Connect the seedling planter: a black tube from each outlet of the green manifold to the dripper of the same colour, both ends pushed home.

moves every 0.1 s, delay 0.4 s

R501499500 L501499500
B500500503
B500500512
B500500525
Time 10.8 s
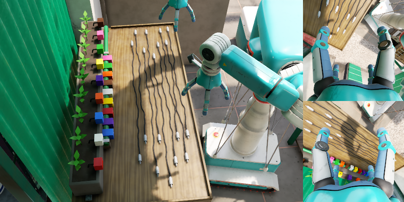C552 R531715530500600500489500401126t500427623i572500623m500572623r428500623e582670582 L551708416500600501510499599126t500573623i573500623m500427623r427500623e608669375

R502498499 L503498499 B500501537
B500502546
R500499499 L501499499 B500503555
R499499499 B500505563
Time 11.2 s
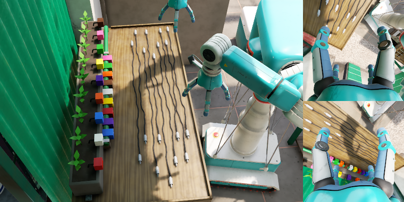C552 R530715527500600500492500400126t500427623i572500623m500572623r428500623e579670580 L553708413500600501507499600126t500573623i573500623m500427623r427500623e612669374

B500506570
B500509573
R500499500 B500511574
B500513575
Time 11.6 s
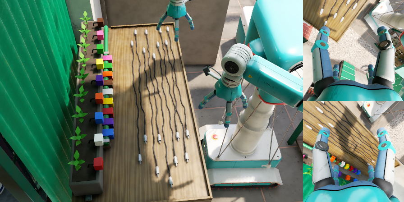C552 R528715509500600500508500400126t500427623i572500623m500572623r428500623e568670569 L569708400500600501491499600126t500573623i573500623m500427623r427500623e633669371

L501499499 B501516572
R500499500 B501519569
L500499500 B501521562
B501523557
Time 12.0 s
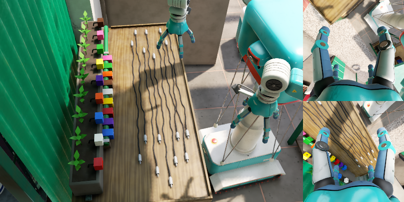C552 R529715486500600500528500404126t500427623i572500623m500572623r428500623e558670555 L591708388500600501472499596126t500573623i573500623m500427623r427500623e656669371

B502525555
B504527546
B505529530
L498499500 B504530512
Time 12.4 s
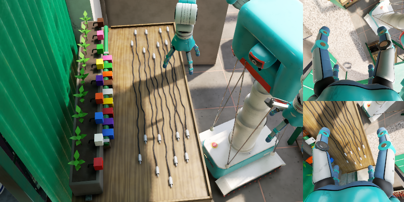C552 R535715463500600500548500412126t500427623i572500623m500572623r428500623e547670534 L617708380500600501452499588126t500573623i573500623m500427623r427500623e687670379

R498499503 B504531500
B513531500
B526531498
B533530487
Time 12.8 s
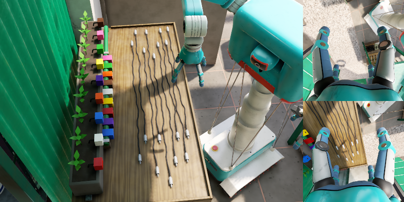C552 R539716451500600500557501418126t500427623i572500623m500572623r428500623e544670523 L629708377500600501442499582126t500573623i573500623m500427623r427500623e700670385

L493501497 B530529481
B518529478
B509529470
R506494505 B508528468
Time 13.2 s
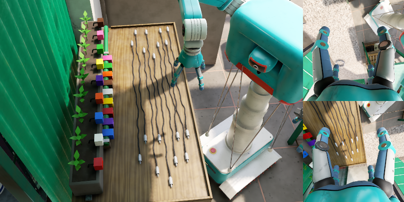C552 R535715442499600500560501420126t500427623i572500623m500572623r428500623e536670514 L627708372499600501439499579126t500573623i573500623m500427623r427500623e697669382

B512526464
R496502497 L496501496 B516526441
B519525419
R499498503 L499498502 B520523407
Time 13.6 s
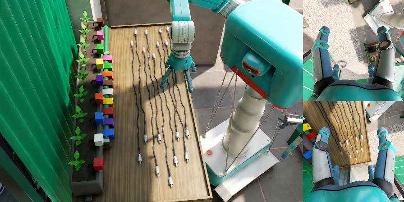C552 R530714444499600500557500418126t500427623i572500623m500572623r428500623e533670515 L619707371499600500442499582126t500573623i573500623m500427623r427500623e689669376

B522520403
R500499500 L499499500 B523517399
R499500501500501500500 B524515398
B523513403
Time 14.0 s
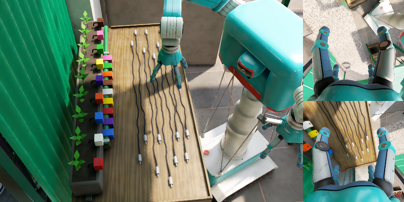C552 R517715454500600500546500411126t500427623i572500623m500572623r428500623e531670524 L597708369500600501454499589126t500573623i573500623m500427623r427500623e667669366

R501498500500500500500 B521510412
B518508424
B515506443
R501499499 L502499500 B512504463
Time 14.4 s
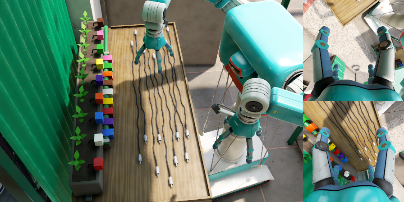C552 R504715475500600500525500403126t500427623i572500623m500572623r428500623e533670541 L563708375500600501474499596126t500573623i573500623m500427623r427500623e632669357

B507503480
L503499499
R503497500 L505498500
L503498500
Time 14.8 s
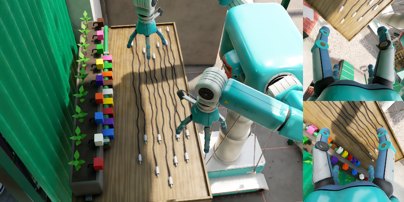C552 R498715490500600500510500401126t500427623i572500623m500572623r428500623e536670551 L541708383500600501488499599126t500573623i573500623m500427623r427500623e607669355

hold
R500500500
hold
hold
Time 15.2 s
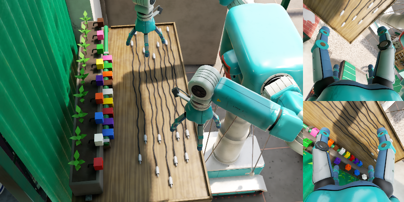C552 R498715492500600500509500400126t500427623i572500623m500572623r428500623e537670552 L540708383500600501490499599126t500573623i573500623m500427623r427500623e604669354

hold
hold
B500500500
R502498499499500500500
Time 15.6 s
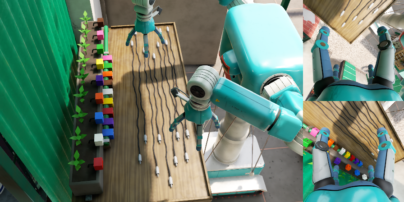C552 R498715492500600500508500400126t500427623i572500623m500572623r428500623e537670552 L540708383500600501490499600126t500573623i573500623m500427623r427500623e604669354

R503498497498499499500
R504498494496499499500e501499502
R506498490493498498500e502497503
R509497487490497497500e502496504
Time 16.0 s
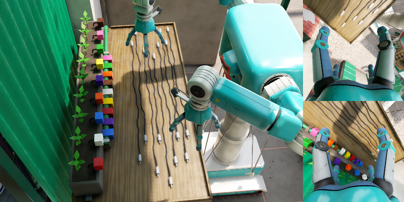C552 R498715491500600500508500400126t500427623i572500623m500572623r428500623e537670552 L539708383500600501490499600126t500573623i573500623m500427623r427500623e604669354

R511495483488497496500e503496505
R512493480485498496500e503495506
R513491478483498496500e504494508
R515488477481499495500e504494509
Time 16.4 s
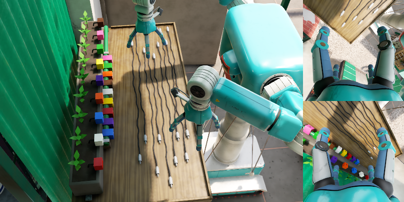C552 R500715487503599490511490401126t500427623i572500623m500572623r428500623e537669553 L539708383500600501490499600126t500573623i573500623m500427623r427500623e604669354

R515483474479500495500e505494510
R513479473477501495500e505493510
R512475473475503494500e506493511
R509471475474507494500e506493513
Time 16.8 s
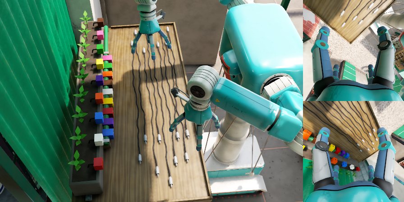C552 R506712477510594466513465407126t500427623i572500623m500572623r428500623e539667556 L539708383500600501490499600126t500573623i573500623m500427623r427500623e604669354

R504468478474510494500e507493513
R498465481474513494500e508492513
R491463486474516493500e508493514
R483462493474520493500e508493515
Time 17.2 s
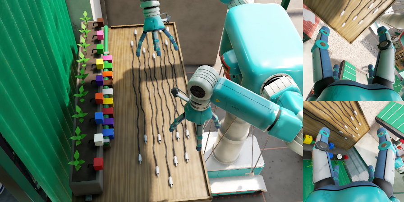C552 R510701465514574434504433426126t500427623i572500623m500572623r428500623e541664561 L539708383500600501490499600126t500573623i573500623m500427623r427500623e604669354

R473465501476524493500e508494516
R465470510479528493500e508495516
R459477521483531493500e508496517
R454486533486534493500e508498518
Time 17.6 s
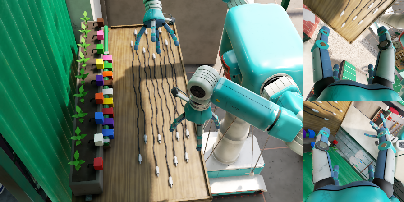C552 R506685458501542409482411458126t500427623i572500623m500572623r428500623e545660566 L539708383500600501490499600126t500573623i573500623m500427623r427500623e604669354

R453495542490535492500e507500518
R453506552495537491500e505502518
R458515559499536490500e504503519
R465524565502535489500e504504518
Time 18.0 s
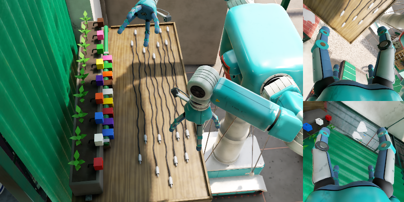C552 R488675466462519409463407496126t500427623i572500623m500572623r428500623e549658574 L539708383500600501490499600126t500573623i573500623m500427623r427500623e604669354

R473531569506534487500e504505518
R483536570509531485500e503506517
R494538570511529483500e504506517
R503540569513526482500e504507516
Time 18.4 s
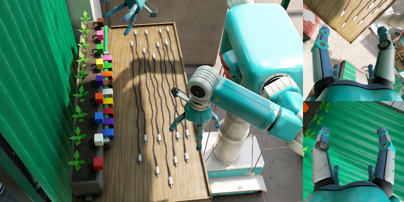C552 R468681492424525440454414522126t500427623i572500623m500572623r428500623e551659582 L539708383500600501490499600126t500573623i573500623m500427623r427500623e604669354

R512540566514523480500e504507515
R519537562514520479500e504507515
R525534558514518478500e504507514
R530531553513515478500e504507513
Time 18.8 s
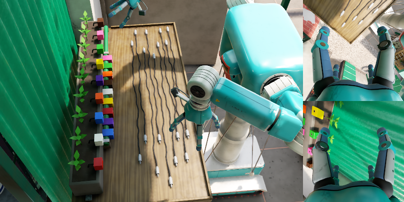C552 R464699523416551481446422531126t500427623i572500623m500572623r428500623e553662589 L539708383500600501490499600126t500573623i573500623m500427623r427500623e604669354

R533527547512512478500e504507513
R534522542511510479500e504507512
R533517535509508480500e503506510
R531513530508506481500e503506509
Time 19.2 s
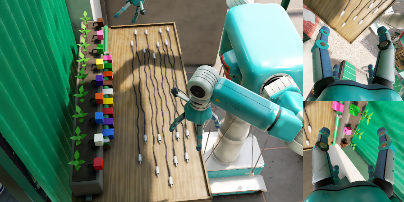C552 R474716549436576514431435533126t500427623i572500623m500572623r428500623e555665596 L539708383500600501490499600126t500573623i573500623m500427623r427500623e604669354

R528509525507504483500
R525507521505503485500
R521505516504503488500
R516503511503502491500
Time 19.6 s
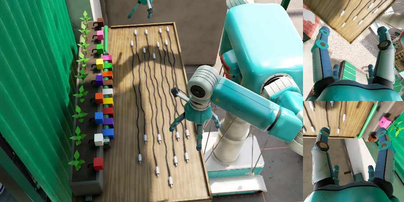C552 R489725565464588532418454534126t500427623i572500623m500572623r428500623e556668601 L539708383500600501490499600126t500573623i573500623m500427623r427500623e604669354

R511501508502501494500
R506500504501501497500
hold
R501499500
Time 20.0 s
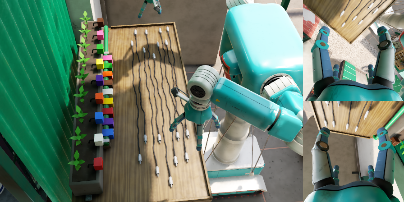C552 R498728573482590539412468534126t500427623i572500623m500572623r428500623e558669604 L539708383500600501490499600126t500573623i573500623m500427623r427500623e604669354

R500499500500500500500
hold
Re498504502
R501503500e496514505 L501503500e497510497
R501510500e494526508 L500511500e493524494
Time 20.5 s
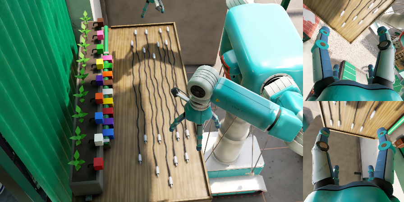C552 R500728574485591540411470535126t500427623i572500623m500572623r428500623e558670604 L539708383500600501490499600126t500573623i573500623m500427623r427500623e604669354

R500517500e493536508 L500518500e492533493
R500522500e493539508 L500522500e492535493
R500525501e492539507 L500525500e493534494
R501523501e494534505 L500523500e495530495
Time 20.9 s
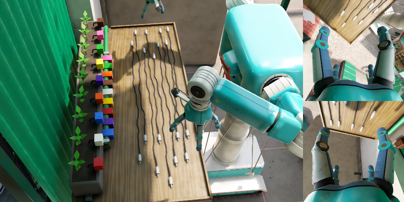C552 R500731574485591539411470535126t500427623i572500623m500572623r428500623e556676606 L539711384500600501490499600126t500573623i573500623m500427623r427500623e603674353

R501520500e495531504 L501520500e496528497
R501519500e495531503 L501519500e495528497
R501520500e495531503 L501520500e495528497
R500518500e495529503 L501518500e495526498
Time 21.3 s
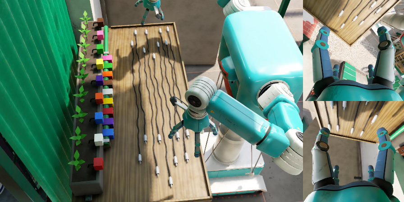C552 R500742574485591540411470535126t500427623i572500623m500572623r428500623e553692609 L539721383500600501490499599126t500573623i573500623m500427623r427500623e600689350

R500517500e495528502 L501517500e495525498
R501518500e495529503 L501518500e495526498
R501518500e495530503 L501518500e495527498
R501516500e495532503 L501517500e494528498
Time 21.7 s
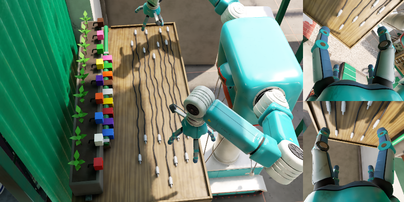C552 R499751574485591540411470535126t500427623i572500623m500572623r428500623e552705610 L539730383500600500490500600126t500573623i573500623m500427623r427500623e598700349

R501511501e494531502 L501512501e493527498
R502505501e495524502 L502505500e494519498
Re497512501 Le497508499
hold
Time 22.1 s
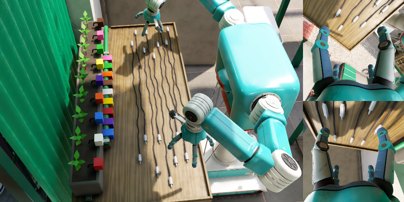C552 R499759574485591539411470535126t500427623i572500623m500572623r428500623e549718611 L539739383500600500490500600126t500573623i573500623m500427623r427500623e596712348

hold
hold
R500499500t500501500i499500500m500499500r501500500 L500500501t500499500i499500500m500501500r501500500
R498497502t500509500i491500500m500491500r509500500 L496501506499503500500t500491500i491500500m500509500r509500500
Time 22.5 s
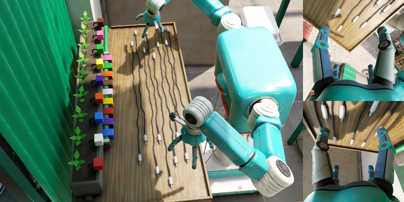C552 R500760574485591539411470535126t500427623i572500623m500572623r428500623e548724612 L540740383500600500490500599126t500573623i573500623m500427623r427500623e594717348

R495495505500501501500t500512500i488500500m500488500r512500500e502496500 L490503512497506499500t500488500i488500500m500512500r512500500
R493494507t500511500i489500500m500489500r511500500e502493499 L485504517496507499500t500489500i489500500m500511500r511500500
R493493508500502501500t500508499i490500499m500490499r510500499e502493499 L484504518496508499500t500491500i489500500m500511500r511500500
R493492508t500506500i489500500m500489500r511500500e502494499 L484505518495508499500t500494500i489500500m500511500r511500500
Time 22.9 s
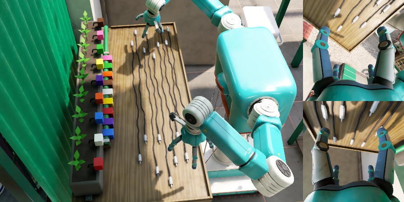C552 R499760574485591540411470535126t500430623i570500624m500570624r430500624e548724612 L539740384500600500492500600126t500571623i570500623m500429623r430500623e593717348

R493493508501501500500t500505500i489500500m500489500r511500500e501495499 L484505519495508498500t500495500i489500500m500511500r511500500e475494514
R492493508501501500500t500506500i488500500m500488500r512500500e501495498 L484505519495509498500t500495500i489500500m500511500r511500500e479490515
R492493508500501501500t500507500i489500500m500489500r511500500e501495498 L484504519495509499500t500494500i489500500m500511500r511500500e480489516
R492494508500502501500t500508500i489500500m500489500r511500500e501495499 L484505519496508499500t500493500i489500500m500511500r511500500e480490517
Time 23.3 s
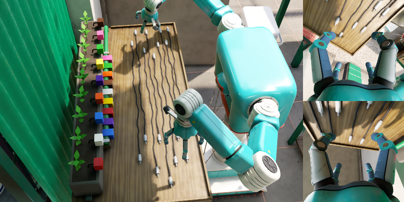C552 R496757577485590540412469537100t500442623i556500623m500556623r444500623e549721612 L532743391502600493503507600100t500557624i556500624m500444624r444500624e582716352

R492496509t500508500i488500500m500488500r512500500e501496499 L484504518496508499500t500492500i488500500m500512500r512500500e482490517
R492500508501501501500t500508500i488500500m500488500r512500500e501497499 L484505518495509499500t500491500i488500500m500512500r512500500e482490519
R492502508501502501500t500508500i488500500m500488500r512500500e500499499 L484505519495509499500t500491500i488500500m500512500r512500500e482489521
R493504508500502501500t500511500i487500500m500487500r513500500e499501500 L484505518495508499500t500489500i487500500m500513500r513500500e484489521
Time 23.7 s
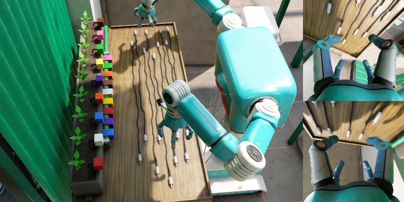C552 R492755581485590541413468538080t500450623i543500623m500543623r457500623e549719611 L524745400503599486516514598081t500551624i544500624m500456624r456500624e573712359

R493507507500502501500t500512500i488500500m500488500r512500500e499503501 L485505517496508499500t500488500i488500500m500512500r512500500e485490521
R495509506t500512500i494500500m500494500r506500500 L486506517496508498500t500487500i494500500m500506500r506500500e485494520
R496510505501502501500t500513500i495500500m500495500r505500500 L487507516495509498500t500487499i495500499m500505499r505500499e485495521
R496511504t500505498i492500497m500492497r508500497 L488508514495509499500t500494498i491500497m500509497r509500497e487495520
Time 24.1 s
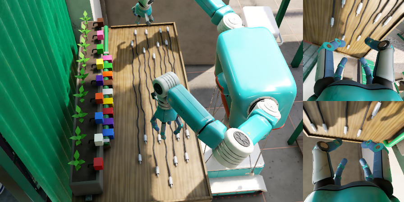C552 R489756584485590542414467540060t500458623i532500624m500532624r468500624e549718610 L518748406503598479527519594060t500541624i532500624m500468624r468500624e567708366

R497511503500501501500t500517492i473500485m500473485r527500485 L488509514496508499500t500483492i472500485m500528485r528500485e488497518
R498510503500501501500t500503499i498500499m500498499r502500499 L489512514496508499500t500497500i496500499m500504499r504500499
R497511504500501501500t500513495i485500492m500485492r515500492 L489515513495508499500t500486494i484500491m500516491r516500491
R497511503500501501500t500495504i514500506m500514506r486500506 L490517512495509499500t500505504i514500506m500486506r486500506
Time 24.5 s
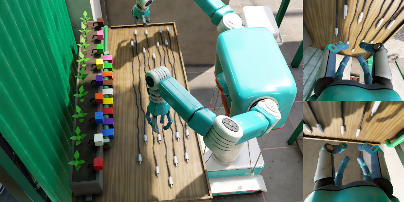C552 R486761587486589543416466542034t500474623i522500623m500522623r478500623e549720611 L510751414502596471541526587034t500525623i522500623m500478623r478500623e559704377

R498510503501502501500t500497503i511500505r489500505 L491518511495509499500t500504503i512500505m500488505r488500505
R498511503 L493520510496508499500
R498511503500501501500 L494522508496508498500
R498511503500501501500 L495522507495509498500
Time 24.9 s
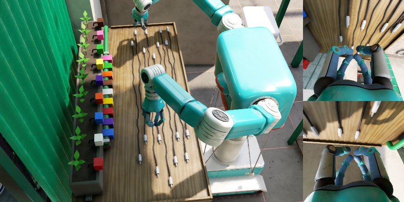C552 R484766588485589543417465543011t500484619i509500617m500509618r491500617e548722611 L505758419500593464552531580010t500515619i508500617m500492617r492500617e552706384

R498511503m500501501 L495522507495508499500
R498509502500501500500 L496519506496507499500
R498507502500501501500 L497516504497506499500
R499504501500501501500 L498510503498504500500
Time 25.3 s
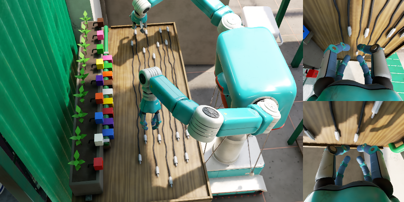C552 R483772590485588544418464545030t500478623i521500623m500521623r479500623e548725611 L502768423498590457563534570030t500522623i521500623m500479623r479500623e547710389

R501501501 L500504502499502500500
hold
L501499500
hold
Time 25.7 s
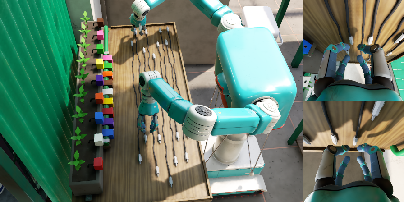C552 R482775591485588545419463546030t500478623i521500623m500522623r479500623e547726611 L500775425495588453569537562030t500522623i521500623m500478623r479500623e544714392

hold
hold
hold
R501497500 L502497500
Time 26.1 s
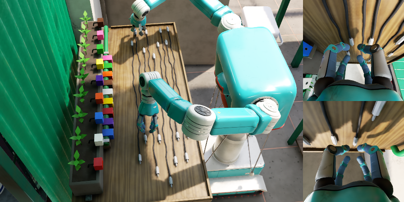C552 R482775591485588545419463546030t500478623i521500623m500522623r479500623e547726612 L500775425495588453569537562030t500522623i521500623m500478623r479500623e544714393

hold
hold
hold
R498505502508500502500 L498505495492500500500e496500511
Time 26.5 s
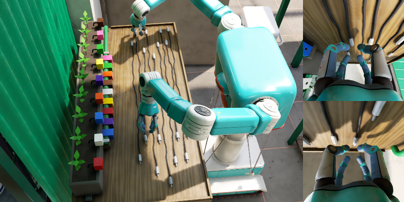C552 R482775591485588545419463546030t500478623i521500623m500522623r479500623e547726612 L500775425495588453569537562030t500522623i521500623m500478623r479500623e544714392

R496511504515500503500 L495512490485499501500
R494514504516500503500 L494515490484499501500
R495513503514500503500 L495515491486500500500e492506519
R498513502508500502500 L498515494491500500500e495502516
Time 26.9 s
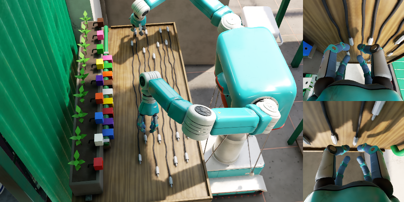C552 R482776591484586549420460544030t500478623i521500623m500522623r479500623e546726611 L500776424495586449569540560030t500522623i521500623m500478623r479500623e543714394

R500513502503500501500t500504500i495500500m500495500r505500500 L500513497t500495500i496500500m500504500r504500500e497501510
R501510501t500505500 L501509499i495500500m500505500r505500500
R501504499t500505500i494500500m500494500r506500500 L501504500t500495500
R501502500t500504501m500494500r506500500 L501503500t500501501i500500499m500505500r505500500
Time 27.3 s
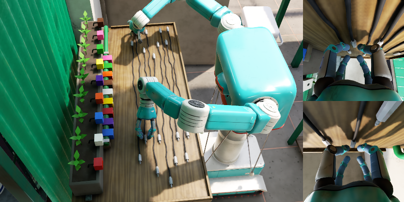C552 R479782593481574564422449536030t500478623i521500623m500522623r479500623e542730607 L497783420495574433569551552030t500522623i521500623m500478623r479500623e540716402

Rt500506497i488500494m500489495r511500495 Li501500500m500505500r505500500
Rt500521486i467500476m500469477r531500477 Lt500486492i477500487m500522487r522500487
Rt500531473i456500454m500460457r540500457 Lt500472479i460500467m500538466r537500466
R500499500t500529475i458500458m500468466r532500466 Lt500465467i454500448m500540449r540500449
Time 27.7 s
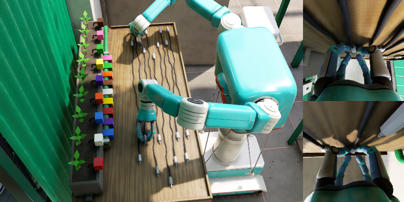C552 R479785593481574565422449535019t500484623i518500624m500516624r484500624e541731607 L497785420495574433568552552019t500516623i518500623m500483623r483500623e540716403

Rt500528476i457500456m500469467 Lt500467470i456500452m500534460r533500461
R500498500t500529474i455500448m500467462r532500463 Lt500468470i456500451
Rt500529473i455500446m500466460r533500461 Li456500450
Rt500530473i455500447 Lm500534461r532500462
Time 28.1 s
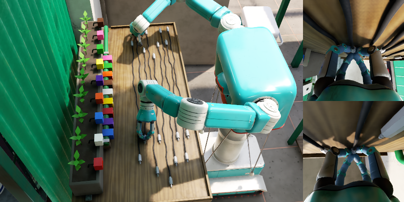C552 R479785593481574565422449535003t500488620i515500622m500505617r496500616e541731607 L497786420495574433568552552005t500513621i515500622m500495617r496500617e540717403

hold
R501496500 L501499499
R501487500 L501489500
R503475499e505487501 L502477500500501500500
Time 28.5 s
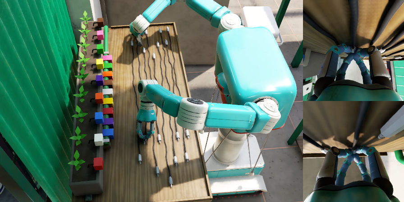C552 R479785593481574564422449535003t500489620i515500622m500505617r497500616e541731607 L497786420495574433568552552002t500511620i515500621m500495616r496500616e540717403

R509469498500494500500e511484506 L508468503500506500500t500473477i458500458m500531469r529500470
R514468497500487500500e518484512 L513468505500512500500t500477483i462499467m500526477r524500478
R518469497501484500500 L516469508500517500500t500478484i463499468m500525478r524500479
R520469495501482500500i455501446 L518469509499519499500i463499468
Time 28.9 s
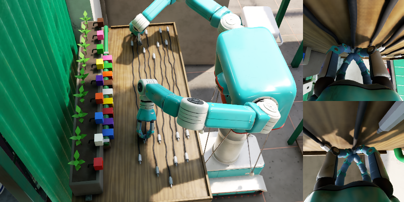C552 R479780593481574564422449535003t500489620i515500622m500505617r497500616e542729607 L497781420495574433569551551002t500511620i515500621m500495616r496500616e541714402

R520470494501481499500 L518470508499519499500
R519470494500482499500 L516470508499518500500
R517473492500482499500 L511472509499518500500
R514475487501482500500 L506475509500518499500
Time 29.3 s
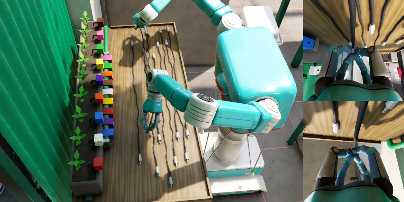C552 R486767591467573559416449516003t500489620i515500622m500505617r497500616e551722614 L503768423480574436579551534003t500511620i515500621m500495617r496500616e547704398

R510476477501483500500 L502480508500517499500e512489492
R505477465500484499500 L498485505499516499500e510492493
R498480456500486499500t501529474i455501446 L496489504499514500500i462499467
R493485451500488499500t501529474i455501445 L495492504500513500500
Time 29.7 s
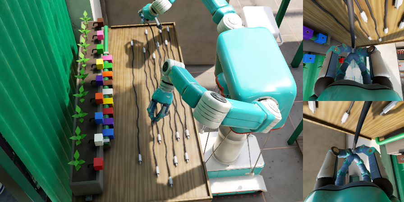C552 R492757588454573550414450495003t500489620i515500622m500505617r497500616e560719618 L508758426465573442585551513002t500511620i515500621m500495617r496500616e552699394

R491488449500489500500e472489473 L494492503500512500500
R491489449500488500500e474488471 L494493504500512499500i462499467
R491489449500488500500t501529474i455501445e475490470 L493493504500511499500i462499467
R490489449500488500500t501529474i455501445e476492468 L492493504500511500500i462499467
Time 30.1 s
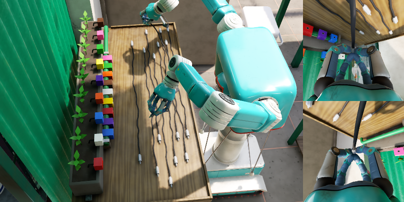C552 R493749572444574539417450475003t500489620i515500622m500505617r497500616e558716616 L506752429453573450586550493003t500511620i515500622m500495617r496500616e557695391

R490488449500488500500t501529474i456501445 L491494504500512500500i462499467
R491488450500489500500t501529474i456501445 L491494503499512500500i462498467
R491489450500489500500t501529475i456501445 L490494503499512500500i462498467
R490489449500488500500t501529474i456501445 L489495504500512500500i462498467
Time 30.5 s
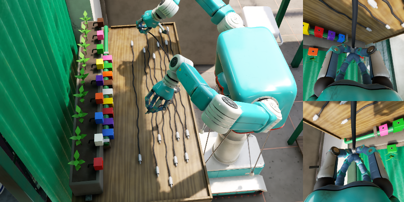C552 R488744546438574527423451459003t500489620i515500622m500505616r497500616e544710600 L502749431445574460583550476003t500511620i515500622m500495617r496500616e559695387

R490488449500488500500t501529474i456502445e487494463 L490496503500511500500i462498467
R491488449500488500500t501529474i456502445e489494462 L490496503500511500500i462498467
R491488449500488500500t501529475i456502445e490496462 L491497503500512499500i462498467
R491488449500488500500t501529475i456502445e492497461 L491498503500512499500i462498467
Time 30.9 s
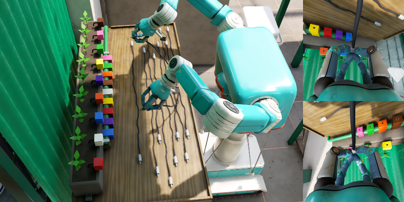C552 R483739524435574517431451446003t500489620i515500622m500505616r497500616e536708584 L497747433439573470578549461003t500511620i515500622m500495617r496500616e560697384

R491489449501488500500t501529475i456502445 L491499502500512500500i462498467
R490490450500488500500t501529475i456502445 L490500502500512500500t501478485i462498467
R486495453500489500500t501529475i456502445 L486503503500512500500t501478485i462498467
R483503459500490500500t501529475i456502445 L482509504500510500500t501479485i462498467
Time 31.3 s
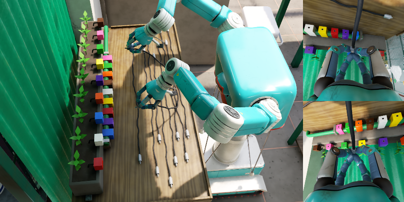C552 R479734501433574505442452434003t500489620i515500622m500505616r497500616e531706568 L492747434435574481570548448003t500511620i515500622m500495617r496500616e560699381

R480512471500493500500t501529475i456502445 L477521503500506500500i463498467m500525478r523500479e488512504
R480519485t501529475i456502445 L476532501t501480485i463498468m500524479r522500480e484515507
R482520495t501529475i456502445 L480534500t501480486i464498469m500524480r522500481e484517506
R486517498t501529475i456502445 L485530499t501480486i464497469e487516504
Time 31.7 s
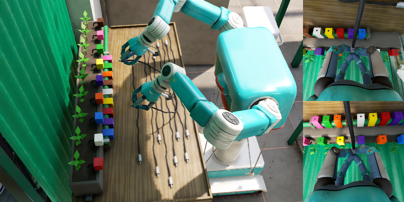C552 R473733480433574495453453425003t500489620i515500622m500505617r497500616e529708551 L486749435433574492561548436002t500511620i516500622m500495617r496500616e559703378

R491511499t501529475i456502445 L491520499t501481487i464497470m500523481
R496505499t501528475i456502444 L495511500t501481487i464497470r521500482
R499501500t501528475i456502444 Lt501481487i464497470
Rt501528475i456502444 L501500500t501481487i464497470
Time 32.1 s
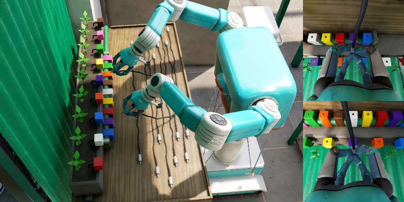C552 R465742476433574494455453424003t500489620i515500622m500505617r497500616e527714546 L476763435433574493559548435002t500511620i516500622m500495617r496500616e552710381

Rt501528475i456502444 Lt501481487i465497470
Rt501528476i456502444 Lt501481487i465497470
Rt501528476i456502444 Lt501482488i465497471m500522482
Rt501528476i456502444 Lt501482488i465497471
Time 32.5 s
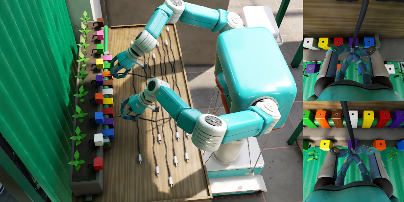C552 R463743476433574493455453424003t500489620i515500622m500505617r497500616e527715545 L475767435433574493559548435003t500511620i516500622m500495617r496500616e551711381

R500500501t501528476i456502444 L500500500t501482488i465497471
R498508502500501500500t501528476i456502444 L498509500500499500500t501487491i470496478m500517488r515500489
R495516502t501528476i456502444 L495520499499497499500t501490495i475496484m500512493r510500494
R493519501500501500500t501528476i456502444 L492522499499496499500t501490494i475495483r510500493
R493516501t501528476i456502444 L492518499500497500500t500488492i476500485m500513491
R493508501t502528476i456502443 L493510499
R493503500t502528477i456502444 L493504499t500488492i477500486m500512491
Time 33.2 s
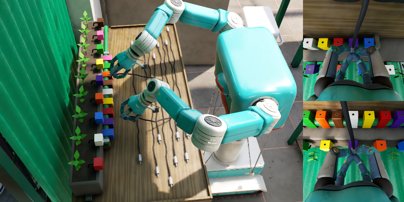C552 R462746476433574494454453425003t500489620i515500622m500505617r497500616e526717545 L474770435433574492560548436003t500511621i516500622m500494617r496500617e549714382

R493501499t502528477i456502444 L493501499
R493500500t502528477i456502444 L493500498
R494499500t502528477i456502444 L493499499
R494498500t502527477i456502444r532500461 L494498499t500485491i473500482m500516489r514500490
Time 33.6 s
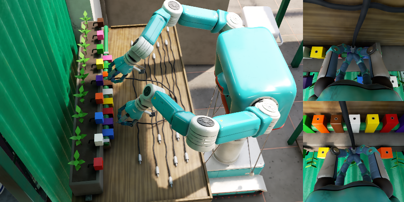C552 R458752477433574495454453425003t500489620i515500622m500505617r497500616e525721545 L470777434434574490563547438004t500511621i516500622m500494618r495500617e546717384

R494499501499501500500t502527477i456502444 L494499499t500481487i467500476m500521483r519500484
Rt502527477i456502444m500466461 Lt500477483i463500469m500526477r524500478
Rt502527477i456502444 Lt500475480i460500463m500529472r527500473
Rt502527478i456502444 Lt500472476i458500458m500531467r529500468
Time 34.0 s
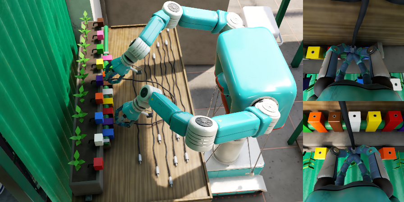C552 R456753476433574494454453425003t500489620i515500622m500505617r497500616e525722543 L468777434434575490563547438004t500511620i516500622m500494618r496500617e545719385

Rt502527478i456502444 Lt500470472i456500452m500533462r531500463
Rt502527478i456502444 L495499499
Rt502527478i456502444 L494500499
Rt502527478i456502444r532500462 L494499499e500498502
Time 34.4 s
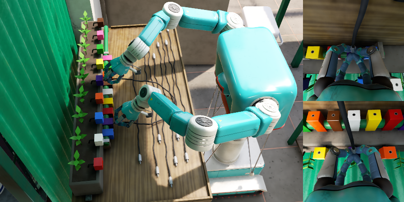C552 R456753476434574494453452425003t500489620i515500622m500505617r497500616e525722543 L468777434434575490563547438003t500511620i516500621m500494617r497500616e545719385

Rt502527478i456503444e501496499
Rt502527478i456503444
Rt502526478i456503444
Rt502526478i456503444
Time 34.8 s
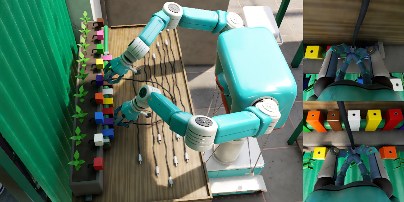C552 R455753476434574494454452425003t500489620i515500622m500505617r497500616e525722543 L467777434434575490563547438003t500511620i515500621m500494617r497500616e545718385

R496500502t502527478i456502443m500466460r532500461 L493500498t500469470i456500450m500534460r531500461
R492500502t502527478i456502443 L490500497i456500449
R488501502t502527478i456502443 L487500497
R486502502t502527478i456502443 L484501496
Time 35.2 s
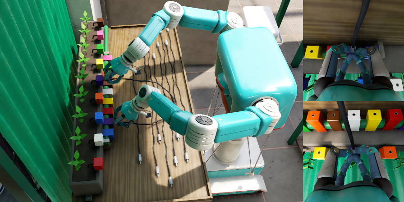C552 R455753476433574494454452425003t500489620i515500622m500505617r497500616e525721543 L467777434434575490563547438003t500511620i515500621m500494617r497500616e545718386

R483503503t502527478i456502443 L481501495
R480503503t500530471i456500448 L481502495500499501500
R482503504 L481502494
hold
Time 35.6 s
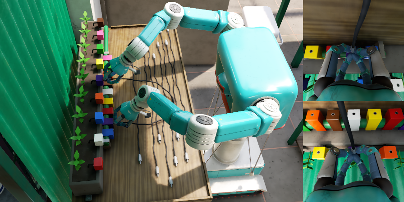C552 R455753476434575494454453425003t500489620i515500621m500505617r497500616e525722541 L466777433434575490563547438002t500510620i516500621m500494616r497500616e545719386

hold
hold
R488501503t500521485i466500473m500475479r523500479 L488501496t500479484i466500474m500525479r523500479
R494499502500500501500t500504498i492500497m500495497r505500497 L494499497499500501500t500496498i492500497m500505497r505500497
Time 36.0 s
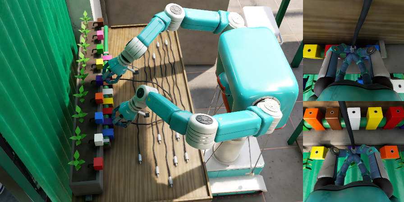C552 R454753476434575494453453425003t500489620i515500621m500505616r497500616e525723540 L465777434435576490563546438002t500510620i516500621m500495616r497500616e544719387

R498498502t500499500i501500500m500501500r499500500 L498499498t500501500i501500500m500499500r499500500
R502498501t500497500i502500500m500502500r498500500 L502498498500500500500t500503500i502500500m500498500r498500500
R506496501500500500500t500497500i501500499m500501499r497500499 L506496499t500504500i502500500m500497500r498500500
R512491502500501500500r499500499 L511490500500499500500m500498500
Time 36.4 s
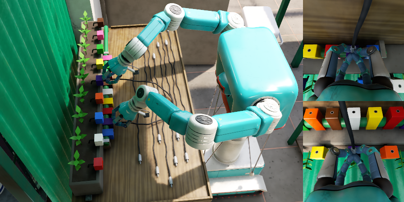C552 R454752476434575493454453425004t500489620i516500622m500506617r497500617e525722541 L465777434435576490563546438003t500511620i516500622m500494617r497500616e545719386

R520477502499505500500t500498500i500500499m500500499 L516473501500495500500i500500499e508482500
R525464503499509499500t500499500m500501500r499500501 L519456502501490500500t500499500i499500499e511473504
R528461510498512498500t500497502i502500501m500506503r492500504 L520448502502488500500t500503502i499500500m500495503r492500503
R530469517498515498500t500496502m500509504r489500505 L520449499502487499500t500505502i501500501m500492504r489500504
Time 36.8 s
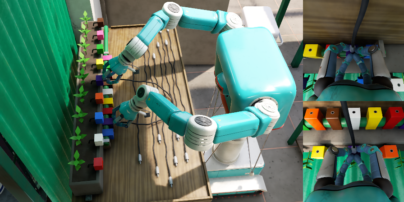C552 R456751476434575494453453425010t500485620i519500622m500509618r493500617e525720543 L467776433435576490564546438011t500515620i520500623m500490618r493500617e546717385

R528483524498517498500t500495502i502500501m500509504r489500504 L522456492502485498500t500506502i502500501m500491504r488500505
R525495530498518498500i502500501m500507503r492500503e504488519 L526466483502483498500t500504502i502500501m500492503r491500504
R524503534498518498500t500497501m500505502r495500502 L528480474503481499500m500495502r494500502
R525507537498519498500r496500502 L529491467503481499500t500501501e518491483
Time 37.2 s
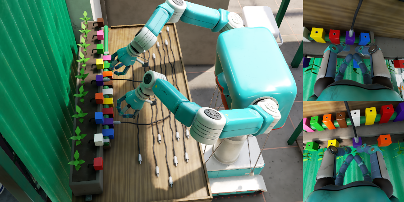C552 R467737481436576503440452436017t500483621i520500622m500513620r488500620e528711545 L475756434438576481573547451017t500517621i520500622m500487620r489500619e551706386

R525509539498519497500 L529498463503481499500t500501500m500498501r498500501e519494480
R525509539498519497500e505494527 L530500462503481498500e519498478
R525509539498519498500e511484526 L530500460503480498500e520500477
R525508538498518498500e514483526 L530500460502481498500
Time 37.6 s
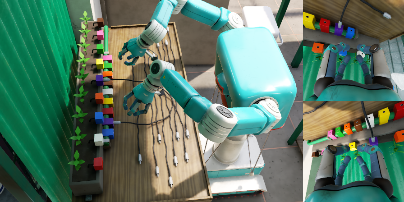C552 R478738495440579517424452457028t500479623i521500623m500520623r480500623e530708555 L487747423447579469584547474028t500521623i521500623m500480622r480500622e558700381

R525508538497519497500e514485525 L530500461502481499500
R524510538497519497500e514489525 L530501462503481499500
R522510535498519498500e510495523 L528503463503481499500
R521513533498519497500e509496520 L526507465503481498500
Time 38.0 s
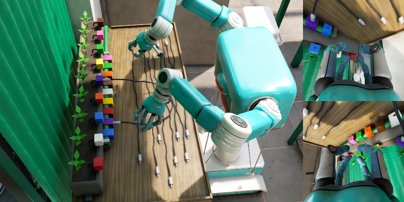C552 R489743513450581530414453481029t500478623i521500623m500521623r479500623e533702567 L500747406459582459589545501029t500522623i521500623m500479623r479500623e567700371

R519519531498519497500e509496518 L523513469503480498500
R518525527498518498500e505502516 L521521473503480498500
R514533522498518498500e498510513 L517531477503481498500
R511538518497518497500e494515510 L513538481503482499500
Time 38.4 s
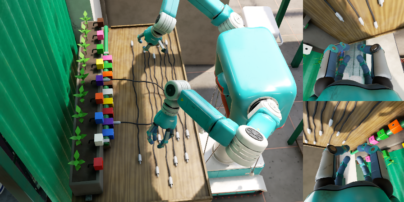C552 R498748528463584539410457508029t500478623i521500623m500521623r479500623e539699577 L513749390473584453585543529030t500522623i521500623m500479623r479500623e577702362

R509536514497516497500e493515507 L510537486502484499500
R507530510498513498500 L508531490502486499500
R504518507499509499500 L505520495501491499500
R502508503500504500500 L503509497501496500500
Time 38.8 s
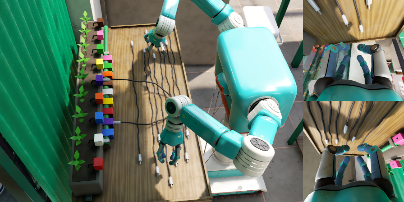C552 R505763539478587544415461534029t500478623i521500623m500521623r478500623e539702583 L521763379489587452574539554030t500522623i521500623m500479623r479500623e580708357

R501502501 L502502499
R502500500500500500500 L502500500500500500500
hold
R500498500 L500498500
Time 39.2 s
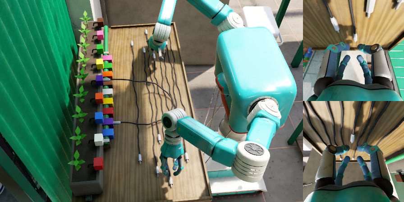C552 R507772542486588545420463547029t500478623i521500623m500521623r478500623e537706584 L523773376497588452566537565030t500522623i521500623m500479623r479500623e579711356

R500499500501500501500 L500499499499500500500
R500508502508500502500 L501508497492501500500
R499517505514500503500 L501517494486503500500
R498521505515500503500 L501521493484503500500
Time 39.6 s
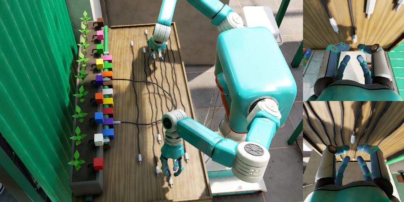C552 R507772542486588545420463547029t500478623i521500623m500521623r478500623e537706584 L523773376497588452566537565030t500522623i521500623m500479623r479500623e579711356

R500520504513500503500 L502520494486502500500
R501517503508500502500 L502517497
R501515502503500501500t500503500i496500500m500497500r505500500 L501514498498501500500t500496500i496500500m500504500r505500500
R500509501t500504500i495500500m500496500 L501509499t500495500m500505500
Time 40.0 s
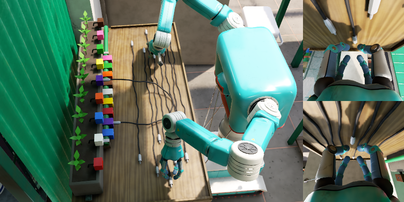C552 R506779544483579559421453540029t500478623i521500623m500521623r478500623e532709577 L523779374496579438568547556030t500522623i521500623m500479623r479500623e573713358

R501504500t500504500i495500500r506500500 L501504500i495500500r506500500
R500503500t500503501i494500500m500496500r506500500 L500503500t500501501i501500500m500505500r506500500
Rt500497501i500500499m500496500 Lt500503501i501500500m500505500
Rm500496500 Lt500486493i478500487m500522487r522500486
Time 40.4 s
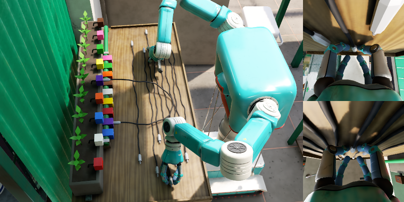C552 R506785545481574565422449536024t500482622i519500623m500519623r481500624e529713573 L524785372495574433569551551023t500517622i519500623m500481623r481500624e570715359

Rt500506497i487500494m500490495r512500494 Lt500473480i460500467m500538466r538500464
Rt500521487i467500477m500470477r531500475 Lt500465467i454500447m500540447r540500446
R500501500t500533474i455500455m500460456r541500453 Lt500467469i456500450m500535457r535500457
Rt500534468i454500446m500464455r538500451 Lm500534460r533500460
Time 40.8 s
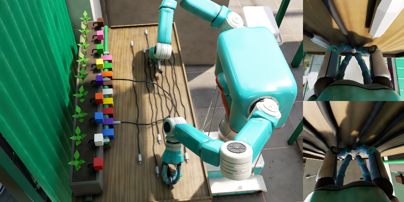C552 R506785545481574564422449537018t500484622i518500623m500515623r486500624e529713573 L524786373495574433569551551013t500515622i517500622m500489622r489500622e569716359

R500500500t500532470m500466459r536500455 Lt500470471r533500461
Rt500530472i454500447m500466461r535500458 Li457500450
hold
hold
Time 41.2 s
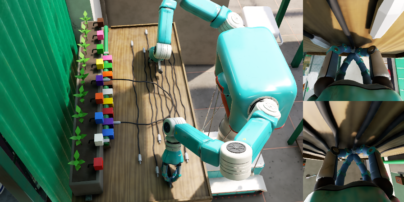C552 R506785545481574565422449537002t500489620i516500622m500505616r496500617e529713573 L523786373495574433569551551003t500511620i515500621m500495616r496500616e569716359

hold
R500498500 L501499499
R501488500t500529473m500467462 L502489499
R505476501500499500500t500528476i455501452m500468466r533500462e509483503 L505477500500500500500e511489499
R519469502500496500500t500523482i458501462m500472474r529500471e518469503 L519469502500503501500t500473477i459500458m500531468r530500468e521486494
R534467503500493500500t500520486i462501468m500475480r526500477e522467506 L534467504499506500500t500477482i463500467m500526476r525500476
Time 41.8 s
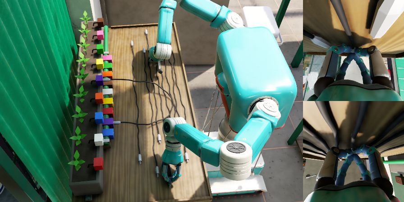C552 R506785545481574564422449537002t500490619i516500622m500505616r497500617e529713573 L523786373495574433569551551003t500511619i515500621m500495616r497500616e569716359

R542468503500492500500i462501468e523471511 L542469504499508500500t500478484i464500469m500525478r524500478
R541470503501491500500t500522484i460501464m500474477r527500474e525471509 L541470507500510500500t500475480i460500462m500529472r528500472
R528473499501487500500t500525480i457501458m500471471r530500468e525472503 L528471514500513499500t500472476i458500456m500532466r531500466
R513476493501484500500t501524481i458501459m500471472r530500469e519480502 L512473520499516499500t500470471i456500449m500534460r533500460
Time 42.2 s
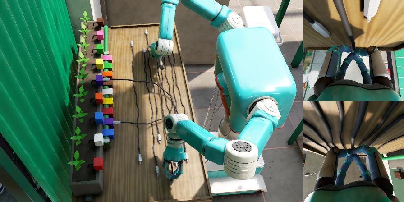C552 R511776545479574563421449533002t500489620i516500622m500505616r497500617e536702575 L529777373493574433570551549003t500511620i515500621m500495616r497500616e578711356

R497481491501483499500t501519487i463502470m500477481r525500478e511490504 L491476527499517499500t500471474i457500453m500533464r532500464
R488486490501482499500i464502472m500478482r524500479 L476479531499518499500t500475480i460500463m500529472r528500472
R481488487500482499500t501518488i464502471r523500479 L468481532499519499500t500478484i463500469m500525478r525500478
R477489486500482499500t501518488i464502471 L467482532499519499500
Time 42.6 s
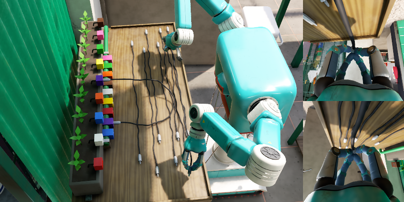C552 R525764545468574560416448519003t500489620i515500622m500505617r497500618e546691578 L542764378481574435578551536003t500511620i515500621m500495617r497500616e589708353

R475489486501481500500t501518488i464502471m500478483r523500480 L466482533500519499500
R474489485501481500500t501517488i464502472m500479483 L465482533500519500500e483488519
R474489485500482500500t501517488i465502472 L466482533500519500500
R475489486500481500500t501517489i465503473m500479484r522500481 L466482533500518500500
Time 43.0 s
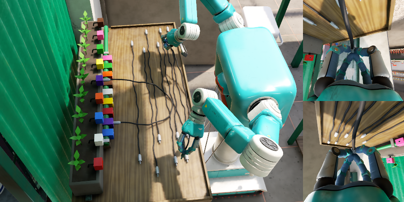C552 R519758540454574550414450495003t500489620i516500622m500505617r497500618e547691580 L532755391465573442586550512003t500511620i515500621m500495617r497500616e581702360

R475489486501481500500t501517489i465503473 L466482532500518500500
R474489486501481499500t501517489i465503473 L466481532499519500500
R475489486500482499500t501517489i465503473 L466481532499519500500
R475489486500482500500t501517489i465503473 L466482532500519499500
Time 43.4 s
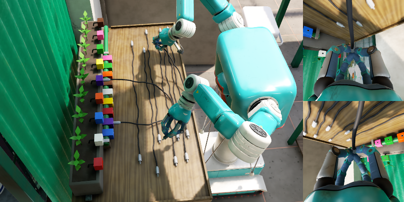C552 R507754533442574536418450471003t500489620i516500622m500506617r497500618e547693583 L516748406451574453586549488003t500511620i515500621m500495617r497500616e574698368

R475490486501481500500t501517489i465503473m500480484 L466482532500519499500e486497518
R475491486501481500500t501516489i465503473 L466482532500519500500
R477494486500481500500t501511494i471504481m500486491r515500489 L467484531499519500500
R478498486500482500500t501510494i473504482m500488492r514500490 L468488530499518500500t500476482i461500465m500528474r526500474
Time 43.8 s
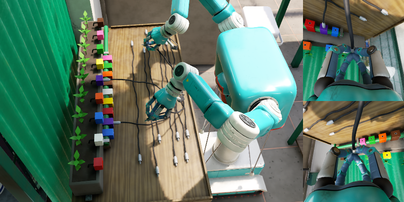C552 R495749527435574519429451449003t500489620i516500622m500506617r497500618e545695585 L500740420441574468580549464003t500511620i515500621m500495617r497500617e566697376

R477506483500486500500t501509495i474504484m500489493r513500491 L469495529500514500500t500478484i463500468m500526477r525500477
R476513480500490500500t500511494i477500487m500489494r512500492 L470502527500510500500
R477524478t500511494m500489494 L473511523t500478483
R480532478 L477517520
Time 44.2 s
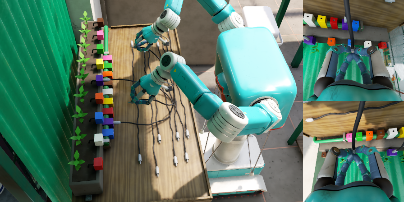C552 R484747520433574501446452431004t500489621i516500622m500506617r496500618e543699587 L485734434435574485567547443003t500511620i515500621m500495617r497500617e559697384

R485532481500500500500e483514477 L482518517e486509519
R489527484t500510494i478500487m500490494r511500492 L486515514e490507515
R493518489 L491510509e493506510
R497510494i479500488m500491495 L495506505e496504505
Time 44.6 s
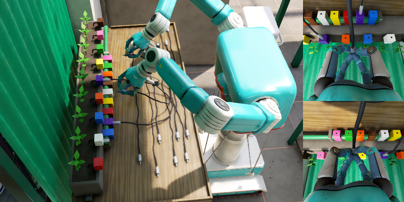C552 R474755511433574493455452425005t500488621i516500623m500506618r496500619e535706580 L472737445434575493560547435003t500511620i515500621m500495617r497500617e551702394

R499503498
Rt500509495r510500493
L501498500
R501499500
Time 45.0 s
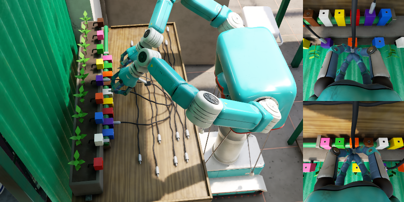C552 R469766505433574493455452425005t500488621i516500623m500507618r496500619e531709573 L466743450434574492560547435003t500511620i515500621m500495617r497500617e547704399

hold
hold
hold
hold
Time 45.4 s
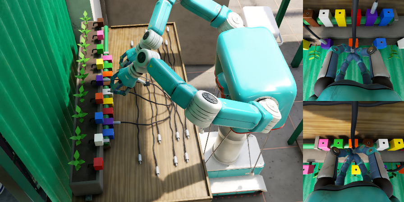C552 R469766505433574493455452425005t500488621i516500623m500507618r495500619e531710573 L465744450433574492560547435003t500511620i515500621m500495617r497500617e547704399

hold
R498509501500501500500 L498509499501499500500
R494520501500502500500 L495519499501498500500
R492522500500503500500 L493522499500497500500
R492517500 L492517499
R492509500500501500500 L493509499500499501500
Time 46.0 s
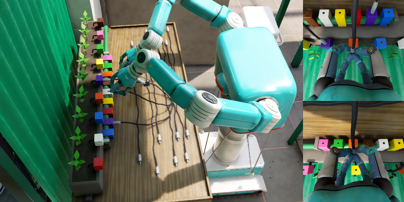C552 R468767504433574493455452425005t500488621i516500623m500507618r495500619e530710573 L465744450433574493560547435003t500511620i515500621m500495617r497500617e546705399

R492504499 L493504499
R493500499 L493500499
R494499499 L494499499
R494499500 L494499499
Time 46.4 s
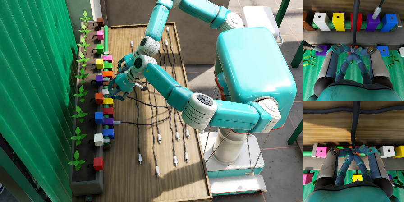C552 R465776505433574496452452426005t500488621i516500623m500507618r495500619e527715571 L462753450434574491562547437003t500511620i515500621m500495617r497500617e544709400

R493499500t500512493i475500485m500487492r514500490 L493499499t500475480i460499461m500529471r528500471
R493499500t500515490i471500481m500484488r518500486 L494499499t500473476i458499455m500532465r531500465
Rt500518488i468500477m500480485r521500482 Lt500470471i456499448m500534459r533500459
Rt500520486i465500473m500478482r524500479 Li456499448
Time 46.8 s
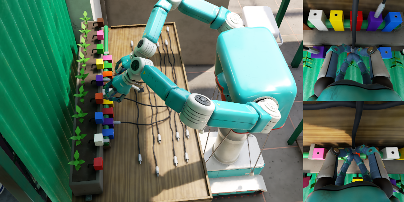C552 R462776504433574496452453426005t500488621i516500623m500507618r495500619e527717569 L459753449433574490562548438003t500511620i515500621m500495617r497500617e543711401

R496500501t500523483i462500467m500474477r527500474 Lt500470472i456499448
Rt500528475i457500455m500468466r532500462 L496500499i456499448
R492500501t500531471i455500448m500466460r534500456 L493500498
R488500501t500531470i455500447m500466459r535500454 L489501497
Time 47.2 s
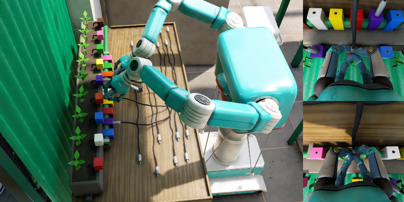C552 R461776504434575496452453426004t500488621i515500623m500506618r496500619e526717569 L458753449434574491562548438003t500511620i515500621m500495617r497500616e542711402

R485500501500501501500i455500446 L486502496
R482501501m500466459 L484503495
R481502501 L484503495
R480501501 L482504494t500470471i456500449
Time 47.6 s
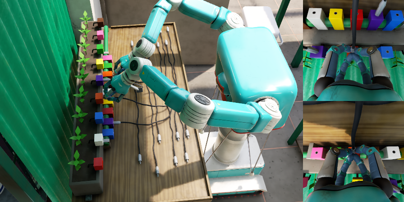C552 R461776504434575496452453426003t500489620i515500622m500505617r497500618e526718569 L458753449434574491562547438003t500511620i515500621m500495617r497500616e542712402

R479502502 L481504494
hold
hold
R487500501500500501500i455500447m500466460r534500456e501497499 L488502495500500501500t500475480i461500465m500529472r528500472e501497500
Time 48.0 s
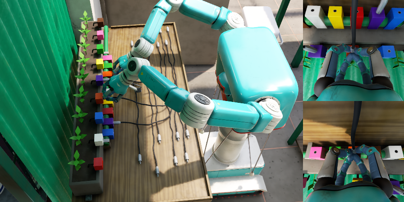C552 R459776504434575496451453426003t500489620i515500622m500505617r497500618e526719567 L456753449434575491562547438003t500511620i515500621m500495617r497500616e541713403

R493499501t500524481i460500464m500473475r527500472 L494500497t500491494i483500491m500512492r511500492
R497499501t500506496i482500489m500494496r505500495 L498499498500500501500t500501500i500500501m500500501r499500500
R501498501500500501500t500491503i504500501m500514506r484500505 L502498499t500502500i502500500m500499500r498500500
R505496501t500489503i507500501m500516506r482500505 L507497499t500503500i502500500m500498499r497500500
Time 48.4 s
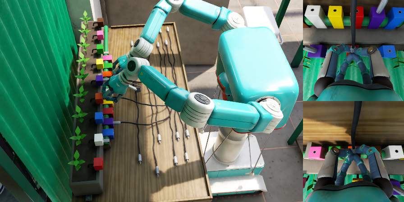C552 R459776504434575496451453426003t500489620i515500622m500505617r497500618e526718567 L456753449434575491562547437003t500511620i516500621m500495617r497500616e541712403

R510492502t500488503i508500501 L512493500i501500499m500499499
R515478502500505500500t500491502i507500501m500510503 L519479501500496500500t500502500
R517463501499510499500t500498501i503500500 L524466501501492499500t500501500
R518454501498512499500t500501500i500500501e512474495 L528463496502488499500t500503501i501500500m500495502r492500502
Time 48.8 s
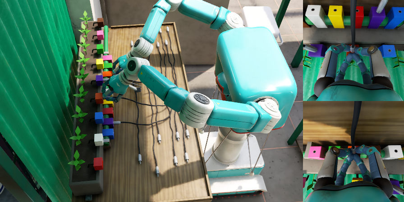C552 R459776504434575496452453426011t500486621i517500622m500510619r491500620e526717568 L457753449434574492562548437008t500513620i519500623m500492619r494500618e543710402

R518452503498514499500t500503500i498500500e513473494 L529468488502486499500t500504502i502500501m500492504r489500504e516478496
R519456509498516498500e513476497 L528480479503484498500t500505503m500490504r488500505e515482491
R519463515498517498500 L526493472503482498500t500504502m500492503r491500504
R518475521498518498500 L524504466503481498500i501500501
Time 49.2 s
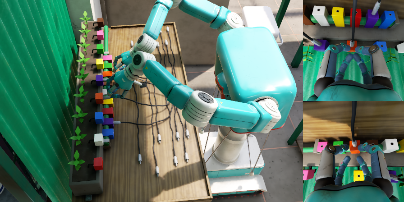C552 R465765505435576501444453432032t500476624i524500623m500522623r479500623e530709568 L465743449435575487567548443011t500515620i519500622m500490618r493500617e547703401

R516487525498518498500 L524507462503481498500m500497501r497500501
R516494530497518498500 L525508461503482498500t500501501m500498501
R517499533497518498500 L526509461503482498500e514498477
R516501535498518498500 L525509461503482498500
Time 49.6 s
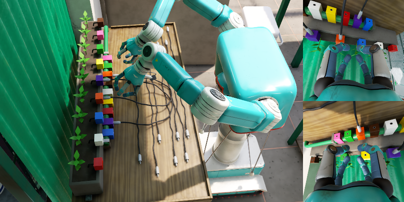C552 R472750509438577512430453446030t500478623i522500623m500522623r479500623e534701568 L475737441441577477578548461024t500520622i521500623m500482622r482500622e552698397

R516501535498519498500 L525508461503481498500
R515502533498519498500e508498516 L525509461503481498500
R514504530498518497500e508498514 L524509462503482498500
R513507528498518497500e505501513 L522511464502482498500
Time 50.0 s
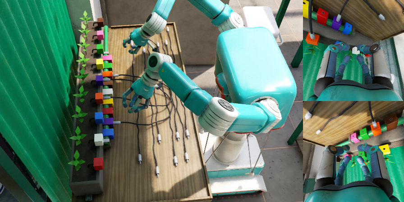C552 R480747523447580526416453472030t500479623i522500623m500522623r479500623e539699576 L488742422452580464588547489029t500521623i521500623m500479623r479500623e559698384

R512512526497518498500e503504512 L520514467502482498500
R511519524497518498500 L518520471503482498500
R510524521498518498500 L517526473503482498500
R508528517498518498500 L514533478503482498500
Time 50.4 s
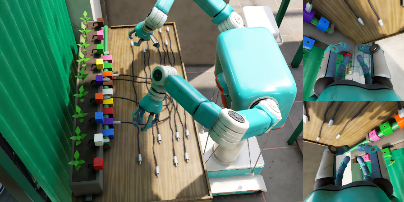C552 R486749538458583536410456498030t500479623i522500623m500522623r479500623e542698583 L498746405466583457588545516029t500521624i521500623m500479623r479500623e566700374

R506532514498517498500 L511538483503482498500e497512493
R505530512498515498500 L508537487503484499500e495511496
R505525509498513498500 L507531490502487499500
R503515505498508499500 L504519494501492499500
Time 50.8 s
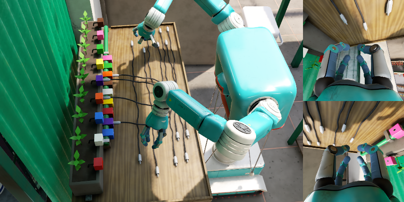C552 R491759548472586543412459524030t500479623i522500623m500522623r479500623e541702587 L506757392481586453581541541029t500521624i521500623m500479623r479500623e568705367

R502507502499504500500 L502508497501496500500
L502502499
hold
L500499500500500500500
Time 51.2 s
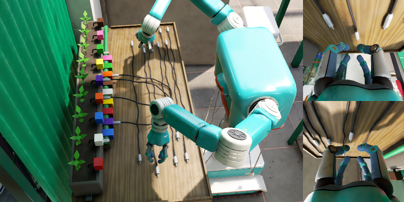C552 R493771552484588545418463544030t500479623i522500623m500522623r479500623e538707588 L510772387493588453571537560029t500521624i521500623m500479623r479500623e566709366

L500498501
R500500501501500500500 L501499500499500500500
R500508504508501502500 L502507497492500500500
R499518506515501503500 L502516494485499500500
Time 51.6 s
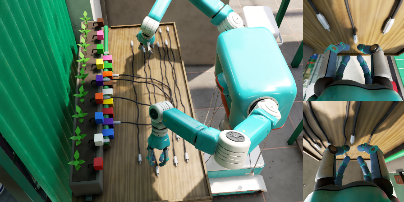C552 R493772553485588545419463545030t500479623i522500623m500522623r479500623e538707588 L510774387494588453570537561029t500521624i521500623m500479623r479500623e566709365

R499522506516500504500 L501520493483499500500
R499521506513500503500 L501519494486499500500
R501517504507500502500e492506488 L502516497492500500500
R501514502t500505500i495500500m500496500r503500500 L502514499497500500500t500495500i496500500m500504500r503500501
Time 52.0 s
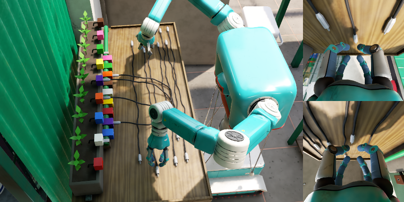C552 R493775554484584551420458543030t500479623i522500623m500522623r479500623e536708585 L510776386494584447570542558029t500521624i521500623m500479623r479500623e563710368

R501508501501500500500m500495500r504500500 L501509499t500494500i495500500r504500501
R501505501t500505500i495500500m500495500r504500500 L501505500t500495500i495500500m500505500r504500500
Rt500499500i500500499m500495500r504500500 L500504499t500502500i501500500m500505500r506500500
R500503501i501500500m500495500r504500500 Li501500500m500505500r505500500
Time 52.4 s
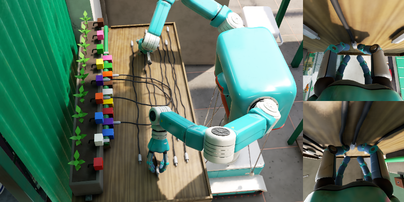C552 R492784556481574564422449536030t500479623i522500623m500522623r479500623e532712579 L510784383495574433569551551029t500521624i521500623m500479623r479500623e557714371

Rm500495500r504500500 Lt500492496i488500494m500511494r512500494
Rt500515493i478500488m500478487r521500488 Lt500477486i467500478m500530477r531500476
Rt500528480i460500467m500463465r537500466 Lt500466473i456500456m500540456r540500455
R501501501t500536467i454500447m500460447r541500448 L501501499t500465467i455500448m500535456r535500455
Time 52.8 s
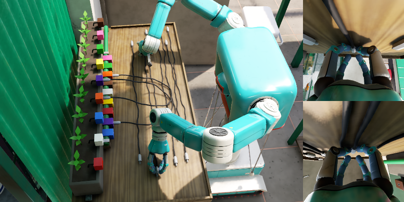C552 R492785556481574565422448535019t500485623i518500623m500517623r483500623e531712579 L510785383495574433569552551018t500515623i518500623m500483623r483500623e557714371

Rt500534468i456500450m500465456r534500458 Lt500466468i456500450m500534460r533500461
Rt500533470i457500453m500467461r532500463 Lt500468470i456500451m500533463r531500464
Rt500531472i457500452 Lt500470472m500533465r531500465
Ri457500451m500467461r532500463
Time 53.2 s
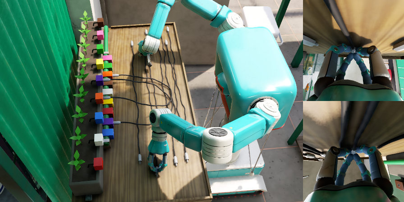C552 R492785556481574565422449535005t500487621i515500621m500505618r495500617e531712579 L510786383495574433569551551004t500512621i516500621m500495616r496500616e557714371

Li456500452
R501499500 L501499499t500471473i456500453m500532466r530500466
R502488500 L502489500
R506477501 L506477500e510487498
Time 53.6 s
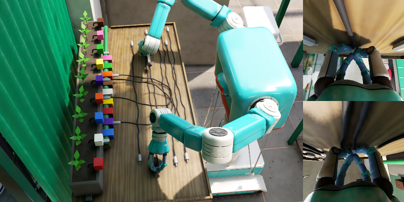C552 R492785556481574565422449535002t500489620i515500621m500505616r496500616e531712579 L510786383495574433569551551002t500510620i516500621m500495616r497500616e557714371

R522471503500498501500t500529475i458500456m500468466r530500467 L522472502500502500500t500475479i460500463m500528474r525500475e518482493
R537473504500495500500t500525481i461500465m500473474r526500476 L537473503500505500500t500479484i464500472m500523482r520500482
R546476504500494500500t500522484i464500470m500475479r523500480 L546476504499506500500t500479485r520500483
R548478505500494500500t500525480i461500464m500472473r526500475 L548479504499506499500t500476481i461500466m500526477r524500478
R548478504500494500500t500528476i458500457m500469467r529500469e523482516 L548479506499507499500t500473477i458500459m500530471r527500472
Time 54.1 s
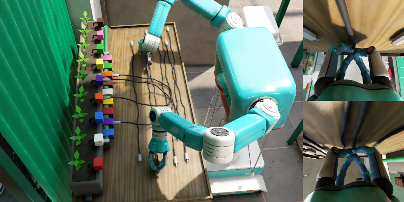C552 R493781556481574565422449536002t500489620i515500621m500505616r496500616e533710580 L511782383495574433569551551002t500510620i516500621m500494616r497500616e559712371

R545477501501492500500t500530472i457500451m500467461r532500463e525476508 L545479509499507499500t500471474i456500454m500532466r529500467e527487491
R532477494501489499500e522475500 L532480516499510499500t500472475i456500455m500532467r529500468e517480504
R515478487501486499500t500530473i457500452m500467462r531500464e516481496 L514481525499514499500i457500456m500531468e505478514
R496480481500484499500t500526479i460500461m500471471r528500472 L494484533499517498500t500476481i460500465m500527476r524500477e491481521
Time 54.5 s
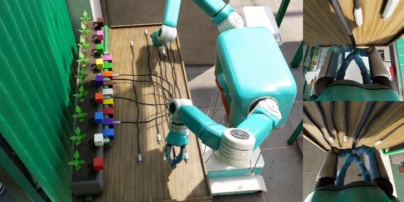C552 R513770558475574562419449528002t500489620i515500621m500505617r496500616e544700590 L531771385489574433574551544002t500510620i516500622m500494617r497500616e574705363

R483481477500483499500t500522485i464501470m500476479r523500480 L480488536499518498500t500481486i465500473m500522483r519500484e482486525
R475482473501482499500 L472489538499518498500e479489528
R473482472501482499500i464501470 L469489539499518498500e480492528
R472482472500482500500 L469489539499518498500e481494527
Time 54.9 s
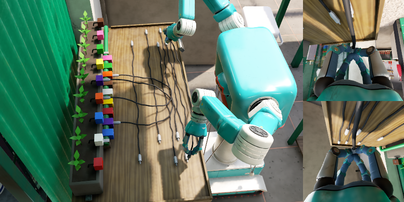C552 R524761554464573558415449512002t500489620i515500621m500505617r496500616e551692589 L541762394478573435581551529002t500510620i516500622m500494616r497500616e577696367

R472482472500482500500t500521485i465501471m500476480r522500481 L470489539499518499500e483495525
R472482473501482500500 L470489539499519499500
R472483473501481500500t500520486i466501472m500478481r521500482 L469489539499519499500
R472483473500481499500i466501473m500478482r520500483 L469489539499518499500
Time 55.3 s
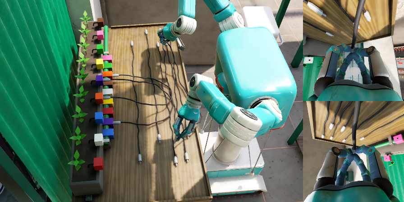C552 R513753543451574547414450489002t500489621i515500622m500505617r496500616e550690585 L529758411463573442587548505002t500510620i516500622m500494617r497500616e568692379

R472482472500482499500t500519487i466501473 L469488539499518499500
R473482473500482500500i466501473 L470489538499519499500
R473482473500482500500i467501474r520500484 L470489538499519499500
R473483473501482500500i467501474 L470489539499518499500
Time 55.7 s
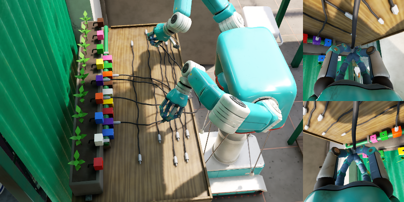C552 R500746530440573532420451465002t500489621i515500622m500505617r496500617e547691581 L514754428450572453586546480002t500510620i516500622m500494617r497500616e561692390

R472483473501481500500i467501474 L470489539499518499500
R472485474500481500500i467501474m500479483 L470491537499519499500t500481487i465499473m500522483r519500484
R473488477500482500500t500518488i467501474 L471495533499518499500t500480485i463499470m500523481r521500482
R474494480500485500500i467502474 L472505527499515499500i463499470
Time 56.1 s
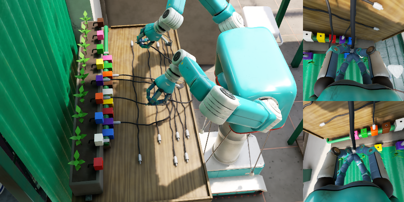C552 R488738518435574516432452445002t500489621i515500622m500505617r496500617e544693577 L500749445440573466578544456002t500510620i516500622m500494617r497500616e555694398

R474501483500489500500i467502474r519500484 L472515521499511499500t500481487i465499473m500522483r519500484
R475511488500494500500i467502474 L475527511500506500500i465499473
R478517493t501513492i474502482m500486490r513500491 L478535503i465499474m500521484e487520506
R482519496t501510495i477502486m500489493r509500494 L482535498e489518505
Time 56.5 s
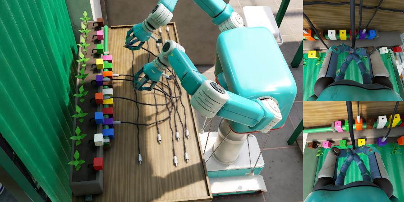C552 R475733507433574498449453428003t500489621i515500622m500505617r496500617e539697573 L487747461435574482565541436002t500510620i516500622m500494617r497500616e549699406

R487516498i477502486 L487528498t500487492i472499482m500514491r511500492
R492509500t500512492r510500493 L493518498t500490494i476499485m500511494r508500494
R497505500t500513492i478500487 L497510499i476499486m500510494r507500495
R500501500 L499503500i476498486
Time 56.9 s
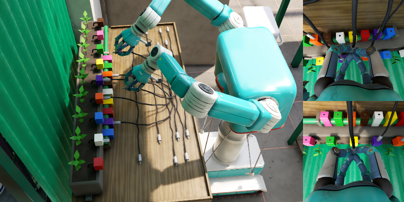C552 R465738502434574493455453424003t500489621i515500622m500505617r496500617e535701569 L477758465434574486560541431003t500510620i516500622m500494617r497500616e544705409

Rt500511493m500489493r509500494 L500500500t500490495i476498486
Li476498486
Lt500490494i478500488m500510494
hold
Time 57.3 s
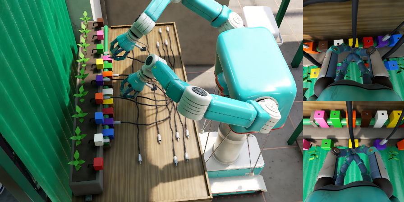C552 R461743501433574493455453424004t500489621i516500622m500506618r495500617e533704568 L472768464434574486560541431004t500510621i517500623m500493618r496500617e541711410

Lt500491494i479500489m500509495r506500496
R500501500t500512493m500488492r510500493 L500501499500499500500t500492495i480500489m500508495
R497510500 L498510498500495500500r505500496
R493519500e495507497 L495518497500491501500
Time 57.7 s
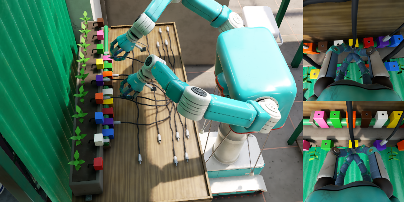C552 R461743501433574493455453424004t500488621i516500622m500506618r495500617e533704568 L472768464434574486560541431004t500510621i517500623m500493618r496500617e541711410

R491520500 L493519497500491501500
R492515500500501500500 L493514496500493501500
R492509499 L494508497
R492504499500500500500 L493503498
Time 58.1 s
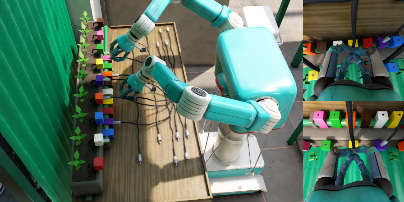C552 R460746501433574493455453424004t500488621i516500622m500506618r495500617e531706567 L471771463435574483563541434004t500510621i517500623m500493618r496500617e540713412

R493500500 L493500499t500491495i479500488m500509495r507500496
R494498500 L494499499
R495499499 L494498499
R493500500t500515490i473500482m500484488r515500489 L493499498t500489493i477500486m500511493r509500494
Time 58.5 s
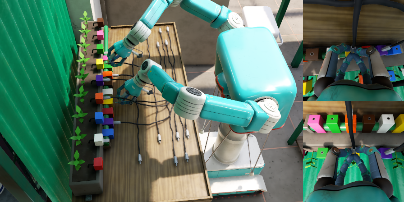C552 R455753501433574494454453425004t500488621i516500622m500506618r495500617e529709565 L468777461436573478568542440004t500510621i517500623m500493618r495500617e538717414

Rt500519488i469500478m500480484r519500486 L493499498t500486491i473500483m500515490r512500491
Rt500521484i465500472m500476479r522500481 Lt500483489i470500480m500518487r516500488
R496500500t500524481i462500466m500473474r526500476 L494499498t500480486i466500475m500522482r520500484
Rt500526478i460500462m500470470r528500472 Lt500477482i462500469m500526477r523500479
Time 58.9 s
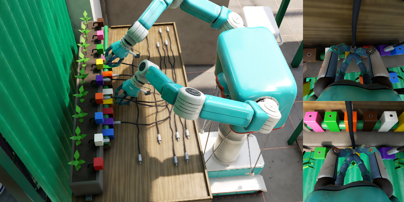C552 R454753501433574494454453425004t500488621i516500622m500506618r495500617e529710564 L466777461436573478568541440004t500511621i517500623m500493618r496500617e537718415

Rt500528476i459500459m500469467r529500469 Lt500474479i460500464m500529473r526500474
L493499498
L492500497t500474478i460500463m500529472r526500473
L491499497
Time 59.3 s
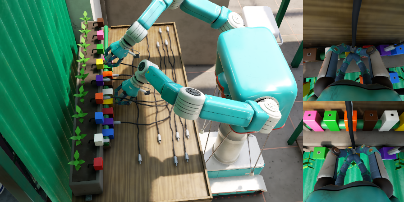C552 R453753501434574494454453424003t500489620i515500622m500505617r496500617e529710564 L466777461436574478568541440004t500511621i516500622m500494617r497500617e537718415

hold
Lt500473477i459500461m500530471r526500472
Li458500460m500531470r527500471
hold
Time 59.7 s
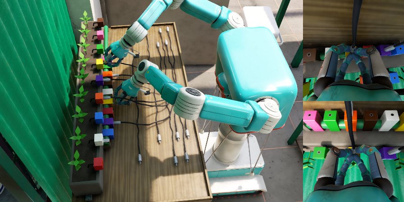C552 R453753501433574494454453424002t500489620i515500622m500505617r496500617e529710564 L466777461436574478568541440003t500510620i516500622m500494617r498500616e537719415

L494499498
L500499499
L503499501
L503499503
Lt500477482i462500469m500526478r522500479
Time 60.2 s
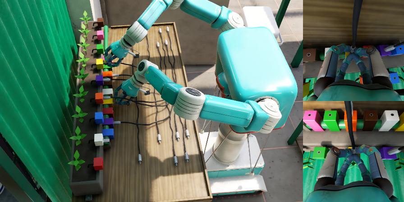C552 R453753501434574494454453424002t500489620i515500622m500505617r496500617e529710564 L466777461436574478568541440003t500510620i516500622m500494617r498500616e537718415

L497498501t500481487i467500476m500521484r517500485
L494499500e500499505
L494500499t500486491i473500483m500515490r511500491
L495499499t500489494i477500487m500511494r507500495
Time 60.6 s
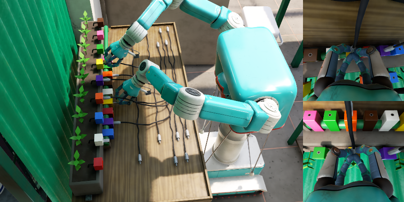C552 R453753501434575494454453424002t500489620i515500622m500505617r496500617e529710564 L467777462436573478568542440003t500510620i516500622m500494617r498500616e537718415

Lt500485491i473500483m500515490r512500491
Lt500482488i469500478m500520486r516500487
Lt500479485i466500474m500523482r520500483
Lt500477482i463500469m500526477r522500479
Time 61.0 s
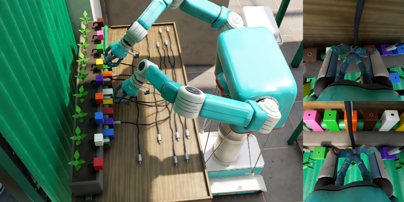C552 R453753501434574494454453424002t500489620i515500622m500505617r496500617e529710564 L465777462436573478568542440004t500511621i516500622m500493618r497500617e537718416

R495500500t500531471i456500452m500466461r532500463 L494500498t500469471i456500451m500535461r531500463
R491500500t500531469i456500449m500466458r532500460 L491500496t500468469i455500448m500535459r531500460
R488501501 L489501496i455500447m500535459
R485502501 L485500495
R483502501 L483501494
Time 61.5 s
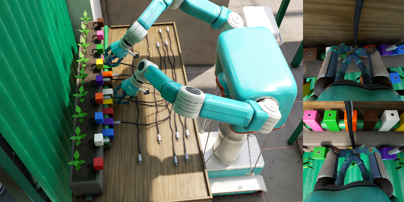C552 R453753501434575494454453424002t500489620i515500622m500505617r496500617e529710564 L465777462436573478568541440004t500510621i516500622m500493617r498500616e537718416

R482503502 L481502493
R482503503 L481501492
R481504503
hold
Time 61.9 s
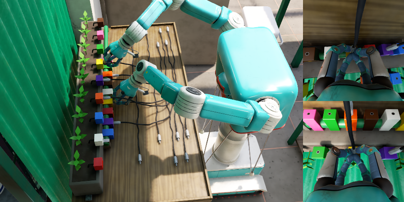C552 R451753501434575494454453424002t500489620i515500621m500505617r497500616e528712562 L463777461436574478568541440002t500510620i516500622m500494616r498500616e537719416

hold
R488502502t500526479i461500464m500471471r527500472 L488500494500499501500t500474478i460500464m500530472r526500472
R493500501500500501500t500510494i483500491m500488492r511500492 L494499496500500501500t500490494i483500491m500512492r511500492
R497499501t500499500i500500501m500500501r499500500 L498499497500500501500t500501500i500500501m500500501r499500500
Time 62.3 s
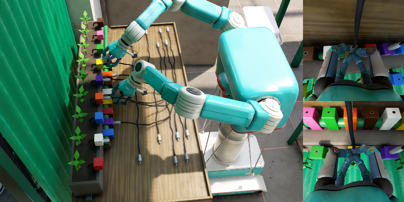C552 R451753501434575493454453424002t500489620i515500621m500505617r497500616e527713562 L462777461437574479568541439002t500510620i516500622m500494616r499500616e537720417

R501498501t500498500i502500500m500502500r498500500e503494502 L502498498t500502500i502500500m500499500r498500500
R505497501500500500500t500497500i502500500m500502500r498500500 L506497499t500504500i502500500m500498500r497500500
R510493502t500497500i501500499m500501499r499500499 L510493499t500504500i502500499m500498499r497500500
R518479506500502500500 L514480499500498500500
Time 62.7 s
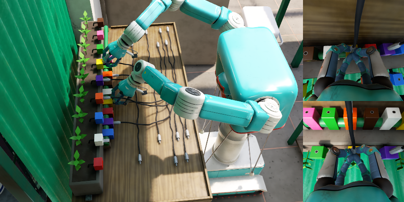C552 R451752501435575493454453424004t500489620i516500622m500506617r496500617e528712563 L463777461437574479568541439004t500510620i517500622m500493617r498500616e537719416

R523466512500505500500t500499500i500500499 L517465498500496500500i500500499r498500500e509479496
R524463518499507500500t500498501i501500500m500505502r493500503 L518456497501495499500t500503501m500497502r493500503e512473497
R523468524499509499500t500496502i502500501m500509504r490500505 L517452495501495499500t500504502i500500501m500494504r489500505
R518480527499513498500t500495502m500510504r489500505 L518455490501493500500t500505502m500492504r488500505
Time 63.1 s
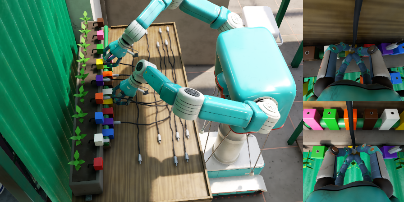C552 R453751501435575493454453424010t500485620i519500622m500509618r493500617e530708565 L465775461437574478568541440011t500514620i521500623m500489618r495500617e538716414

R513493527498516498500t500496502m500508503r491500504 L518461483502491500500t500504502i500500501m500492504r490500504
R509502529498518498500t500497501i501500501m500505502r494500502 L515473477503488499500t500503501r493500502
R508505531498518498500m500503501 L512485472503484499500
R508507533498518498500m500502501e507498513 L511494468503482500500m500498501e508493486
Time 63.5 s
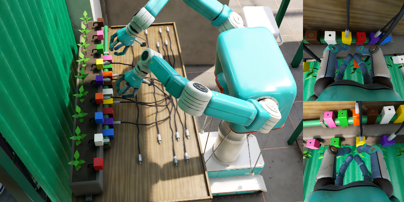C552 R463737510435576500445453431018t500482621i520500622m500514620r486500620e536700572 L473756459439575475573541445018t500518622i521500622m500486620r488500620e544705411

R508508534497519498500e507498513 L511498464504482500500e508494483
R509508534497519498500 L511499462504482499500r499500501
R508508533498518498500r499500500 L510500462504482499500
R508509533498518498500 L510501463504483499500
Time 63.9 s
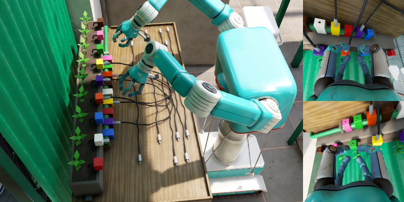C552 R467738523439578514428453450028t500479623i521500623m500520623r480500623e539699578 L479747448445577467583543463028t500521623i521500623m500480623r479500622e548700405

R508509533498518498500 L510501462504483499500
R508510531498518498500 L510502464503482500500
R507512529498518498500 L510505467503482500500e506501485
R506514526498518498500 L508508469504482499500e505502486
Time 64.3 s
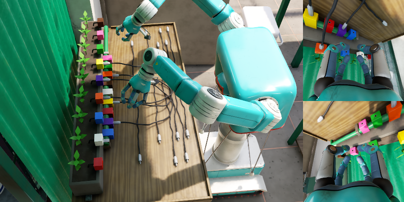C552 R470743539447581527415454474029t500479623i521500623m500521623r479500623e541700584 L484747432456580458589544489029t500521623i521500623m500479623r478500623e551700396

R506517525498518498500 L507511472504482499500
R505522523498519498500 L507519474504482499500
R504527520498518498500e496509503 L506525477504483500500
R504530516497518498500e494510501 L505530481504483500500
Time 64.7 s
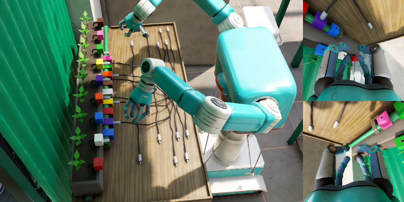C552 R473748552459583537410456499029t500479623i521500623m500521623r478500623e542702588 L488750417468582453589543515029t500521623i521500623m500479623r478500623e554701388

R503530513497518498500e492512499 L505533485504483499500
R502528512498516498500 L504531488503484499500
R502524509499513499500 L502526491503487500500
R503514505499508499500 L502515495502492500500
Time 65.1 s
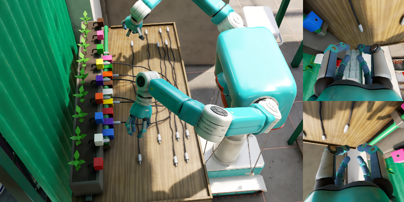C552 R475759562473586543412459526029t500479623i521500623m500521623r478500623e540706590 L491759406482586451582540541029t500521623i521500623m500479623r478500623e553706383

R502506503499504499500 L502506497
L501501499500499500500
hold
hold
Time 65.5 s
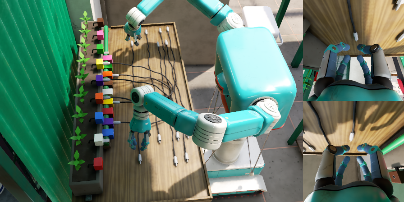C552 R476770566484588545419462544029t500479623i521500623m500521623r478500623e537710590 L492771401493588453572537558029t500521623i521500623m500479623r478500623e551711382

hold
R500509503508500502500 L501508496492499500500
R499519506515500504500 L501518492485499501500
R497523506516500504500 L500522491484499501500e489506515
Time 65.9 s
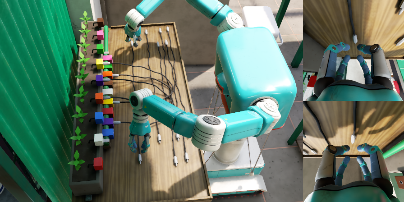C552 R476772567486588545420463548029t500479623i521500623m500521623r478500623e537711590 L492773400494588453570537561029t500521623i521500623m500479623r478500623e550712381

R498521506513500503500 L501519492486499501500
R500517504508500502500 L502516496492499501500
R501514502t500503500i495500500m500496500r503500500 L502515498t500496500i496500500m500505500r505500500
R501509500t500504500m500495500r504500500 L501509499t500495500i495500500r506500500
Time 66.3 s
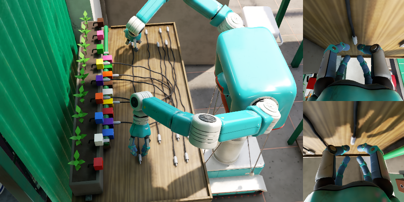C552 R475779569483579559422453541029t500479623i521500623m500521623r478500623e533714586 L492780397495579439569547555029t500521623i521500623m500479623r478500623e547714386

R501506500t500503501i494500500m500495500 L501505500500500500500t500497501i495500500m500506500
Rt500497501i500500499m500495500r504500500 Lt500503501i501500500m500506499r506500499
R500504501i501500500m500495500r504500500 L500505499t500487493i478500488m500522487r523500487
Rr504500500 Lt500474480i461500467m500538466r538500466
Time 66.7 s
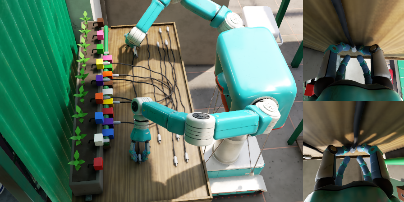C552 R475785570482574565423448537023t500483622i518500623m500519623r480500623e531717583 L492785396495574433568552552021t500516622i519500623m500481623r481500624e545717388

R500504501t500497502i500500501m500499499r501500500 Lt500466468i455500448m500540449r541500448
Rt500513494i478500487m500477485r522500486 L501503499i456500449m500535457r535500456
R500503501t500527481i461500466m500462463r538500465 L501502499t500468470i457500450m500533461r534500460
Rt500534469i455500447m500459447r541500449 Lt500470472m500533462r533500461
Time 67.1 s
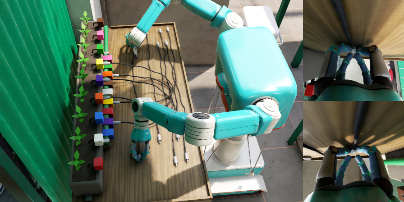C552 R475785570481574565423448537016t500484621i517500622m500514623r484500623e531717583 L492786396494574433568552552006t500514621i516500622m500494618r494500618e544717388

Ri457500449m500464454r535500457
Ri458500451m500465457r534500460
Rt500530472i458500450r533500461
hold
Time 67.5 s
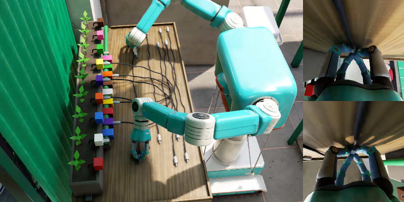C552 R475785570481574565423448537004t500486620i514500621m500504617r495500616e531717583 L492786396494574433568552551002t500511619i515500621m500495616r496500616e544717388

hold
R502491500e503493500 L502491499
R506479500e507486502 L506479499
R522473498500498500500t500529475i459500454m500467461r532500464e514481511 L522473497500502500500t500472475i458500453m500532465r532500464
R540475497500496500500t500525481i462500463m500470470r528500473e519480518 L541475496500504500500t500475481i461500463m500528474r528500473
R550479496500496500500t500522484i465500469m500473475r525500478e521481520 L551480495500504500500t500479485i464500469m500525479r525500478
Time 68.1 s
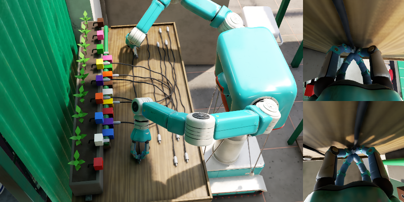C552 R475784570482574565423448537003t500488619i514500621m500504617r495500616e531716583 L492785396495574433569551552002t500511619i515500621m500496616r496500616e545717388

R552483495500496500500t500525481i462500463m500470470r528500473e521483518 L552484495500504500500t500475481i461500462m500528473r528500472
R552485495500495500500t500528476i459500456m500467463r531500466 L553485494500504499500t500472477i458500455m500531467r531500466
R552485495500496500500t500530472i458500449m500465457r533500460 L554485494500504499500t500470473i457500449m500533461r533500460
R553484496500496500500 L554484495499504500500
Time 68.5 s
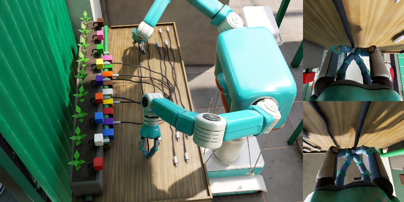C552 R490775569479574564421449534003t500487620i514500621m500504617r495500616e539708590 L507775395492574433571551548002t500512619i515500621m500496616r496500616e554708379

R551483496501495499500 L552485497499505500500e531488482
R540481498501493499500i458500450r533500461 L544483505500508499500e526485492
R525479500500490500500 L532483516500511499500e517479506
R507480503500486499500t500529475i459500453m500467461r532500464 L509485530499514499500e499478521
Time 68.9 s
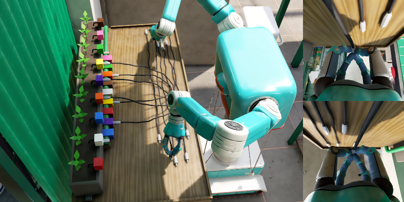C552 R512769566474574562419448528003t500487619i514500621m500504617r495500616e547702597 L529769393487574434574551543002t500511620i515500621m500496616r496500616e567703369

R492482504501484499500t500525481i462500463m500470470r528500473 L488487539499516499500t500473478i459500457m500530469r530500468e485483530
R480484505501483499500t500522484i465500469m500473475r525500478 L475489543500517499500t500478484i463499467m500526477r526500476e480488533
R475484505501483499500 L472490544500516499500t500479485i464499468m500525479r525500478
R473483506501484500500 L472490545500516499500i464499468
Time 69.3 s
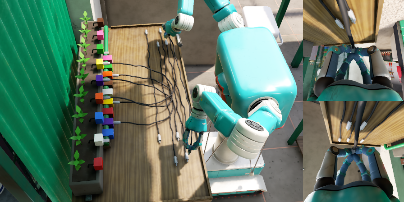C552 R523761566465574558415449514003t500487619i514500621m500504617r495500616e556699602 L542763400477574436580551530002t500511620i515500621m500496616r496500616e574695371

R472484507501484500500 L472490544500516499500
R472484506501483500500 L471490544500517500500
R473484506500483500500e512506511 L472490544499517500500
R472483507500483499500 L472490544499517500500
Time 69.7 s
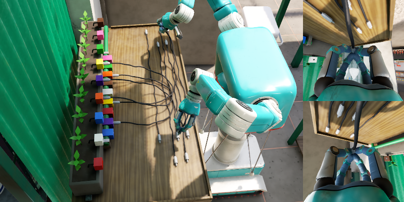C552 R512754568452573548414449492003t500487620i514500621m500504617r495500616e561702609 L530759419463574443586550509003t500512620i515500621m500496616r496500617e565691385

R472483507501484499500 L472490543500516500500e489500526
R472484506501484500500 L472490543500516500500e490501526
R473484506501483500500 L472489543500517500500e487507523
R473484506501483500500 L472490544500517500500t500477483i462499464m500527475r527500474e486511521
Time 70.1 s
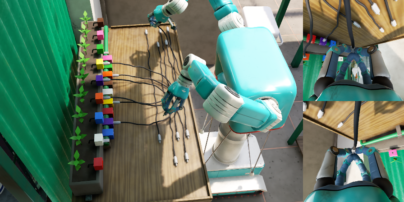C552 R500747570442574535418450471003t500487620i514500621m500504617r495500616e566705614 L517755438451573453586549487003t500512620i515500621m500496616r496500617e558690397

R472484506500484500500 L472490543500517500500i462499464e488510523
R472484507500484499500 L472490543500516500500t500474479i459499458m500530469r530500468e490508525
R473483506501483499500 L472489544500517500500i460499458
R474486505501483500500 L472490544500517500500i459499458
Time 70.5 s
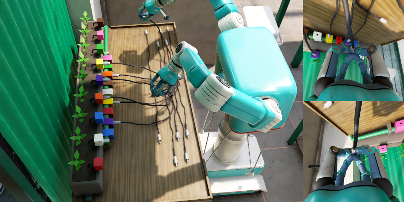C552 R487741573435573521428451451003t500487620i514500621m500504617r495500616e568707617 L504751458441574467580549466003t500512620i515500621m500496616r496500617e553693408

R473489505501483500500 L471493542500517499500t500471475i458499451m500532463r532500462
R472493505501484500500 L471502537499515500500t500470473i457499448m500533460r533500459
R471498504500486500500 L471513530500513500500
R472508502500492500500 L473526519500508500500e489522516
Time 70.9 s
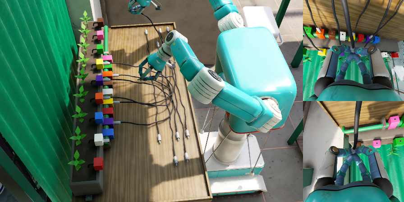C552 R474734575433574505442452435003t500487620i514500621m500504617r495500616e566707616 L491747477435574482570548447002t500512620i515500621m500496616r496500617e548697419

R474516499 L476535509t500472476i458499452m500532464r532500463e489524512
R480519498 L481535502t500474480i460499458m500529470r529500469e490523506
R485517499 L485531499t500479485i464499467m500525478r525500477e492519504
R491511499 L491520499i464499467
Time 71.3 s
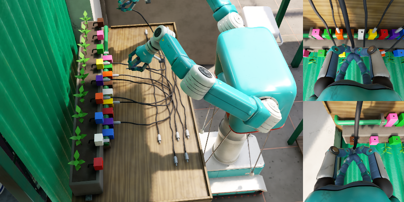C552 R462734576433574493455452425003t500487620i514500621m500504617r495500616e560709613 L478752490434575493560547435002t500511620i515500621m500496616r496500617e543706429

R496506499 L496511500i463499467
R499501500 L499504499
L500500499
hold
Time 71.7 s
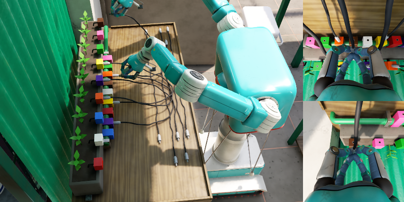C552 R454742576433574493455452424003t500487620i514500621m500504617r495500616e555710611 L470766490434574493560547435003t500512620i515500621m500496616r496500617e540714432

hold
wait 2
R497509500500499499500 L497509499501500500500
R493520500500497499500e494505498 L492519499
R491523499500497500500t500522485i464500468e493505497 L490522499500500499500i463499467
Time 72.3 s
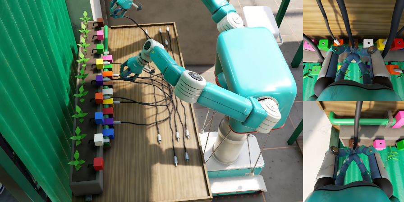C552 R454743576433574493455452424003t500487620i514500621m500504617r495500616e555710610 L470767490433574493560547435003t500512620i515500621m500496616r496500617e539715432

R492516499500498500500 L491515499500500499500i463499467
R493509499 L492508499i463499467
R492503499 L492503499i463499467
R492501499 L493501499i463499467
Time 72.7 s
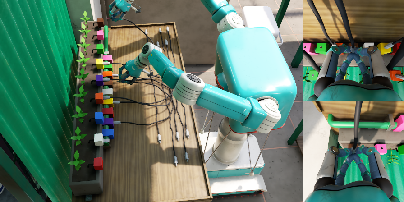C552 R451749576434574492457453423003t500487620i514500621m500504617r495500617e553712610 L467773490434575493560547435003t500512620i515500621m500496616r496500617e538718432

R493499499 L493500499t500479486i463499467
R494498499 L494499499i463499467
R495499499 L494498498t500477484i462499463m500527475r527500474
R495500499t500525481i461500461m500470469r529500472 L494499498t500474479i459499456m500530469r530500468
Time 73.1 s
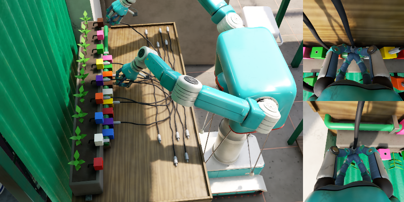C552 R447753575434574491458453423003t500487620i514500621m500504617r495500617e549713608 L463777489434575493560547435003t500512620i515500621m500496616r496500617e537723433

Rt500528477i459500455m500467463r531500466 Lt500471475i458499450m500532463r532500462
Rt500530473i458500448m500465456r534500460 Lt500470473i457499447m500533460r533500459
Li457499447
L495499498t500471474i457499447
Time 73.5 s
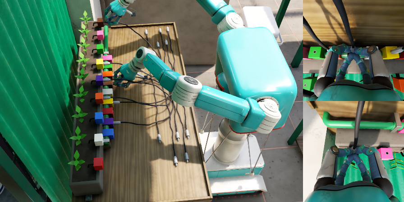C552 R446753575434575491458453423003t500487620i514500621m500504617r495500617e548714606 L462777489435575493560547435002t500512620i515500621m500496616r496500617e537724434

L494499498
L493499498
L494500497
L493500497
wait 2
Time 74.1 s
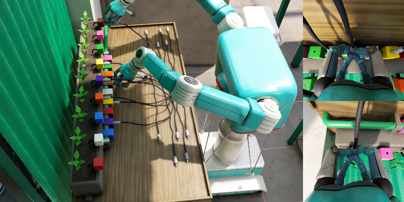C552 R446753575434575491457453423003t500487620i514500621m500504617r495500616e548714606 L461777489435575494560547435002t500511620i515500621m500496616r496500617e537725434

R493500500 L490500496
R489501500 L487501494
R487503500 L485501493
R486503500 L483502492t500470471i457500450m500533461
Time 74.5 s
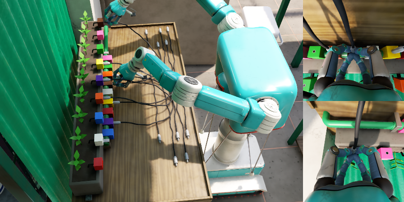C552 R446753575434575491458453423003t500487620i514500621m500504617r495500616e547714606 L461777489435575494560547435002t500511620i515500621m500496616r496500617e537725434

R483504500t500531472i458500449m500465457 L480502491
R482504499 L481503491
R484504499
hold
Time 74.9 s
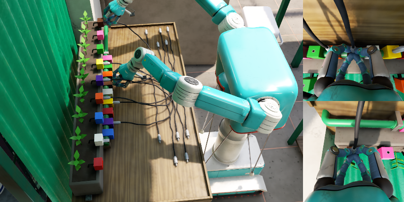C552 R444752575434575491458453423003t500487620i514500621m500504617r495500616e545715604 L459777488435576494560547435002t500511620i515500621m500496616r496500617e536727435

hold
R489502499500500501500i458500450m500466458r533500461 L488501493t500474478i460500462m500529470r529500469
R493501500t500525481i462500464m500472471r527500474 L494499496500500501500t500489493i481500489m500514490r514500490
R497499500500500501500t500508495i482500488m500493494r507500495 L498498497t500501500i500500501m500500501r500500501e501493495
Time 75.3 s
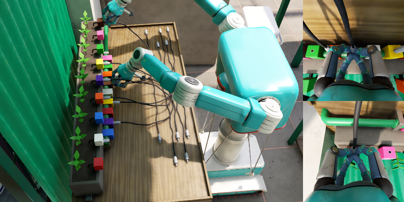C552 R443752575435575491457453423003t500487620i514500621m500504617r495500616e544715603 L459777489435576495560546435002t500511619i515500621m500496616r496500616e536727435

R501498500t500493503i505500501m500515505r486500506 L502498498t500502500i502500500m500498500r498500500e501493497
R504497500t500489504i509500502m500519506r482500507 L506496499t500503500i502500499m500498499r498500499e501493497
R508495501500501500500t500489504i510500502 L511491500500499500500t500503500i501500499m500499499e502490497
R513487501500503500500t500491503i509500502m500514505r485500505 L516475501500496499500e506482499
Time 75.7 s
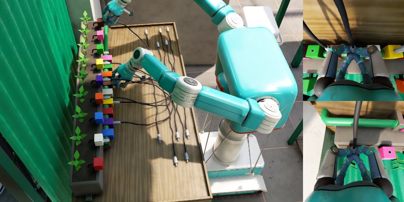C552 R443752575435575490458453422003t500487620i514500621m500504617r495500617e545715604 L459777489435576495560547435004t500512620i516500622m500495617r494500618e537726434

R517478502499505499500t500497500i504500500m500508502r490500502 L518458501501493499500m500497501r497500501
R523469502499509499500t500501500i500500499m500502501r497500501 L520450501501492500500t500503502i502500501m500492504r492500504
R526464501499513499500t500502499i498500500e516481502 L520449499501490500500t500504503m500490505r490500505
R529471499498515498500m500499500r502500500 L523455489502488499500t500505502i503500501m500490504r490500504
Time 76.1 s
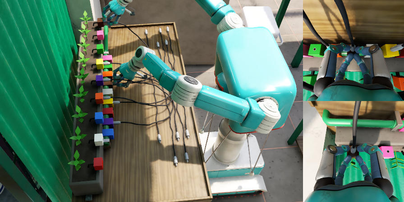C552 R446750575434575492456453423031t500476624i523500623m500521623r479500623e548713606 L463772489435576493562547437010t500516620i519500622m500492617r492500617e538720433

R530483497498516498500 L527464478502486498500t500504502m500492503r493500503
R530494495498517498500 L528479466502484498500r495500502e510476475
R529500494498516498500 L528491459502484499500r497500501
R530504494498516498500 L528498454502484499500
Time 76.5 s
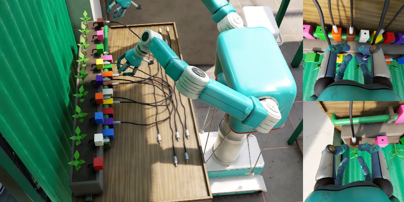C552 R457738576436576501443452433033t500477623i523500623m500523624r476500624e555706608 L472752487438577486571548448022t500519622i520500622m500483621r483500622e543709433

R531507493498516498500 L528500453502484498500
R532508492498517498500 L528500454502484498500e510489464
R532508492498517498500 L528500455502484498500e513489465
R532508493498516498500e505493498 L529500454502484498500m500499500e514492464
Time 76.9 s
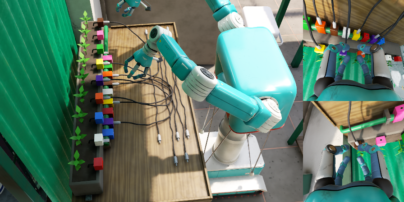C552 R470738574440579514427453451033t500477623i523500623m500523624r477500624e559704609 L485747470444579474582548467030t500522623i522500623m500479623r479500623e546700419

R531508493498516498500 L528500454502485498500e514495464
R530508493498517498500 L528500453502484498500e516496463
R529510493498516498500 L528500454502484499500e518497464
R527511494498516498500 L528500454502484499500e520499464
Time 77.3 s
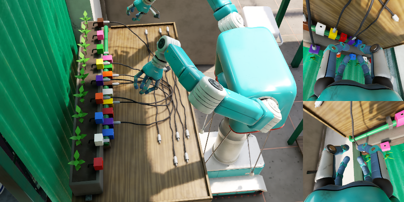C552 R483742571447581525416454472033t500477623i523500623m500523624r477500624e562702609 L497747450453581465588546489030t500522623i522500623m500479623r478500623e552696403

R525512495498516498500 L528500454502484498500e521501465
R524516495498517498500 L528501454503484498500e523503465
R523520495497517498500 L527503454502484498500e524505466
R520523495497516498500 L526511457502483498500
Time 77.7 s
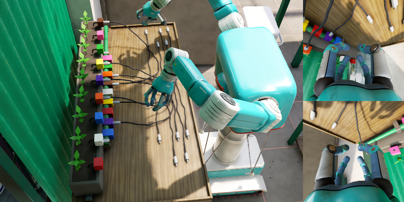C552 R496747568457583535411456494033t500477623i523500623m500523624r477500624e562700608 L509748430463583458589545512031t500522623i522500623m500478623r478500623e560695387

R517526496498516498500 L524520461502482498500
R514528496498516498500 L519532468503482498500
R512529497498516498500 L514540475502484498500
R510526498498514498500 L510540483502486499500
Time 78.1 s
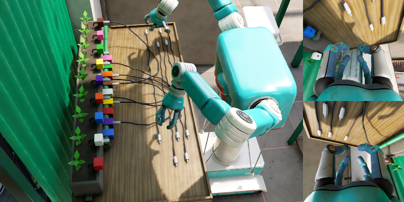C552 R506756566469586541411459518033t500477623i523500623m500523624r477500624e559699606 L521751410477586454584542535031t500522623i522500623m500478623r478500623e570697372

R508521499498512499500 L507534489502489499500e496511495
R506513499499508500500 L505522493501493499500
R503506499499504500500 L503510497500497500500
hold
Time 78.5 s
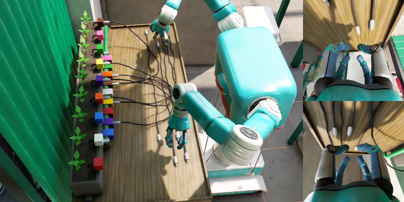C552 R511768565481588545416462539033t500477623i523500623m500523624r477500624e554701602 L528767398490588453574538556031t500522623i522500623m500478623r478500623e572705364

L501500500
hold
hold
R499509503508500502500i498500499m500498499r502500499 L499507499492499500500
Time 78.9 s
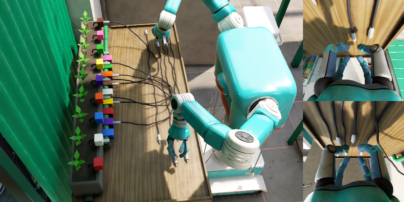C552 R512773565485588545420463547033t500477623i523500623m500523624r477500624e552702601 L530774397494588453570537561031t500522623i522500623m500478623r478500623e571706364

R498519506515500503500t500501500i499500499m500499499r501500499 L499516497485498500500
R496523506516500503500i499500500r501500500e477502474 L498520497484498501500
R497521505514500503500 L499518497486499501500
R500517504508499502500t500501500 L501516498492500500500
R501515502t500504500i496500500m500497500r504500500 L500514500497500500500t500495500i497500500m500503500r504500500
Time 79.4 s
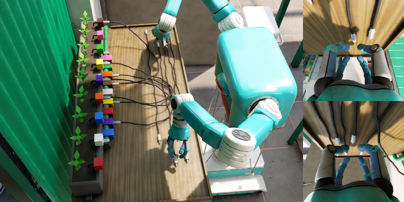C552 R512777566484582554420456542032t500477623i522500623m500522623r478500623e547703597 L529777396495582444570543557031t500522623i522500623m500478623r478500623e565707368

R501509501500500500500t500505500i495500500m500491500r506500500 L500509500i496500500m500509500r505500500
R501505500t500503501i494500500m500496501 L501505500t500496500r505500500
Rt500497501i501500500m500495500r506500500 Lt500502501i501500501m500505500r505500500
R500504501t500498500i499500499m500499499r502500499 L500503499t500502501i501500501m500502500
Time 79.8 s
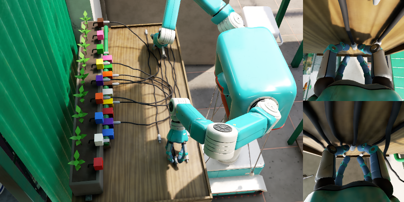C552 R511785568481574564422449536028t500480622i521500623m500522623r479500623e541705590 L529785395495574433569551551028t500520623i521500623m500478623r479500623e558710373

Rt500514492i476500486m500476485r523500485 Lt500486492i478500488m500521486r523500486
Rt500528480i460500466m500461464r539500464 Lt500472479i461500468m500538465r538500465
Rt500534469i455500448m500458449r541500448 Lt500465466i455500448m500541447r541500447
R501501501i456500449m500465458r535500457 Lt500467468i457500450m500536456r534500457
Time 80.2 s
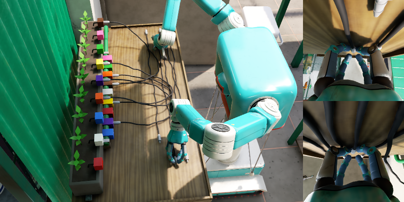C552 R511785568481574565422449536018t500484622i518500622m500516623r485500623e540706590 L529786395494574433568552551017t500515622i519500622m500485623r484500623e557711373

Rt500531471m500466461r534500460 L501501499t500468470i457500451m500534460r532500462
Rt500530473m500467462 Lt500470472m500534461
Ri457500450
hold
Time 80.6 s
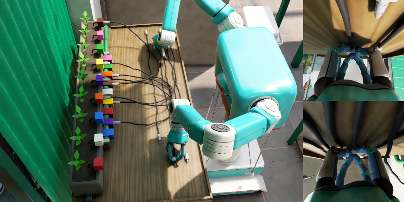C552 R511786568481574565422449536002t500488619i514500621m500504616r496500616e540706590 L529786395495574433568552551002t500511619i515500621m500495616r496500615e557711373

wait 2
R501490501 L501489500
R500477504 L504477503501500500500
R499468512500497500500t500529475i458500454m500468465r532500464 L514469513502503502500t500471475i458500455m500533465r531500466
R498468522500493500500t500525481i461500463m500472473r528500472 L524468525503506503500t500475481i461500464m500529473r527500474
R496469527501491500500t500521485i464500469m500475479r525500478 L528469532504508504500t500477483i463500467m500528476r525500477e511476510
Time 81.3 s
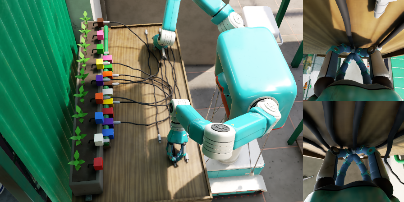C552 R511786568481574564422449536002t500489619i514500621m500504616r496500616e540706590 L529786395495574433568552551002t500511619i515500621m500495616r496500615e557711373

R494470526501491500500e530496527 L528471536505509505500t500474479i460500460m500531469r528500471e509474515
R491472518501489500500e525497520 L519475538506510506500t500471474i458500453m500533463r531500464
R488474509501487500500m500475478r525500477 L508478541507511507500t500470472i457500450m500534459r532500461
R487479502501486500500 L494483542507513508500
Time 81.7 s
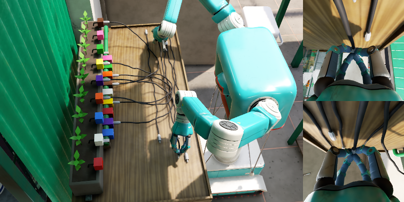C552 R510773574477574563419449530002t500488619i515500621m500504616r496500616e552702601 L535773402488576436570552549002t500511620i515500621m500495616r497500616e563702375

R487482496500485500500 L483486541508515508500t500473478i459499459m500532468r529500469
R485483491500484500500 L476489541508515509500t500478483i463499467m500527476r524500477
R485483489501484500500 L473490541509515509500t500479484i464499469m500526477r523500478
R484484488501483500500 L472490541509515509500i464499469e492499514
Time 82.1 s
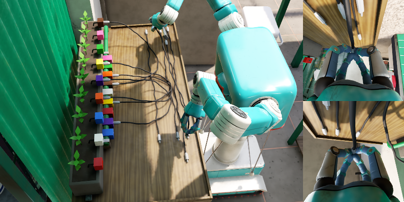C552 R505762581467574559415449515003t500488620i515500621m500504616r496500617e560701608 L540763420471579446572555543002t500511620i515500621m500495616r497500616e563694383

R483484486500484499500 L473490540508515509500e492500513
R483484486500484499500 L473490541508515509500e491503513
R483484486501484500500 L472491541509515509500t500475481i461499462m500530471r527500473e490506511
R483484487501484500500 L472490541509515509500t500479484i464499468m500526477r524500478e490506510
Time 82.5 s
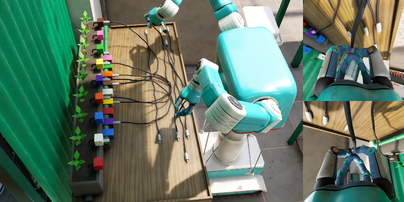C552 R498755577453573550414449494003t500488620i515500621m500504616r496500617e562701609 L529759438450580465573560533003t500511620i516500621m500495617r496500616e560693389

R484483486500484500500 L472489541509515509500t500475481i461499462m500530471r527500473
R484484486500484500500 L472490540508515509500t500473477i459499456m500532466r530500467
R483484487500484500500i463501468 L472491540508515509500t500470473i457499449m500534459r532500461
R482484487500483499500 L472491541509515509500i457499449e487512510
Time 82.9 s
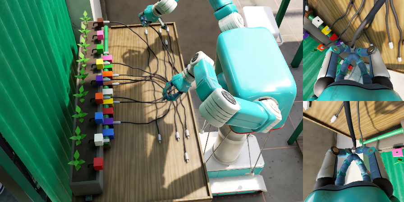C552 R490748570443573538418450473003t500488620i515500621m500504616r496500617e562700608 L516755456435575487571566525002t500511620i515500621m500495617r497500616e556695395

R483484487501484499500 L473490540509515509500i457499449e488512510
R484484486501484500500 L473490540508515509500i457499449e487515510
R484485486500484500500 L472491540509515509500e486518511
R483487489500484500500 L472491540509515509500e486519512
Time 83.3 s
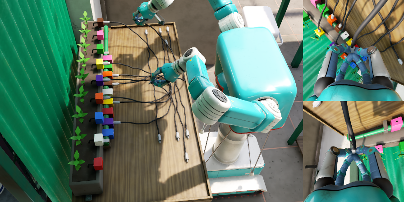C552 R482742564436573523426451453003t500488620i515500621m500504616r496500617e562699608 L503751474425565512566573518002t500511620i515500621m500495616r497500616e550700399

R484489490500484500500 L472492540509515509500e485522513
R485492490501484500500 L474499537508514509500e484527512
R485495491501486500500 L475508533507513508500e484531513
R482500491500491499500 L476520529505508505500e485532519
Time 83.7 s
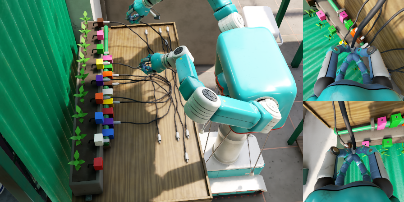C552 R474735558433574508440452437003t500488620i515500621m500504616r496500617e560699606 L490747492423552536560579513002t500511620i515500621m500495616r497500616e544707405

R480506492i463501468 L477530526e487531526
R481512494i463501468 L480537522e489533525
R484516497i463501468 L483539517t501474478i459499457m500532467r529500469e491534522
R487515499i463501468e494505497 L486535513t501478484i463498466m500527476r524500477e494530518
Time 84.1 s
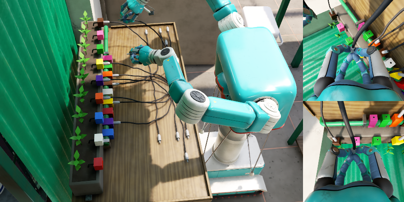C552 R467733553433574494455453425003t500488620i515500621m500504616r496500617e556700604 L478748508426538556552585511002t500511620i515500621m500495616r497500616e537719412

R490513499i463501468e492503494 L488531511t500477482i464500470m500527477r524500478e496526515
R494508499i463501468 L493519507t500475480i462500466m500529474r526500475
R497504499i463501467 L496511504
Ri463501467 L498503502t500477482i464500469m500527476r524500477
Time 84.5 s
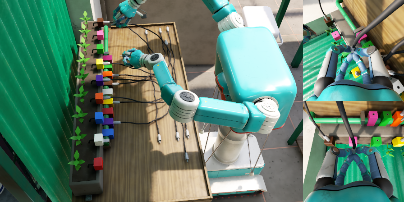C552 R459739551434574493455453424003t500488620i515500621m500504616r496500617e550702600 L469765517426537557552585511002t500511620i515500621m500495616r497500616e534732422

R500499500i463501467
Ri463502467 L501499500r524500478
Ri463502467
Ri463502467
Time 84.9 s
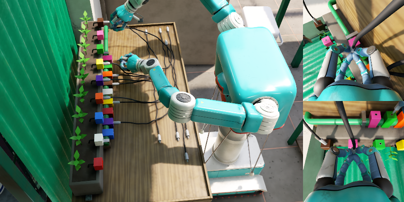C552 R456743551433574493455453424003t500488620i515500621m500504616r496500617e549703599 L465773520426537557551585511002t500511620i516500621m500495617r497500616e533738425

Ri463502467
R501500500i463502467 L501499502
R498509501i463502467 L497504509500500498500
R494519501i463502467 L493510517501499497500
R492521501i463502467 L491511518501498497500
R492516500i463502467 L491509514500498497500
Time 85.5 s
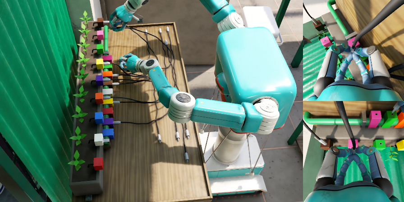C552 R456743551433574493455453424003t500488620i515500621m500504616r496500617e548703599 L465773520426537557552585511003t500511620i516500621m500495617r497500616e533738425

R492509499i463502467 L491504508
R492504499i463502467 L492501504
R493501499i463502467 L492500500
R494500499i463502467 L493499499
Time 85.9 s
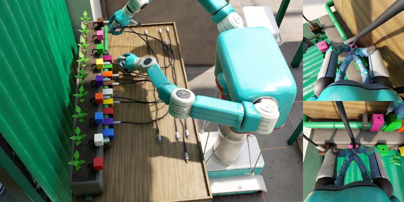C552 R453751551433574493455453424003t500488620i515500621m500504616r496500617e546706598 L462778526427540556555583513003t500511620i516500621m500495617r497500616e534741435

R494499499i463502467 L494498499
R494499499i463502467 L494499498t500475480i462500466m500529473r526500474
R495499500t501524482i460502460m500472472r529500471 L494499498t500472476i459500460m500532467r529500469
Rt501527478i458501454m500469466r532500465 Lt500470472i457500453m500534461r531500463
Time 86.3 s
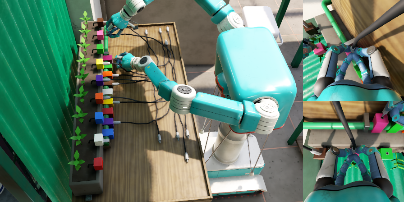C552 R449753551433574493455453424003t500488620i515500621m500504616r496500617e543707596 L458779527427541555556582513003t500511620i516500621m500495617r497500616e535742439

R496499500t501530474i457501447m500467460r534500459 Lt500469470i456500450m500535458r532500460
R496499500t501530474i457501447
Rt501530474i457501447
Rt501530474i457501447m500467461
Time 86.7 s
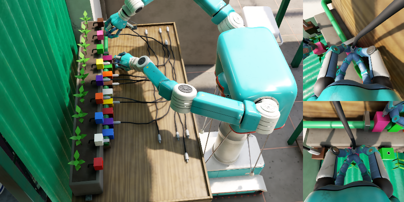C552 R448753550434575493455453424003t500488620i515500621m500504616r496500617e542708595 L457779527427540555555582513002t500511620i516500621m500495617r497500616e535742439

R495500500
R493500500
R494500500t501529474i457501448
R494500500t501529474i457501447
R494501500t501529474i457501447
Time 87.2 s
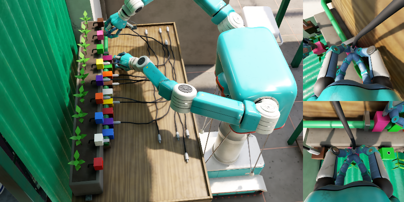C552 R448753550434574493455453424003t500488620i515500621m500504616r496500617e542708595 L457779527427540556555582513002t500511620i516500621m500495617r497500616e535742439

Rt501529474i457501447
Rt501529474i457501447
Rt501529474i457501447
R493501500t501529474i457501447 L495500498
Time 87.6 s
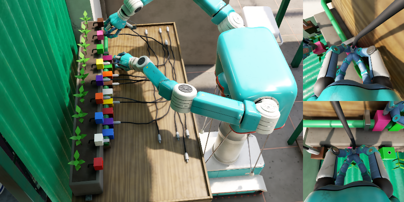C552 R447753550434575493455453424002t500488620i515500621m500504616r496500617e542708595 L457779527427540555555582513002t500511620i516500621m500495617r497500616e535742439

R490501500t501529474i457501447 L492501497
R488502500t501529474i457501447 L488501495
R486503500t500530472i457500450 L485501493
R484503500 L482501492e502497506
R482504500e494501492 L479502491e502498507
R484504500 L480501490
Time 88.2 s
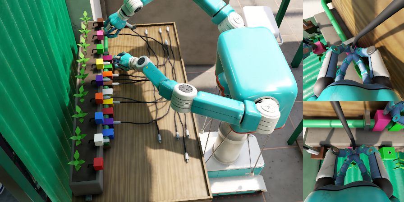C552 R447753550434575493455453424002t500488619i515500621m500504616r496500617e541708594 L457779527428540556556582512002t500511620i516500621m500495617r497500616e535743440

hold
R484504500
L481501489
hold
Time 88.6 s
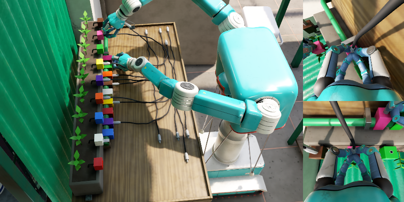C552 R446753550434575493455453424002t500488619i515500621m500504616r496500616e540708592 L455779527429540557556582512002t500511620i516500621m500495616r497500616e536742442

hold
L480501489
L479501488
L478501488
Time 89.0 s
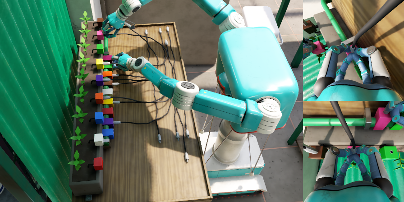C552 R445753550434575493455453424002t500488619i515500621m500504616r496500616e540708592 L455779527429541558556582512002t500511620i516500621m500495616r497500616e536742442

hold
hold
R488502500t500530473i457500451m500467463r533500461 L486500492500497501500t500469471i457500452m500535461r531500462
R493500501500500501500t500522483i464500468m500476478r524500477 L493499495500499501500t500478482i464500469m500526477r523500478
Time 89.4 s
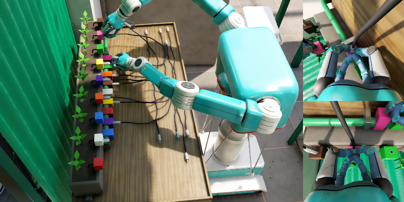C552 R445753550434575493455453424002t500488619i515500621m500504616r496500616e540708592 L455779527429541558556582511002t500511620i516500621m500495616r497500616e536742442

R497499501t500504498i487500493m500498499r502500499 L498498498500500500500t500496497i486500492m500503498r501500499
R501497501t500491503i506500501m500516506r484500506 L502497499t500510503i504500502m500485506r483500507
R504496501t500489504i508500502m500518507r483500506 L507496498t500512504i507500502m500484506r482500507
R507495502500501500500t500488504i508500502r485500505 L512493496t500512504i507500502r483500506
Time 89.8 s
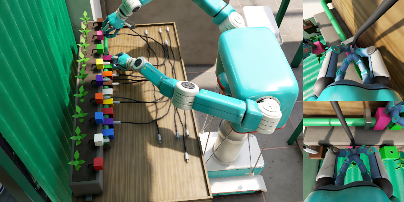C552 R446753550434575493455453424002t500488619i515500621m500504616r496500617e540708593 L455779527429540558556582511002t500511620i516500621m500495616r497500616e536741441

R512488502500503500500i507500502m500513505r486500505 L515479490499497498500t500508502i506500501m500489504r487500504
R516481501500505500500t500498501i502500501m500510503r490500503e505494503 L517464484497495496500t500501500i502500500m500496501r495500501e501461482
R521470503499509499500t500502500m500503501r497500501e513484502 L519454481496493495500r499500500e506452484
R525464505498513499500i498500499m500500499r500500499e516479500 L519452480495492494500i499500500e509454485
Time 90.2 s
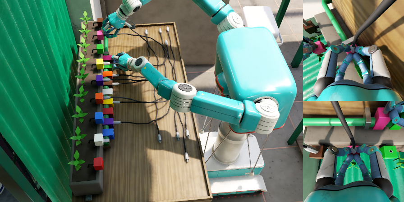C552 R447752550434575493455453424020t500480622i520500622m500514620r486500620e542707595 L457778527429541558556582511022t500520623i520500623m500484621r485500622e535740437

R526470508498515499500t500502499m500498499r502500499e516483502 L519454477495492493500i499500500e511458485
R525482513498516498500e514489505 L520458473495492493500t500499500e512462483
R523492516498516498500e512493506 L521468467495490492500e513467480
R521499517498516498500e511496507 L522479461494487491500e513472479
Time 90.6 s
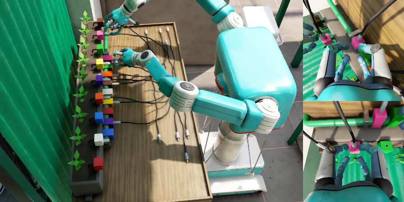C552 R452745552434575498449453428035t500476624i524500624m500524624r476500624e546703596 L463765521427546551559580513032t500523623i523500623m500478623r478500623e536727431

R521504519498516498500 L523490456493486490500e512477478
R521507520498516498500 L523496454493487490500e511481476
R522509521498516498500 L523499453493487490500e511484476
R522508521498516498500 L523499452493487490500e511486477
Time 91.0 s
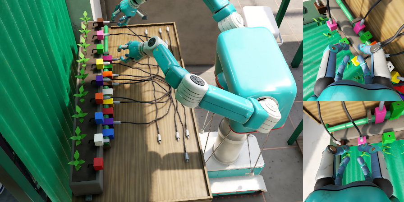C552 R464737558438577512431452446031t500478623i522500623m500523623r477500623e553697598 L473748506427559536567573517030t500522623i522500623m500478623r478500623e542707421

R522508521498516498500 L523499453493487490500e511488478
R521509521498516498500 L523500453493487490500e512489479
R520510520498516498500 L522500453493487490500
R519510519498516498500 L522500452493487490500
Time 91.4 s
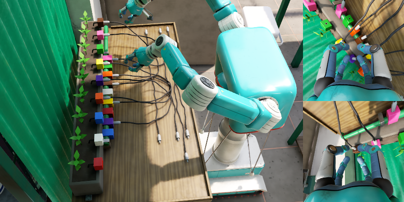C552 R472740566443579522420453463031t500478623i522500623m500523623r477500623e557697602 L482747488431570518572565523030t500522623i522500623m500478623r478500623e546701413

R518511518498516498500 L523499452493487490500
R517513516498516498500 L523500453493486490500
R516517516498516498500 L522501454492486489500e512495482
R515520515498516498500 L521504455492486489500e511496484
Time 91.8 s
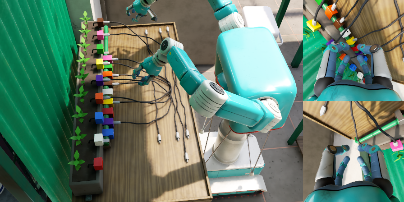C552 R482745576453582533412455488031t500478623i522500623m500523623r477500623e561699607 L493748465443582495577556532030t500522623i522500623m500478623r478500623e552696400

R513523514498516498500 L520511458493486490500e507500485
R511525511498516499500 L517520463493486490500e501505489
R509528509498516499500 L513532470493486489500e493511496
R507528508498515498500e490512502 L511540477493487489500e487515501
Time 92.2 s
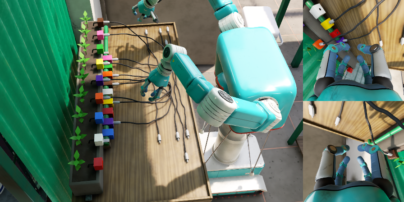C552 R489753583465585540410457511031t500478623i522500623m500523623r477500623e562701610 L503749444459588476577547543030t500522623i522500623m500478623r478500623e558694391

R506525507498514498500 L508540483494489491500
R506520506498511499500 L506534488495491493500
R505512503499507499500 L504522493497494496500
R503505502 L502510497498497498500
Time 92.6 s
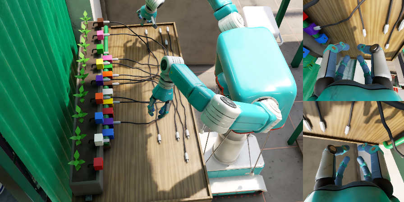C552 R494765588477587544415460534031t500478623i522500623m500523623r477500623e560705610 L510760428480590461574540554030t500522623i522500623m500478623r478500623e556698388

R501501501500501500500
R501499500
L501499500
hold
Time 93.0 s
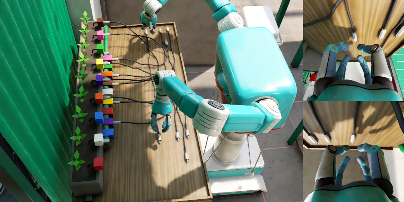C552 R496772590485588545420463547031t500478623i522500623m500523623r477500623e558707611 L513773424493588454571537560030t500522623i522500623m500478623r478500623e551703390

R500500500501500500500r501500500 L501500499499499500500
R499508503508500502500m500499500 L500507497493498500500
R498518507514500503500 L499516495486498501500
R497522508515500503500e482511492 L498520495484498501500
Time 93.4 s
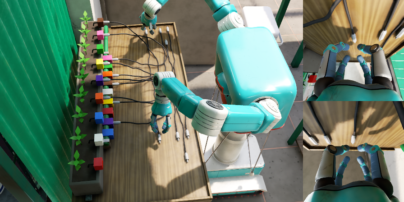C552 R496773590486588545420463547031t500478623i522500623m500523623r477500623e558707611 L513774424494588453571537560030t500522623i522500623m500478623r478500623e551703390

R498520506513500503500 L499519496486499500500
R499517504508500502500 L501517497492499500500
R500514502t500504500i497500500m500496500r504500500 L501514498t500495500i496500500m500504500r504500500
R501509500t500505500i491500500r505500500 L501509499i495500500r505500500
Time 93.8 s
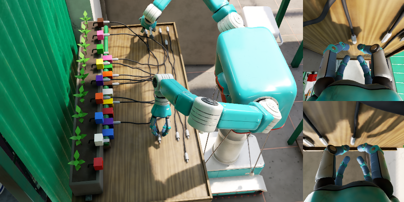C552 R495779593483579559421453540030t500478623i522500623m500522623r478500623e552709608 L512779421495579439569547555030t500522623i522500623m500478623r478500623e546706397

R501505500i495500500m500495500 L501505500t500496500m500505500r505500500
R500504500t500498501i501500500m500495500r505500500 L500504499t500502501i501500500m500505500r506500500
R500504501i503500500m500495500r505500500 L500504499m500505500r506500500
Rt500498501i499500500m500499500r501500500 Lm500505500
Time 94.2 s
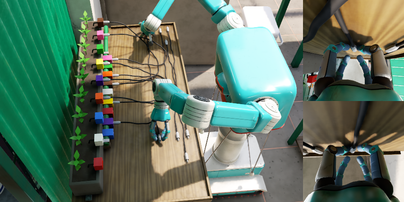C552 R494785594482574565422449537023t500483622i519500623m500520623r480500623e548712606 L512785420495574433568551552023t500516622i519500623m500480623r480500623e543710400

Rt500514493i477500488m500478486r522500486 Lt500486493i478500488m500521487r522500486
Rt500527481i460500467m500462465r538500465 Lt500472480i461500468m500537466r537500465
R501502501t500535468i455500447m500459448r541500448 L500502499t500465467i454500449m500540448r540500447
Ri456500448m500465456r535500456 Lt500467469i456500452m500535458r534500458
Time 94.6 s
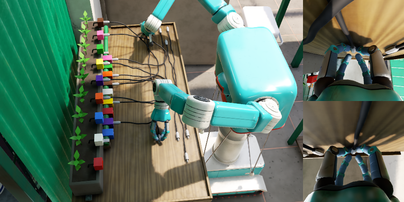C552 R494785594481574565423448537017t500484622i518500622m500515623r485500623e548712606 L512785420495574433568551552017t500515622i519500622m500485623r486500624e543710400

Rt500531471m500466460r533500461 Lt500469471i457500453m500533462r532500462
Ri456500449m500466461r532500462 Lt500470471i456500451m500534462r532500462
Rt500530472 Lm500534461r532500461
hold
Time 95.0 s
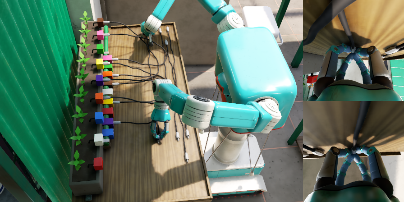C552 R494786594481574565423448537002t500489620i515500621m500505616r497500616e548712606 L512786420495574433568551552002t500510620i516500621m500495616r497500616e543710400

hold
R501490501 L502490500e504492501
R501477500500499500500 L505478500500501500500
R502466498500496501500t500528475i457500453m500468465r531500465 L518467500501504502500t500471474i457500454m500533465r531500465
R505464496500492500500t500524481i460501463m500471473r527500474 L532464500502508503500t500475479i460500463m500529473r527500473
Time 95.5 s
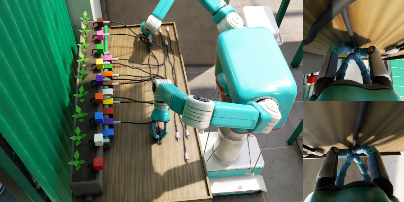C552 R494786594481574565423448537002t500489620i515500621m500505616r497500616e548712606 L512786420495574433568551552002t500510620i516500621m500494616r497500616e543710400

R504462492500489500500t500521484i463501468m500475478r524500479 L538464505503511503500t500478483i463500469m500526478r524500478
R501462486500487500500t500523482i461501464m500473475r525500476e514487502 L535466510503512503500t500475479i460500462m500529472r527500472
R497469482500485500500t500523483i461501465e510488499 L520472518504514504500t500472475i457500456m500532466r530500466
R494476480500483500500t500521484i462501467m500475477r524500478e506492499 L503480525505516505500
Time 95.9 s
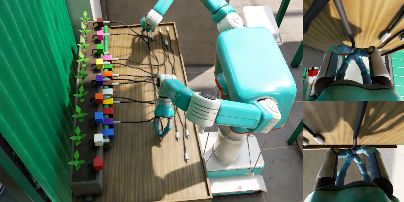C552 R495774593477574563420449532003t500489620i515500621m500505616r497500616e553709608 L519774421489575435570552549002t500510620i516500621m500494616r497500616e550701396

R491481477499482500500i462501467e503494498 L488485532505517505500t500476481i461500466m500528475r525500475
R490482474499482500500 L479488537505518505500t500478483i463500469m500526478r523500478
R489482471500482500500 L476489540506518506500
R488482470500482501500 L475489540506518506500e495499515
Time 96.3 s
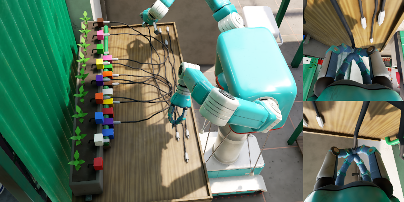C552 R493761585464574557415449513003t500489620i515500622m500505616r496500616e558704609 L527763428471578444576554536002t500510620i516500621m500494616r497500616e558693394

R488482470499482501500i462501467m500475478 L475489540505518505500e495499515
R488482471499482500500i462501467 L476489539505518506500
R488482471499482500500i462501467 L476489539505517506500
R488482470499482500500i462502467 L475489539506517506500
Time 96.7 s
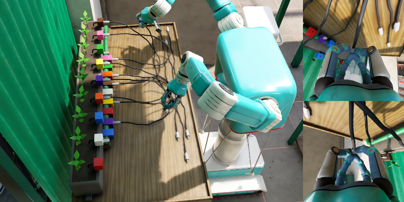C552 R488753573450574544415448490003t500489620i515500622m500505616r496500616e558701606 L516758445452578460579558520002t500510620i516500621m500494617r497500616e556692400

R488482471499482500500t501521485i462502467 L475489540506518506500
R488482471500482500500i462502467 L475489539505518506500e493507510
R488482471500482501500i462502467e496495490 L475489539505518506500t500475480i460500463m500529473r527500473e493507511
R488482471499482501500t501521485i462502467e496495490 L475488540506518506500t500479484i463499469m500526478r523500478e491509510
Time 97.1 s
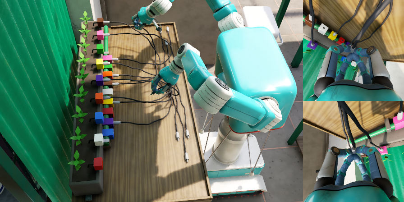C552 R483747561441574531420448471003t500489620i515500622m500505616r496500616e557700604 L506754461439576477577563506002t500510620i516500621m500494617r497500616e554693404

R488482471499482500500t501521485i462502467 L476488539506518505500t500476480i460500463m500529473r527500473e490511510
R488484472499482500500t501521485i462502467 L475490538505518505500t500473476i458500457m500532467r529500467e489513510
R487487475499482501500t501521485i462502467 L475494537505518506500t500473477r529500468e488516510
R487490477499483501500t501521485i462502466 L476498535506517506500t500478482i462499466m500527476r525500476e487519510
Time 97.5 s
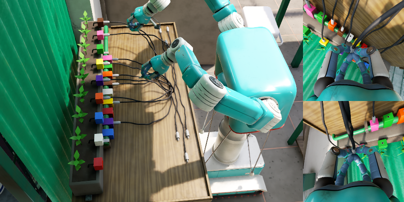C552 R477740548434574513431447451003t500489620i515500622m500505616r496500616e555698600 L495750478430571501571570491002t500510620i516500621m500494617r497500616e550696409

R485496479500487500500t501521485i462502466 L476508531505513505500t500475479i459499461m500530471r528500471e487522513
R483502480500491500500t501521485i462502466 L475519527503509503500r527500471e486525519
R482510486500495500500t501521485i462502466 L477531521e487526521
R482516492t501521485i462502466 L479536516t500479484i463499469m500526478r523500478
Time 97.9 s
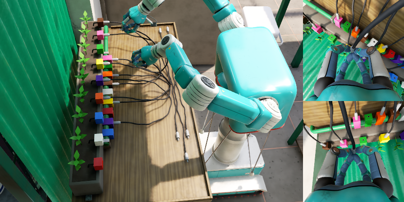C552 R471733535433574492449446433003t500489620i515500622m500505616r496500616e551697596 L482746497428564528560577478002t500510620i516500621m500494617r498500616e544704415

R484518495t501521485i462502466 L483536512t500480485i464499470m500525479r522500479
R487515497t501521485i462503466 L486530509i464499470
R492510498t501521485i462503466 L492521506t500478484i464500471r523500479
R496504499t501521485i462503466 L496512504
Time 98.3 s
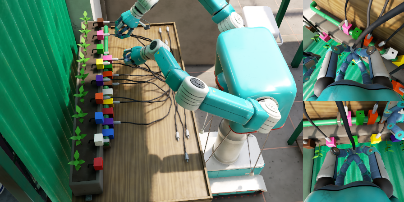C552 R463737528434574487455447428003t500489620i515500622m500505616r496500616e545700590 L471759507429561535556579475002t500510620i516500621m500494617r498500616e539715424

R500501500t501521485i462503466
R501500500t501521485i462503466 L500501500
Rt501521485i462503465
Rt501521485i462503465 Lt500479484i464500472m500525480r522500480
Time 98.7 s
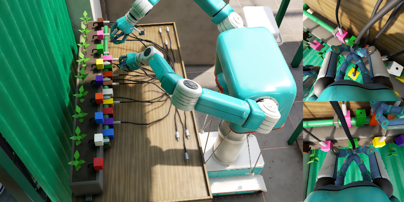C552 R458742527434574487455447429003t500489620i515500622m500505616r496500616e542702588 L467768510429561535556579475002t500510620i516500621m500494617r498500616e537722427

Rt501521485i462503465 Lt500480485i465500473m500524481r522500481
Rt501521485i462503465
Rt501521485i462503465
Rt501521485i462503465 Li465500474m500524481r521500481
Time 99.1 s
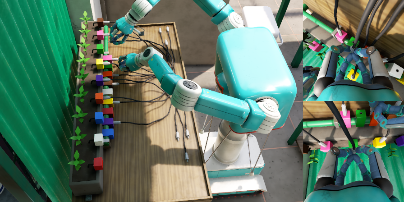C552 R458743527434574487455447429003t500489620i515500622m500505616r496500616e541702588 L466769510429561535556579475002t500510620i516500621m500494617r498500616e536723428

Rt501521485i462503465 Lt500481486i466500475m500524482r520500482
Rt501521485i462503465 Lm500523482
Rt501521485i462503465
Rt501521485i462503465
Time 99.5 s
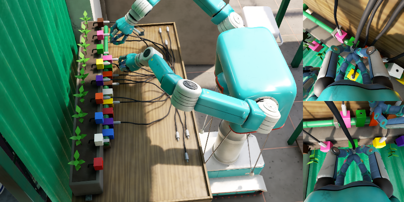C552 R458743527434574487455447429003t500489620i515500622m500505616r496500616e541702588 L466769510429561535556579475003t500510620i516500622m500494617r498500617e536723428

Rt501521485i462503465
R499502500t501520486i462503465 L500502503501499499500t500481487i467500476m500523483r519500483
R496513500t501520486i462503465 L497511508501496497500
R494521500t501520486i462504465 L493517512500494496500
R492520499500501500500t501520486i462504465 L492517512500494496500
R492514499t501520486i462504465 L492512508501495498500t500482487i467500477m500522484r519500484
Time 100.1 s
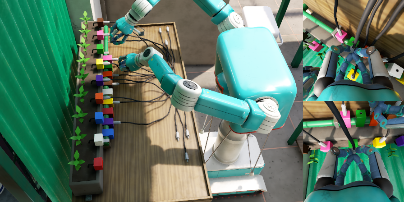C552 R458743527434574487455446429003t500489620i515500622m500505616r496500616e541703588 L466770510429561535556579476003t500510620i517500622m500494617r498500617e536723428

R492507498t501520486i462504464 L492506503t500482488r518500485
R492503499t501520486i461504464 L491501501500500500500i468500478m500521485
R493500499t501520486i461504464 L492500500t500483488
R494499500t501520486i461504464e498500495 L494499499t500487492i473500484m500516490r513500491
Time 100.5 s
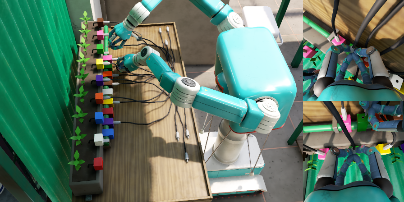C552 R454752527434574487454447429003t500489620i515500622m500505616r496500616e538706587 L463777514430565529562576481003t500510620i517500622m500494617r498500617e536730437

R494499500t501520486i461504464e498499495 L494499499t500491495i479500489m500511495r508500495e501501504
R494498500500500500500t501523483i459503458m500471472r527500473 L493499498t500488493i475500486m500514491r511500492
R494499500t501526479i457503451m500468466r530500467 Lt500485490i471500482m500518487r515500488
Rt501529475i456502444m500466460r532500461 Lt500483488i469500479m500521484r517500486
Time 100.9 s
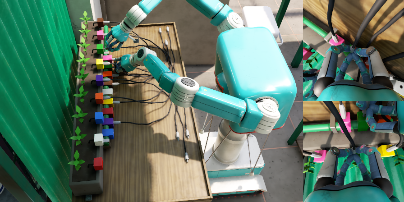C552 R451753526434574487454447429003t500489620i515500622m500505616r496500616e536707585 L460778514430565529562576481003t500510621i517500622m500493618r497500617e536732439

Rt501529475i456502444 Lt500482487i467500477m500523482r519500484
Rt501529475i456502446 Lt500480486i464500474m500525480r521500482
Rt501528475i456502446 Lt500479484i463500472m500526478r522500480
Rt501528475i456502446 L494499498t500479485m500526479
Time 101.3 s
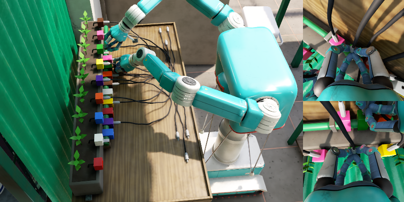C552 R450753526434574487454447429003t500489620i515500621m500505616r497500616e536707584 L459778514430565530562576481003t500510621i517500622m500493619r497500617e537732440

Rt501528475i456502446 L493500497i464500473
Rt501528475i456502446 L492500497r521500481
Rt501528475i456502446 L491500496
Rt501528475i456502446 L493500497
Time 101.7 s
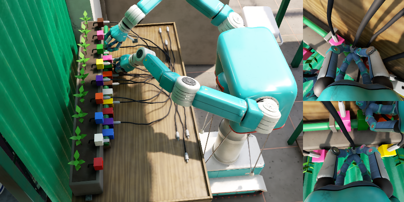C552 R450753526434574487454447429003t500489620i515500621m500505616r497500616e536707584 L459778514430565530562576481003t500510621i517500622m500493618r498500617e537732440

Rt501528475i456502446 Lt500480486i465500474m500525480
Rt501528475i456502446
Rt502528476i456502446
Rt502528476i456502446 Lt500479485i464500473m500526479
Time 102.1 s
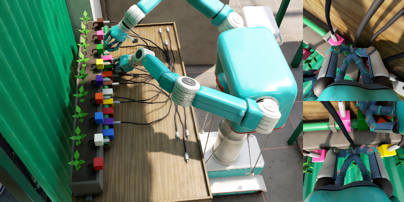C552 R450753526434574487454447429003t500489620i515500621m500505616r497500616e536707584 L458778514430565530562576481003t500510621i517500622m500493618r498500617e536732440

R495500500t502528476i456502446 L491500496t500470472i455500452m500536460r531500462
R491501501t502528476i456502446 L488500495t500468469i454500447m500537455r533500457
R487502501t502528476i456502446 L485500494t500468468r533500456
R484503500t502528476i456502446 L482501493i454500447
R482503500t500530471i456500449 L480501493
R480504501 L478501492
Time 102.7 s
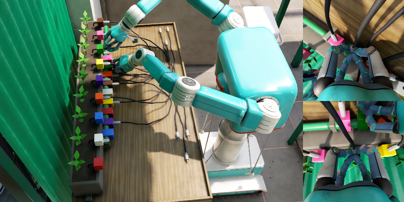C552 R450753526434574487454447429003t500489620i515500621m500505616r497500616e535708583 L458778514430565530562576480002t500509620i516500622m500494618r498500617e536733440

R482504501 L480502491
hold
hold
R488503501500500501500t500522483i464500471m500474477r525500477 L487500494t500470470i454500449m500536459r531500459
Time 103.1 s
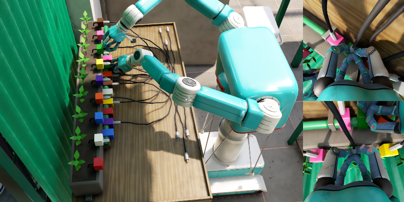C552 R448753526435575487454447429003t500489619i515500621m500505616r497500616e534709582 L456778514431565531563575480002t500509620i517500622m500494617r499500617e536735441

R492501501t500506497i489500496m500492496r507500496 L493499496500499501500t500479483i462500469m500526477r521500478
R496499501t500499500i501500500m500501500r499500500 L497499498500500500500t500499498i486500494m500502499r497500500
R500498501t500498500i502500500m500502500r498500500 L501498498t500512503i504500501m500485506r480500506
R504498501500500500500t500497500i502500499m500502499r498500499 L505497498t500513503i506500501r477500506
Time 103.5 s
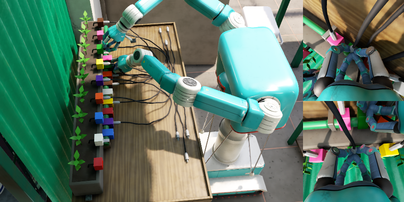C552 R448753526435575487453447429003t500489619i515500621m500505616r497500616e534709582 L456778514431565530562576481002t500509620i517500622m500494617r499500617e537735441

R508496502500501500500r499500499 L509493496t500514503i506500501m500486505r476500507
R513488503500502500500t500498500 L513479493500498499500t500508502m500487504r481500505e502478488
R517478504500504500500 L516464489499495498500t500501500i501500500m500493501r485500503
R522468505499507499500t500499501i500500501m500504502r495500502e514482504 L518454486498492497500t500498500m500498500r489500502
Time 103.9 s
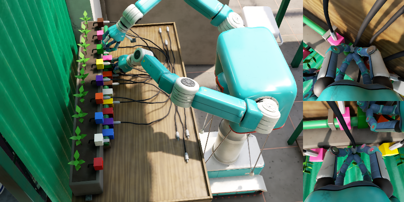C552 R448752526435575487454447429009t500486620i519500622m500508618r493500617e535708583 L458777514431565530563575481015t500517622i520500623m500489620r488500620e536733439

R525464507499509498500t500496502i502500501m500508504r491500504e517479503 L519452486498491497500i499500500
R527470514499512498500t500495502m500510504r489500505 L521452483498491496500m500501500r498500500
R528480521499514498500t500495502i502500501m500509504r490500504 L524456479498490496500m500501500r502500500
R528492526499515498500i502500501m500506503r493500503 L527468473497488495500r504500500
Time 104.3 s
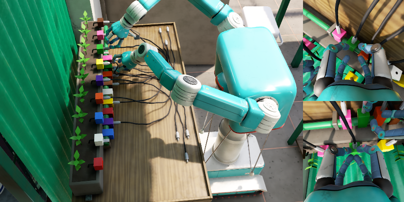C552 R455744528435575491449447432012t500484620i519500621m500510617r492500617e539703586 L464765509431568525566573484033t500523623i523500623m500477623r471500624e538722435

R528500529499516498500t500498501m500504502 L530481467497486493500r506500499e511474482
R529505532499516497500r497500501 L532492463497485493500r507500499e511477478
R530506533499516497500m500502500 L533497460497485493500r506500499e510481476
R530506533499517497500 L534500460497485493500r505500499
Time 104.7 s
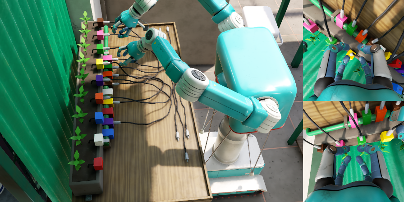C552 R467736536436577502435448445027t500479622i521500623m500519622r481500622e547697591 L474748500432572513572569493031t500522623i522500623m500478623r470500625e542709429

R529507533499517497500m500501500 L533500460497485493500
R529507533499516497500e518502519 L533500461497486493500
R529507534499516497500 L533500461497486494500
R529506534499516498500 L533500460497485494500
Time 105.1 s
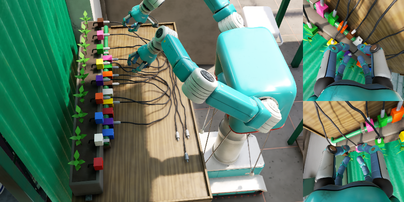C552 R479739551442580515421450464030t500478623i522500623m500522623r478500623e555697600 L488747483439579495579561508031t500522623i522500623m500478623r477500624e547700418

R529507533499516498500 L532500461497485493500
R529507533499517497500 L532500461497486493500e513491477
R528508532499517497500 L532500460497486493500e514492477
R526510529499516497500 L532502461497485493500e513495476
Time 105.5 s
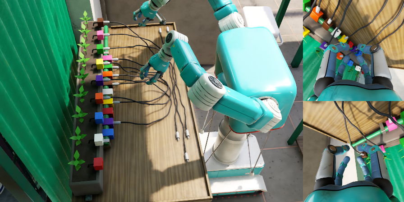C552 R492743566450582527413452485030t500478623i522500623m500522623r478500623e563699608 L503748466450584480581554523031t500522623i522500623m500478623r478500623e551696408

R523513527499516497500 L531506462497484493500e511498477
R521519525499516497500 L529512464497484493500e508501480
R520526523499516498500 L526520468497484493500e503505483
R516533519499516498500 L521532475497484493500e496510489
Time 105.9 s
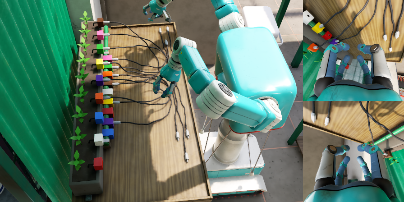C552 R504748580461585536410456507030t500478623i522500623m500522623r478500623e570704616 L517749448464588467580547538031t500522623i522500623m500478623r478500623e557692397

R512537515499516497500 L516540481497485493500
R509535511499514497500 L511540486498487493500
R508529508499512498500 L508533490499490495500
R506518505499508499500 L506521494499494497500
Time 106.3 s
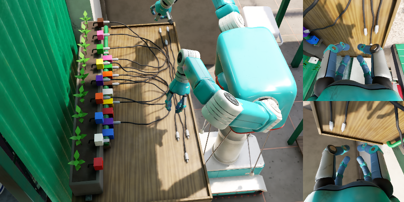C552 R512757589472587542413459527030t500478623i522500623m500522623r478500623e574709620 L528756435480589458574542553031t500522623i522500623m500478623r478500623e559693391

R503508502 L503510497499497499500
R501502501500501500500
hold
hold
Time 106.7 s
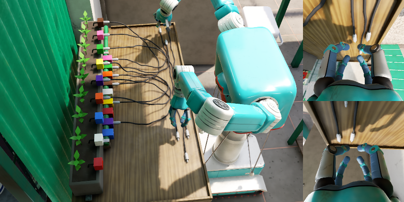C552 R516772594485588545419463545030t500478623i522500623m500522623r478500623e572713622 L533773429496588453567537565031t500522623i522500623m500478623r478500623e553701389

hold
R499509503507500502500 L500507496492501500500
R497519506515500504500e480493488 L498516491485502499500
R496523506516500504500 L497520491483503499500
R497519504513500503500 L499519492486503500500
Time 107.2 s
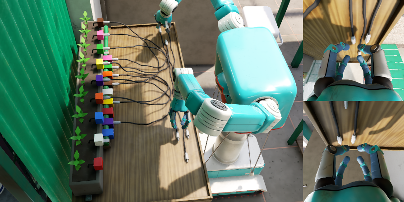C552 R516773594485588545419463546030t500478623i522500623m500522623r478500623e572713622 L533774429497588453566537565031t500522623i522500623m500478623r478500623e553701389

R500517504508501502500 L501517495492501500500
R501514502t500503500i496500500m500496500r503500500e491510500 L501514498t500495500i496500500m500504500r504500500
R501510500500500500500t500504500i495500500m500491500r509500500 L501509499i495500500m500505500r505500500
R501506501t500503501m500496500r504500500 L501505500t500496500i495500500r505500500
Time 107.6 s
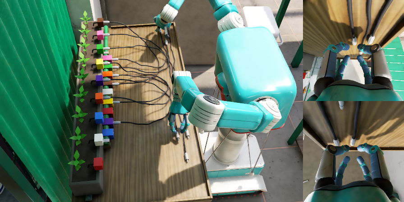C552 R514781596482577561421451538030t500478623i522500623m500522623r478500623e563711616 L532781425496577437568548555031t500522623i522500623m500478623r478500623e546705398

R500504501t500496502i502500501m500495500r505500500 Lt500502501i501500500m500505500r505500500
Rt500498501i499500500m500499499r501500499 L500503500m500505500r505500500
R500504502t500513493i477500487m500476486r523500486 Lt500495497i489500495m500510495r510500495
Rt500527480i461500466m500461464r539500464 L500503500t500479487i468500478m500530477r531500477
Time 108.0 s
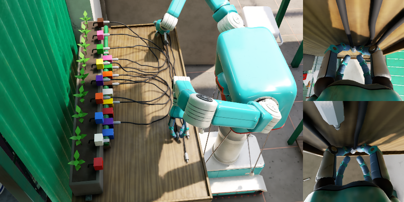C552 R514785597481574565422448536023t500483622i519500623m500520623r480500623e560714616 L532785424496574433568551552023t500517622i519500623m500480623r481500623e545708400

Rt500534469i455500448m500458449r542500449 Lt500468473i456500456m500540455r541500454
R501502501i457500449m500465456r535500458 L500501500t500466468i455500448m500536455r536500454
Rt500531471i457500450m500466460r533500462 L500501500i456500450m500534461r534500459
Rt500529473m500466461 Lt500468470r533500461
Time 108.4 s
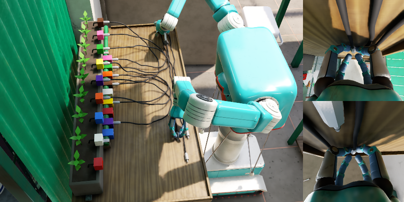C552 R514786597481574564422448536008t500486621i516500622m500507618r493500618e560714616 L532786424496574433568551552012t500515621i517500622m500489621r489500621e544708400

Li456500449
hold
R501500502 L500499499
R502490501 L501489499
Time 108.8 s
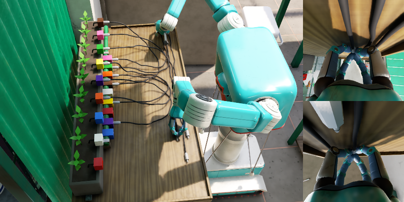C552 R514786597481574565423448536003t500489619i515500621m500505616r496500615e560714616 L532786425496574433568551552002t500511619i515500621m500495615r496500616e544708400

R504477501 L504476499
R515465499t500528475i458500454m500467464r531500465 L515465499t500471473i457500453m500532465r532500464e517476494
R526459496t500524481i461500463m500471472r527500473 L525460497500501500500t500474480i460500463m500528474r528500473e525466496
R528461487499498501500t500523483i463500466m500473475r526500476 L522461496500502501500t500477483i463500469m500525479r525500478e529465495
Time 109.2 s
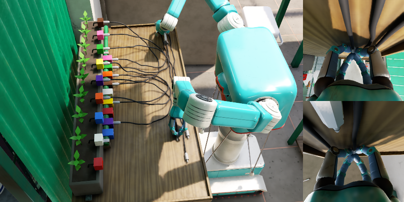C552 R514786597481574564422449537003t500488619i515500621m500505616r496500616e561714617 L532785424496574433569551552002t500511619i515500621m500495616r496500616e545707399

R521465476498496502500t500526479i460500459m500470469r529500470 L513466494501504502500e526475490
R507475465495492504500t500528475i458500453m500467463r532500464 L502476494502509503500e519487484
R494483456492488506500t500530473i457500449m500466460r533500461 L494485495504513504500e515494482
R487489452491486506500t500526478i459500458m500469468r530500469 L490490495504514504500
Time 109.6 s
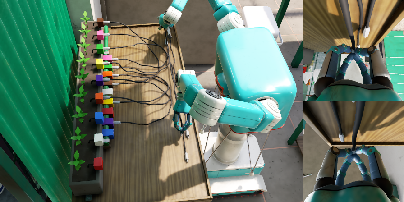C552 R521771596481575564422449536003t500488619i515500621m500505616r496500616e570711620 L539771424495574433569551551002t500511620i515500621m500495616r496500616e555694397

R484491450491486506500t500522484i463501467m500473476r525500477 L487491495504515504500
R483491449490487506500t500521485i464501469m500474478r524500479e483483478 L484491495504515505500
R484491450490487506500e485484478 L483491494504514505500
R484491451491486507500e485487479 L482492494504514505500
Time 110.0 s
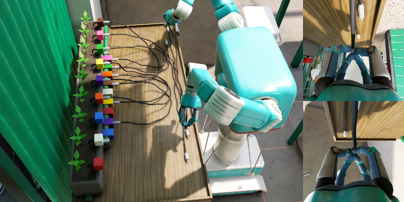C552 R523762579467578553421446530003t500488619i515500621m500505616r496500616e567705615 L538762422482577438573552543002t500511620i515500621m500495616r496500617e563690389

R483492450491486507500e484491479 L481492494504515505500
R483492450491486507500e485493479 L481492494505515504500
R483492450490486506500e485494479 L481492494505515504500
R484491450490486506500 L481491494504514505500e512515475
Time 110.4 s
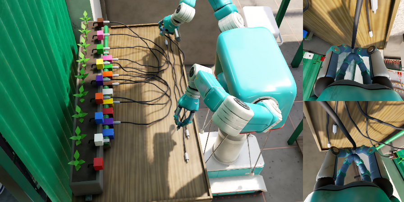C552 R515758557451580534421443522003t500488620i515500621m500505617r496500616e560698605 L531758419464578449578556530002t500511620i515500622m500495616r496500617e568692380

R484491451491487507500t500523483i462501465m500472474r526500475 L481491494504514505500e512516476
R483492451491487507500i462501465 L481492494505515504500
R483491450490486507500t500521485i464501468m500474477r524500478 L481492494505515505500
R483492451490486506500t500523483i462501465m500472474r526500475 L482492494504514505500
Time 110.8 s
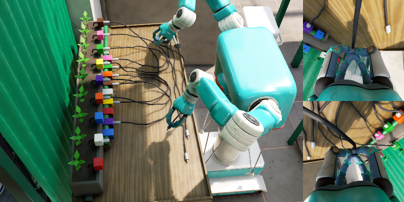C552 R507755534438578512423437513003t500488620i515500621m500505617r496500616e553695596 L522755417449578464579559516002t500511620i516500622m500495616r496500617e574697369

R483492450491486506500t500526479i460501458m500469468r529500469e484504479 L481491494504514505500
R483492450491486507500t500528475i458501452m500467462r532500463e485505478 L481492494504515505500
R483492450491486507500t500529473i457501448m500466458r533500460e484508478 L481492494504515505500
R483491451491486507500i457501449m500466459e483511479 L481492494504514504500
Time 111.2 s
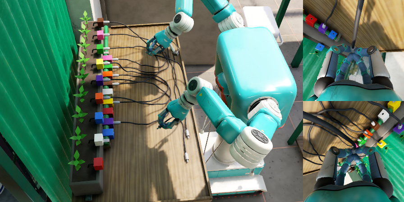C552 R499751512431571488428431507003t500488620i515500621m500505617r496500616e545696587 L513752414437576482577564503002t500511620i516500622m500495616r496500617e580703360

R483491451490487507500i457501449e482513478 L481492494505514504500
R483492450490487507500e482515477 L482493494505515505500
R483492450491486507500e483517476 L483496495504515505500
R482493451491486507500e484519475 L483498496504515505500
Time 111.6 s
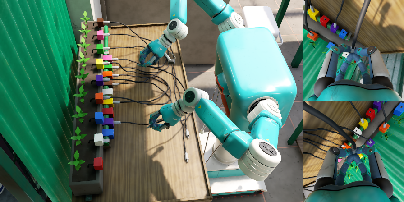C552 R492749492429563468433426503003t500488619i515500621m500505617r496500616e540698579 L505750412431572498572569492002t500511620i516500622m500495616r496500617e585708355

R481494452490486506500 L482501497505514505500
R480497454492489505500 L478507498504512504500
R480501458494492504500 L475515501502509503500i462500467r525500477
R481506465 L475527506
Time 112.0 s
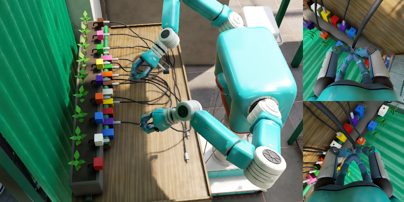C552 R484745467433548443441419500003t500488619i515500621m500505617r496500616e531706566 L496747410428566521563575480002t500511620i516500622m500495616r496500617e588713351

R483508472e497511469 L477536509e473506509
R486508479t500528476i458501452m500467463r531500464e499507474 L482536510501500500500e475507510
R489506484t500524482i461501461m500471471r528500472e500507480 L487530509
R493505490t500520486i464502468m500474477r524500478 L491520506500500500500
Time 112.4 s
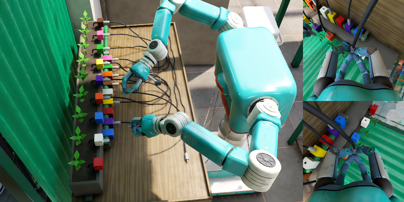C552 R475744447440538429447415500003t500488619i515500621m500505617r496500616e526715552 L485752410429561535555579475002t500511620i516500622m500495616r496500617e582716352

R496502494i464502468 L495511503
Ri464502468 L499504501
Ri464502468
R501498500i464502468
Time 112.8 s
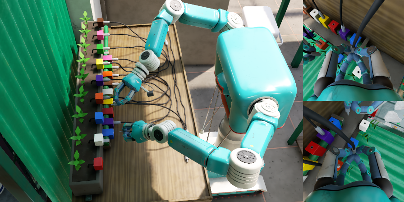C552 R469748438440537429447415500003t500488619i515500621m500505617r496500616e526718543 L477767414429561536555579475002t500511620i516500622m500495616r496500617e573719355

Ri464502468
Ri464502467
Ri464502467
R500499499i464502467 L500500501
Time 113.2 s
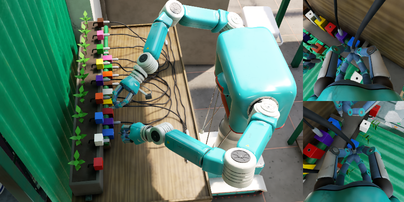C552 R468749437440537429447415501003t500488620i515500621m500505617r496500616e526718542 L476770414429561536555579475002t500511620i516500622m500495616r496500617e572720355

R498505491i464502467 L498508506500498499500
R495510483500499501500i464502467 L495516511500497499500
R493511482i464502467 L493517511500497499500
R492508485i463502467 L493514508500498499500
R493504491t501520486i463502467 L493507505
R492501495t501520486i463502467 L492502502
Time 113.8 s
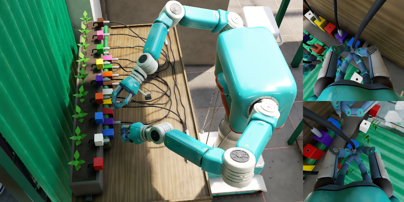C552 R467751435440537429447415500003t500488620i515500621m500505617r496500616e526721538 L476772416429561534557579476002t500511620i516500622m500495616r496500617e569721357

R492500498t501520486i463502467 L493500500
R493499500t501520486i463502467 L494499499
R495498500t501520486i463502467 L494499499
R493499501t501524482i461502460m500471471r528500472 L493498499t500476482i461499464m500527476r527500474
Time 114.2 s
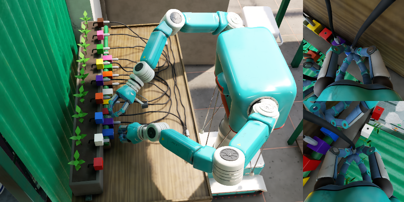C552 R463754429440536429448415500003t500488620i515500621m500505617r496500616e527724531 L472778419429562533558578477002t500511620i516500622m500495616r496500617e564724359

R493499501t501527478i459501454m500468465r531500466e502498495 L494499499t500473477i458499457m500530470r530500468
Rt501529474i457501447m500466458r533500460 L495499499t500471473i456499451m500532464r532500462
Rt501529474i457501447m500466459 Lt500470471i456499448m500533461r533500459
Ri457501447
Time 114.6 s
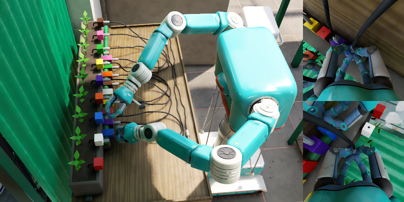C552 R461754428441536428448415500003t500488620i515500621m500505617r496500616e527725529 L470778419429562533558578477002t500511620i516500622m500495616r496500617e563724360

Ri457501447
Rt501529475i457501448
Rt501529475i457501448
Rt501529475i457501448
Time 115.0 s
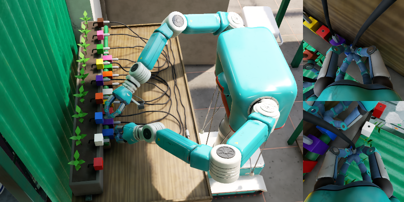C552 R461754428441536428448415500003t500488619i515500621m500505617r496500616e528724529 L469778419429562533558578477002t500511620i515500621m500495616r496500617e563724361

Rt501529475i457501447
Rt501529475i457501447
Rt501529475i457501447
Rt501529475i457501447
Rt501529475i457501447
Rt501529475i457501447
Rt501529475i457501447
Rt501529475i457501447
Rt501529475i457501447
R494500501t501529475i457502447 L495499499
R490501502t501529475i457502447 L491500498
R487501503t501529475i457502447 L487500497
R484502503t501529475i457502446 L483500496e493498507
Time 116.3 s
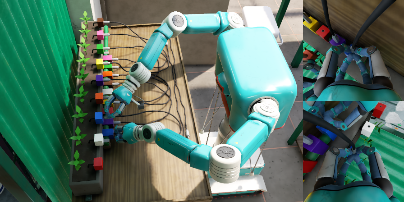C552 R461754428441536428448415500003t500488619i515500621m500505617r496500616e528724529 L469778419429562533558578477002t500511620i515500621m500495616r496500617e563724361

R480502504t500530472i457500450 L481501496
R479503504 L479502496
R481503505 L480502495
hold
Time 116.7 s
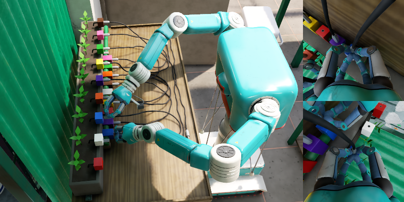C552 R460754428441536428448415500003t500488619i515500621m500505617r496500616e528725527 L468778418430563533558578477002t500511620i515500621m500495616r496500616e561724362

hold
R482503505 L483501495t500470473i456500452m500532464r532500462
R487501503500502500500t500527477i459500458m500469467r529500468 L487501496t500484489i473500482m500519485r519500484
R493499502500501500500t500513492i474500482m500485489r513500490 L491500497500499501500t500501500i499500500m500501500r501500500
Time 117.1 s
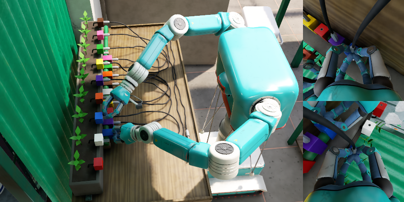C552 R459754428442536427448415499003t500488619i515500621m500505617r496500616e528727526 L467778418430563534559578476002t500511619i515500621m500495616r496500616e560724363

R497499501500500501500t500495502i499500499m500509504r490500505e502491501 L496499498t500502500i501500500m500499500r499500500
R501498501t500490504i507500502m500517507r482500507e502490500 L500498499499500501500t500503500i502500500m500498500r498500500
R505497502t500488504i508500502r483500506e502490505 L502498499t500503500i502500500m500497500r498500500
R511495506t500489503i508500501m500513504r487500504e499489511 L504497499500500500500r498500500
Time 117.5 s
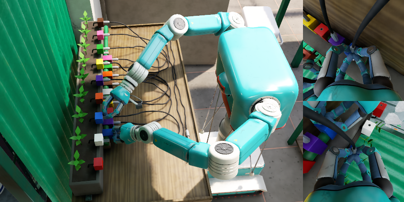C552 R459754428442536427448415499003t500488619i515500621m500505617r496500616e528726527 L467778418430563534559578477003t500511620i516500621m500495616r496500617e561723363

R515488518501502499500t500495501i505500501m500511503r490500503 L508494498t500502500m500499500
R520481530503504497500t500501500i501500500m500505501r496500501 L512489497500498499500t500500501i500500499
R523479539504506496500i499500500m500501500r499500500 L515476494499495498500t500499500
R524481543504507496500e507469540 L515465491498492497500t500502501i501500500m500494503r493500502
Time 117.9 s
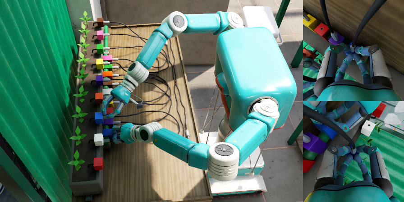C552 R460753429442536427448414499025t500478623i521500623m500517622r483500622e528721530 L467777418430563534558578476009t500515620i519500622m500492617r493500618e562723362

R524487546505509494500e511469536 L515460490498490496500t500505502i502500501m500491505r490500504
R523493546507511492500e514472531 L515460490498489495500t500506502m500490505r489500504
R522497546508512492500e515476528 L517461489498489495500t500505502i502500501m500492504r491500504
R522499547507512492500e515479528 L519464490498489495500m500494502
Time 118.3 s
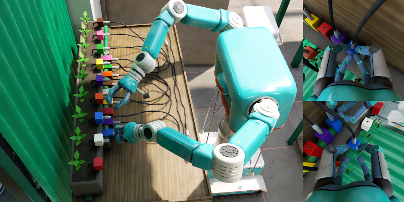C552 R467748440439541432445416499033t500477624i523500623m500523624r477500623e528713542 L471773416430564531560577478011t500515620i519500621m500491617r492500618e566720360

R522499547507511492500e516481527 L523470491498488495500i501500501
R522500547507511492500e517483526 L526478492498487495500r498500501
R522500547507512493500e517485525 L528487493498487494500
R521499547507512493500e517487525 L529493495498487494500
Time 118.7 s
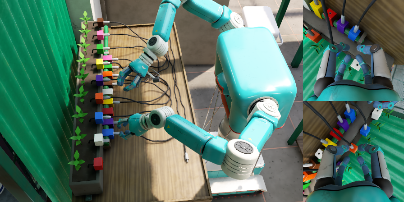C552 R478745463434554448436423502031t500478623i523500623m500523623r478500623e536698560 L479754411431570517569571487026t500521622i521500622m500481622r481500622e574710359

R521499547508511492500e517489524 L531497495497487494500
R521500546508511492500e517492524 L533499495497486494500
R521500546507512492500e517494524 L534500495498486494500
R521500547507512492500e517495524 L533501496498487494500
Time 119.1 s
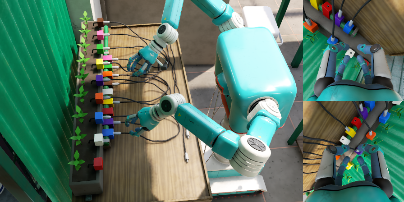C552 R487746485433566465428431507031t500478623i523500623m500523623r478500623e543691572 L490747407435576502576565500030t500522623i522500623m500478623r478500623e579706359

R521499547507512493500e518496524 L533500496497487494500
R521500547507512493500e517499524 L533501495497486494500
R521500547507511492500e517501524 L532502495498486494500
R521500547507511492500e517502524 L530503496498486494500
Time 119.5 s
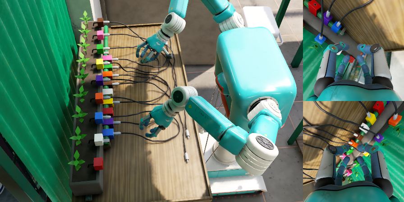C552 R495747503437575482423438512031t500478623i523500623m500523623r478500623e549689580 L503747405442581488580559512030t500522623i522500623m500478623r478500623e582704359

R520500547507512492500e517504522 L528504496498487494500
R520500547507512492500e517506522 L525507497498487494500
R520502547508512492500e516508522 L524512497498486493500
R520504546508513492500e514508521 L523516497498486493500
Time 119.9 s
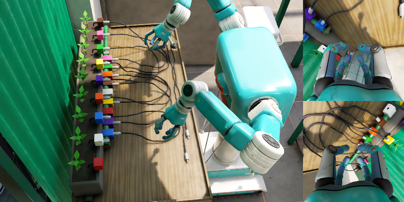C552 R505747527445584502418446520031t500478623i523500623m500523623r478500623e558689594 L519748403455585473581552529030t500522623i522500623m500478623r478500623e585701359

R519512543508513492500 L520520497498487494500
R517520539508513492500 L517524497498487494500
R513532532508513492500 L514528498498487494500
R510540524507512492500 L511530499498487494500e483501509
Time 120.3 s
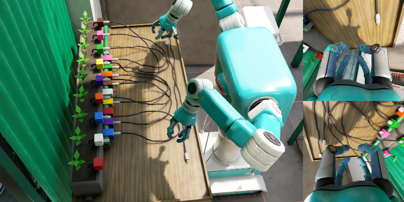C552 R513748545456588518417452529031t500478623i523500623m500523623r478500623e564691601 L529752402468588464579546542030t500522623i522500623m500478623r478500623e585700360

R507540517506510493500 L509528499498488495500
R505533512505508495500e484503491 L508521499498490496500
R504521506503506496500e488501492 L506513499499494497500
R503509502 L503506499500497499500
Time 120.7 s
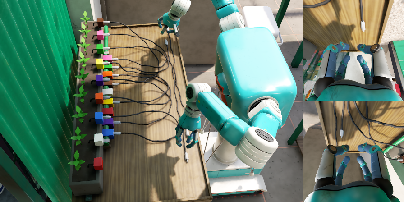C552 R521760564474589537418459541031t500478623i523500623m500523623r478500623e564697607 L537764400486589456572540557030t500522623i522500623m500478623r478500623e578700363

R501502501
R501500501500500500500
hold
hold
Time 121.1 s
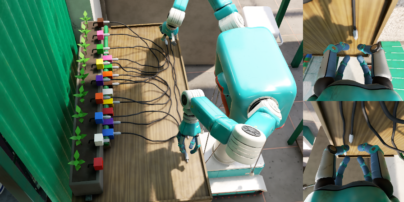C552 R523773568485588545420463547031t500478623i523500623m500523623r478500623e559698605 L540773400497588453566537565030t500522623i522500623m500478623r478500623e574701365

R500507503508499502500i499500500m500499500r501500500 L501508500492501499500i498500499m500501500r502500499
R500517506516498504500 L501518500485503499500i499500500m500500501r500500499
R499521507516498503500 L500522500484503500500r500500499
R499519506513499503500 L501519499486502500500r499500500
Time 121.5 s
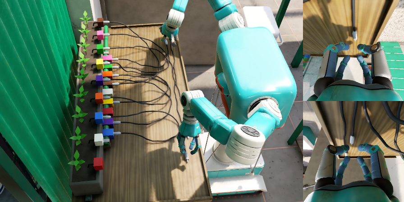C552 R523774568486588545420463548031t500478623i523500623m500523623r478500623e559698605 L540773400497588453566537565030t500522623i522500623m500478623r478500623e574701365

R501517504508500502500 L502516499492501500500
R501515502t500505500i496500500m500496500r504500500 L501515499t500497501i496500500m500505500r503500501
R501509501t500506500i495500500m500495500r505500500 L501510500t500496501i495500500m500507500r509500501
R501505501t500504501m500495500 L501505500t500497501i495500500m500507499r504500500
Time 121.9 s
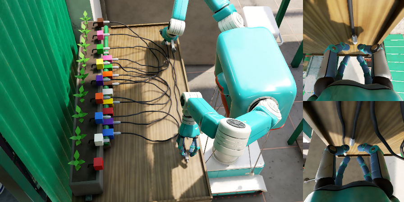C552 R522781571482577561421451538031t500478623i522500623m500522623r478500623e549699595 L540781399496577437568549555030t500522623i521500623m500478624r479500622e561703375

R500504501t500497501i501500500m500495500r505500500 Lt500503501i501500500m500506499r506500500
R500504501m500495500r505500500 Lt500495498i488500495m500513494r512500494
Rt500507497i489500495m500488494r511500494 L500503499t500479487i467500477m500532476r532500476
Rt500522486i468500478m500468475r531500476 Lt500468473i456500455m500541454r541500454
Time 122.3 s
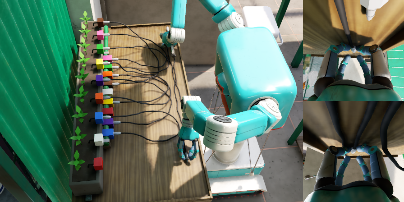C552 R522785572480574565422448535021t500484622i518500623m500519623r481500623e545701592 L540785399495574433568551552021t500516622i518500623m500482624r482500624e558705377

Rt500533472i456500456m500459453r540500454 Lt500466468i456500447m500536453r536500454
R501502501t500535467i455500449m500464454r535500456 Li457500450m500535457r534500459
Rt500534468i456500451m500465458r533500460 Lt500467469m500534459r534500461
Rt500531470i456500451m500466461r532500462 Lt500469471i457500449
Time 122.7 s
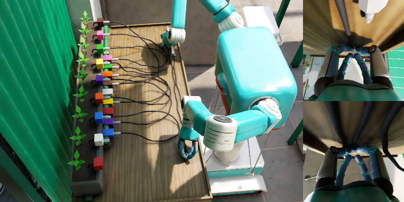C552 R522786572480574565422448535011t500486621i517500621m500510621r490500621e545701592 L540786399495574433568551552006t500514621i515500622m500494618r494500618e558705377

hold
hold
hold
hold
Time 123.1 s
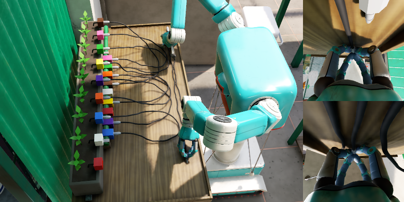C552 R522786572480574565422448535002t500490620i516500621m500505616r497500615e545701592 L540786399495574433568552552003t500512620i514500621m500496616r496500616e558705377

R501491502 L500490500
R500478503500499499500 L501478502500501499500
R499466510501495499500t500529473i457500454m500467465r530500466 L507466511500505500500t500470473i458500452m500533462r532500464
R499461517503492498500t500525479i460500463m500471473r526500474 L513461520500509500500t500474479i461500462m500529471r528500472e514475510
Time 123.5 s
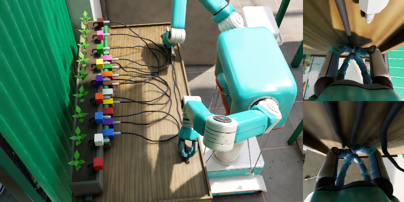C552 R522786572480574565422448535002t500490620i516500621m500506616r497500615e545701592 L540786399495574433568552552003t500512620i514500621m500496616r496500616e558705377

R497462515504489498500t500522483i463500469m500474478r523500479 L509460524499512500500t500477483i464500468m500526477r525500478e513474513
R493465505504486497500 L501462522499514499500e512479511
R489473486505484496500 L493470513499516499500e512487503
R488481469506484496500 L486478505499516500500m500526476
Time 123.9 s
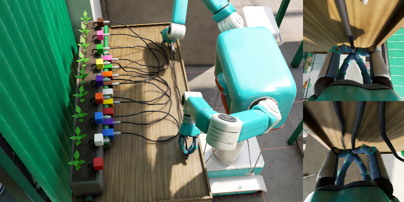C552 R522776575478573564420449531002t500490620i516500621m500505616r497500616e555697600 L542776402492574434571551549003t500512620i514500621m500496617r496500616e563698378

R486487457505484497500 L480484500500516500500
R485490453505485497500 L477485498500516499500
R486491452505485497500 L476485497500516499500
R486491451504485497500 L475485496500515500500
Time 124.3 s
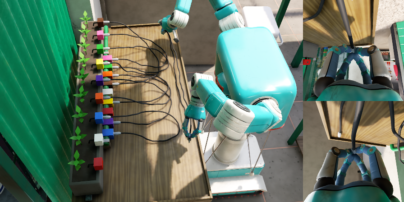C552 R518763574468571563413452510002t500490620i516500621m500506616r497500616e558693598 L541761410478573436580551531003t500512620i514500622m500496617r496500616e568692380

R486491452504485497500e488493460 L475485496499515500500
R486491452504485496500e490494461 L474484497499516500500
R486491452504486496500e491497463 L474485496500516500500
R486491452504485497500 L474485495500516500500
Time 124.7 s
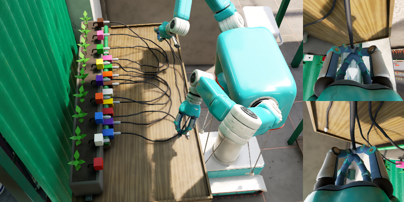C552 R511758553457567560411456485002t500490620i516500621m500506616r497500616e550688580 L530755409465574443586550511003t500512620i514500622m500496617r496500616e572694374

R486491452505485497500 L474485496499516499500
R486490453505485497500 L474484497499515499500
R486490452504485497500 L474484496500515500500e506504492
R486491452504485497500 L475485496500516500500e506503493
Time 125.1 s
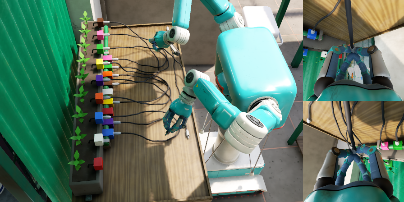C552 R505755532448566554415463464002t500490620i516500621m500506616r497500616e546687564 L518749407452574452586550491003t500512620i514500622m500496617r496500616e575696369

R486491452504485497500 L475484496500516500500
R485491453504485497500 L474485496499515500500
R485490453504485497500e500508469 L474485496499516500500
R485491453505485497500e501509468 L475486496500516500500
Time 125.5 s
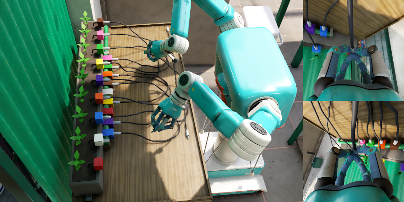C552 R499752513441565547422469445002t500490620i516500621m500506616r497500616e544688553 L508744406445574462583549473003t500512620i514500622m500496617r496500616e577698366

R486492452505484497500e500513469 L476487495500516499500
R484496455504484496500e498516471 L475490496499516499500
R481506464504487497500i462501468 L472495497499514500500
R479516474503490498500t500524481i461501465m500472475r525500476 L471500497500511500500
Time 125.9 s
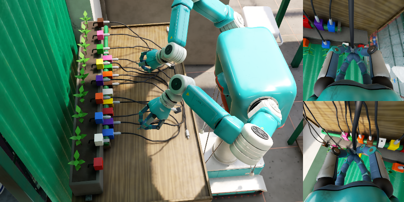C552 R491748490434566537437478425002t500490620i516500621m500506616r497500616e543693535 L495737404437574477573548452003t500512620i514500622m500496617r496500616e578700363

R479528487501494499500i461501465 L473510497500506500500
R479535499t500523483i462501468m500474477r523500478 L476517498
R482535505i462501468 L482518498
R486529506e486522504 L487515499e491504504
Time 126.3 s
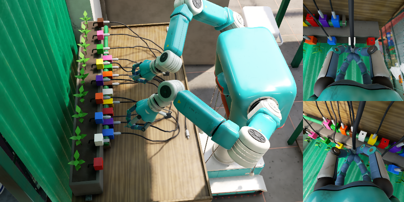C552 R483749471431567527453486413002t500490620i516500621m500506616r497500616e541701524 L483734402434575491562547437003t500512620i514500622m500496617r496500616e574703364

R492519504e489517504 L492510499e495501503
R496510503t500522483i463501468m500474478r522500479 L496505500
R499503501t500522484i463501469m500475479r522500480 L499501500
Rt500521484i463501469
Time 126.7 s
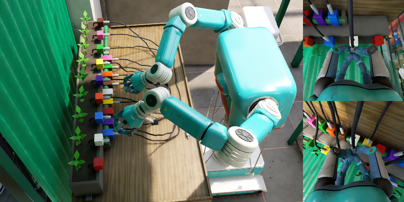C552 R474763471430567525456487411002t500490620i516500621m500506617r497500616e535711523 L473741401434575493560547435003t500512620i514500622m500496617r496500616e568706366

R501499501i463501469 L501499500
Ri464501470
Rt500519487i466501474m500477483r519500484
Rt500514491i472502481m500483489r513500490
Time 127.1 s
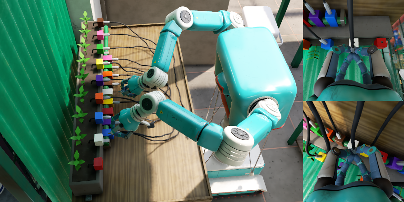C552 R472768471430567525456487411002t500490620i516500621m500506617r497500616e534714524 L471744401434574493560547435003t500512620i514500622m500496617r496500616e567706366

Rt500513492i473502482m500484490r512500491
Rt500512493i474502484m500485491r511500492
Ri474502484
Rt500513492i475500485m500486490r511500492
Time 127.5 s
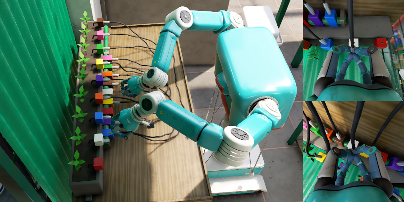C552 R472768472430567525456487411003t500490620i516500621m500506617r497500616e534714524 L471744401434574493560547435003t500512620i514500622m500496617r496500616e567706366

hold
Rt500512493i476500486m500486491r510500493
Ri477500486m500487492
Rr509500493
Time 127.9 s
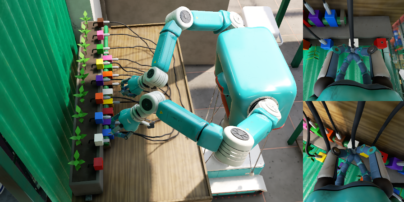C552 R472768472430567525456487411004t500489621i516500622m500507618r496500617e534714524 L471744401434574493560547435003t500512620i514500622m500496617r496500616e567706366

hold
R499503502t500511493i477500487m500488492r509500494 L500503500
R495512507500502501500 L497513500
R491517510500503502500 L494520500501500499500
R489517509500503502500 L492519499
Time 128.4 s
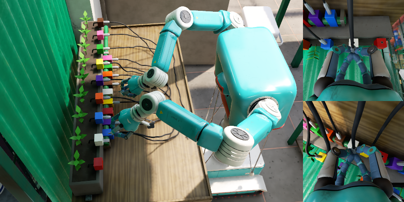C552 R472768472430567525456487411004t500489621i517500622m500507618r496500617e534714524 L471744401434574493560547435003t500512620i514500622m500496617r496500616e567706366

R490512507 L492513499500499499500
R492506504 L493506499
R492501502 L493502499
R493500500 L493500499
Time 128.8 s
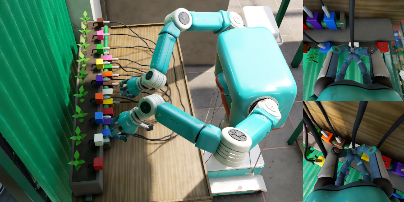C552 R469773475430566527454486413004t500489621i517500622m500507618r496500617e532718525 L469751401434575493560547435003t500512620i514500622m500496617r496500616e565709366

R494500499 L494499499
R494499500 L494498499
R493498500t500515491i472500483m500483489r514500490 L494499499t500474480i461500460m500530470r529500471
Rt500518488i468500478m500478484r518500486 Lt500472476i458500454m500532464r532500466
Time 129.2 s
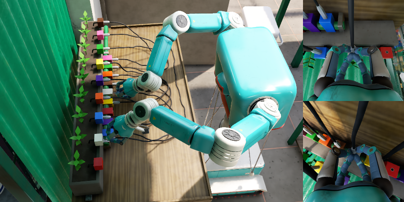C552 R465776476430565527453486413004t500489621i517500622m500507618r496500617e531720524 L465754400435576493561546436003t500512620i514500622m500496617r496500616e562710368

Rt500521485i464500473m500475480r521500482 Lt500469472i457500447m500534458r534500460
Rt500523482i462500468m500472475r524500477
R497499501t500525480i460500465m500470472r526500474
Rt500526479i459500463m500470471r527500473
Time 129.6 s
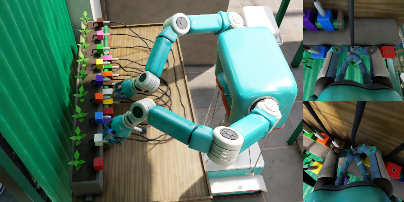C552 R464776476430566527453486413004t500490620i517500622m500507618r496500617e531722524 L463753400435576493561546436003t500512620i514500622m500496617r496500616e561711369

Rt500526478i459500462m500469470r527500472
R494500501t500531469i455500449m500465458r532500460 L495500498
R490500501t500532469i455500448m500464457r532500459 L492501497
R486501501 L488502497
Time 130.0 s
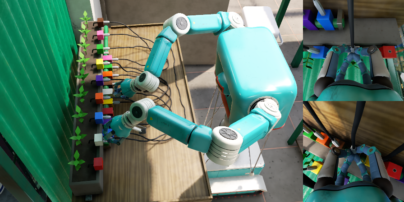C552 R463776476430566527453486413003t500490620i516500622m500506618r497500617e531722524 L463754400435576493561546436003t500512620i514500621m500495617r496500616e561711369

R483502502 L485503496500500501500
R480502502 L483504496t500469471i457500449
R479503502500501501500 L482505496
R479503503 L482505496
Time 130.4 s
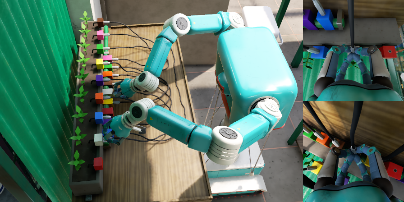C552 R463776476430566528453486413002t500490620i516500622m500506617r498500616e530723523 L463754400435576493561546436003t500512620i514500621m500495617r496500616e559712370

hold
hold
hold
Re497508504
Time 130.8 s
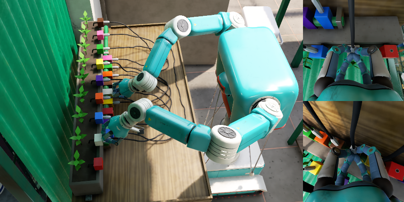C552 R461776476430566528452486413002t500490620i516500622m500506617r498500616e530725522 L461753400435576493561546435003t500512620i514500621m500495617r496500616e558713371

Re493515507 Le497500504
Re492519508
Re492519508
R480502503e493519506 Le495503503
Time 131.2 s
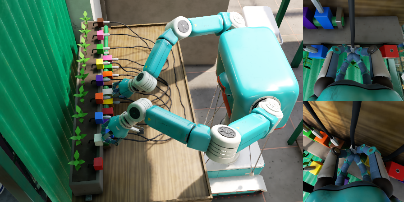C552 R461776476430566528452487413002t500490620i516500622m500506617r498500616e530726522 L461753400435576493561546435003t500512620i514500621m500495617r496500616e558713371

R482502503t500522483i465500473m500474478r523500478e495517507 L485504496t500470473i458500452m500533462r532500463
R488500502t500504498i492500497m500494497r505500497e497508507 L489502497t500481486i468500473m500522481r521500482
R494498501500500501500t500499500i501500500m500501500r499500500 L494501498t500499499i492500495m500497501r497500501
R498498501t500498500i502500500m500502500r498500500 L498499499500500501500t500510503i507500501m500483506r482500506
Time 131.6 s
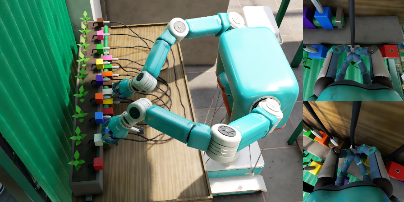C552 R461776476430566528452487413002t500490620i516500622m500506617r498500616e527732525 L461753400435576493561546435003t500512620i514500621m500495617r496500616e558712371

R502497501t500497500i502500500m500503500r497500500 L502498499t500511504i508500502m500483506r483500506
R507495500t500496500i502500500m500503500r497500500 L505497500t500512504i508500502m500484506r484500506
R513486498500501500500i501500499 L508493500500499500500t500507502i507500502m500484506r484500506
R517469494499505500500i501500499 L512485501500497500500t500501501i502500501m500485505r485500506
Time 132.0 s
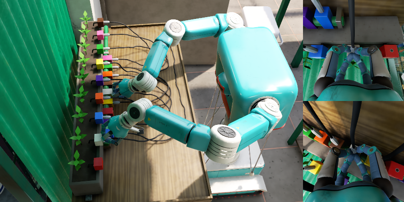C552 R461776475430566528453487413005t500489621i519500623m500507618r496500617e526733527 L461753400435576493561546435006t500513620i516500621m500494618r494500617e560711370

R520455491497508501500t500498501m500503502r494500502 L517478502500494500500t500498500i499500500m500488503r490500503
R521448490497509501500t500496501i500500501m500507503r488500504 L522468502501490500500m500498500r499500500
R522450497497510501500t500495502i500500501m500508504r486500505 L526465504502487499500m500503499r503500499e512480504
R524459510496513501500m500508503r490500504 L529472508502486499500r504500499e512480506
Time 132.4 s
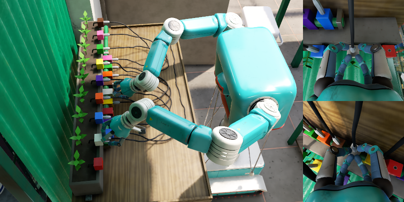C552 R465772475431566529451486414012t500485621i521500622m500511618r493500617e527730527 L464752400436576493562546436032t500525624i524500623m500480623r479500623e562710369

R524470526495515501500t500497501e503472519 L530483509501485499500
R522484540495515502500m500504501e501467534 L529493510501484498500
R521493549495515502500m500502501e502466541 L529498511502484498500
R521499552495515501500e505468542 L530503512502484498500
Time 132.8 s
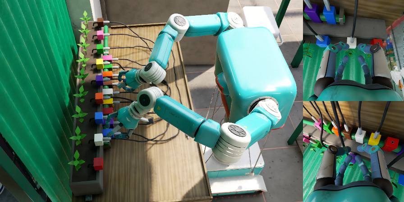C552 R474752473434567535439481423023t500481622i521500623m500517621r482500621e531719524 L473739401438577485571547448034t500523624i523500623m500475624r475500624e567702370

R520499551495515501500m500501501e510468539 L530505512502484499500
R521500551495516501500r499500500e515469537 L531506512502484499500
R521500550495516500500e516473536 L531507512502484498500
R520499550495515500500e517477537 L531506512502484498500m500501500
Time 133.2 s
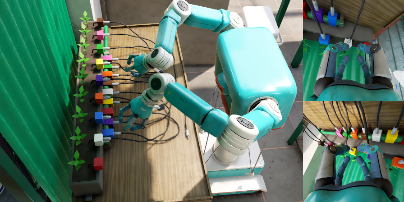C552 R484746491442568544424474440029t500479623i521500623m500521622r479500623e533705540 L486737405445579473582546467032t500523624i522500623m500477623r477500624e570697372

R520499551495515501500e515484540 L531506513502484499500
R520499551495515501500e512492543 L531506513502484499500
R520499551495515501500e512496545 L531506512502483498500
R520499552495515501500e515499545 L531505512502483498500
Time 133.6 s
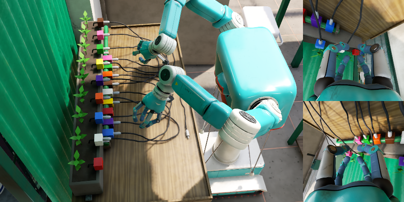C552 R492747513452571551413469461030t500478623i521500623m500522623r479500623e539693556 L499741410454581463589545489032t500523624i522500623m500477623r477500624e570693376

R520499551495515501500 L531506512502484499500
R520498551495515501500 L530507512502484499500
R520499551495515501500 L528508511502484498500
R520499552495515501500 L525510510502484498500
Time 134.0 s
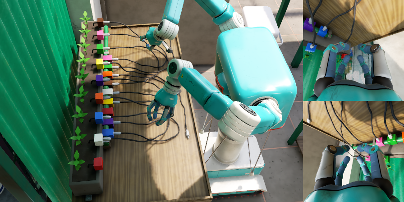C552 R501747536462575554408465484030t500478623i521500623m500522623r478500623e545690576 L513744416466583455589543512031t500523624i522500623m500478623r477500624e570690380

R520499551496516501500e527511543 L523512509502484499500
R520500551496516501500e530514541 L523516509502484499500
R520504550495516502500 L522520508503484498500
R519512548495516502500 L518524507503484498500
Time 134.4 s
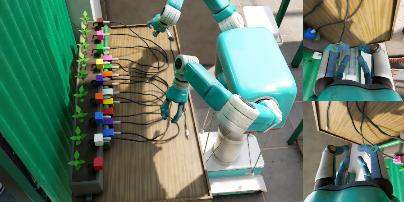C552 R510748558473579555407464507030t500478623i521500623m500522623r478500623e555694596 L525748421479585451585541534031t500523624i522500623m500478623r477500624e568688384

R516522542495517501500 L514527506502484499500
R513534534494517501500 L513530505502483499500
R510541525495515501500 L511529504502484499500
R507539518496512501500 L509525503502487499500e489507506
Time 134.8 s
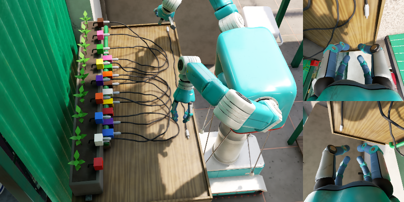C552 R518750580485583554413463532030t500478623i521500623m500522623r478500623e568703614 L535756425493587450575538555031t500523624i522500623m500478623r477500624e565689388

R505531512497510501500 L506519502502490499500e492505504
R504519507498506501500 L504511501501494499500
R502508502 L502504500
R501501500 L502500500500499500500
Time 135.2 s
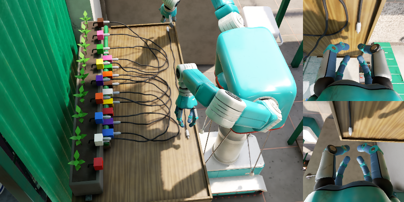C552 R524765594496587549423466554030t500478623i521500623m500522623r478500623e573713622 L540769427506588452560535572031t500523624i522500623m500478623r477500624e560692391

R500499500500500500500
hold
L500499500
hold
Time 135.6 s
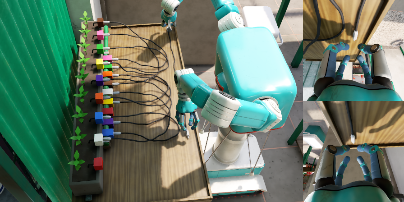C552 R525773596499588547428466561030t500478623i521500623m500522623r478500623e574714623 L541773427510588454555534577031t500523624i522500623m500478623r477500624e558693392

hold
L500499500
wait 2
R502508503508501500500 L502508501493501499500t500499500r501500500
R502518506515501500500 L503517501485502497500
R501522508516501500500 L502521501484502496500
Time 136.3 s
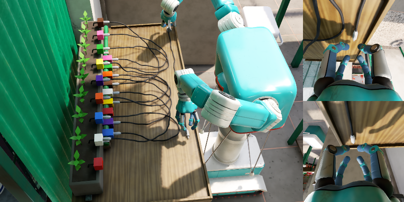C552 R524773596499588547428466561030t500478623i521500623m500522623r478500623e574714623 L541773427511588454554534577031t500523624i522500623m500478623r477500624e558693392

R501520507513500501500 L503519500487501497500
R502516503508500501500 L503516499492501499500
R501514501t500503500i497500500m500496500r503500500 L502514499t500495500i495500500m500505500r505500500
R501509501t500504500i496500500m500495500r504500500 L501510500500500500500t500494500m500506500r506500500
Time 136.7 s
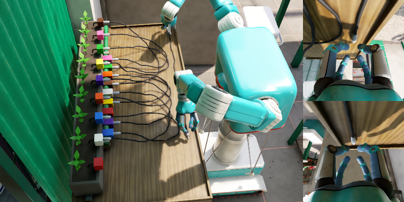C552 R525780599500579562429457555030t500478623i521500623m500522623r478500623e567713620 L542780427513579440557543569030t500522624i522500623m500478623r478500623e551696402

R501504500m500495500 L501505500t500495500i495500500
R501503500i499500501m500494500r504500500 L501504499t500501500i501500500m500506499r506500499
Rt500497501i502500501m500495500r504500500 Lt500493496i489500495m500512494r512500494
Rr504500500 Lt500478485i469500478m500532476r532500476
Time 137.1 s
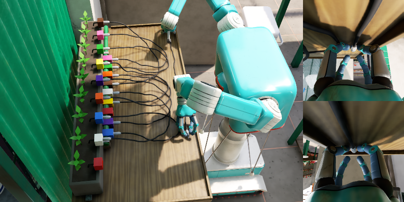C552 R525785600499574567429452552024t500482622i519500622m500520623r480500623e562714618 L543785427513574434558548566023t500517623i518500623m500481624r481500624e547700407

Rt500498501i501500500m500499499 Lt500467472i457500457m500541455r541500455
Rt500514493i479500488m500477485r521500487 Lt500465467i456500450m500536456r535500456
Rt500528481i462500468m500461464r537500466 Lm500535459r533500460
Rt500535468i455500448m500458446r541500448 L501501499t500467469m500534461r532500462
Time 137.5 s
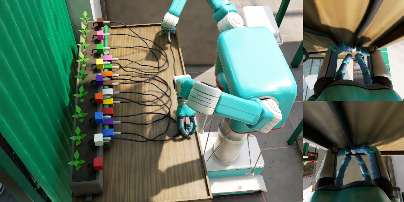C552 R525786600499574567429452552017t500483622i517500622m500514623r484500623e562714618 L543786427513574434558548566008t500514621i516500621m500493619r494500618e547701407

Ri457500450m500463453r534500457 Lt500469471m500534462
Ri458500451m500464456r533500460
R501501501t500530472i457500450m500465457
hold
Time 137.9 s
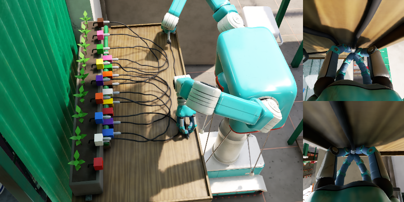C552 R525786600499574567429452552005t500486621i514500621m500505617r495500617e562715618 L543786427513574434558548566002t500511619i515500621m500495616r497500615e547700407

hold
R501489501 L500490500
R501477500499499500500 L500478500500501500500
R500471498498494501500t500529475i458500453m500466461r532500464 L500471502500506500500t500471473i457500453m500533465r530500466
R500471496497489503500t500525480i461500462m500469469r528500472 L500471504500512500500t500474479i460500463m500529473r526500474
R500473495496485504500t500522485i464500469m500472476r524500478 L499473505500516500500t500477483i463500469m500526479r523500479
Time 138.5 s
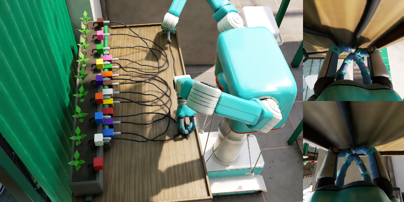C552 R525786600499574567429452552003t500488620i514500621m500505617r496500616e563714618 L543786427513574434558548566002t500510619i515500621m500495616r497500615e548700407

R500474495496484504500i464500468m500472475 L498474505500517500500
R500474495496483504500 L498475505500517500500i463500468m500526478
R499475494496483504500 L498475506500518500500e515486498
R499477493495482504500 L497476504499518500500e515487495
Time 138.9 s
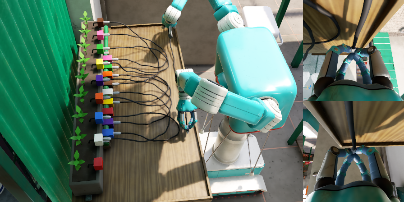C552 R524774599489576564425452545003t500488620i514500621m500505617r496500616e572714622 L542774428505574433566547558003t500511620i515500621m500495616r497500616e553693405

R499478492495482504500 L496477502500518500500e514490491
R498480490495483504500 L494479500500518500500
R496482486496483504500 L492480497500518500500
R492482474496484504500 L489481493500516500500
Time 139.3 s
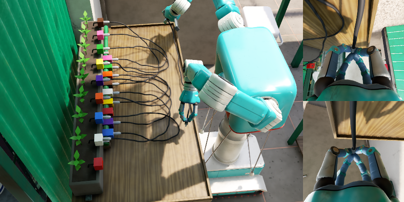C552 R523764596469579553418449528003t500488620i514500622m500505617r496500617e583718627 L540764430487574434579547539003t500511620i516500622m500494616r497500616e560687404

R489482462496486503500 L486481488500514500500
R486487454497488503500 L483484484500513500500
R485493451497489503500i464501467r525500477e474468481 L481486481500512500500
R486496450496489503500 L481489480500512500500
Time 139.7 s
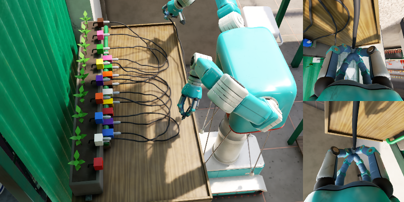C552 R522756590452580537417446509003t500488620i514500622m500505617r496500617e587720629 L537755430470574440587547516003t500511620i516500622m500494616r497500616e565685396

R486495450496489503500t500523482i462501463m500471471r527500474 L481490478500512501500
R486496450497489502500t500521484i464501466m500472474r525500477 L480490478500511501500
R485496450497489502500i464501466 L479490478500511500500
R485495450496488503500t500521485i464501467e476481471 L480490478499512500500
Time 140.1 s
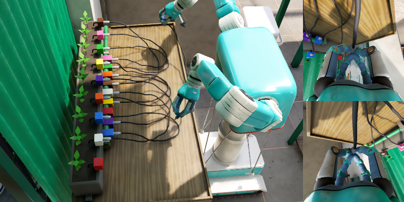C552 R515751570443579524419442497003t500488620i514500622m500505617r496500617e576707621 L529749423460575447588547500003t500511620i516500622m500494616r497500616e570688383

R486495451496488503500i464501466e478483470 L480489478499512500500
R486495451497489503500t500523483i462501463m500471471r527500474e478486470 L480489478500511500500
R485496450497489503500t500521485i463501466m500472474r525500477e477490469 L480490478500511500500
R485495450497489503500i463501466e478493469 L479490477500512500500
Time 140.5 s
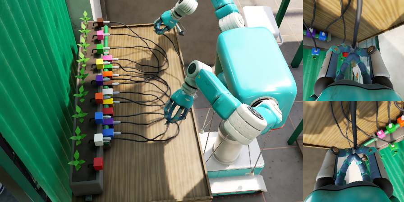C552 R509749547438577510422439487003t500488620i514500621m500505617r496500617e564698608 L520745413451574455587548484003t500511620i516500622m500494616r497500616e576693371

R486495451496489503500i463501466e479495470 L480489478500512501500
R486495451496488503500i463502466e480497470 L481489478500511501500
R486496451497488503500i463502466e481499469 L480490478500511500500
R486496450497489503500t501523483i462502462m500471471r527500474e482501468 L479490478500512500500
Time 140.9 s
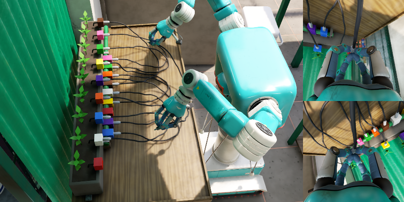C552 R502748525434575496428435477003t500488620i514500622m500505617r496500617e554693594 L510741403444574463583547470003t500511620i516500622m500494616r497500616e582699363

R485495450497489503500t501521485i463502466m500472474r525500477e483503468 L480490478500512500500
R485495450496489503500i463502466e483505469 L480489478499512500500
R486495451496488503500i463502466e484507469 L480490479499511500500
R485498451497488503500i463502465e484510469 L480493481500512500500
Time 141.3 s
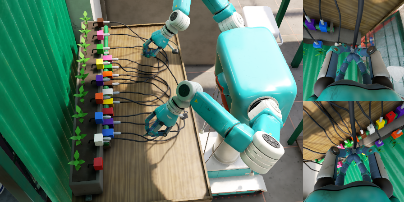C552 R495746503433571481435431468003t500488620i514500622m500505617r496500617e546692580 L501737394438574474576548456003t500511620i516500622m500494616r497500616e586703357

R484501452497489503500i463502465e484513469 L480496482500512500500
R482510457497491502500t501524482i461502459m500469468r528500471e484516469 L478500482500509501500
R481521463498493501500t501527478i459501452m500467462r531500465 L477505484500507501500
R481531473499496501500t501530474i457501446m500465456r533500459 L477512489500504500500
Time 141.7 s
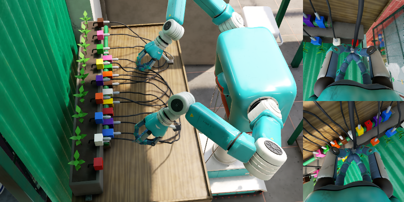C552 R489745481434567467444426461003t500488620i514500622m500505617r496500617e539695566 L492733385435574485567547443003t500511620i516500622m500494617r497500616e587706355

R483536481t501530474i457501446 L479517494
R485534487t501526479i459502454m500467464r530500467 L483517498
R488529489t501522485i463502464m500471473r526500476e492519485 L487515499
R493520493t500523483i464500468m500472474r525500477 L492511499
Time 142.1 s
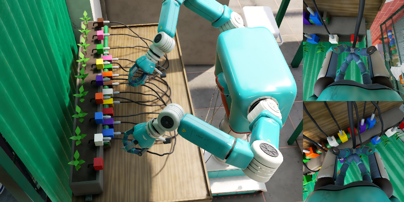C552 R480751463437565457451424457003t500488620i514500621m500505617r496500617e532703553 L482735377433574493559548435003t500511620i516500622m500494617r497500616e583708355

R497510497 L496505500e496498503
R499503499 L499501500
R500501500
hold
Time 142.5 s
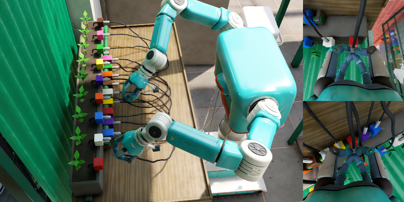C552 R474766457437564457452424457003t500488620i514500621m500505617r496500617e528712546 L475743376433574493559548435003t500511620i516500622m500494617r497500616e578710357

hold
Lt500478483i463499467
hold
hold
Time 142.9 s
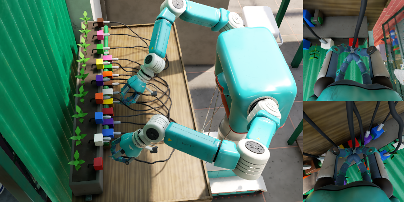C552 R473768456437564457452424457003t500488620i514500622m500505617r496500617e528713546 L474744376433574493559548435003t500511620i516500622m500494617r497500616e578710357

R501498500
hold
L502497500
hold
Li463499467
Li463499467
Li463499467
Li463499467
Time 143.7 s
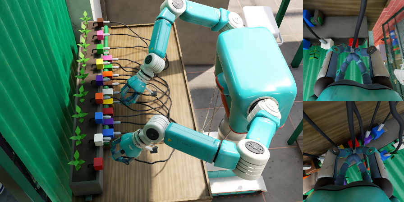C552 R473768456437564457452424457003t500488620i514500622m500505617r496500617e528713546 L474744376433574493559548435003t500511620i516500622m500494617r497500616e578710357

R501500499 L501500500i462499467
R499507495 L498509500500497500500i462499467
R496516490499500500500 L494519500500495500500i462499466
R493519488 L491521499500495499500i462499466
R493516489 L491518499500495499500i462499466
R493509493 L492510499i463499466
R493504497 L493504499i462499466
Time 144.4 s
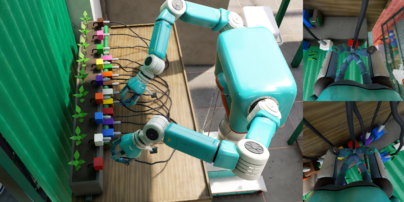C552 R472771454437564456452423458003t500488620i514500622m500505617r496500617e527716543 L473748376433574491561548437003t500511620i516500622m500494617r497500616e576710357

R493500499 L493500499i462499466
R493499499 L494499500i462499466
R493499500 L494499500i462499466
R493499500 L494499500t501476482i461499464m500528475r525500476
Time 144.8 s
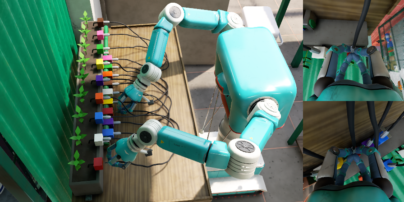C552 R469777451437564456452423458003t500488620i514500622m500505617r496500617e526721539 L468754375434575488565547440003t500511620i516500622m500494617r497500616e572712359

Rt500526479i460500462m500468468r529500471 L494499500t501473478i458499457m500531469r528500470
R495499501t500529475i458500455m500466462r531500465 Lt501471473i457499450m500533463r531500464
Rt500531470i457500448m500464455r534500458 L495500500500500501500t501470471i456499447m500534460r532500461
Rr533500459 Li456499447
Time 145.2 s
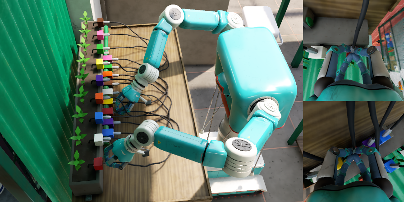C552 R466777451437564456452423458003t500488620i514500622m500505617r496500617e525723539 L467754375435575488565547440003t500511620i516500622m500494616r497500616e570712360

Li456499447
R496500501t500531471m500464456
R493500502e501499499 L494500500
R489500502 L490501500
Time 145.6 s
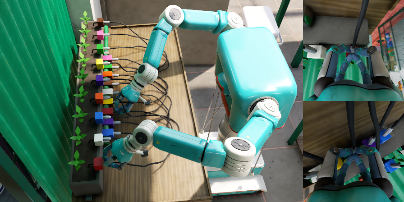C552 R466777451437564456452423458003t500488620i514500621m500505617r496500617e525723539 L466754374434574488565547440003t500510620i515500621m500494616r497500616e570713361

R485501503 L487502499
R482502504 L484503499t500469471i456500449m500534461
R479503504 L482504499
R479503504 L482505499
R479503505 L482505498
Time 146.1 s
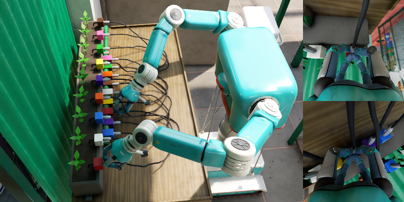C552 R465777450437564455452423457003t500488620i514500621m500505617r496500617e525723538 L465754374435575487565547440002t500510620i516500621m500494616r497500616e568713361

hold
hold
R486501503500502501500i457500449m500464457r533500460 L487504498t500474478i460500462m500530470r528500471
R492500502500501500500t500525480i461500463m500470471r527500473 L492502498500500501500t500489493i480500489m500514491r513500491
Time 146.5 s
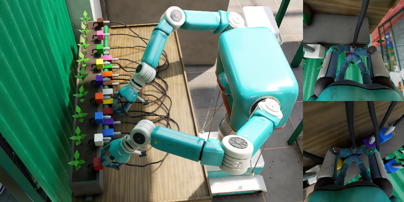C552 R464777450438564455452423457003t500488620i514500621m500505617r496500616e525725537 L464754374435575488565547440002t500510620i516500621m500494616r498500616e566714363

R497499501t500509495i481500488m500491494r507500495 L496500498t500501500i500500501m500500501r500500501e503495500
R501498500499500501500t500493503i503500501m500513505r486500506 L500499498t500502500i501500500m500499500r498500500e504496499
R505496501t500490504i508500502m500517506r483500507 L502499499t500503500i502500500m500498500r497500500
R509493503500500500500t500489504i508500502 L504499499500500500500t500503500i501500499m500498499
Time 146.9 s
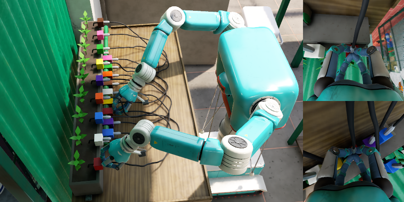C552 R464777450438564454452423457003t500488620i514500621m500505617r496500617e525724538 L464754374435575488565547440002t500510620i516500621m500494616r497500616e567713362

R513482506t500491503i507500501r488500504e504483509 L508496499m500498500
R514469510t500497500r495500501e506476513 L512491500
R515459513t500501499e509471518 L517479501
R516454515i499500500m500502500e511470520 L521468502m500499500r499500500
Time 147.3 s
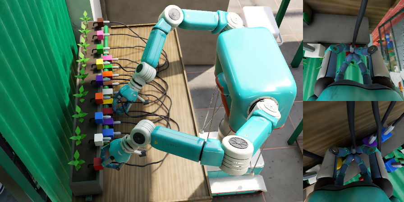C552 R465776451438563454453423457020t500481623i519500623m500515622r486500621e525722540 L464753374435575488565547440007t500513620i519500622m500492617r494500617e569712361

R517452518i498500499 L524464499t500503502i500500501m500494503r492500503
R518454520i497500499m500503500 L526467495t500505502i501500501m500492504r489500504
R519460524m500501500 L528475487499500500500t500505503m500491505r488500505
R521464529501501500500i499500500 L530480480t500504502i501500501r491500504
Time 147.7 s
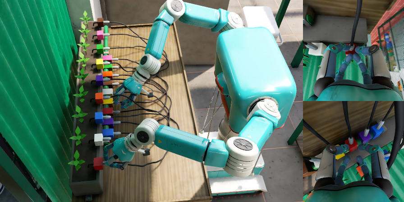C552 R471763456438564454452423457029t500477623i524500624m500520623r478500623e529710547 L470748374435575488565547441011t500515620i520500622m500490617r493500617e574709359

R524470533m500499500e518478533 L530487475m500495502
R525474535501501500500 L529492473t500502500r497500501
R522478532 L526494475500500501500t500501500
R518482526500501500500 L522495479
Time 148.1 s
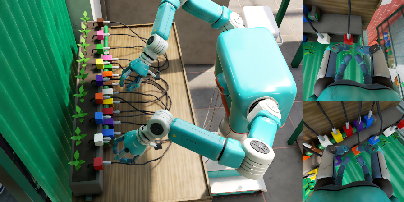C552 R479745465438564454452423458031t500478623i522500623m500522623r478500623e534700560 L481736370435575487565547440023t500519622i520500623m500482622r483500621e585708355

R511488517 L514497486
R506494508 L506498494
R502497503 L502499498
hold
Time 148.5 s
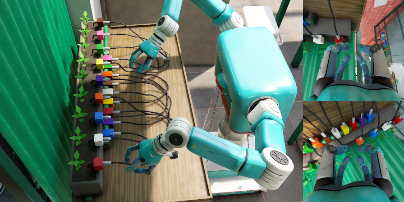C552 R488735479437564455452423458030t500478623i522500623m500522623r478500623e542694574 L493733360434574488565547440029t500521623i521500623m500479623r479500623e596712349

hold
hold
hold
hold
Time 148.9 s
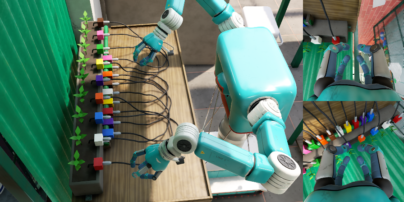C552 R491732483437564456452423458030t500478623i522500623m500521623r478500623e543693576 L495732357434574488565547440029t500521623i521500623m500479623r479500623e598713348

hold
hold
hold
hold
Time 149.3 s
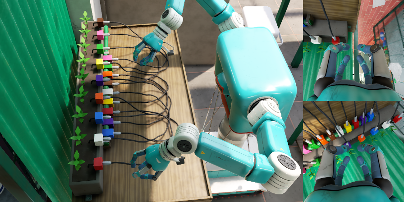C552 R491732483437564456452423458030t500478623i522500623m500521623r478500623e543693576 L495732357434574488565547440029t500521623i521500623m500479623r479500623e598713348

hold
hold
hold
hold
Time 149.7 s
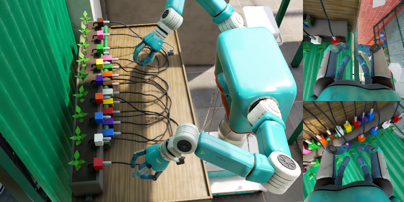C552 R491732483437564456452423458030t500478623i522500623m500521623r478500623e543693576 L495732357434574487565547440029t500521623i521500623m500479623r479500623e598713348

done
